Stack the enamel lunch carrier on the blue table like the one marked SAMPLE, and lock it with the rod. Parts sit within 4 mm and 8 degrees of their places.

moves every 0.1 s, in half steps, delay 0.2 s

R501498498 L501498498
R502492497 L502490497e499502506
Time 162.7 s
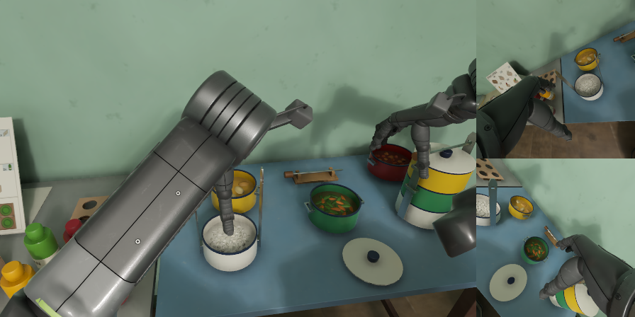C534 R577590381500600500453500588096t515488623i521606624m504606625r487607622l472604602e662571368 L486584341501600500547499412096t515512623i521394624m504394625r487393622l472396602e454570262

R503476495502500501500e490502513 L503476495502500501500e497502517
R504458493e484494516 L504458493e498494520
R504446493502500501500e484482512 L504446493502500501500e503482520
R503440495e483472506 L503440495e506476522
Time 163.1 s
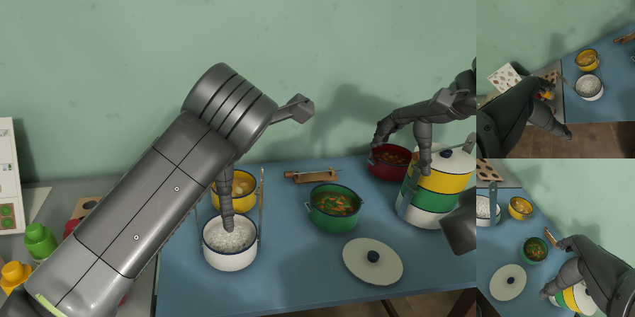C534 R578586380499600501453499588096t515488623i521606624m504606625r487607622l472604602e661571370 L487579340501600501547500412096t515512623i521394624m504394625r487393622l472396602e454569265

R499444497e486468501 L502444497e507470516
R500450500e489466499 L500450500e509470512
R500458500e495468497 L500458500e508472507
R500456500e493466496 L500456500e509472508
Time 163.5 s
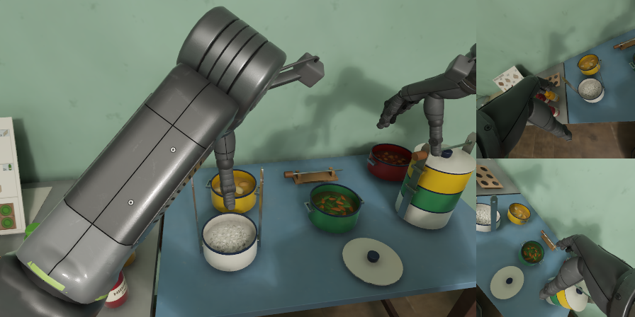C534 R578574380499600501453499588096t515488623i521606624m504606625r487607622l472604602e658564370 L487568339500600501547501412096t515512623i521394624m504394625r487393622l472396602e456563268

R500460500e493468496 L500460500e509474508
R500464500e495472497 L500464500e507478508
R499464502500500500500e495470497 L499464502e508478509
R497470501e498472496 L499470502500500500500e508482509
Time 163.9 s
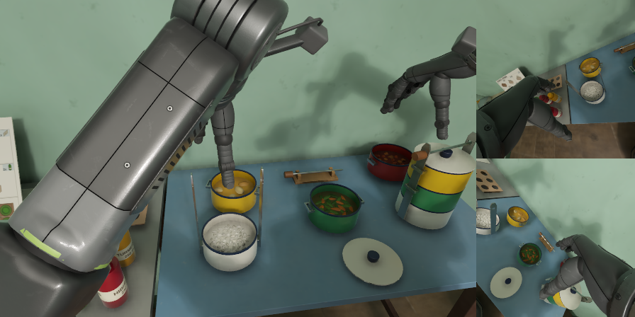C534 R578566380500600501453499588096t515488623i521606624m504606625r487607622l472604602e657558369 L487560340501600501547500412096t515512623i521394624m504394625r487393622l472396602e457558269

R499484502498500499500e495490502 L498484503498500499500e505498516
R499498502e493504505 L499498502e501508514
Le501510510
hold
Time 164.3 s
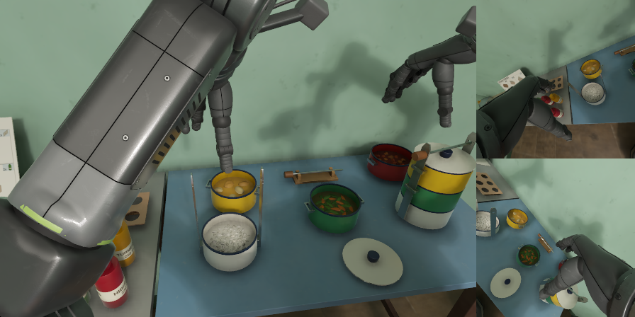C534 R577563381500600500453500588096t515488623i521606624m504606625r487607622l472604602e656555369 L486556340501600500547499412096t515512623i521394624m504394625r487393622l472396602e459557272

hold
hold
E492500
E470500
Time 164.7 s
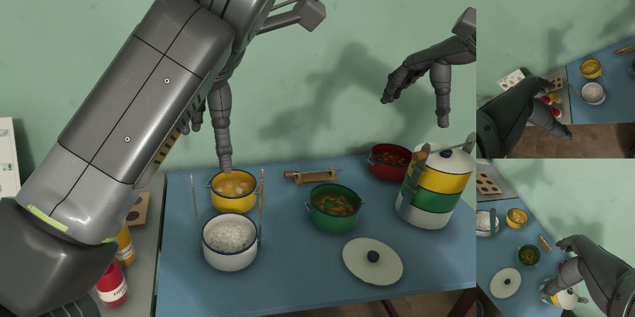C534 R577563381500600500453500588096t515488623i521606624m504606625r487607622l472604602e656556369 L486556341501600500547499412096t515512623i521394624m504394625r487393622l472396602e459557272

E445501
E430501
E437501
hold
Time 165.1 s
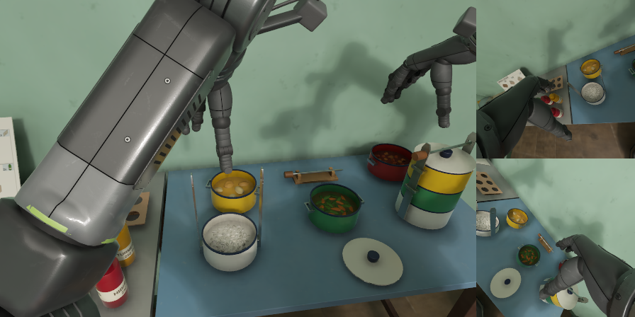C534 R577563381500600500453500588096t515488623i521606624m504606625r487607622l472604602e656556369 L486556341501600500547499412096t515512623i521394624m504394625r487393622l472396602e459557272

hold
hold
hold
hold
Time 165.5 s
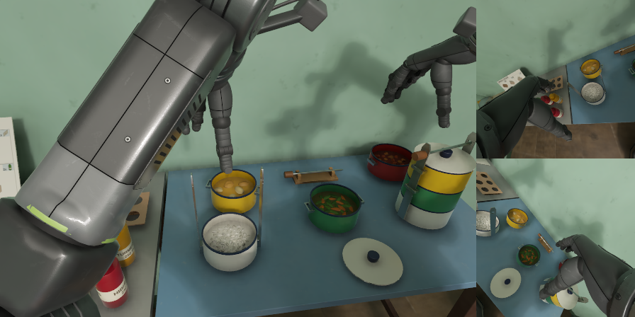C534 R577563381500600500453500588096t515488623i521606624m504606625r487607622l472604602e656556369 L486556340501600500547499412096t515512623i521394624m504394625r487393622l472396602e459557272

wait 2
B502502500
B509508500
B520518500
B531528500
B539536500
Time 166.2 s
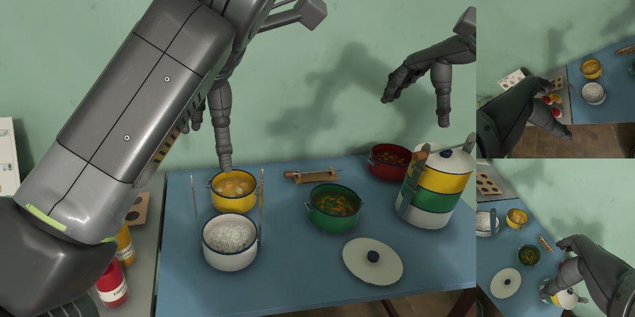C534 R577563381500600500453500588096t515488623i521606624m504606625r487607622l472604602e654555370 L486556341501600500547500412096t515512623i521394624m504394625r487393622l472396602e457557273

B544540500
B547543499
B546542499
B541537499
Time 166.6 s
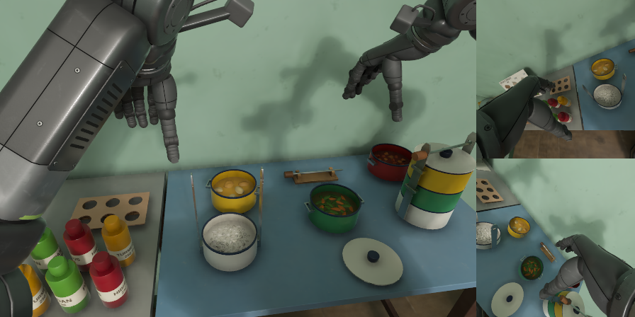C534 R553563389500600500453500588096t515488623i521606624m504606625r487607622l472604602e628555379 L462556349501600500547499412096t515512623i521394624m504394625r487393622l472396602e432557282

B534531500
B524522500
B513512500
hold
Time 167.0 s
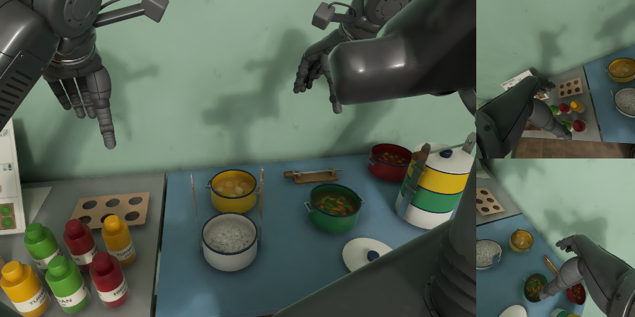C534 R532563397501600500453500588096t515488623i521606624m504606625r487607622l472604602e610555385 L441557357501600500547499411096t515512623i521394624m504394625r487393622l472396602e413557289

hold
hold
hold
hold
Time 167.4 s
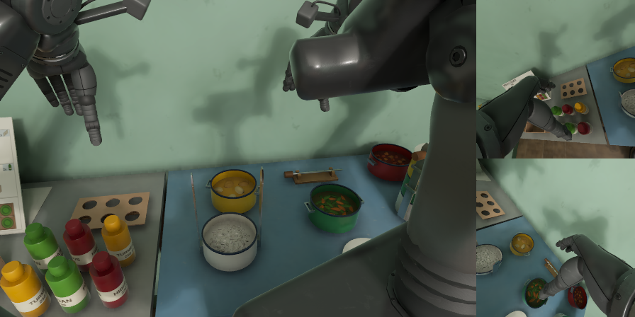C534 R532563397500600500453500588096t515488623i521606624m504606625r487607622l472604602e610555386 L441556357501600500546500411096t515512623i521394624m504394625r487393622l472396602e412557289

hold
hold
hold
hold
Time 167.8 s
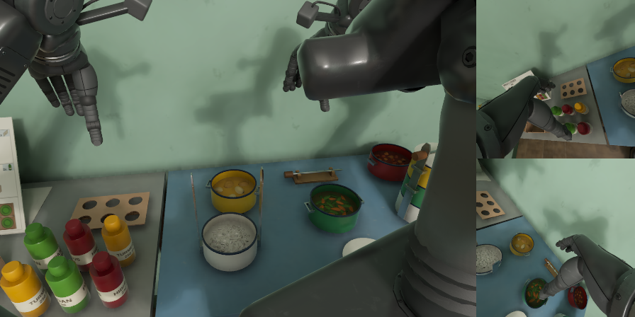C534 R530563398500600500453500588096t515488623i521606624m504606625r487607622l472604602e609556386 L439556358501600500547499412096t515512623i521394624m504394625r487393622l472396602e412557289

hold
R509492506496502499500t500502501i500498501m500497500r500497500l500498501e505490495
R519490516493506496500t500508501i500492501m500492500r500492500l500494503e515480489
R536498532487512493500t500511501i500489501m500488500r500488500l500492504e526476483
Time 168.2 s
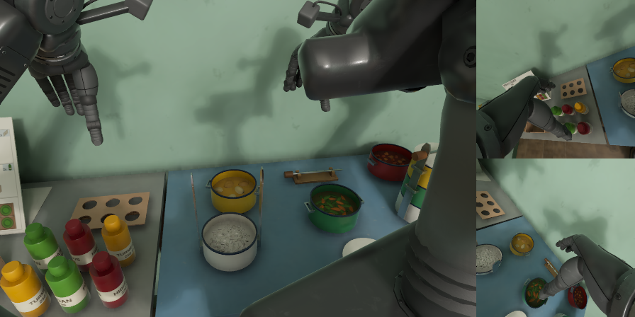C534 R531563398500600500453500588096t515488623i521606624m504606625r487607622l472604602e609555386 L440556357501600500546499411096t515512623i521394624m504394625r487393622l472396602e412557289

R550518545483516492500t500512500i500487500m500488500r500488500e537482479
R555550550481518492500t500512500i500489500m500488500r500488500l500496502e544504483
R550580545483516494500t500513500i500488500m500488500r500488500l501493503e538530492
R541596539485512495500t500514500i500488500m500488500r500488500l501488503e533544497
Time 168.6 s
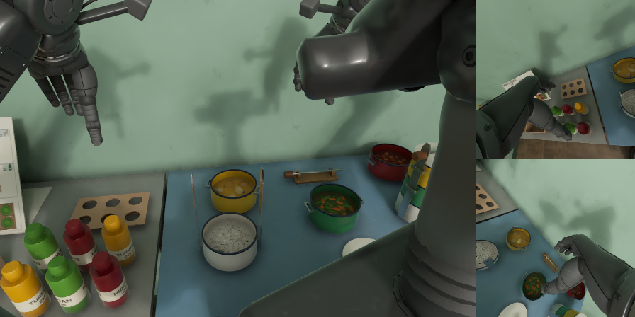C534 R537563404504600491460510591081t515499624i521594625m504595625r488595622l472597606e614552383 L440556357501600500547499411096t515512623i521394624m504394625r487393622l472396602e412557289

R538602534487512495500t500506500i500494500r500493500e531546496
R533602529489510496500t500509500i500497500m500498500r500495500l500490500
R530602524489510496500t500499500i500498500m500498500r500498500l499500500
R527606520491508496500t500503500i500496500m500496500r500497500l500496500
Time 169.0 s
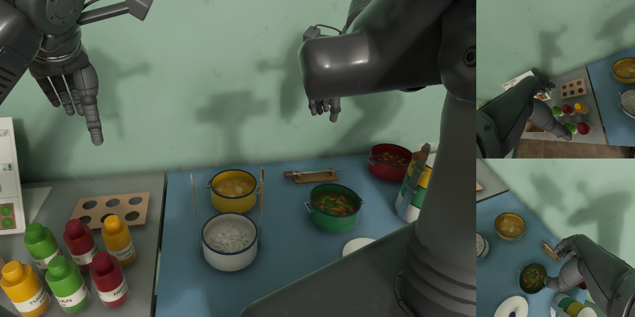C534 R547585413507597478471523593052t515513624i521580625m504580625r488581622l473584610e623561381 L440556358501600500547499411096t515512623i521394624m504394625r487393622l472396602e412557289

R523606519492508498500t500508499i500494499l500497500
R519608516492506498500t501522496i500488498m500493499r500498500
R517604516494506499500t500501500i500499500m500499500
R516602513494506499500t500494501i500503501
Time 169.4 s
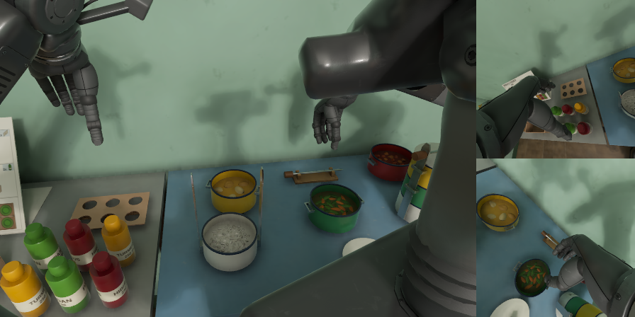C534 R553607417507595470477531592041t515520624i521575625m504577625r488578622l473579609e627570380 L440556358501600500547499411096t515512623i521394624m504394625r487393622l472396602e412557289

R514590511496504499500
R511566506498502500500
R505540503500502500500t500498500
R502516500
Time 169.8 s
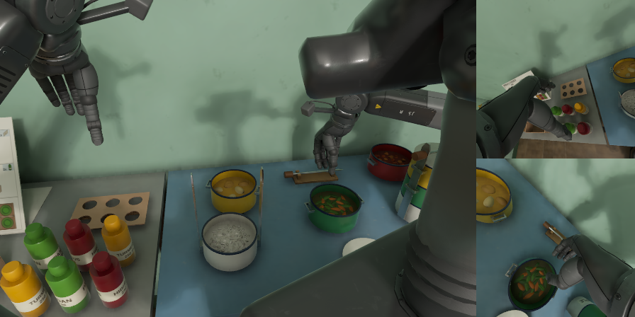C534 R556627420507594466480535592042t515519624i521576626m504576625r488577622l473579609e629576379 L440556358501600500547499411096t515512623i521394624m504394625r487393622l472396602e412557289

R498504498
hold
hold
R500496498
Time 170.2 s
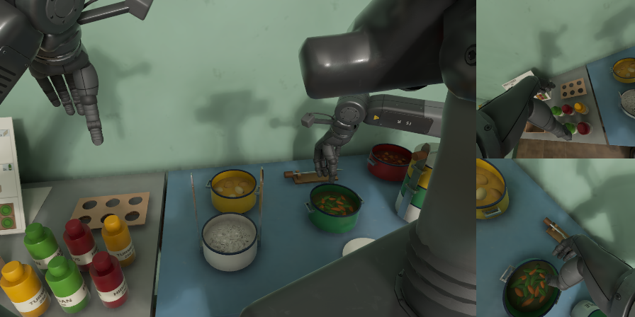C534 R556631421507594466481535592044t515517624i521576626m504576625r488577622l473579609e629577379 L440556358501600500547499411096t515512623i521394624m504394625r487393622l472396602e412557289

hold
R501494496
R501492496
hold
hold
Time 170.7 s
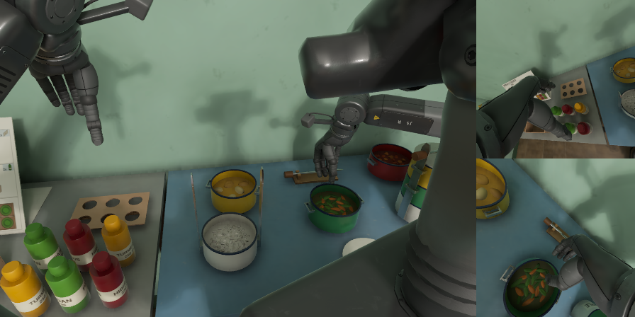C534 R556631420507594466481535592044t515517624i521576626m504576625r488577622l473579609e629577379 L440556358501600500547499411096t515512623i521394624m504394625r487393622l472396602e412557289

hold
R498506498t500505500i500494500m500495500r500495500l500495500
R498514498
R498522498500498498500i500494500m500495500r500495500
R498526498t500504500i500494500m500495500r500495500l500495500
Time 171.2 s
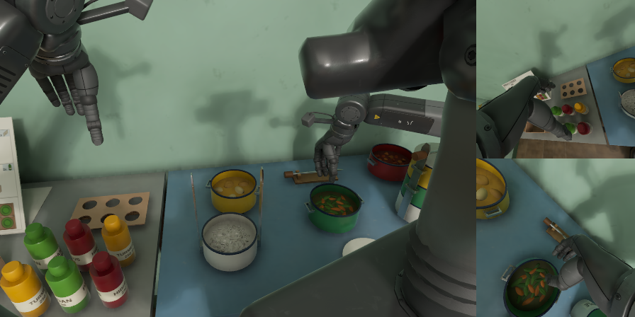C534 R556631420507594466481535592042t515518624i521575626m504575625r488576622l473578609e629577379 L440556358501600500547499411096t515512623i521394624m504394625r487393622l472396602e412557289

R498530498500498500500t500504500i500494500m500495500r500495500l500495500
R498528498500498500500t500504500i500494500m500495500r500495500l500495500
R500524498t500504500i500494500m500495500r500495500l500495500
R498518498500498500500t500504500i500494500m500495500r500495500l500495500
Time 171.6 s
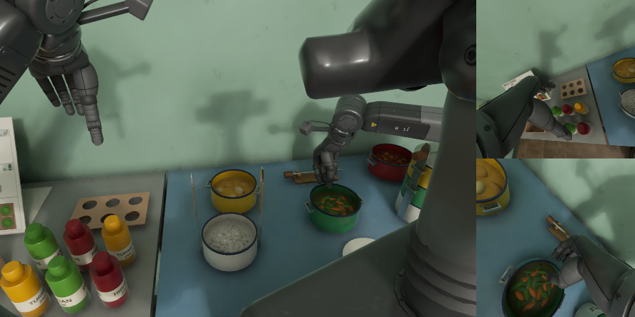C534 R556637420508594466480535591027t515524624i521566626m504567625r488568622l472570609e628579379 L440556358501600500547499411096t515512623i521394624m504394625r487393622l472396602e412557289

R500508498t500504500i500494500m500495500r500495500l500495500
Rt500504500i500494500m500495500r500495500l500495500
R500498498t500505500i500494500m500495500r500495500l500495500
Rt500505500i500493500m500495500r500495500l500495500
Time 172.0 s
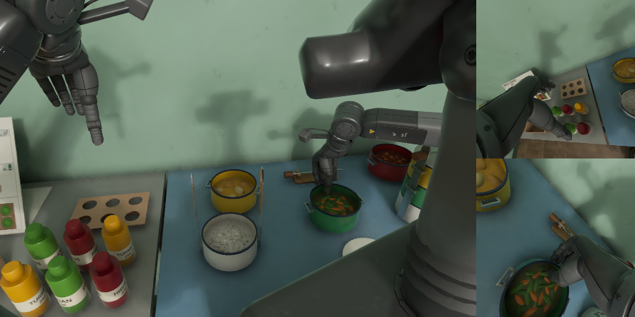C534 R556641420508594466479535591016t515529624i521559626m504561625r488562622l472564609e628580379 L440556358501600500547499411096t515512623i521394624m504394625r487393622l472396602e412557289

Rt500505500i500498499m500495500r500494500l500495500
Rt500505500m500495500r500494500l500494500
Rt500505500m500495500r500494500l500494500
Rt499505500m500496500
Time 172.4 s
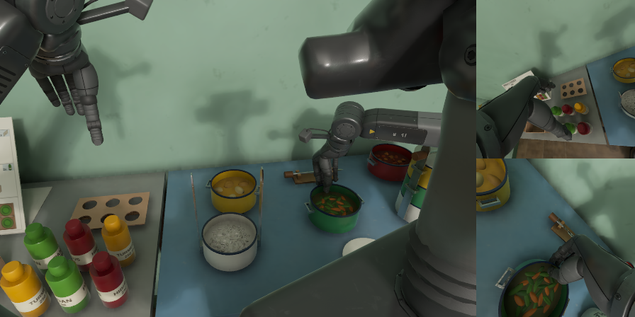C534 R556641421508594466479535591005t515534624i521554626m504555626r488556622l472558609e628580379 L440556358501600500547499411096t515512623i521394624m504394625r487393622l472396602e412557289

Rt499505500m500499500
Rt500502499m500498499r500497500l501497500
Rt502514495i499494498m500495498r500497500l500497500
Rt504526488i499487495m501491496
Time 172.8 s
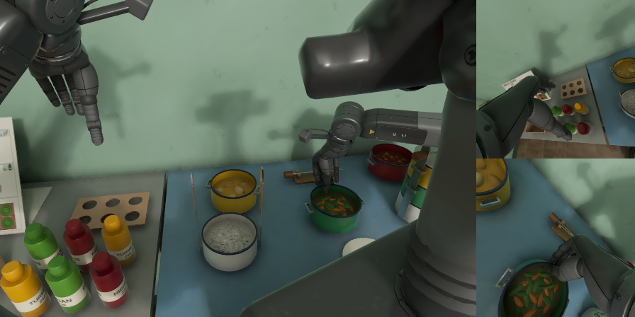C534 R556641420508594466479535591001t515538625i521554625m504553626r488551622l472553609e628580379 L440556358501600500547499411096t515512623i521394624m504394625r487393622l472396602e412557289

Rt505533482i499483492m501489494
hold
Rt504532483m500488493r500499500l501499500
Rt504531484
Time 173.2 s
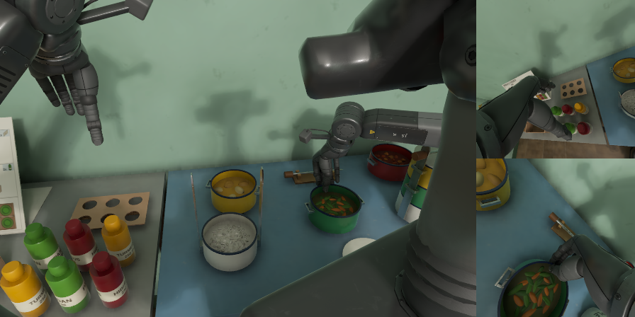C534 R556641420508594466479535591000t516541624i521552625m504553626r488548622l472550609e628580379 L440556358501600500547499411096t515512623i521394624m504394625r487393622l472396602e412557289

R500490500t503524489i498489495m501490495
R500478500t502522490m503492496
R498454498t502524489i498488495
R498426498t503527487i499486494m502490495
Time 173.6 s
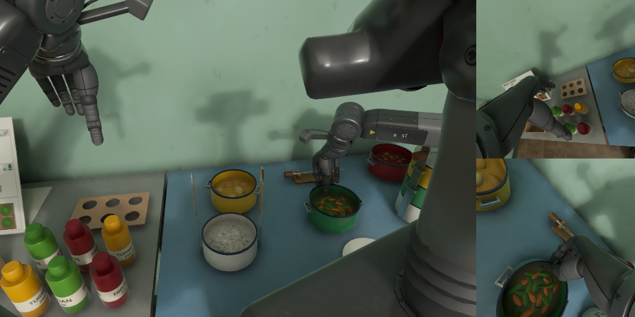C534 R556640421508594466479535591000t516541624i521553625m502552625r488547622l473549609e629580379 L440556358501600500547499411096t515512623i521394624m504394625r487393622l472396602e412557289

R498408498t503530484i499483492m502489494
R500400498t503532483i499482491
R498414498
R498436500i495485493
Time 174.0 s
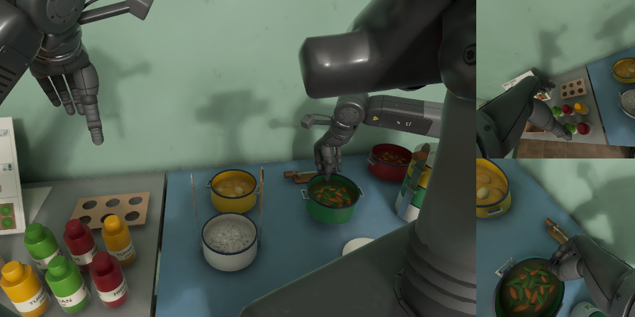C534 R556626421508594467479534592000t517540624i524553625m505552626r488547622l473549609e629576379 L440556358501600500546499411096t515512623i521394624m504394625r487393622l472396602e412557289

R498466498m499488493r501496498
R500484498
hold
R500494498i492486493
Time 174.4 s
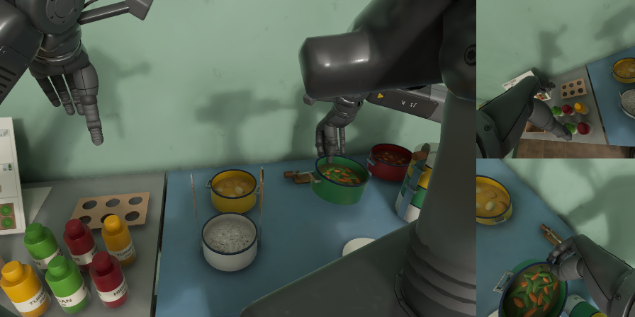C534 R556616421508594467479534592000t517540624i528550624m506553626r488547622l473549609e628573380 L440556358501600500547499411096t515512623i521394624m504394625r487393622l472396602e412557289

hold
Ri493484492m501488494
R498496498
R499498496
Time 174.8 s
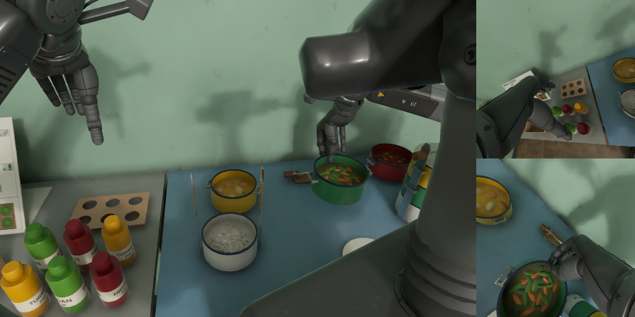C534 R556616421508594467479534591000t516540624i522552625m504552625r488545621l473549609e628573380 L440556358501600500547499411096t515512623i521394624m504394625r487393622l472396602e412557289

hold
hold
R498494498
hold
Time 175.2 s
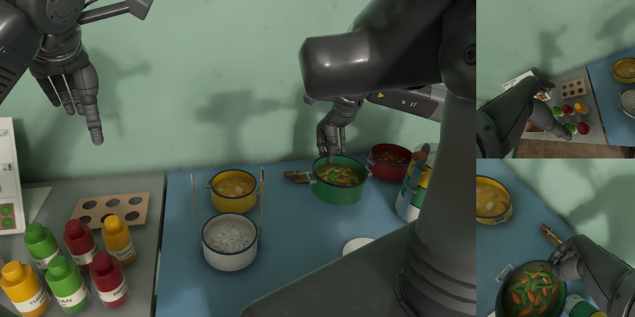C534 R556616420508594467479534592000t516540624i524552625m502551625r488544620l473549609e628573380 L440556358501600500547499411096t515512623i521394624m504394625r487393622l472396602e412557289

hold
R493486494i495482491r500498499
R484472491e484484509
R468450485496500499500e472474515
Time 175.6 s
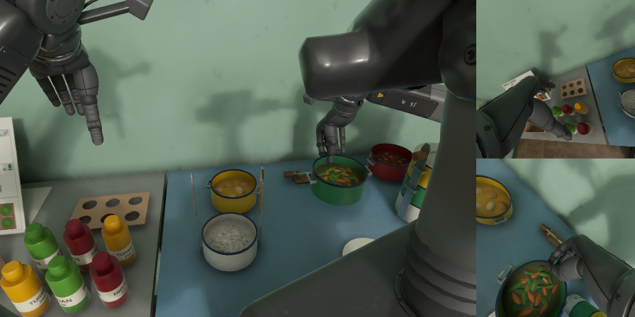C534 R555616420508594467479534592000t516540624i524552625m502551625r488544620l473549609e628573380 L440556358501600500547499411096t515512623i521394624m504394625r487393622l472396602e412557289

R455430481
R444414476
R440408473498500502500
R438406473
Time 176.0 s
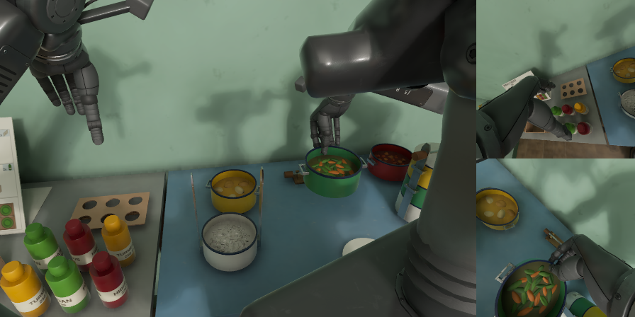C534 R549606418508594466479535591000t516540624i523552625m502551625r488544620l473549609e623569382 L440556358501600500547499411096t515512623i521394624m504394625r487393622l472396602e412557289

R438406473
R439406471e434446511 Le500500502
R437410471498500502500e436434503
R429422469e435432497
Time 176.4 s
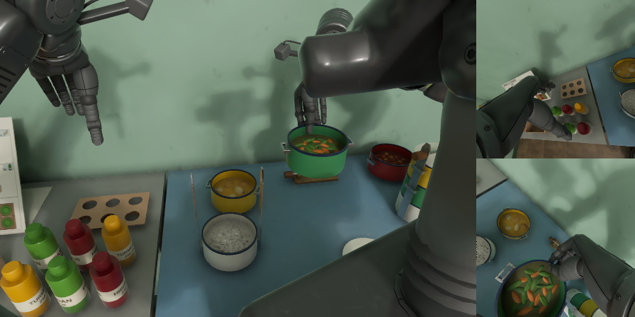C534 R534585412507594466478535591000t516540624i523552625m502551625r488544620l473549609e608558387 L440556358501600500546499411096t515512623i521394624m504394625r487393622l472396602e412557289

R419436465498502502500e430430492
R410466461e424452495
R402486460e417470497
R399504457498500502500i497481490m503489494
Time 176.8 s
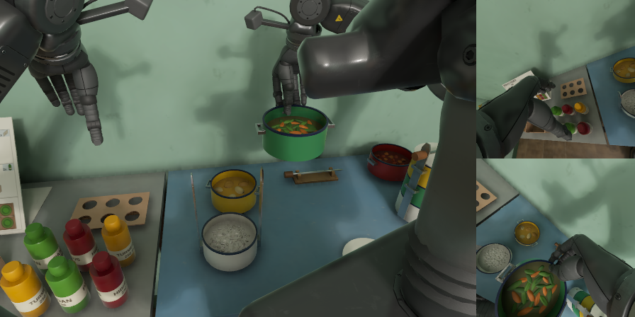C534 R518573405506593465479535591000t516540624i523552625m502550625r488544620l473549609e594545386 L440556357501600500547499411096t515512623i521394624m504394625r487393622l472396602e412557289

R401506457
R406512458497500504500
R419510465i499483492m501490495r500501500
R442508474498502502500i500484492m500491496
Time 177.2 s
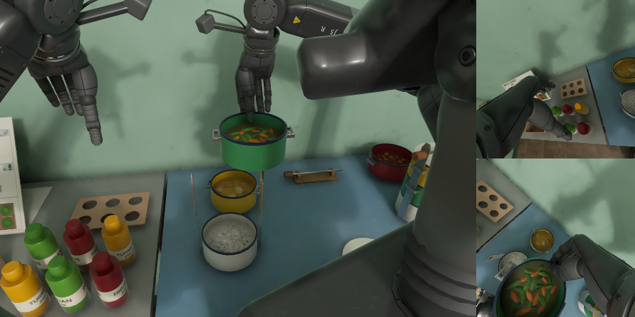C534 R497575396506593465478536591000t516540624i519552625m505551625r488543620l473549609e576543385 L439556358501600500547499411096t515512623i521394624m504394625r487393622l472396602e412557289

R465502483
R486498491i497481490r500499500
R498496498498500502500i496481490m501489494
hold
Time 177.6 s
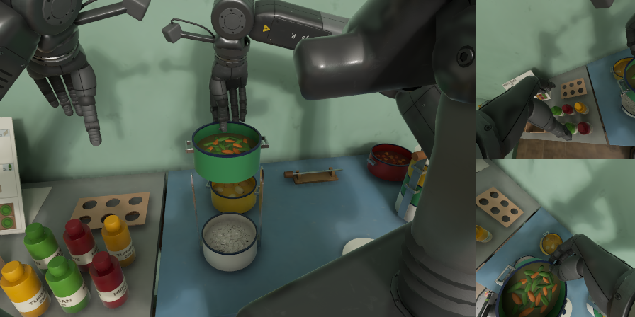C534 R488577393505593464479536591000t516540624i524552624m504551626r488544620l473549609e569543384 L439556357501600500547499411096t515512623i521394624m504394625r487393622l472396602e412557289

Ri499483491
hold
hold
R504496499
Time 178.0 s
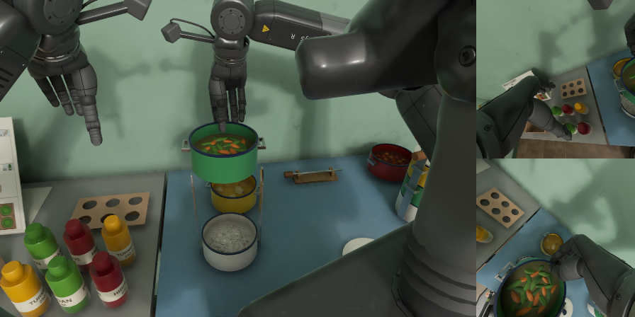C534 R488577393504593464479536591000t516540624i520552624m504551626r488543620l473549609e568543384 L439556358501600500546499411096t515512623i521394624m504394625r487393622l472396602e412557289

hold
hold
R504494499
hold
Rt503532483i500483492r500501500
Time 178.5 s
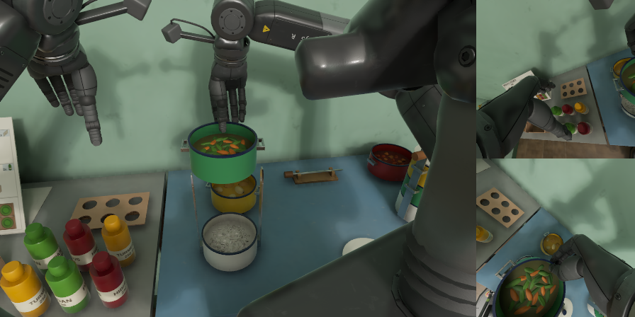C534 R488577393504593464479536591000t516540624i520552624m504551626r488543620l473549609e569543384 L439556358501600500547499411096t515512623i521394624m504394625r487393622l472396602e412557289

Rl500506500
hold
Rl500506500
Rm501490495l500506500
Rl501506500
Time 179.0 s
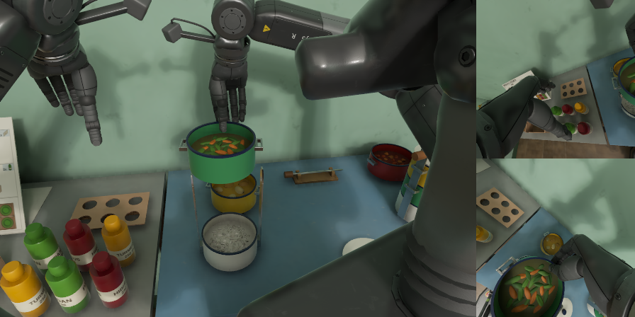C534 R488577393504593464479536591000t516540624i517553624m504551625r488544620l473553609e569543384 L439556357501600500547499411096t515512623i521394624m504394625r487393622l472396602e412557289

Rl500507500
hold
hold
hold
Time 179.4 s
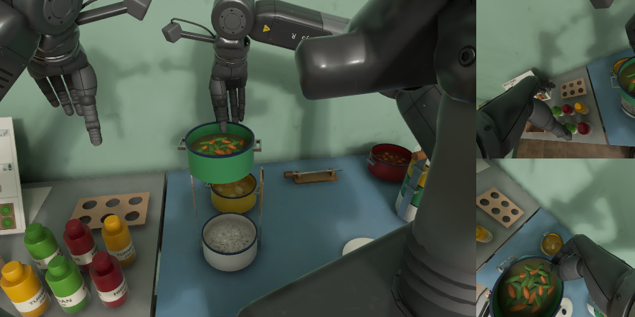C534 R488577393505593464479536591000t516540624i517553624m505551626r488544620l473562609e569543384 L439556357501600500547499411096t515512623i521394624m504394625r487393622l472396602e412557289

hold
R502498500498496502500
R502500500498490502500
R502504500498482502500
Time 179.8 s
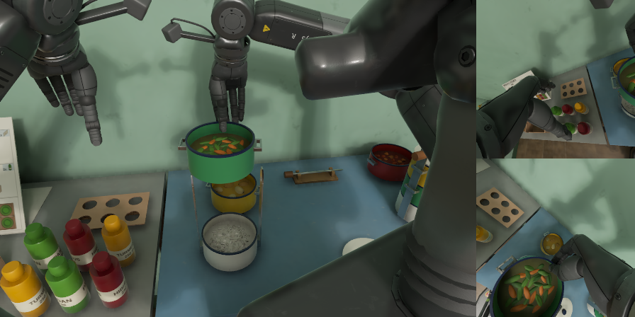C534 R488577393505593464479536591000t516540624i517553624m505551626r488544620l473563609e569543384 L439556357501600500547499411096t515512623i521394624m504394625r487393622l472396602e412557289

R502508500498478500500
R502516500498480500500
R502526498498486502500
R502540498498492502500
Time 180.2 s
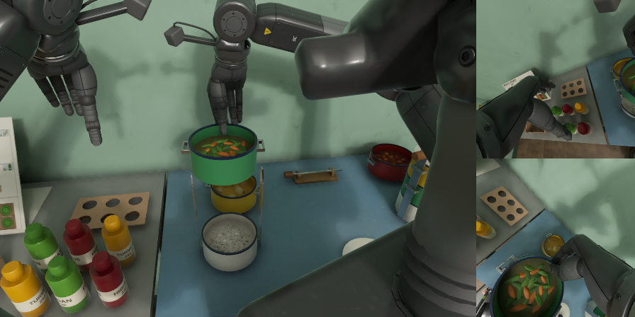C534 R488579393508593465469536588000t516540624i517553624m505551626r488544620l473563609e569545385 L439556358501600500547499411096t515512623i521394624m504394625r487393622l472396602e412557289

R502548498
R502542498
R502534498
R504526499
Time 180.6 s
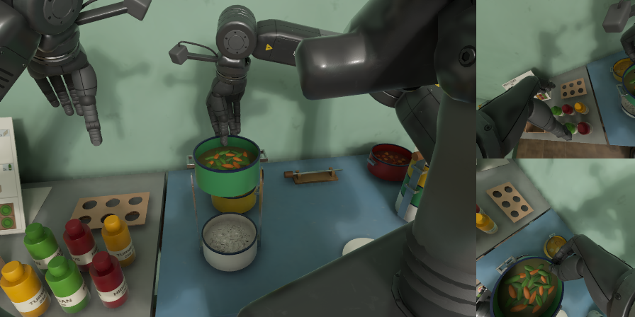C534 R488588393510593465463536585000t516540624i517553624m505551626r488544620l473563609e571550387 L439556358501600500547499411096t515512623i521394624m504394625r487393622l472396602e412557289

R504522499
R502516498
R502514498
R502508498
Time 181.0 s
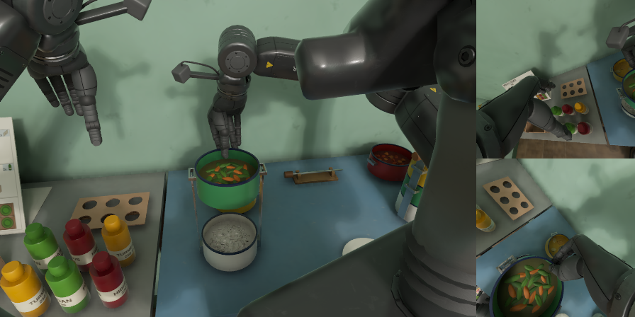C534 R488594393510593465463536585000t516540624i517553624m505551626r488544620l473563609e572553388 L439556358501600500547499411096t515512623i521394624m504394625r487393622l472396602e412557289

hold
hold
R502504498
R502516498
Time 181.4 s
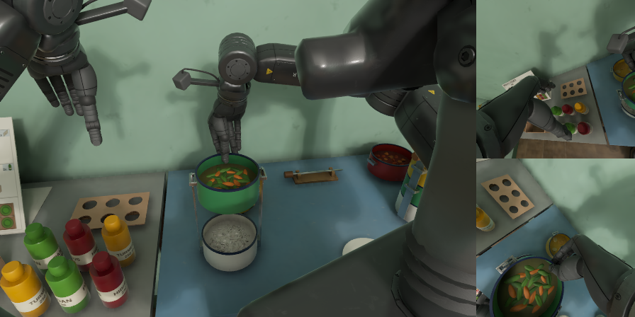C534 R488596393510593465463536586000t516540624i517553624m505551626r488544620l473563609e572554388 L439556358501600500547499411096t515512623i521394624m504394625r487393622l472396602e412557289

R502534498
R500544498
R502550500e503518505
R502548500500500500500e503520505
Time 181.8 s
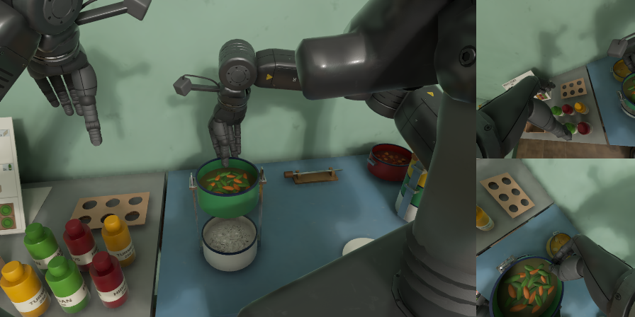C534 R488600393510593465463536586000t516540624i517553624m505551626r488544620l473563609e572556389 L439556357501600500547499411096t515512623i521394624m504394625r487393622l472396602e412557289

R502550498e501522504
R502550498
R502550498
R502548498
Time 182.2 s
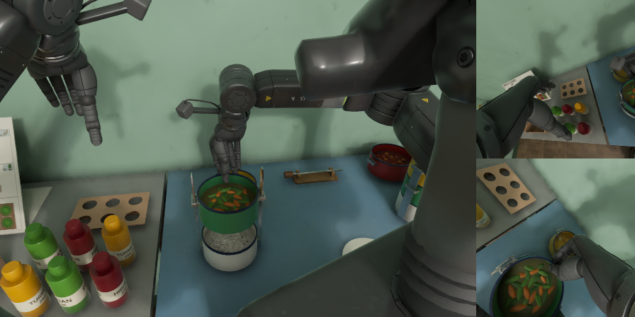C534 R488613393510593466463536586000t516540624i517553624m505551626r488544620l473563609e572561390 L439556358501600500546499411096t515512623i521394624m504394625r487393622l472396602e412557289

R500538498
R502524500
R502516498
R502510498
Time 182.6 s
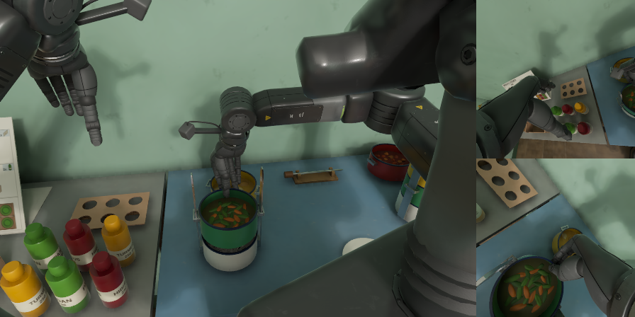C534 R488623393510593466463536586000t516540624i517553624m505551626r488544620l473563609e572566391 L439556358501600500547499411096t515512623i521394624m504394625r487393622l472396602e412557289

R502504498
hold
hold
hold
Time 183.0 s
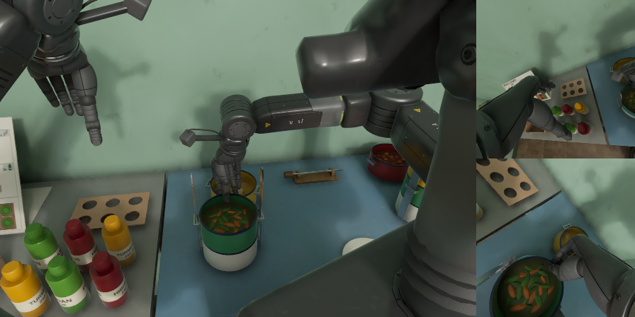C534 R488626393510593466463536586000t516540624i517553624m505551626r488544620l473563609e572567391 L439556357501600500547499411096t515512623i521394624m504394625r487393622l472396602e412557289

R502498498500500500500t501517493i501491496m500495497l500501500
Rt499500500i500499500m500499500l499500500
R502498498t500499500i500501500m500501500r500501500l500501500
Rt500499500i500502500m500502500r500502500l500502500
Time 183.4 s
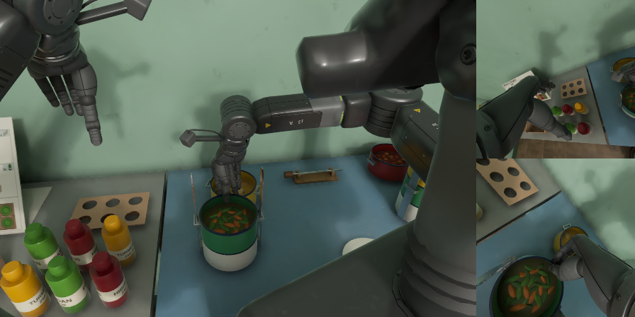C534 R488626393510594466463535586000t516540624i517553624m504551625r488544620l472564609e572567391 L439556357501600500547499411096t515512623i521394624m504394625r487393622l472396602e412557289

Rt500499500i500502500m500503500r500503500l501503500
R502494498t500498500i499503500m500503500r500504500l500503500
R502484500t500492500i500510501m500510500r499514502l500508500
R503472505500502500500t500486500i501514501m500515500r500517502l500512500
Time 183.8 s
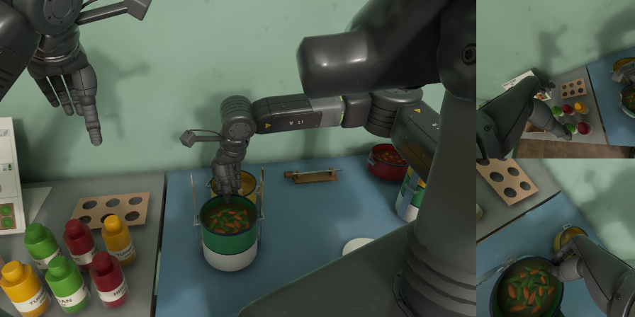C534 R488626393510593466463535586002t516537624i517555624m504553626r488546620l472565609e572567391 L439556357501600500547499411096t515512623i521394624m504394625r487393622l472396602e412557289

R506458522500510500500t500483500i501515501m500518500r500520501l500515500
R511452545502518498500t500487500i503514500m500511499r500519500l501510500
R517468569500528498500i503508500m500509500l500506500
R521492586500534498500r500508500l500500499
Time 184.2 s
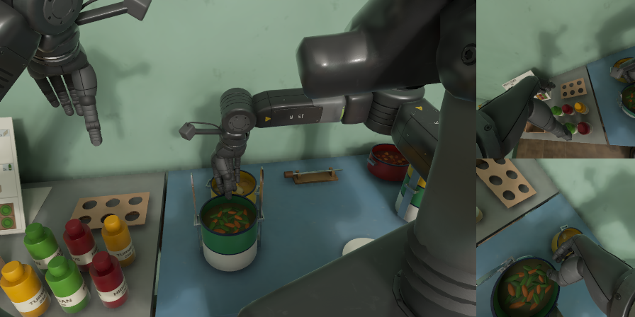C534 R489620396509593465467536587033t515522625i518570625m504570626r488566621l472580610e573564391 L439556357501600500547499411096t515512623i521394624m504394625r487393622l472396602e412557289

R522514594500538498500m500503500r500503500l500498500
R522524594502540498500l500496500
R522530592502540498500
R522534590502538498500
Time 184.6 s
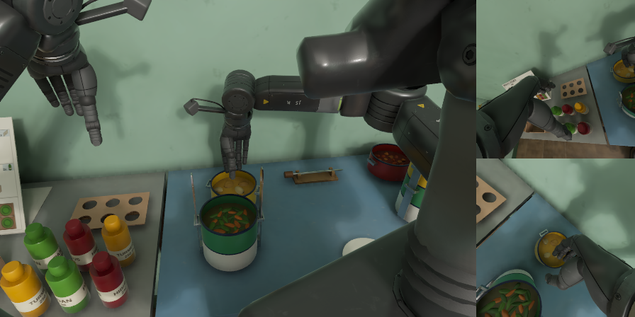C534 R492618411503593464486536592043t515518625i521576625m504576626r488576621l472581609e572564391 L439556358501600500547499411096t515512623i521394624m504394625r487393622l472396602e412557289

R521534586500536498500
R517532575502532498500
R512530551502522498500
R507524528502512498500
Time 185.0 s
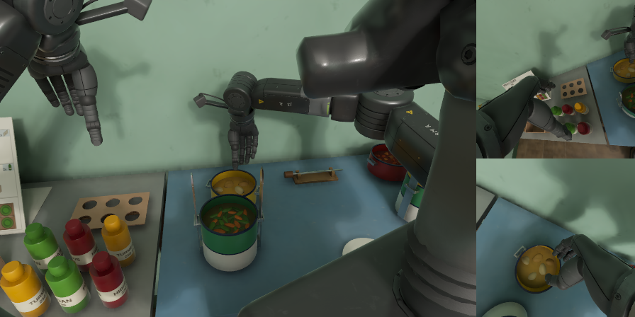C534 R495625430494593465512536593043t515518625i521576625m504576625r488576621l472579609e567568390 L440556358501600500547499411096t515512623i521394624m504394625r487393622l472396602e412557289

R504512509
hold
hold
R500498498
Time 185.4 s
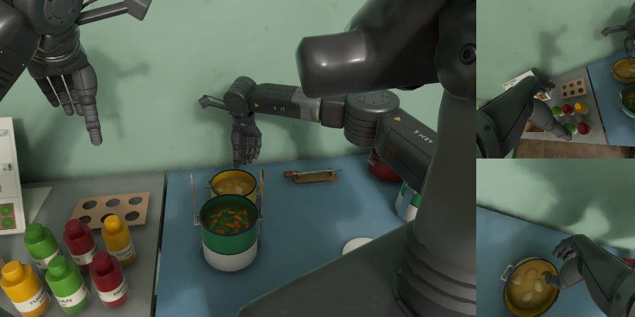C534 R497631438492594466523535591043t515518625i521576625m504576625r488576621l472579609e563572390 L439556358501600500547499411096t515512623i521394624m504394625r487393622l472396602e412557289

Rt500503500i500497500m500497500r500498500l500498500
R498506500500498500500t500505500i500495500m500495500r500495500l500496500
R498512500500496500500
R498520500500494500500t500505500i500495500m500495500r500495500l500496500
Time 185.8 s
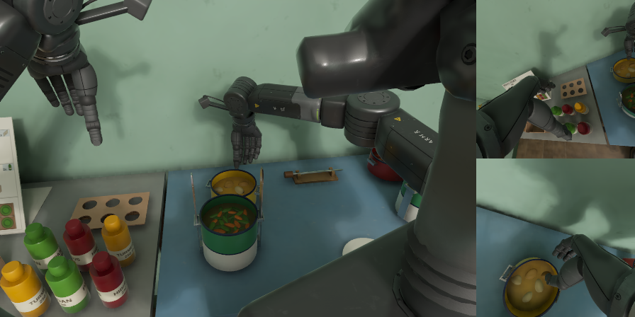C534 R496631438492594466523535591041t515519625i521574625m504575625r488576621l472578609e563572389 L439556357501600500547499411096t515512623i521394624m504394625r487393622l472396602e412557289

R498526502t499504500i500495500m500495500r500496500l500496500
R500530500500498502500t499504500i500495500m500495500r500496500l500496500
R502528500t500505500i500495500m500495500r500496500l500495500
R502522498t500505500i500495500m500495500r500496500l500495500
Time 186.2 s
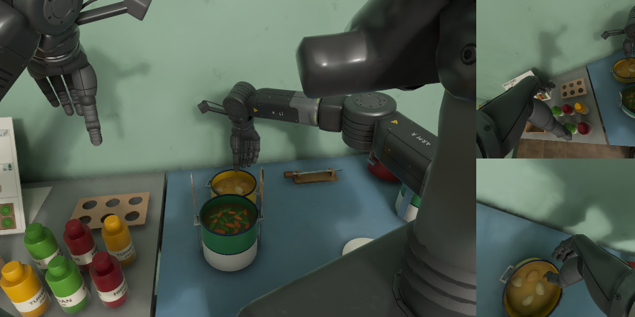C534 R495636439493594466520535592029t515524625i521568625m504568625r488569621l472573609e562575389 L439556357501600500547499411096t515512623i521394624m504394625r487393622l472396602e412557289

R502518498t500505500i500495500m500495500r500496500l500495500
R502510498t500505500i500495500m500495500r500496500l500494500
Rt500505500i500495500m500495500r500496500l500494500
Rt500505500i500495500m500495500r500496500l500494500
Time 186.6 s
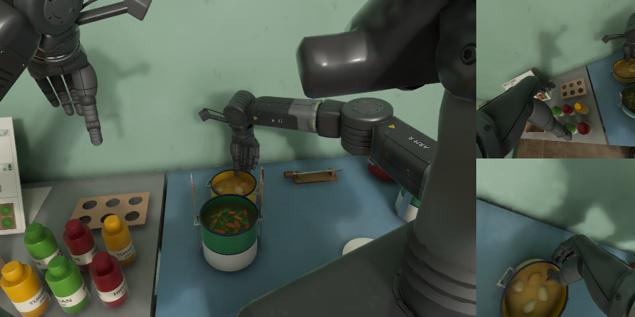C534 R496641439492594466519535592017t515530625i521562625m504562625r488565621l472567609e562577389 L439556358501600500547499411096t515512623i521394624m504394625r487393622l472396602e412557289

Rt500505500i500495500m500495500r500496500l500494500
Rt500505500i500494500m500495500r500496500l501494500
Rt500505500i500494500m500495500r500496500l501494500
Rt500505500i500496500m500495500r500496500l500495500
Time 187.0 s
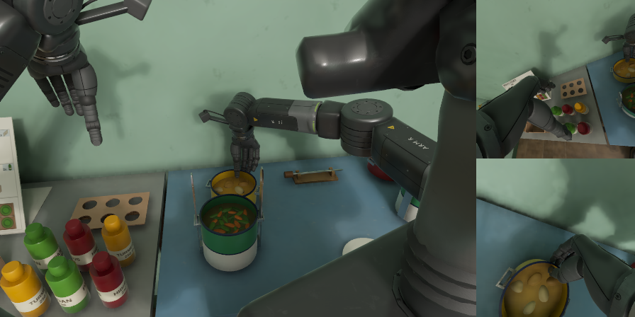C534 R496641439492594466519535592007t515535625i521557626m504557625r488560621l472560610e562577389 L439556357501600500547499411096t515512623i521394624m504394625r487393622l472396602e412557289

Ri500498499m500498499r500495500l500496500
Rt501513495i500491497m500497498r500491500l500495500
Rt503526488i499485493m500494496
Rt505534481i498479490m501490495
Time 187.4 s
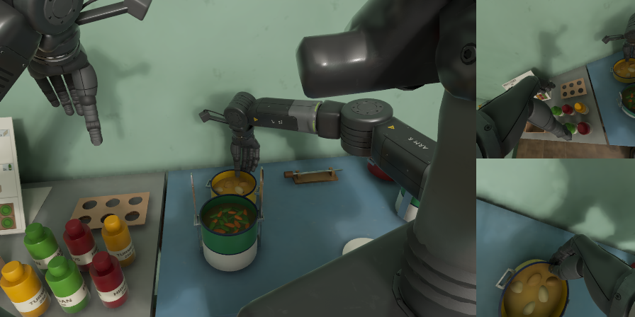C534 R496641439492594466519535592000t515539625i521554626m504554626r488554621l472553610e562577389 L440556358501600500547499411096t515512623i521394624m504394625r487393622l472396602e412557289

Rt504532483
Ri498479490m501489495r500498500l500499500
hold
Rt504532483r501495498
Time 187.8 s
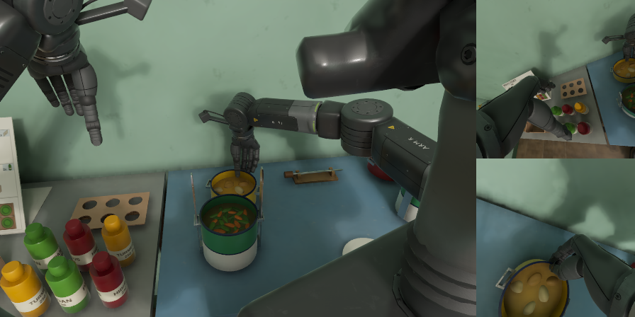C534 R496641439492594466519535592000t516542624i522553626m505553625r488548622l472550610e562577389 L439556357501600500547499411096t515512623i521394624m504394625r487393622l472396602e412557289

hold
hold
R502494498
hold
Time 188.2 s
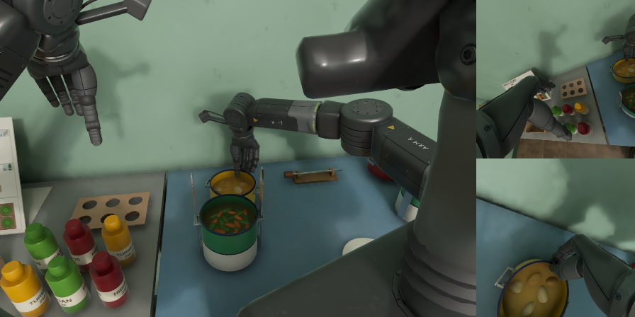C534 R495641439492594466519535592000t515541624i521553626m505553625r488546621l472549610e562577389 L439556357501600500547499411096t515512623i521394624m504394625r487393622l472396602e412557289

hold
R502482500
R502466498
R502438498
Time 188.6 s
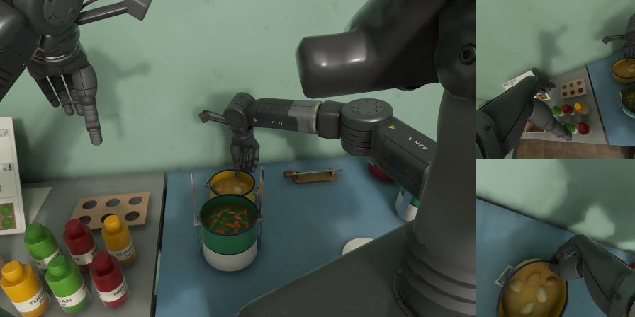C534 R496641439493594466519535592000t516541624i521553626m505553626r488546621l472549610e562577389 L439556358501600500547499411096t515512623i521394624m504394625r487393622l472396602e412557289

R502414498
R500402498
R501408496
R502430498
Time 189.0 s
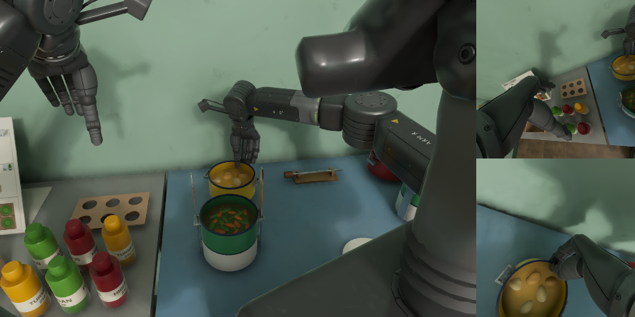C534 R496631439492594467520534592000t516541624i521553626m505553626r488545621l472549610e562572389 L440556358501600500546499411096t515512623i521394624m504394625r487393622l472396602e412557289

R502452498
R502476498
Ri498478490m500489494r500499499
hold
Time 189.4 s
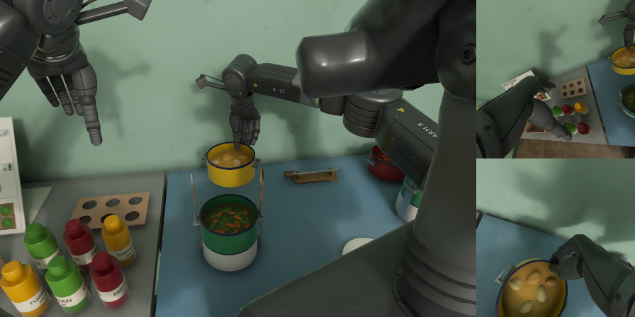C534 R495616439492594467519534592000t516541624i521553626m505553626r488545621l472549610e562565388 L439556358501600500547499411096t515512623i521394624m504394625r487393622l472396602e412557289

hold
hold
hold
R503496496496500501500
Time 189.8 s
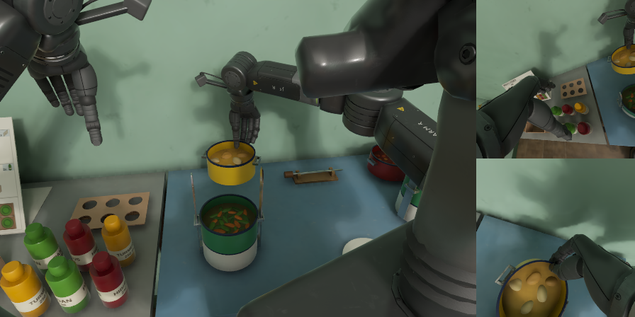C534 R495616439493594466519534592000t516541624i521553626m505553626r488545621l472549610e562565388 L439556358501600500547499411096t515512623i521394624m504394625r487393622l472396602e412557289

hold
R503496496
hold
hold
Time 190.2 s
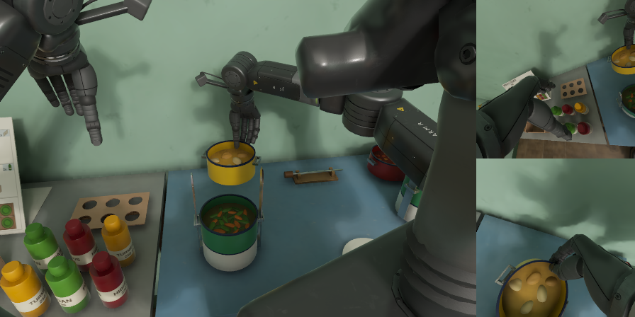C534 R495616439492593465519535591000t516541624i521553626m505553626r488545620l472549610e561565388 L439556358501600500547499411096t515512623i521394624m504394625r487393622l472396602e412557289

R502484492500498500500
R501470484500496500500m500488493r500499500
R498446471498492500500
R496428458498490502500
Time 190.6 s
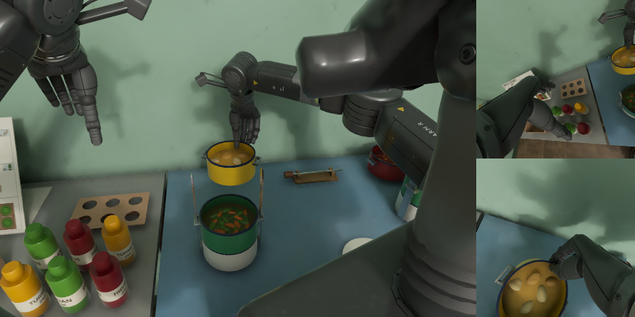C534 R495615438493594466519535592000t516541624i521553626m505553626r488545620l472549610e562564388 L439556358501600500547499411096t515512623i521394624m504394625r487393622l472396602e412557289

R494410448498488502500
R495404444498488502500
R494398442498486502500
R493402443498486500500
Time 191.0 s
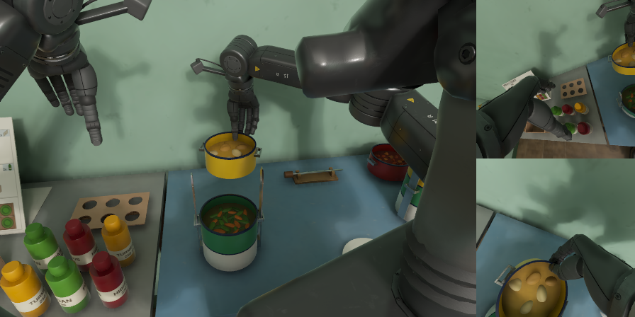C534 R494600429495594465512535593000t516541624i521553626m506553626r488545621l472549610e565555387 L440556358501600500547499411096t515512623i521394624m504394625r487393622l472396602e412557289

R492400441498486500500
R492408437498484500500
R489434422500480502500
R488466410500478502500
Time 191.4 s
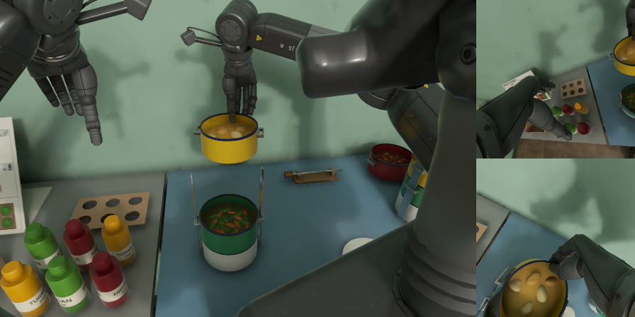C534 R492581418499594466503535594000t516541624i521553626m506553626r488545621l472549610e565546384 L439556358501600500547499411096t515512623i521394624m504394625r487393622l472396602e412557289

R489494406498478500500
R489506414498480500500
R493508435498484500500
R496504458498490502500e502496498
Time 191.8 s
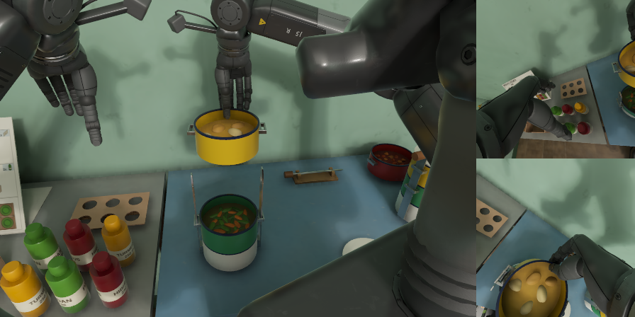C534 R490576400504594467488533594000t516541624i521553626m506553626r488545621l472549610e567543384 L439556357501600500547499411096t515512623i521394624m504394625r487393622l472396602e412557289

R500500482
hold
hold
R502494498498498500500
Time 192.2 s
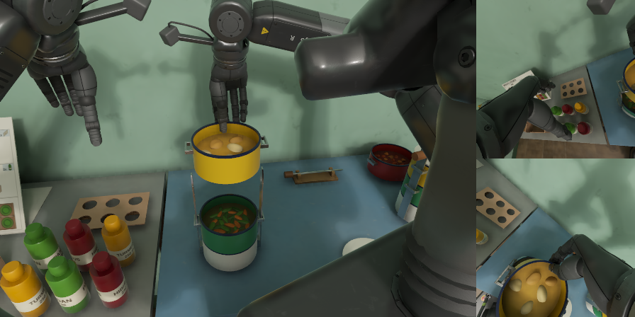C534 R489577392505594467482533593000t516541624i521553626m506553625r488545621l472549610e568543383 L439556357501600500547499411096t515512623i521394624m504394625r487393622l472396602e412557289

hold
R502496498498500500500
Rt504532483i498478489l499506500
hold
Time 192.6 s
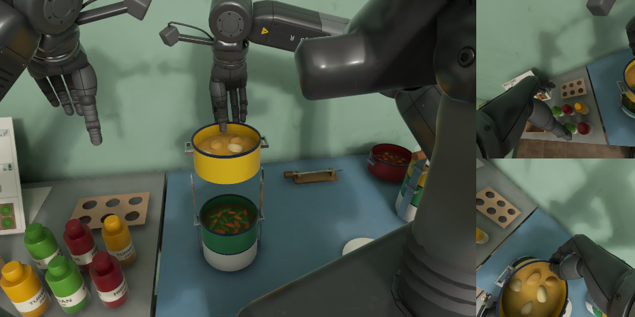C534 R489577392506594467482533592000t516541624i521553626m506553626r488545621l472549610e568542383 L439556358501600500546499411096t515512623i521394624m504394625r487393622l472396602e412557289

Ri498478489l500506500
Rl500506500
Rm499488493l500506500
Rl501506500
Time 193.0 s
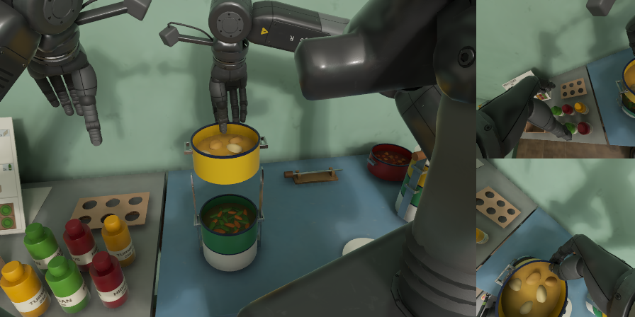C534 R489577392505594467482533593000t516541624i520553626m506553625r488545621l471555610e568543383 L439556358501600500546499411096t515512623i521394624m504394625r487393622l472396602e412557289

Rl501507500
hold
hold
hold
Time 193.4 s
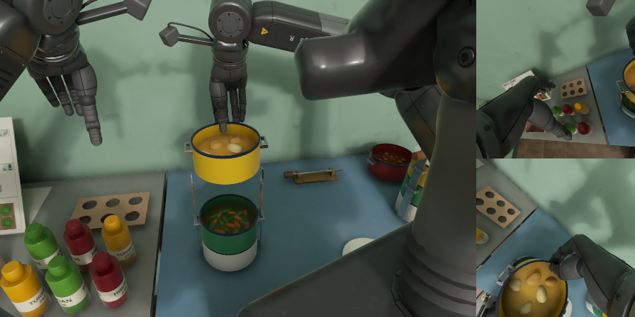C534 R489577392505594467482533593000t516541624i521553626m506553625r488545621l472563610e568543383 L439556357501600500547499411096t515512623i521394624m504394625r487393622l472396602e412557289

R504506501
R504522503
R504540503
R502550500
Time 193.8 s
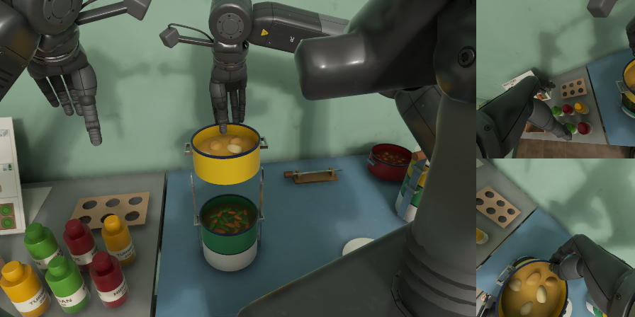C534 R489580393506594467482533593000t516541624i521553626m506553625r488545621l472565610e568544384 L439556357501600500547499411096t515512623i521394624m504394625r487393622l472396602e412557289

R502550498
R502544498
R502532498
R502526498
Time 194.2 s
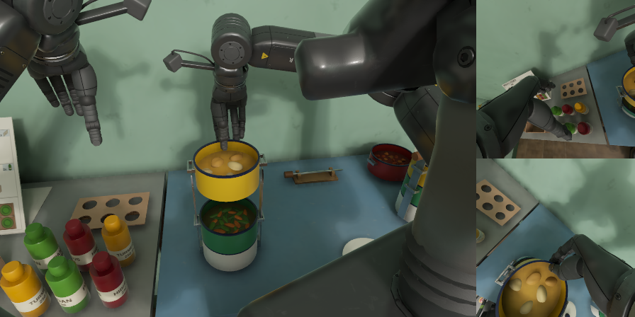C534 R489590393505594467482533593000t516541624i521553626m506553625r488545621l472565610e569549386 L439556358501600500547499411096t515512623i521394624m504394625r487393622l472396602e412557289

R502520498
R504516499
R504508499
hold
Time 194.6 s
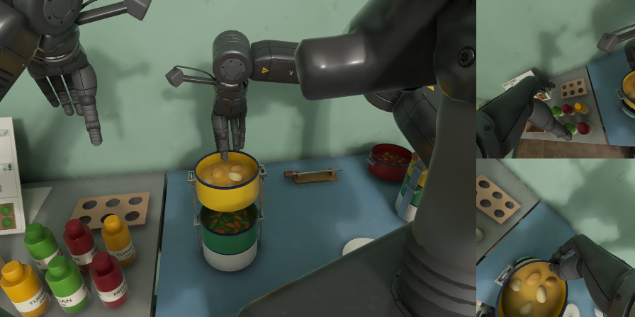C534 R489596393505594467482533593000t516541624i521553626m506553625r488545621l472565610e570552387 L439556357501600500547499411096t515512623i521394624m504394625r487393622l472396602e412557289

hold
hold
hold
hold
R502494500
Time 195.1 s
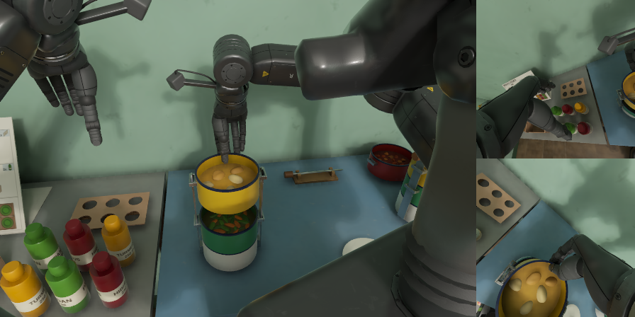C534 R489596393505594467482533593000t516541624i521552626m506553625r488545621l472565610e570552387 L439556357501600500547499411096t515512623i521394624m504394625r487393622l472396602e412557289

hold
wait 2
R502508498
R500522498500498502500
R502540498
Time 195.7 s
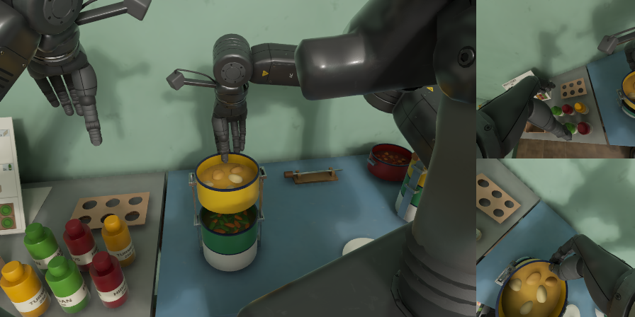C534 R489596393505594467482533593000t516541624i521553626m506553625r488545621l472565610e570552387 L439556358501600500547499411096t515512623i521394624m504394625r487393622l472396602e412557289

R502548498
R503546496
R502532498
R502522498
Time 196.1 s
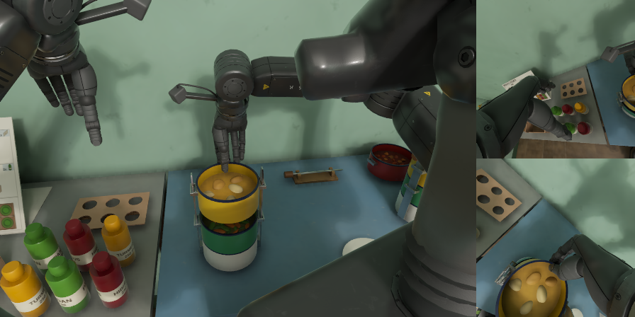C534 R488606393505594468481533593000t516541624i521552626m506553625r488545621l472565610e571557389 L439556358501600500547499411096t515512623i521394624m504394625r487393622l472396602e412557289

R502514498
R502506498
hold
hold
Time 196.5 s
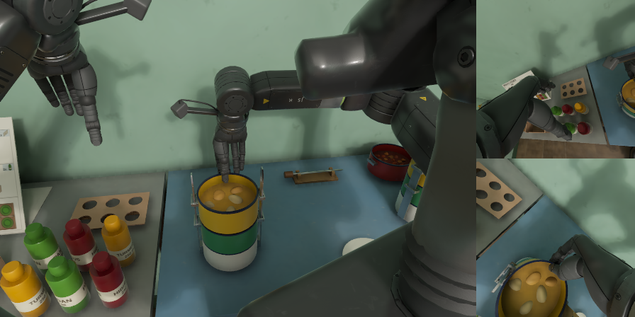C534 R489611393505594468481533593000t516541624i521552626m506553625r488545621l472565610e571559390 L439556357501600500547499411096t515512623i521394624m504394625r487393622l472396602e412557289

R502498498502500500500t502517493i499489495m500494497
R502500498t500499500i500499500m500499500
Ri500501500m500501500r500501500l500501500
R502500498t500499500i500502500m500502500r500502500l500502500
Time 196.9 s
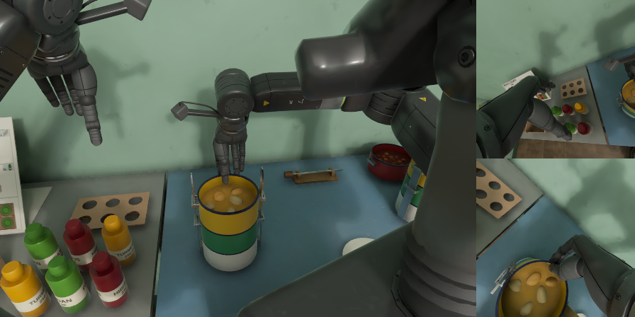C534 R488611393505595469481531593000t516540624i521553626m506553625r488545621l472565610e571559390 L439556357501600500547499411096t515512623i521394624m504394625r487393622l472396602e412557289

Rt500499500i500503500m500503500r500503500l500503500
R502494498t500498500i500503500m500504500r500504500l500504500
R502484498t500492499i500510499m500509500r500514501l500508500
R504468499500502500500t500487500i500515500m499513500r500516501l500512500
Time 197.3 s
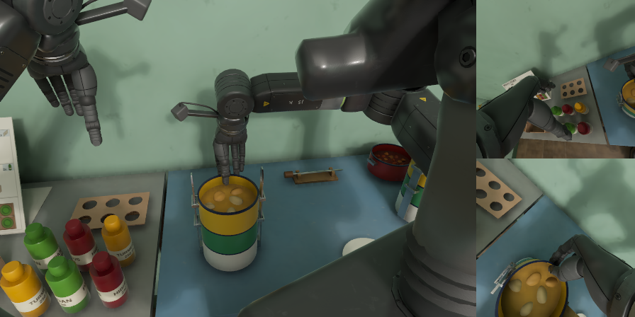C534 R489611393505595468481532593003t515538625i521555626m506555625r488547621l472567610e571559390 L439556357501600500547499411096t515512623i521394624m504394625r487393622l472396602e412557289

R513446495500508500500t500483500i500515499m499513500r500519501l500515500
R524430491502516500500t500482500i500517500m498514500r500517500l501514500
R539426488504526499500m499513500r500512500
R552434484506534499500m499510500r500511500l500504499
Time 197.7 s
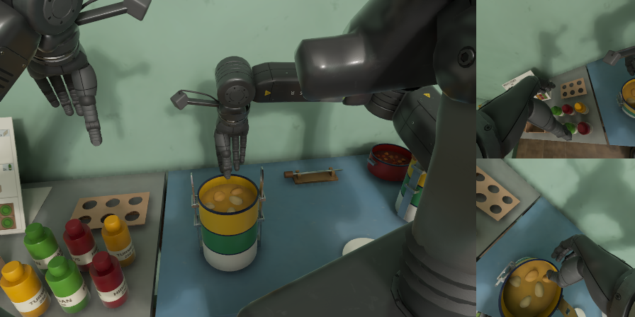C534 R491602392503595469486532594036t515521624i521573625m505570625r488569622l472585610e572554389 L439556358501600500547499411096t515512623i521394624m504394625r487393622l472396602e412557289

R557446483506538499500r500508500e533462490
R557456483504538499500l500498500e534452484
R559466483505538497500l500498500e535440477
R557474481505538497500l500498500e534438472
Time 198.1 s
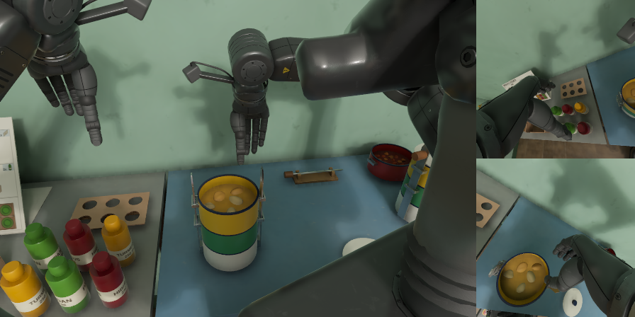C534 R501590389496596473511528595052t515514624i521580626m504580625r488580622l472588609e579545386 L440556357501600500546499411096t515512623i521394624m504394625r487393622l472396602e412557289

R557484481505540497500l500498500e532448474
R557490481505540497500l500497500e532454474
R557496483505538497500e528458473
R555496483505538497500e526458471
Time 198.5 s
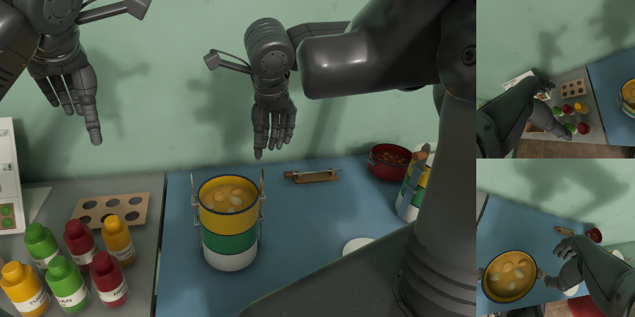C534 R512587386490597478537524590052t515513624i521580626m504580625r488581622l473585609e586534381 L439556357501600500547499411096t515512623i521394624m504394625r487393622l472396602e412557289

R555504481505538495500e523468476
R555512481505538495500e522480484
R557524481503538495500e518480483
R555534483501538494500e515482485
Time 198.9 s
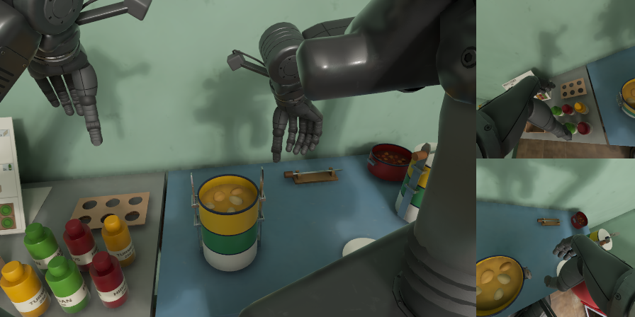C534 R523588383488598485561519577052t515513624i521580626m504580625r488581622l473583609e591528376 L440556357501600500547499411096t515512623i521394624m504394625r487393622l472396602e412557289

R555544483501538494500e511496494
R555548483501538494500e512506502
R555552481502540492500
R555552481502540492500
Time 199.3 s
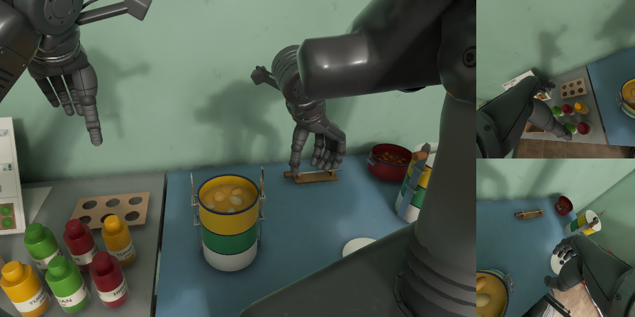C534 R534597379488599490580516558052t515513624i521580626m504580625r488581622l473583609e595526374 L439556357501600500547499411096t515512623i521394624m504394625r487393622l472396602e412557289

R555552481502538492500
R555550483501538494500
R555550483501538494500e519530516
R555552483501538494500
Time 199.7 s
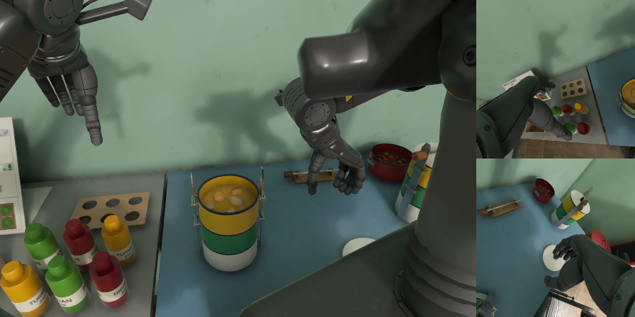C534 R545608376490599494594511533052t515513624i521580626m504580625r488581622l473583609e597529376 L440556358501600500547499411096t515512623i521394624m504394625r487393622l472396602e412557289

R555552483501538494500
R553550482501538494500
R553550482501538494500
R553550482499540494500e528542514
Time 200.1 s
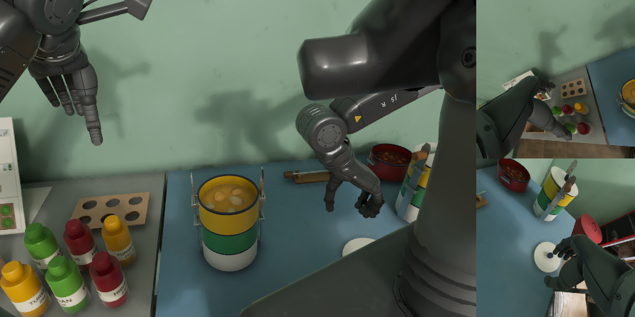C534 R556619373493600497600507507052t515513624i521580626m504580625r488581622l473583609e602536379 L440556358501600500547499411096t515512623i521394624m504394625r487393622l472396602e412557289

R555550483500540492500e538554516
R555552483502538492500e544564515
R548550483501534494500e549562510
R544546484501532496500e544566505
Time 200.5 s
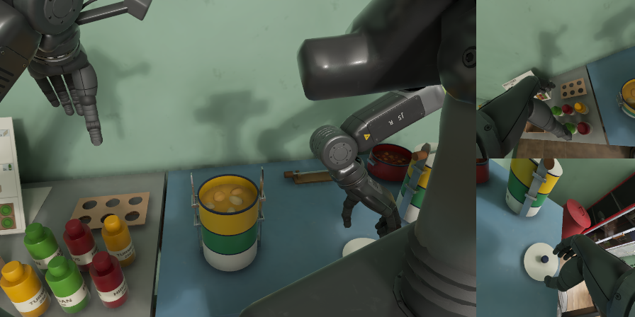C534 R566628370497600499598503482052t515513624i521580626m504580625r488581622l473583609e607543382 L440556358501600500547499411096t515512623i521394624m504394625r487393622l472396602e412557289

R531538490501522496500e532556504
R518530493502512498500e516538503
R507518497
R500504498500502500500
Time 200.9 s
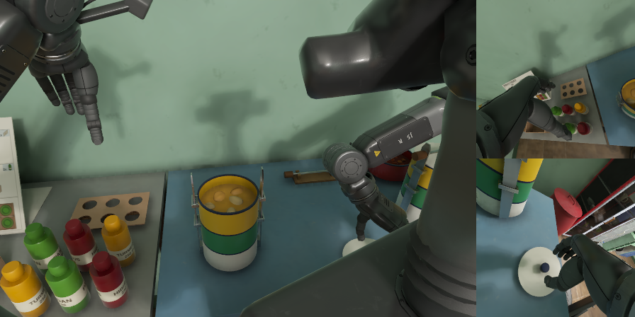C534 R574639368500600500593500463052t515513624i521580626m504580625r488581622l473583609e616557383 L440556358501600500547499411096t515512623i521394624m504394625r487393622l472396602e412557289

hold
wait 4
R498498498
hold
hold
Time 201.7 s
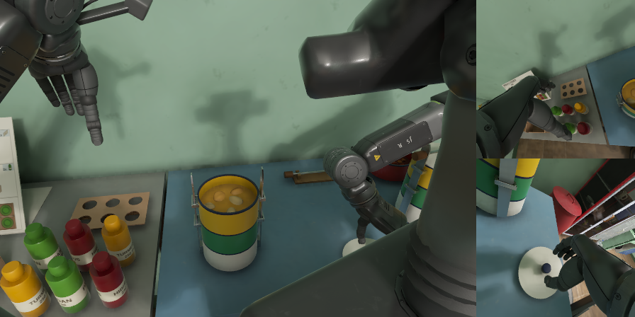C534 R574639368500600500593500462052t515513624i521580626m504580625r488581622l473583609e616557384 L440556358501600500547499411096t515512623i521394624m504394625r487393622l472396602e412557289

hold
R500508500t500505500i500495500m500495500r500495500l500495500
R500520500
R500528500i500495500m500495500r500495500l500495500e493526507
R500532500t500504500i500494500m500495500r500495500l500495500e498534508
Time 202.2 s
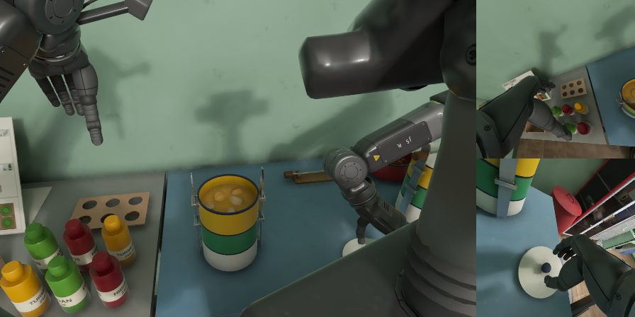C534 R574640368500600500593500462050t515514624i521579626m504580625r488580622l473582609e616558384 L440556358501600500547499411096t515512623i521394624m504394625r487393622l472396602e412557289

R502530500t499504500i500494500m500495500r500495500l500495500e499530506
R502524500i500494500m500495500r500495500l500495500e499520504
Rt500504500i500494500m500495500r500495500l500495500
R500504498t500504500i500494500m500495500r500495500l500495500
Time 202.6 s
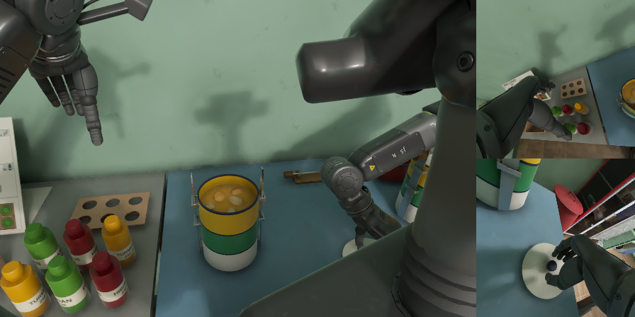C534 R574647368500600500593500462036t515520624i521570626m504572625r488572622l472574609e615564385 L440556358501600500546499411096t515512623i521394624m504394625r487393622l472396602e412557289

Rt500504500i500494500m500495500r500495500l500495500
Rt500504500i500494500m500495500r500495500l500495500
Rt500504500i500494500m500495500r500495500l500495500
Rt500504500i500499499m500495500r500495500l500495500
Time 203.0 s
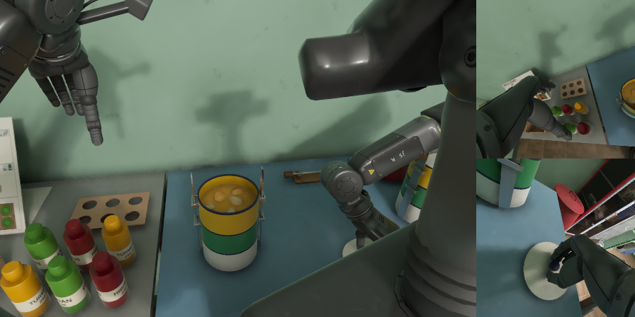C534 R574648368500600500593500462026t515524624i521564626m504567625r488567622l472569609e615565386 L440556358501600500547499411096t515512623i521394624m504394625r487393622l472396602e412557289

Rt500499500m500495500r500495500l500495500
Rt500502500i500497500m499500500r500494500l500493500
Rt501510498i500493499m500499499r500494500
Rt501518495i500490497m500498498
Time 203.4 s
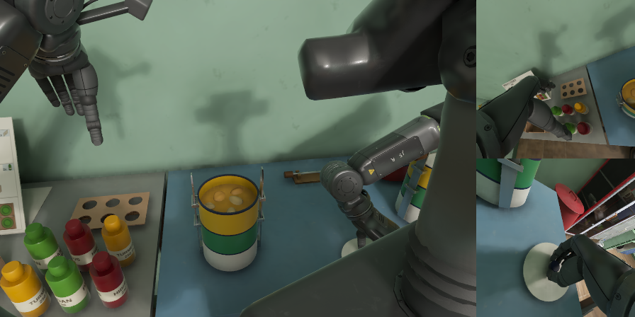C534 R574648368500600500593500462021t515525625i521561625m504561626r488560622l472562609e615565386 L440556358501600500547499411096t515512623i521394624m504394625r487393622l472396602e412557289

Rt501514496i500492497
Rt501514496i499491497m500496498
Rm500495498
hold
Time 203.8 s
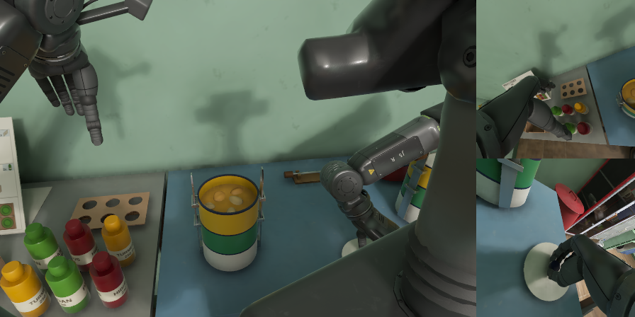C534 R574648368500600500593500462018t515529624i521559625m504563625r488555622l472557609e615565386 L440556358501600500547499411096t515512623i521394624m504394625r487393622l472396602e412557289

R500496498
R498484498
R494468499
R484444501502506500500
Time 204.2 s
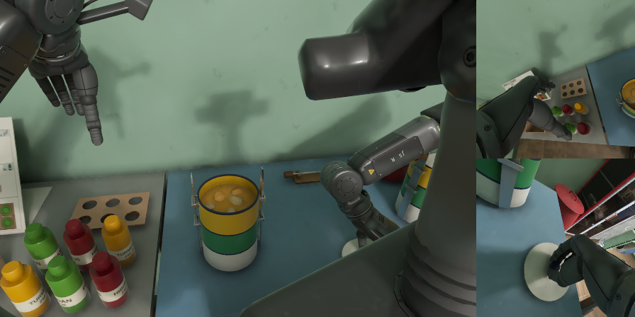C534 R574648368500600500593500462017t515528624i521559626m503562625r488555622l472557609e615564385 L440556358501600500547499411096t515512623i521394624m504394625r487393622l472396602e412557289

R471424500500514500500
R454410503500522500500t501515495i500490496m501495498
R442404504500528500500t502517495i500489496m501494498e465452499
R436404505500530500500t502519494i499488496e462446498
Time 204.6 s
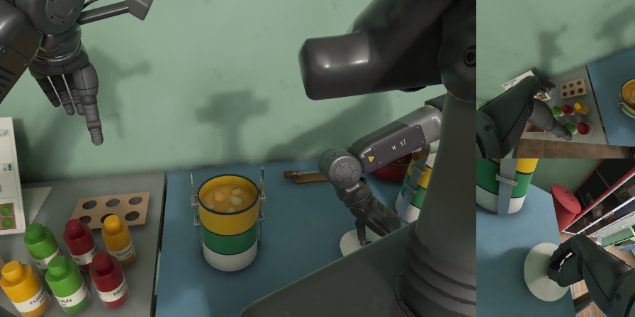C534 R570636369500600500590500457017t515529624i521559626m503562625r488555622l472557609e614558385 L440556358501600500547499411096t515512623i521394624m504394625r487393622l472396602e412557289

R436404505500528500500i499488496
R438406504500528500500t502520494i499487496m500492498r500499500l500499500
R438404504500530500500i499486495m500492497
R438404506500530500500
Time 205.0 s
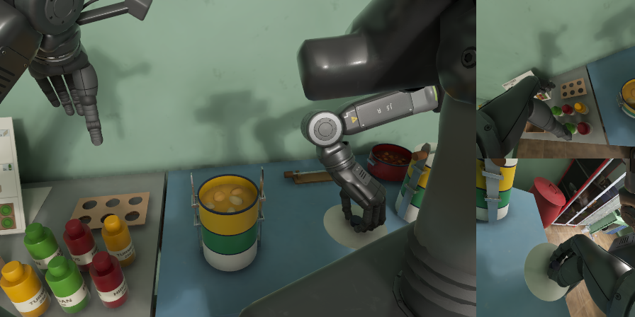C534 R557617370500600500579500439017t515529624i521559626m504563625r488555622l472557609e606548384 L440556358501600500547499411096t515512623i521394624m504394625r487393622l472396602e412557289

R438404506500528500500e457454489
R436406505500530500500e456450485
R434408505500532500500
R427418506502534502500
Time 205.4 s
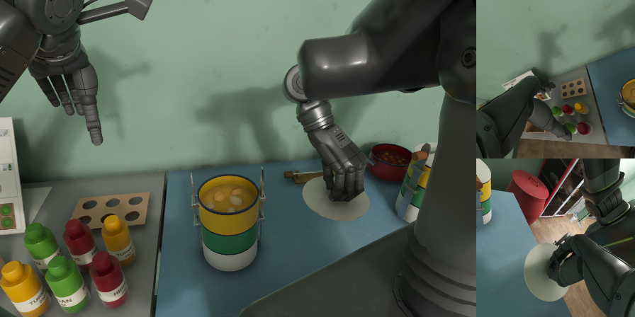C534 R545600371501600500567499426016t515529624i521559626m503562625r488554622l472556609e600541383 L440556358501600500547499411096t515512623i521394624m504394625r487393622l472396602e412557289

R423434507502536502500
R417460508500538500500
R415484507500538500500
R417500508500538500500
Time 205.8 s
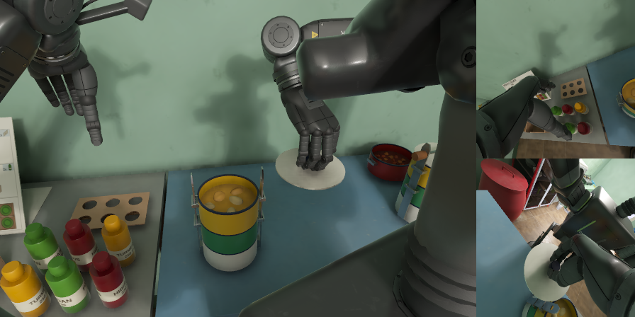C534 R528582373500600500544500410017t515529624i521559626m503562625r488554622l472556609e586532380 L440556357501600500547499411096t515512623i521394624m504394625r487393622l472396602e412557289

R419502508502540502500
R417506508502540502500
R419510508502540502500e444504495
R423512507500538500500e446506493
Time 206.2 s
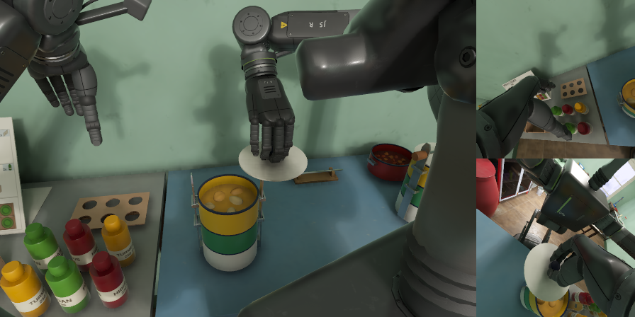C534 R510581374500600500517500401016t515529624i521559626m503562625r488554622l472556609e574533380 L439556358501600500547499411096t515512623i521394624m504394625r487393622l472396602e412557289

R429512506500534500500e450508494
R450510504502524502500
R469506502502516502500
R489500502
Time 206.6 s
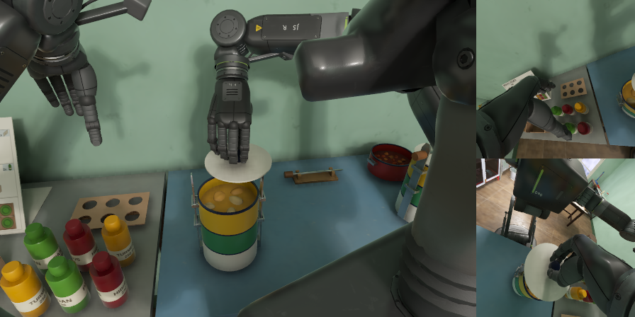C534 R494584376501600499492499400016t515529624i521559626m503562625r488554622l472556609e564534378 L439556357501600500546499411096t515512623i521394624m504394625r487393622l472396602e412557289

R498498500
hold
hold
hold
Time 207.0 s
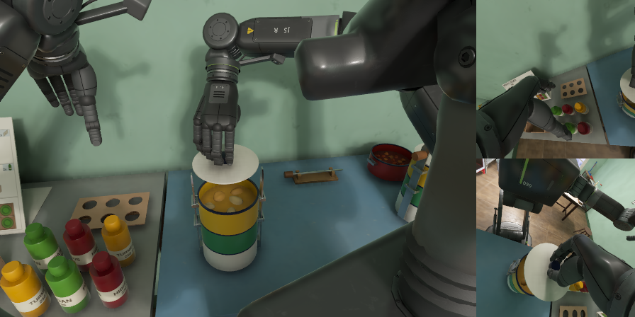C534 R491585376500600500487500401017t515529624i521559626m503562625r488554622l472556609e563535378 L439556357501600500547499411096t515512623i521394624m504394625r487393622l472396602e412557289

hold
R506498499
hold
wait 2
R504506499496500501500
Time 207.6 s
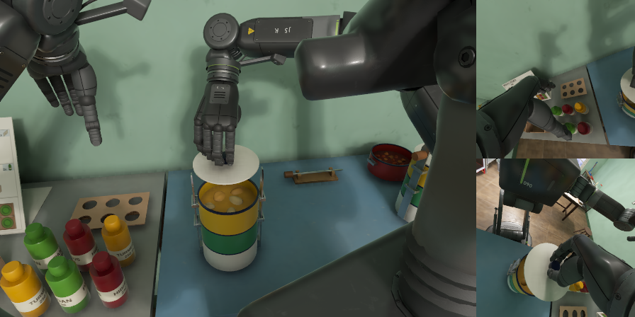C534 R492585376500600500487500401017t515529624i521559626m503562625r488554622l472556609e564535378 L439556357501600500547499411096t515512623i521394624m504394625r487393622l472396602e412557289

R506518499494500501500
R506534499494500501500
R504546499
R502552498
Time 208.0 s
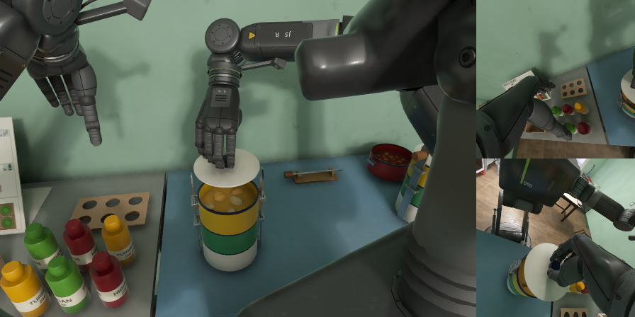C534 R492587376500600497487497401017t515529624i521559626m503562625r488554622l472556609e564536379 L439556357501600500547499411096t515512623i521394624m504394625r487393622l472396602e412557289

R502550498
R502542498
R504532499
R502522498
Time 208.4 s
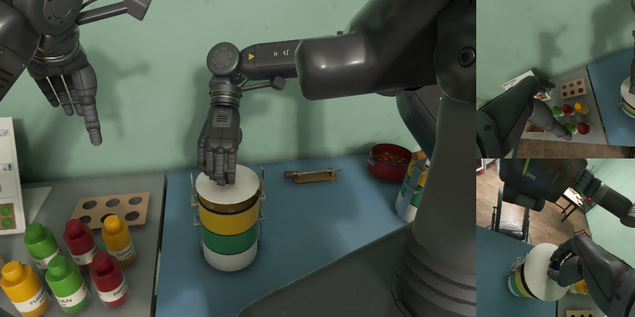C534 R492598376500600496487496401017t515529624i521559626m503562625r488554622l472556609e564541382 L439556357501600500547499411096t515512623i521394624m504394625r487393622l472396602e412557289

R502514498
R502508498t501520494m501492497
hold
hold
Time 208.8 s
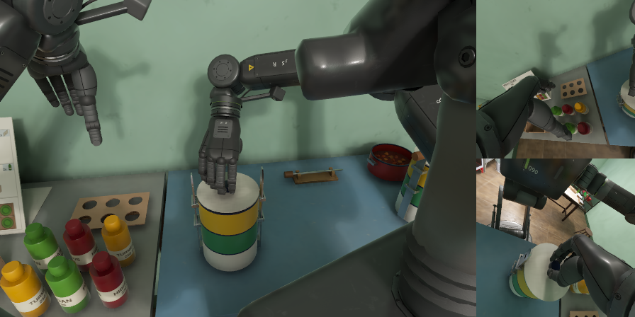C534 R492603376500600496487496401017t515529624i521559626m503562625r488554622l472556609e564543383 L439556357501600500547499411096t515512623i521394624m504394625r487393622l472396602e412557289

hold
Rt500510498i500493498m501496499
R502500498t501500500i500499500m500499500
Rt500499500i500501500m500501500r500501500l500501500
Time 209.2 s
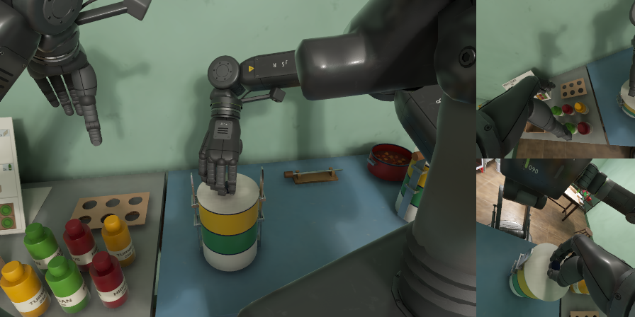C534 R492603376500600496487496401017t515529624i521559626m504562626r488554622l472556609e564543383 L439556357501600500547499411096t515512623i521394624m504394625r487393622l472396602e412557289

Rt500499500i500502500m500502500r500502500l500502500
Rt500499500i500503500m500503500r500503500l500503500
Rt500498500i500503500m500503500r500504500l500504500
R502498500t500492500i500511500m500507500r500511500l500512500
R502496500t500485499i500515499m500512499r500516500l501515501
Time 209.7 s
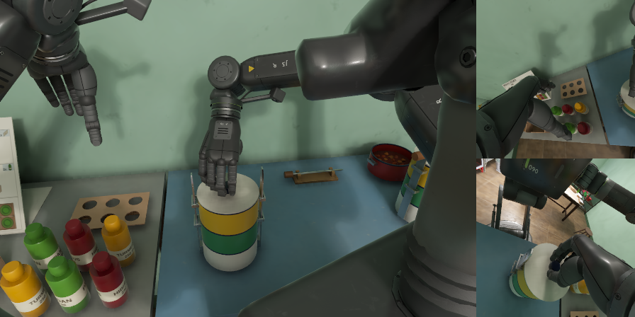C534 R492603376500600496487496401021t515527624i521561626m504565626r488556622l472559609e564543383 L439556357501600500547499411096t515512623i521394624m504394625r487393622l472396602e412557289

R502486498t501481499i500515499m500513499r500519500l500515501
R504470501t501490500l501513500
R510450510502500500500t500499500m500504500r500508500l500509499
R520434522504498499500t500505500
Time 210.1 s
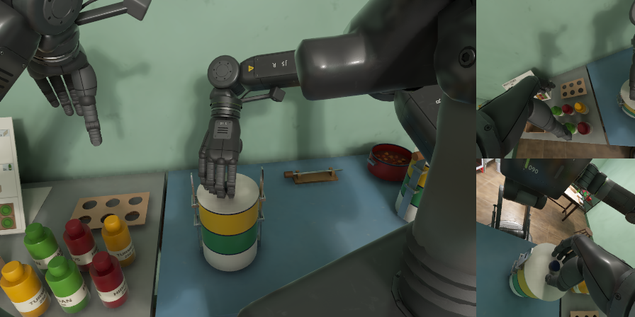C534 R492603376500600496487496401047t515514624i521575625m504576625r488571622l472573610e564543383 L439556358501600500547499411096t515512623i521394624m504394625r487393622l472396602e412557289

R532430543508494500500t500504500r500502500e509472487
R544438562513492498500e510476490
R552458574515492499500e513484495
R555482579515492499500
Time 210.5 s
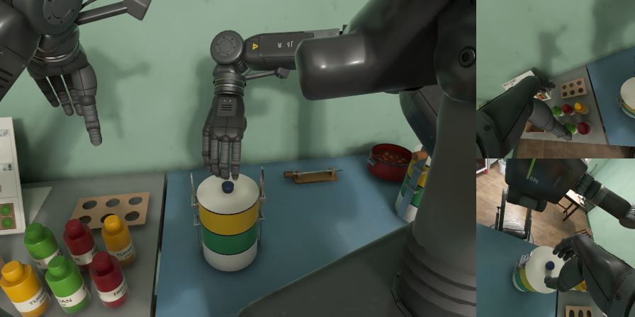C534 R495591381500600499489499401051t515513624i521579625m504580625r488579622l472582609e566539381 L439556357501600500547499411096t515512623i521394624m504394625r487393622l472396602e412557289

R555518579515492499500
R551550572515492499500
R549568569513492498500
R546570565512492500500
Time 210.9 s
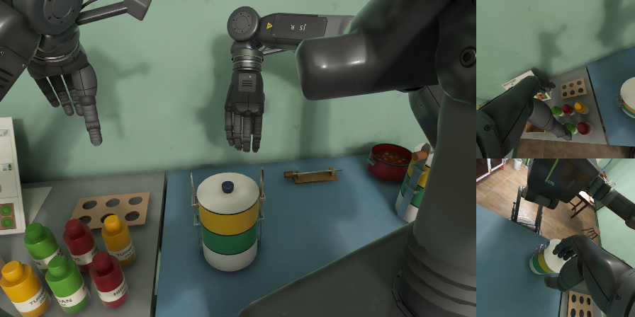C534 R507589399500599510496510401051t515514624i521579625m504580625r488580622l472582609e571539382 L439556357501600500547499411096t515512623i521394624m504394625r487393622l472396602e412557289

R546570565512492500500
R544570562514492501500
R546572565514492501500
R544572564512492500500
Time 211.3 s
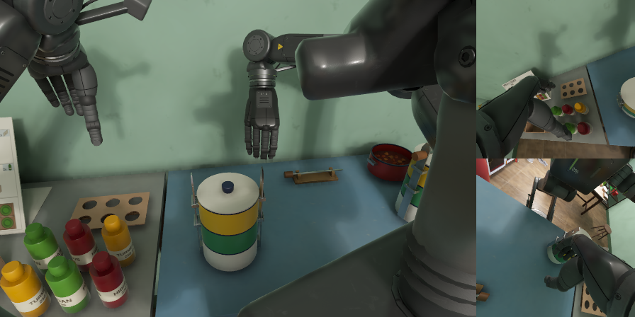C534 R516604414499598519501519402051t515514624i521579625m504580625r488580622l472582609e575546386 L440556358501600500547499411096t515512623i521394624m504394625r487393622l472396602e412557289

R544572564512492500500
R544572564512492500500
R546572565514494501500
R546572563514494501500
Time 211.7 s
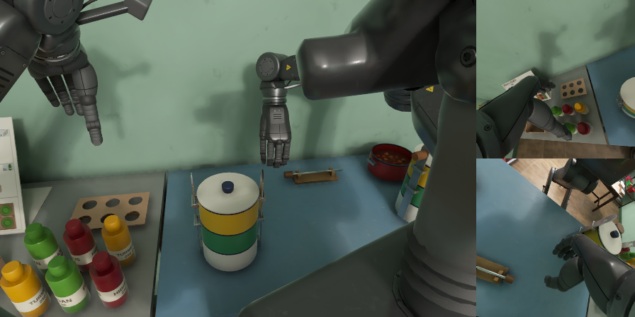C534 R525619428497596527507527404051t515514624i521579625m504580625r488580622l472582609e577554389 L440556358501600500547499411096t515512623i521394624m504394625r487393622l472396602e412557289

R541566557512494500500
R535560550510494500500
R524546533
R511532515504496501500
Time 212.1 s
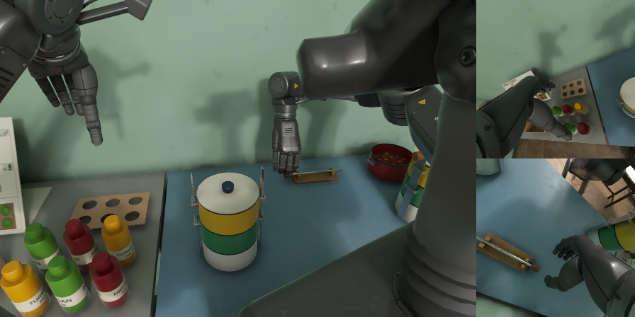C534 R533633441496594535511535407051t515514624i521579625m504580625r488580622l472582609e577563391 L440556358501600500547499411096t515512623i521394624m504394625r487393622l472396602e412557289

R504514503
hold
hold
hold
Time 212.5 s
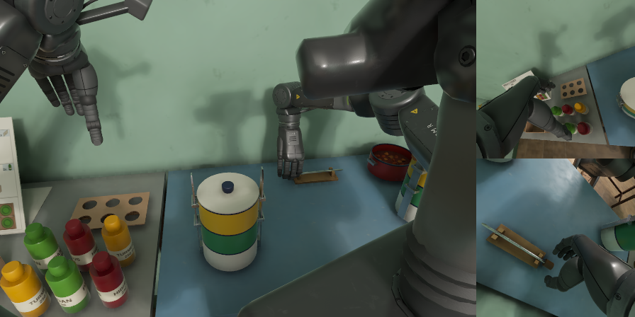C534 R536640444495593537513537408051t515514624i521579625m504580625r488580622l472582609e577566392 L440556358501600500547499411096t515512623i521394624m504394625r487393622l472396602e412557289

hold
hold
R498496498
hold
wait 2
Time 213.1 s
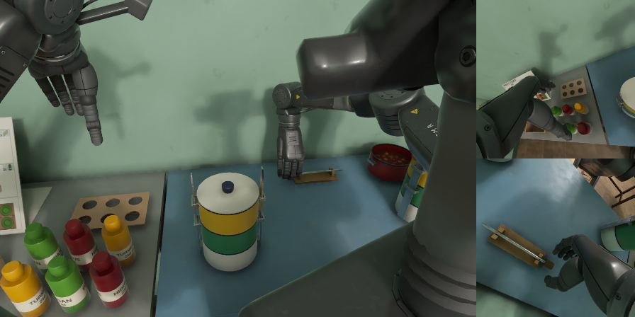C534 R535639444495593537513537408051t515514624i521579625m504580625r488580622l472582609e576566391 L440556358501600500547499411096t515512623i521394624m504394625r487393622l472396602e412557289

R502508500t500503500i500498500m500497500r500497500l500498500
R504518503502502498500t500505500i500495500m500495500r500495500l500495500
R502528502r500495500
R502530500t500504500i500496500m500495500r500495500l500495500e493530505
R502530498t500504500i500496500m500495500r500495500l500495500e497532504
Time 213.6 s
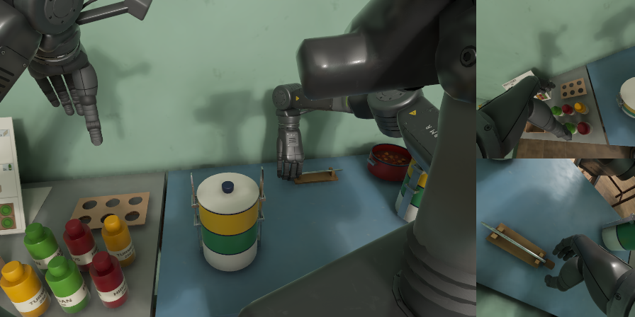C534 R536642445496593538512538408044t515517624i521576625m504576625r488576622l472579609e576568392 L440556358501600500547499411096t515512623i521394624m504394625r487393622l472396602e412557289

R504524499i500496500m500495500r500495500l500495500e500528502
R500514498t500503500i500496500m500495500r500495500l500495500
Rt500503500i500496500m500495500r500495500l500495500
R500498498t500503500i500496500m500495500r500495500l500495500
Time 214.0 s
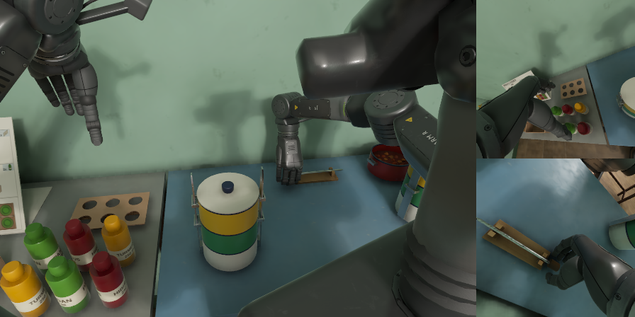C534 R536648445496593538512538408036t515521624i521572625m504571625r488571622l472574609e576572392 L440556358501600500546499411096t515512623i521394624m504394625r487393622l472396602e412557289

Rt500503500i500496500m500495500r500495500l500495500
Rt500503500i500496500m500495500r500495500l501495500
Rt499504500i500496500m500495500r500495500l501494500
Ri500496500m500495500r500495500l500495500
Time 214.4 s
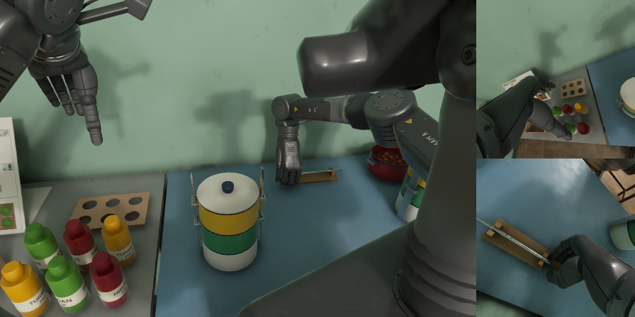C534 R536648445496593538512538408027t516524624i521567625m504565625r488565622l472568609e576573392 L440556358501600500547499411096t515512623i521394624m504394625r487393622l472396602e412557289

Rt500504500i500496500m500495500r500495500l500495500
Rt500501500i500496500m500499500r500495500l500495500
Rt500499500i500496500r500495500l500495500
Ri500496500r500495500l500495500
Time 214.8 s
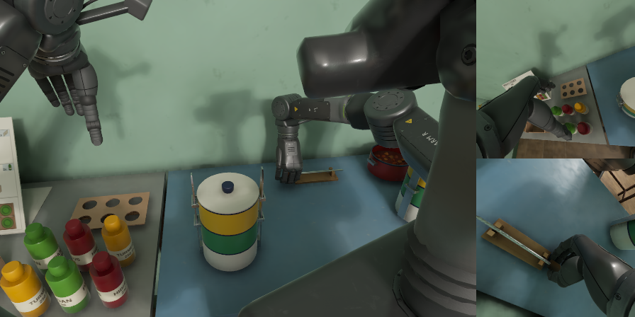C534 R536648445496593538512538408019t515527624i521562625m504560626r488558622l472560609e576573392 L440556358501600500547499411096t515512623i521394624m504394625r487393622l472396602e412557289

Rt500504500i500499500m500498500r500499500l500499500
Rt501511498i500498499m500497499
Rt501516496i499496498m500496498r500501500
Rt501515496i499494498m501495498
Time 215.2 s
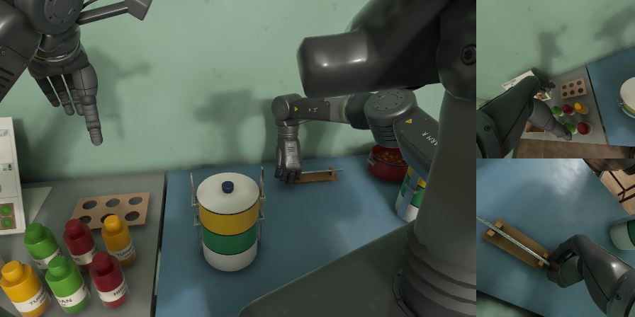C534 R536648445496593538512538408019t515526624i521559626m504560626r488554622l472556609e576573392 L440556358501600500547499411096t515512623i521394624m504394625r487393622l472396602e412557289

Ri499492498m501494498r500499500l500499500
R501496496m501493498
R501486496
R503470496500498500500
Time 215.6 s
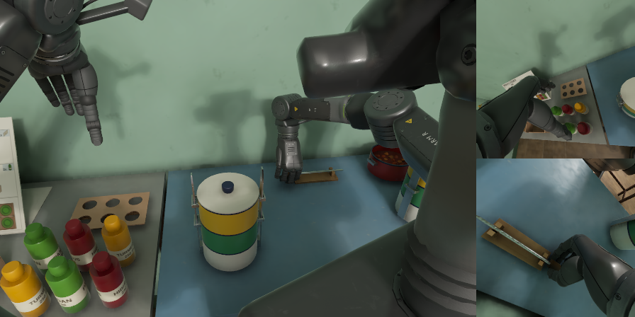C534 R536648445496593538512538408016t515529624i521560626m504560626r488554622l472556609e576573392 L440556358501600500547499411096t515512623i521394624m504394625r487393622l472396602e412557289

R506452493500490500500
R509442486502480500500
R513454478502470502500
R515470475502464502500
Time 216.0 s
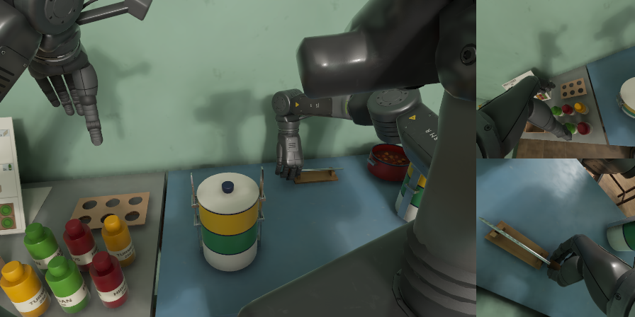C534 R536643445495593537515538409016t515529624i520560626m504559626r488554622l472556609e577570392 L440556358501600500547499411096t515512623i521394624m504394625r487393622l472396602e412557289

R515480475502462500500
R515480475502460500500
R516482473502460500500
R516482473502460500500
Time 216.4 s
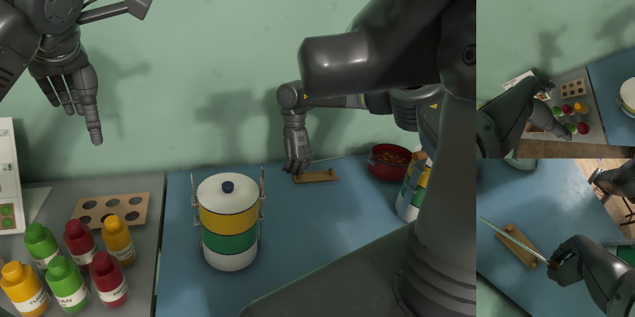C534 R538636440485592537535540415016t515529624i520560626m504559626r488554622l472556609e586563391 L440556358501600500547499411096t515512623i521394624m504394625r487393622l472396602e412557289

R513482474504462501500
R515480475504462503500e532478492
R515480475502462502500
R515480475502460500500
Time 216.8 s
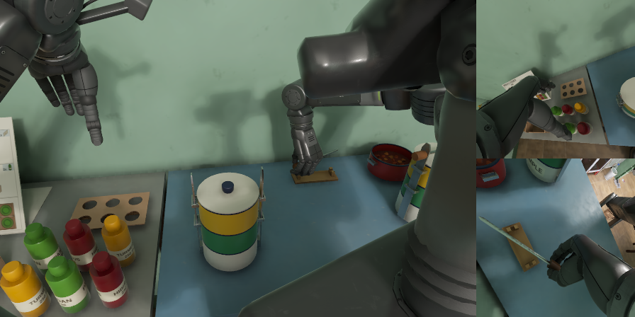C534 R541633434473591532560542432016t515529624i520560626m504559626r488554622l472556609e596558389 L440556358501600500547499411096t515512623i521394624m504394625r487393622l472396602e412557289

R515482475502460500500
R513480474502460500500
R513482474502462500500
R513480476502462502500
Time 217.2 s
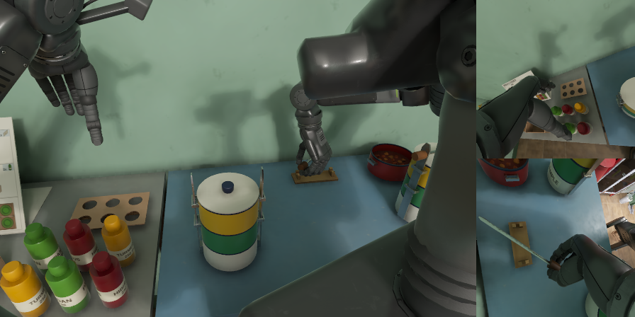C534 R544629429464590524576544451016t515529624i520560626m504559626r488554622l472556609e603555387 L440556358501600500547499411096t515512623i521394624m504394625r487393622l472396602e412557289

R515482477502462502500
R515480475500462502500
R513480474500460502500
R513480476499460504500
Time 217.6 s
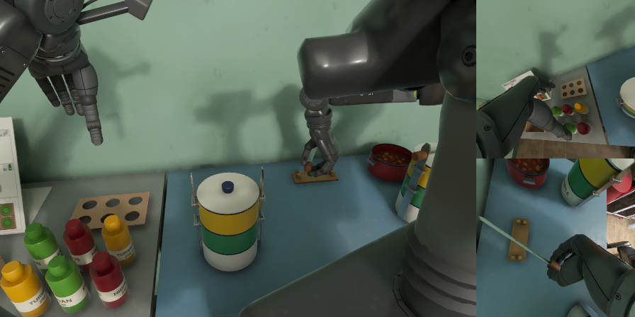C534 R546626424457589514586545475016t515529624i520560626m504559626r488554622l472556609e610554385 L440556358501600500547499411096t515512623i521394624m504394625r487393622l472396602e412557289

R513482476501460504500e532492484
R513482476502462502500e532494484
R511480476502462502500e529498486
R513480476500460502500e529502486
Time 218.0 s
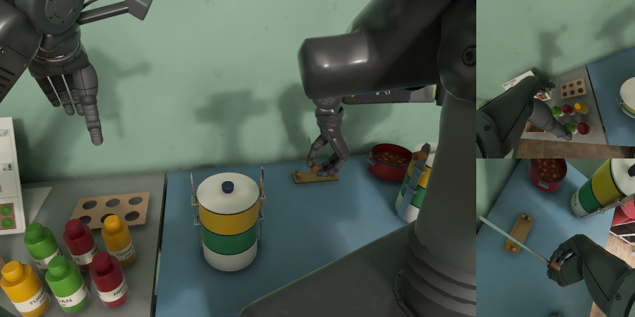C534 R549623420453588503588547496016t515529624i520560626m504559626r488554622l472556609e615553383 L440556358501600500547499411096t515512623i521394624m504394625r487393622l472396602e412557289

R513480476499462504500e529504486
R513482476500462502500e532504484
R511480476502462502500e530502484
R511482474500460502500e528506485
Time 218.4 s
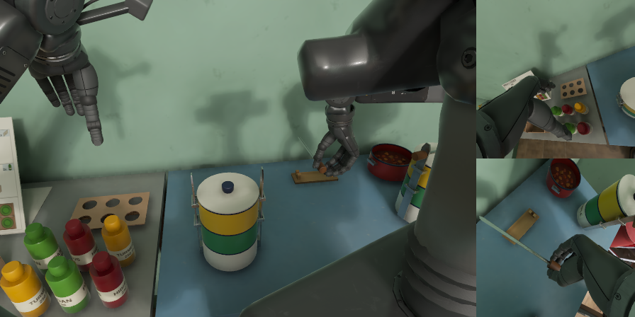C534 R551619414452587488584549523016t515529624i520560626m504559626r488554622l472556609e623554379 L440556358501600500546499411096t515512623i521394624m504394625r487393622l472396602e412557289

R511482476499460504500e526504485
R511482476499460504500
R511480476500462502500
R509480475500462502500
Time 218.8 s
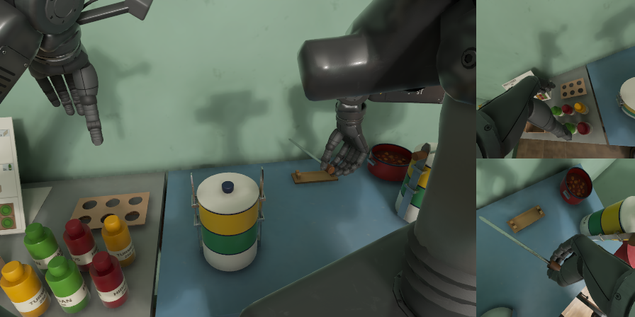C534 R554615409456586475573551546016t515529624i520560626m504559626r488554622l472556609e629555376 L440556358501600500546499411096t515512623i521394624m504394625r487393622l472396602e412557289

R509480475500460502500
R509482475498460502500
R511482476498460502500t499513497i500492497m500494497
R509480475498462502500
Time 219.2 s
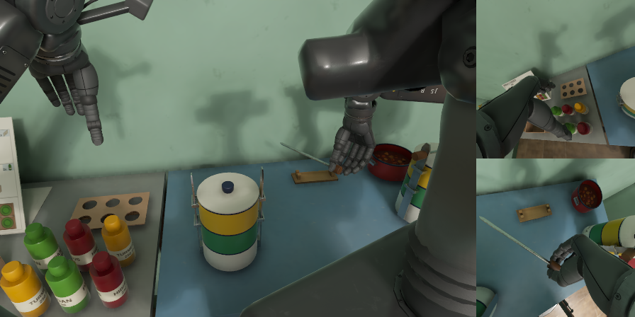C534 R556612404463586464557552564016t515529624i520560626m504559626r488554622l472556609e633556373 L440556358501600500546499411096t515512623i521394624m504394625r487393622l472396602e412557289

R510480473498462502500
R510480473498460502500
R509482475498460502500
R509482475498462502500e508498491
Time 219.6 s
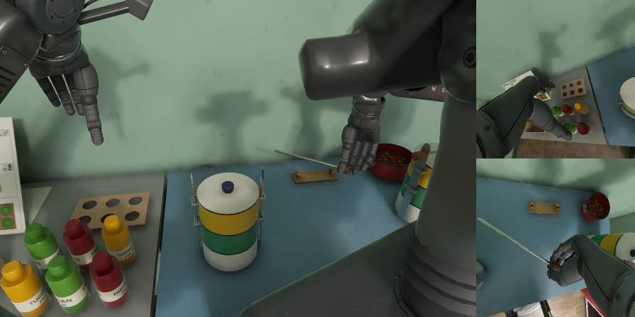C534 R559608398474584453537554576016t515528624i521559625m504559625r488554622l472556609e636557371 L440556358501600500547499411096t515512623i521394624m504394625r487393622l472396602e412557289

R508480473497462504500e510498490
R508480473497460504500e510498490
R510482473496460501500e509504494
R507482475498462502500e505500495
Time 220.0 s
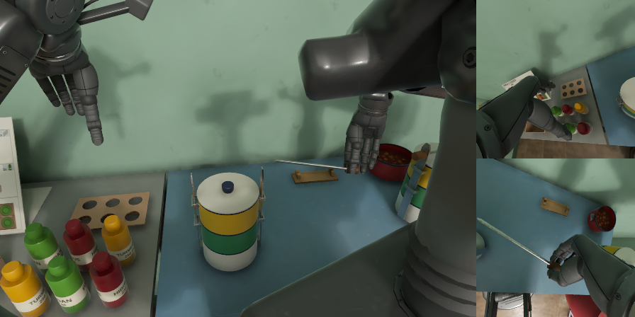C534 R561605393487583446513555582016t515528624i521559625m504559625r488554622l472556609e638557369 L440556358501600500547499411096t515512623i521394624m504394625r487393622l472396602e412557289

R491482474498466502500e495494503
R477484475498470502500
R468490479498480500500
R468496487
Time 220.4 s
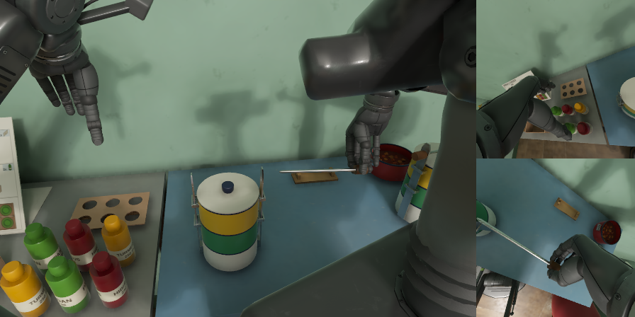C534 R562602388501582443491557582016t515528624i521559625m504559625r488554622l472556609e637556370 L440556358501600500546499411096t515512623i521394624m504394625r487393622l472396602e412557289

R479496494
hold
hold
hold
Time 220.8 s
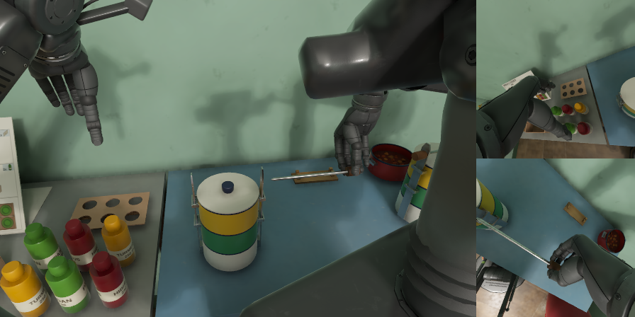C534 R557601386505582443486557581016t515528624i521559625m504559625r488554622l472556609e634554372 L440556358501600500547499411096t515512623i521394624m504394625r487393622l472396602e412557289

Rt501514496m500495498l500503500
hold
hold
R500498498l500503500
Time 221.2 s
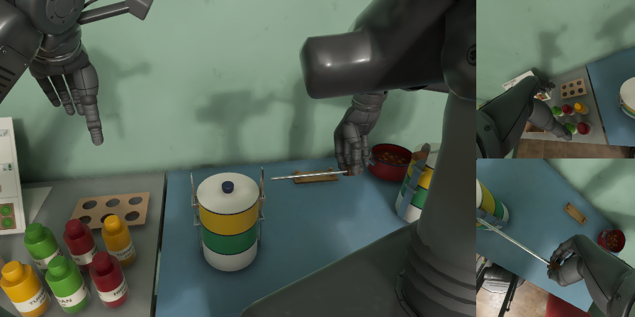C534 R557601386504582443486557581016t515528624i521559625m504559625r488554622l472557609e634554372 L440556358501600500547499411096t515512623i521394624m504394625r487393622l472396602e412557289

hold
Rt500513496l501503500
Rl500503500
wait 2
R494498499500498502500
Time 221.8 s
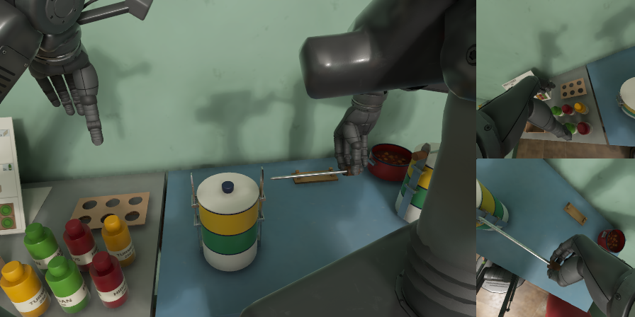C534 R557601386504582443486557581016t515529624i521560625m504559625r488554622l472563609e634554372 L440556358501600500547499411096t515512623i521394624m504394625r487393622l472396602e412557289

R488498500500496502500
R486498499
R486498497
R485498495
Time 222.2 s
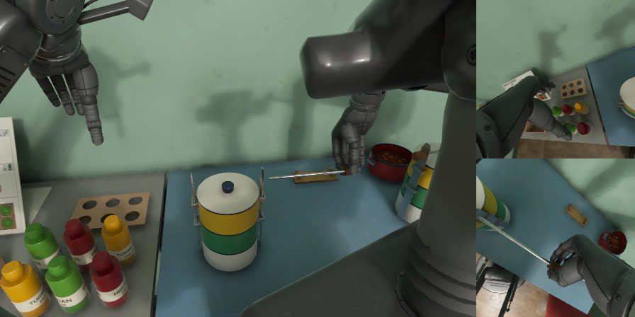C534 R555601387505582442485558580016t515529624i521560625m504559625r488554622l472563609e633554373 L440556358501600500547499411096t515512623i521394624m504394625r487393622l472396602e412557289

R483498494
R483498494
R482496496
R482496496
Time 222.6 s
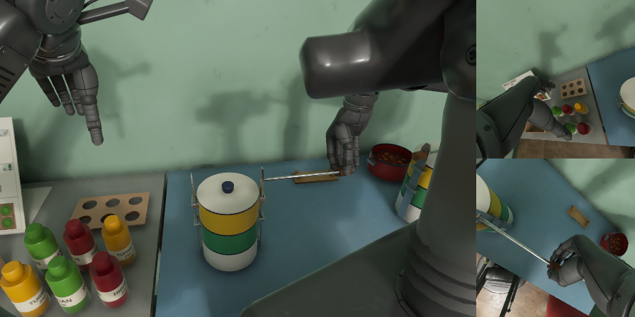C534 R552601386505582442485558580016t515529624i521560625m504559625r488554622l472563609e630553374 L440556358501600500547499411096t515512623i521394624m504394625r487393622l472396602e412557289

R486498497
R493498496
hold
hold
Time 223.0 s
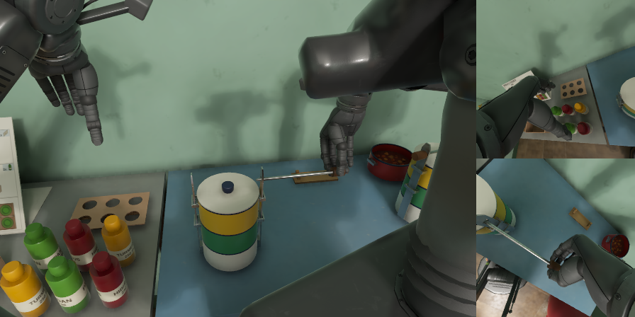C534 R549601386505582442485558580016t515529624i521560625m504559625r488554622l472563609e628552375 L440556358501600500547499411096t515512623i521394624m504394625r487393622l472396602e412557289

hold
R491498496
R478498496e482486507
R460498494e469480512
R449498492e456478517
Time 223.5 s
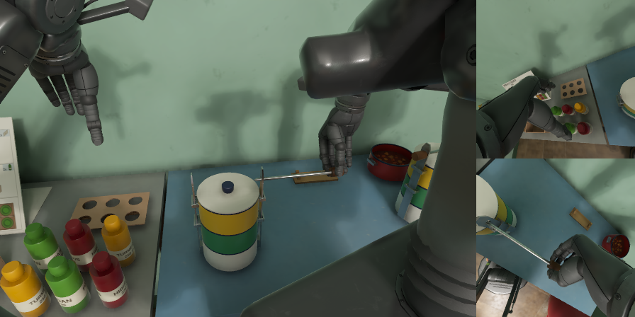C534 R547601385505582442485558580016t515529624i521560625m504559625r488554622l472563609e627552376 L440556358501600500547499411096t515512623i521394624m504394625r487393622l472396602e412557289

R443498490e451478519
R441496490502500502500
R443498490
R443498490
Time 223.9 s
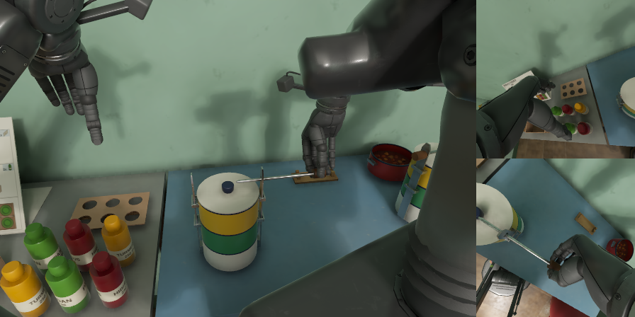C534 R536601384505582443485557580016t515529624i521560625m504559625r488554622l472563609e616546380 L440556358501600500547499411096t515512623i521394624m504394625r487393622l472396602e412557289

R443498490
R445498491500502502500
R456498493
R471498494
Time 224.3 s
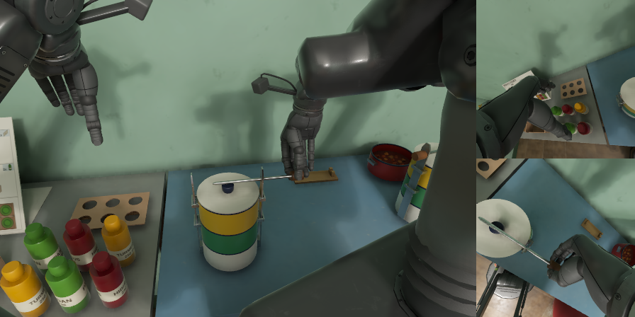C534 R524601382504582443484557580016t515529624i521560625m504559625r488554622l472563609e605544383 L440556358501600500547499411096t515512623i521394624m504394625r487393622l472396602e412557289

R487498495
R496498497
hold
hold
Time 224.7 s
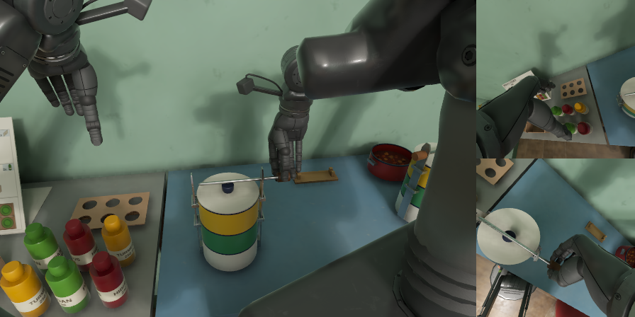C534 R519601382503582443485557581016t515529624i521560625m504559625r488554622l472563609e601543384 L440556358501600500547499411096t515512623i521394624m504394625r487393622l472396602e412557289

hold
hold
R502498498
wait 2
R502498498
hold
R500498498
R495498497500500498500
R487498495
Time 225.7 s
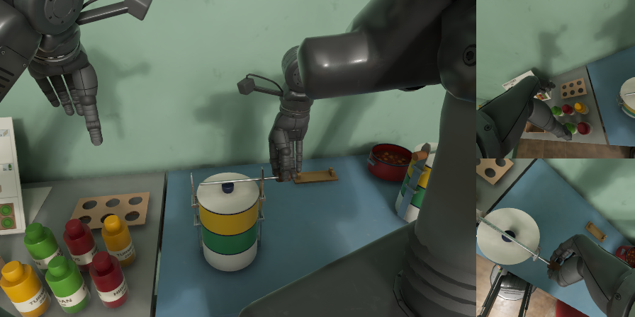C534 R520601382503582443484557581016t515529624i521560625m504559625r488554622l472563609e601544384 L440556358501600500547499411096t515512623i521394624m504394625r487393622l472396602e412557289

R481498494
R479498494
R478496496e476490499
R478496496
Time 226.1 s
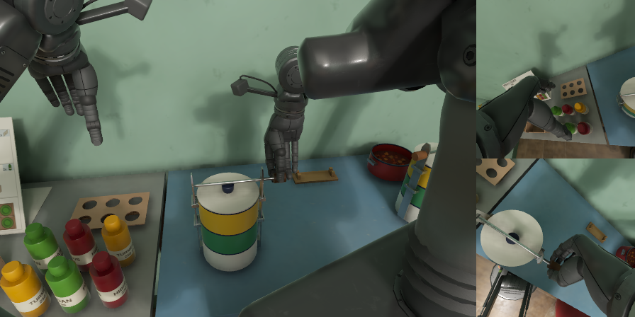C534 R516601381504582443485557581016t515529624i521560625m504559625r488554622l472563609e597543384 L440556358501600500547499411096t515512623i521394624m504394625r487393622l472396602e412557289

R480498496
R482498496
hold
hold
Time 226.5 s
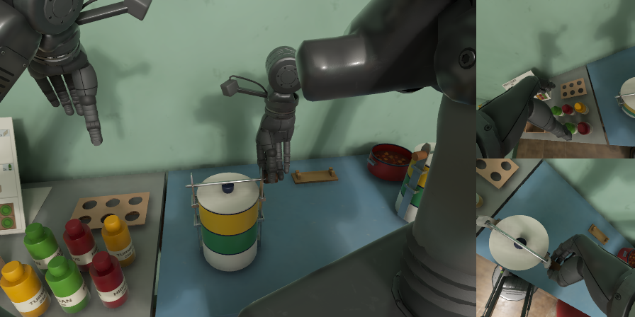C534 R512601381504582443485557581016t515529624i521560625m504559625r488554622l472563609e594542384 L440556358501600500547499411096t515512623i521394624m504394625r487393622l472396602e412557289

Ri500495499l501503500
hold
R498498498l500503500
R496498497i500495498l500502500
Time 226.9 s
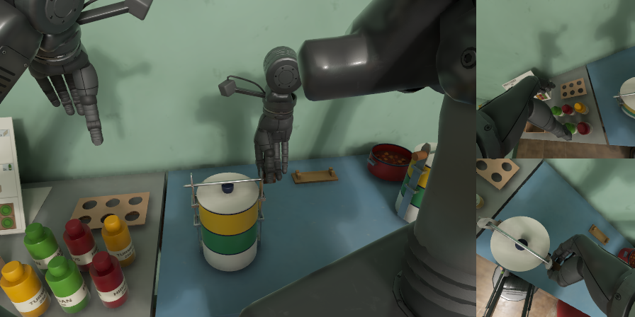C534 R512601381504582443485557581016t515529624i521560626m504559626r488554622l473565609e593542384 L440556358501600500546499411096t515512623i521394624m504394625r487393622l472396602e412557289

R495498497
R495498497i500497499
hold
hold
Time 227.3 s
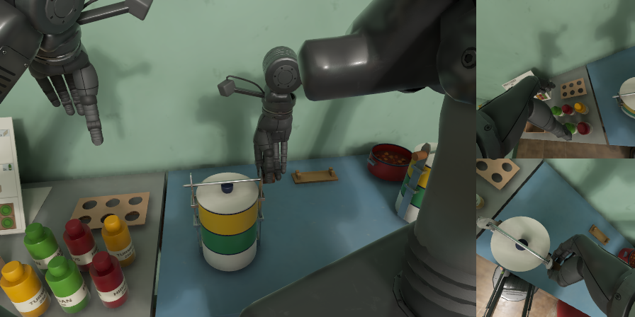C534 R511601381504582443485557581016t515529624i521560625m504559626r488554622l473567609e592542384 L440556358501600500546499411096t515512623i521394624m504394625r487393622l472396602e412557289

hold
Rt500506499i500498500m500497499
R499500496t500499500i500499500m500499500
Ri500501500m500501500r500501500l500501500
Rt500499500i500502500m500502500r500502500l500502500
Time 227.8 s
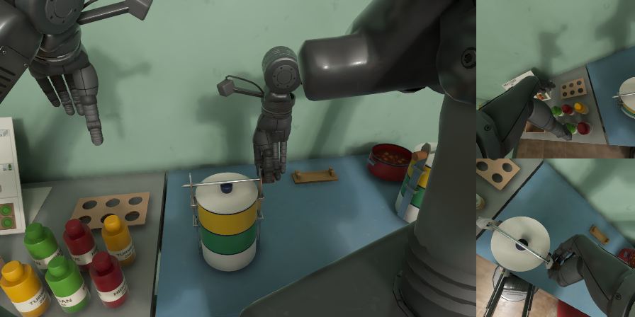C534 R511601381504582443485557581017t515529624i520561626m504560626r488554622l473567609e592541384 L440556358501600500547499411096t515512623i521394624m504394625r487393622l472396602e412557289

Rt500499500i500503500m500503500r500503500l500503500
Rt500498500i500504500m500503500r500504500l500504500
R498498498t500492500i501513500m500511500r500511500l500508500
R498496500t500487500i501519499m500513499r500516500l500513500
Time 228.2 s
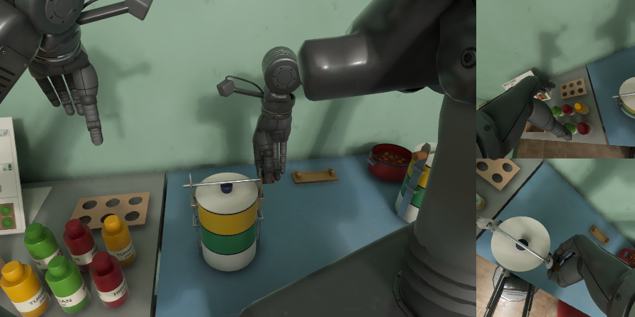C534 R511601380504582443485557581020t515527624i520562625m504562626r488556622l473569609e592542384 L440556358501600500547499411096t515512623i521394624m504394625r487393622l472396602e412557289

R501490504t500485500i502524499m500514499r500519500l500514500
R507482507t500491500i501515499m500511499l500509500
R518466514i500504500r500511500l500503500
R529452516i500497501
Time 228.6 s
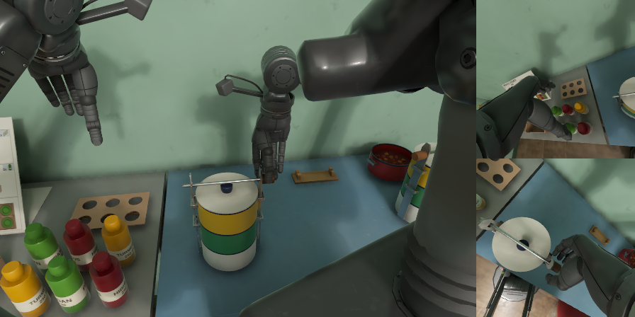C534 R510600381504582443485557581051t515513624i521583625m504577625r488574622l472584610e592541384 L439556358501600500547499411096t515512623i521394624m504394625r487393622l472396602e412557289

R547442508
R561436500
R563442492e555484479
R555452493
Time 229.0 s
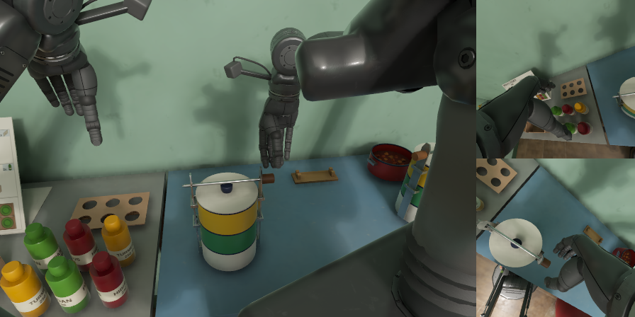C534 R517591384504582443485557581056t515511624i521582625m503582625r488582622l472585610e600539382 L439556358501600500547499411096t515512623i521394624m504394625r487393622l472396602e412557289

R538466495
R523478497
R509488498
hold
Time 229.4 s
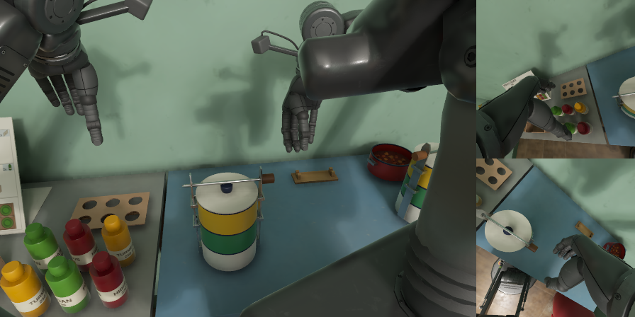C534 R527582383504582443485557581056t515511624i521582625m503582625r488582622l472585610e608537379 L440556357501600500547499411096t515512623i521394624m504394625r487393622l472396602e412557289

hold
hold
hold
hold
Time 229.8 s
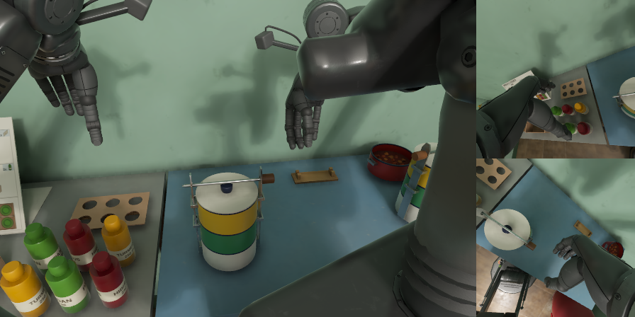C534 R528581383504582443485557581056t515511624i521582625m503582625r488582622l472585610e608537379 L440556358501600500547499411096t515512623i521394624m504394625r487393622l472396602e412557289

hold
hold
hold
hold
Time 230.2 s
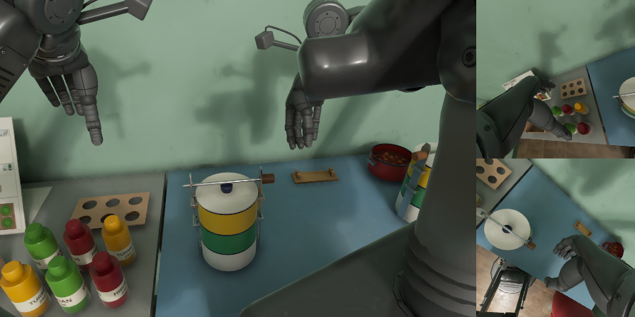C534 R528581383504582443485557581056t515511624i521582625m503582625r488582622l472585610e608537379 L440556358501600500547499411096t515512623i521394624m504394625r487393622l472396602e412557289

hold
hold
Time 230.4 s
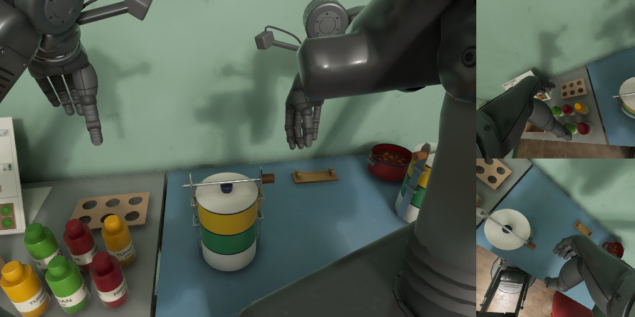C534 R528581383504582443485557581056t515511624i521582625m503582625r488582622l472585610e608537379 L440556358501600500547499411096t515512623i521394624m504394625r487393622l472396602e412557289

hold
hold
hold
hold
R502498498
done
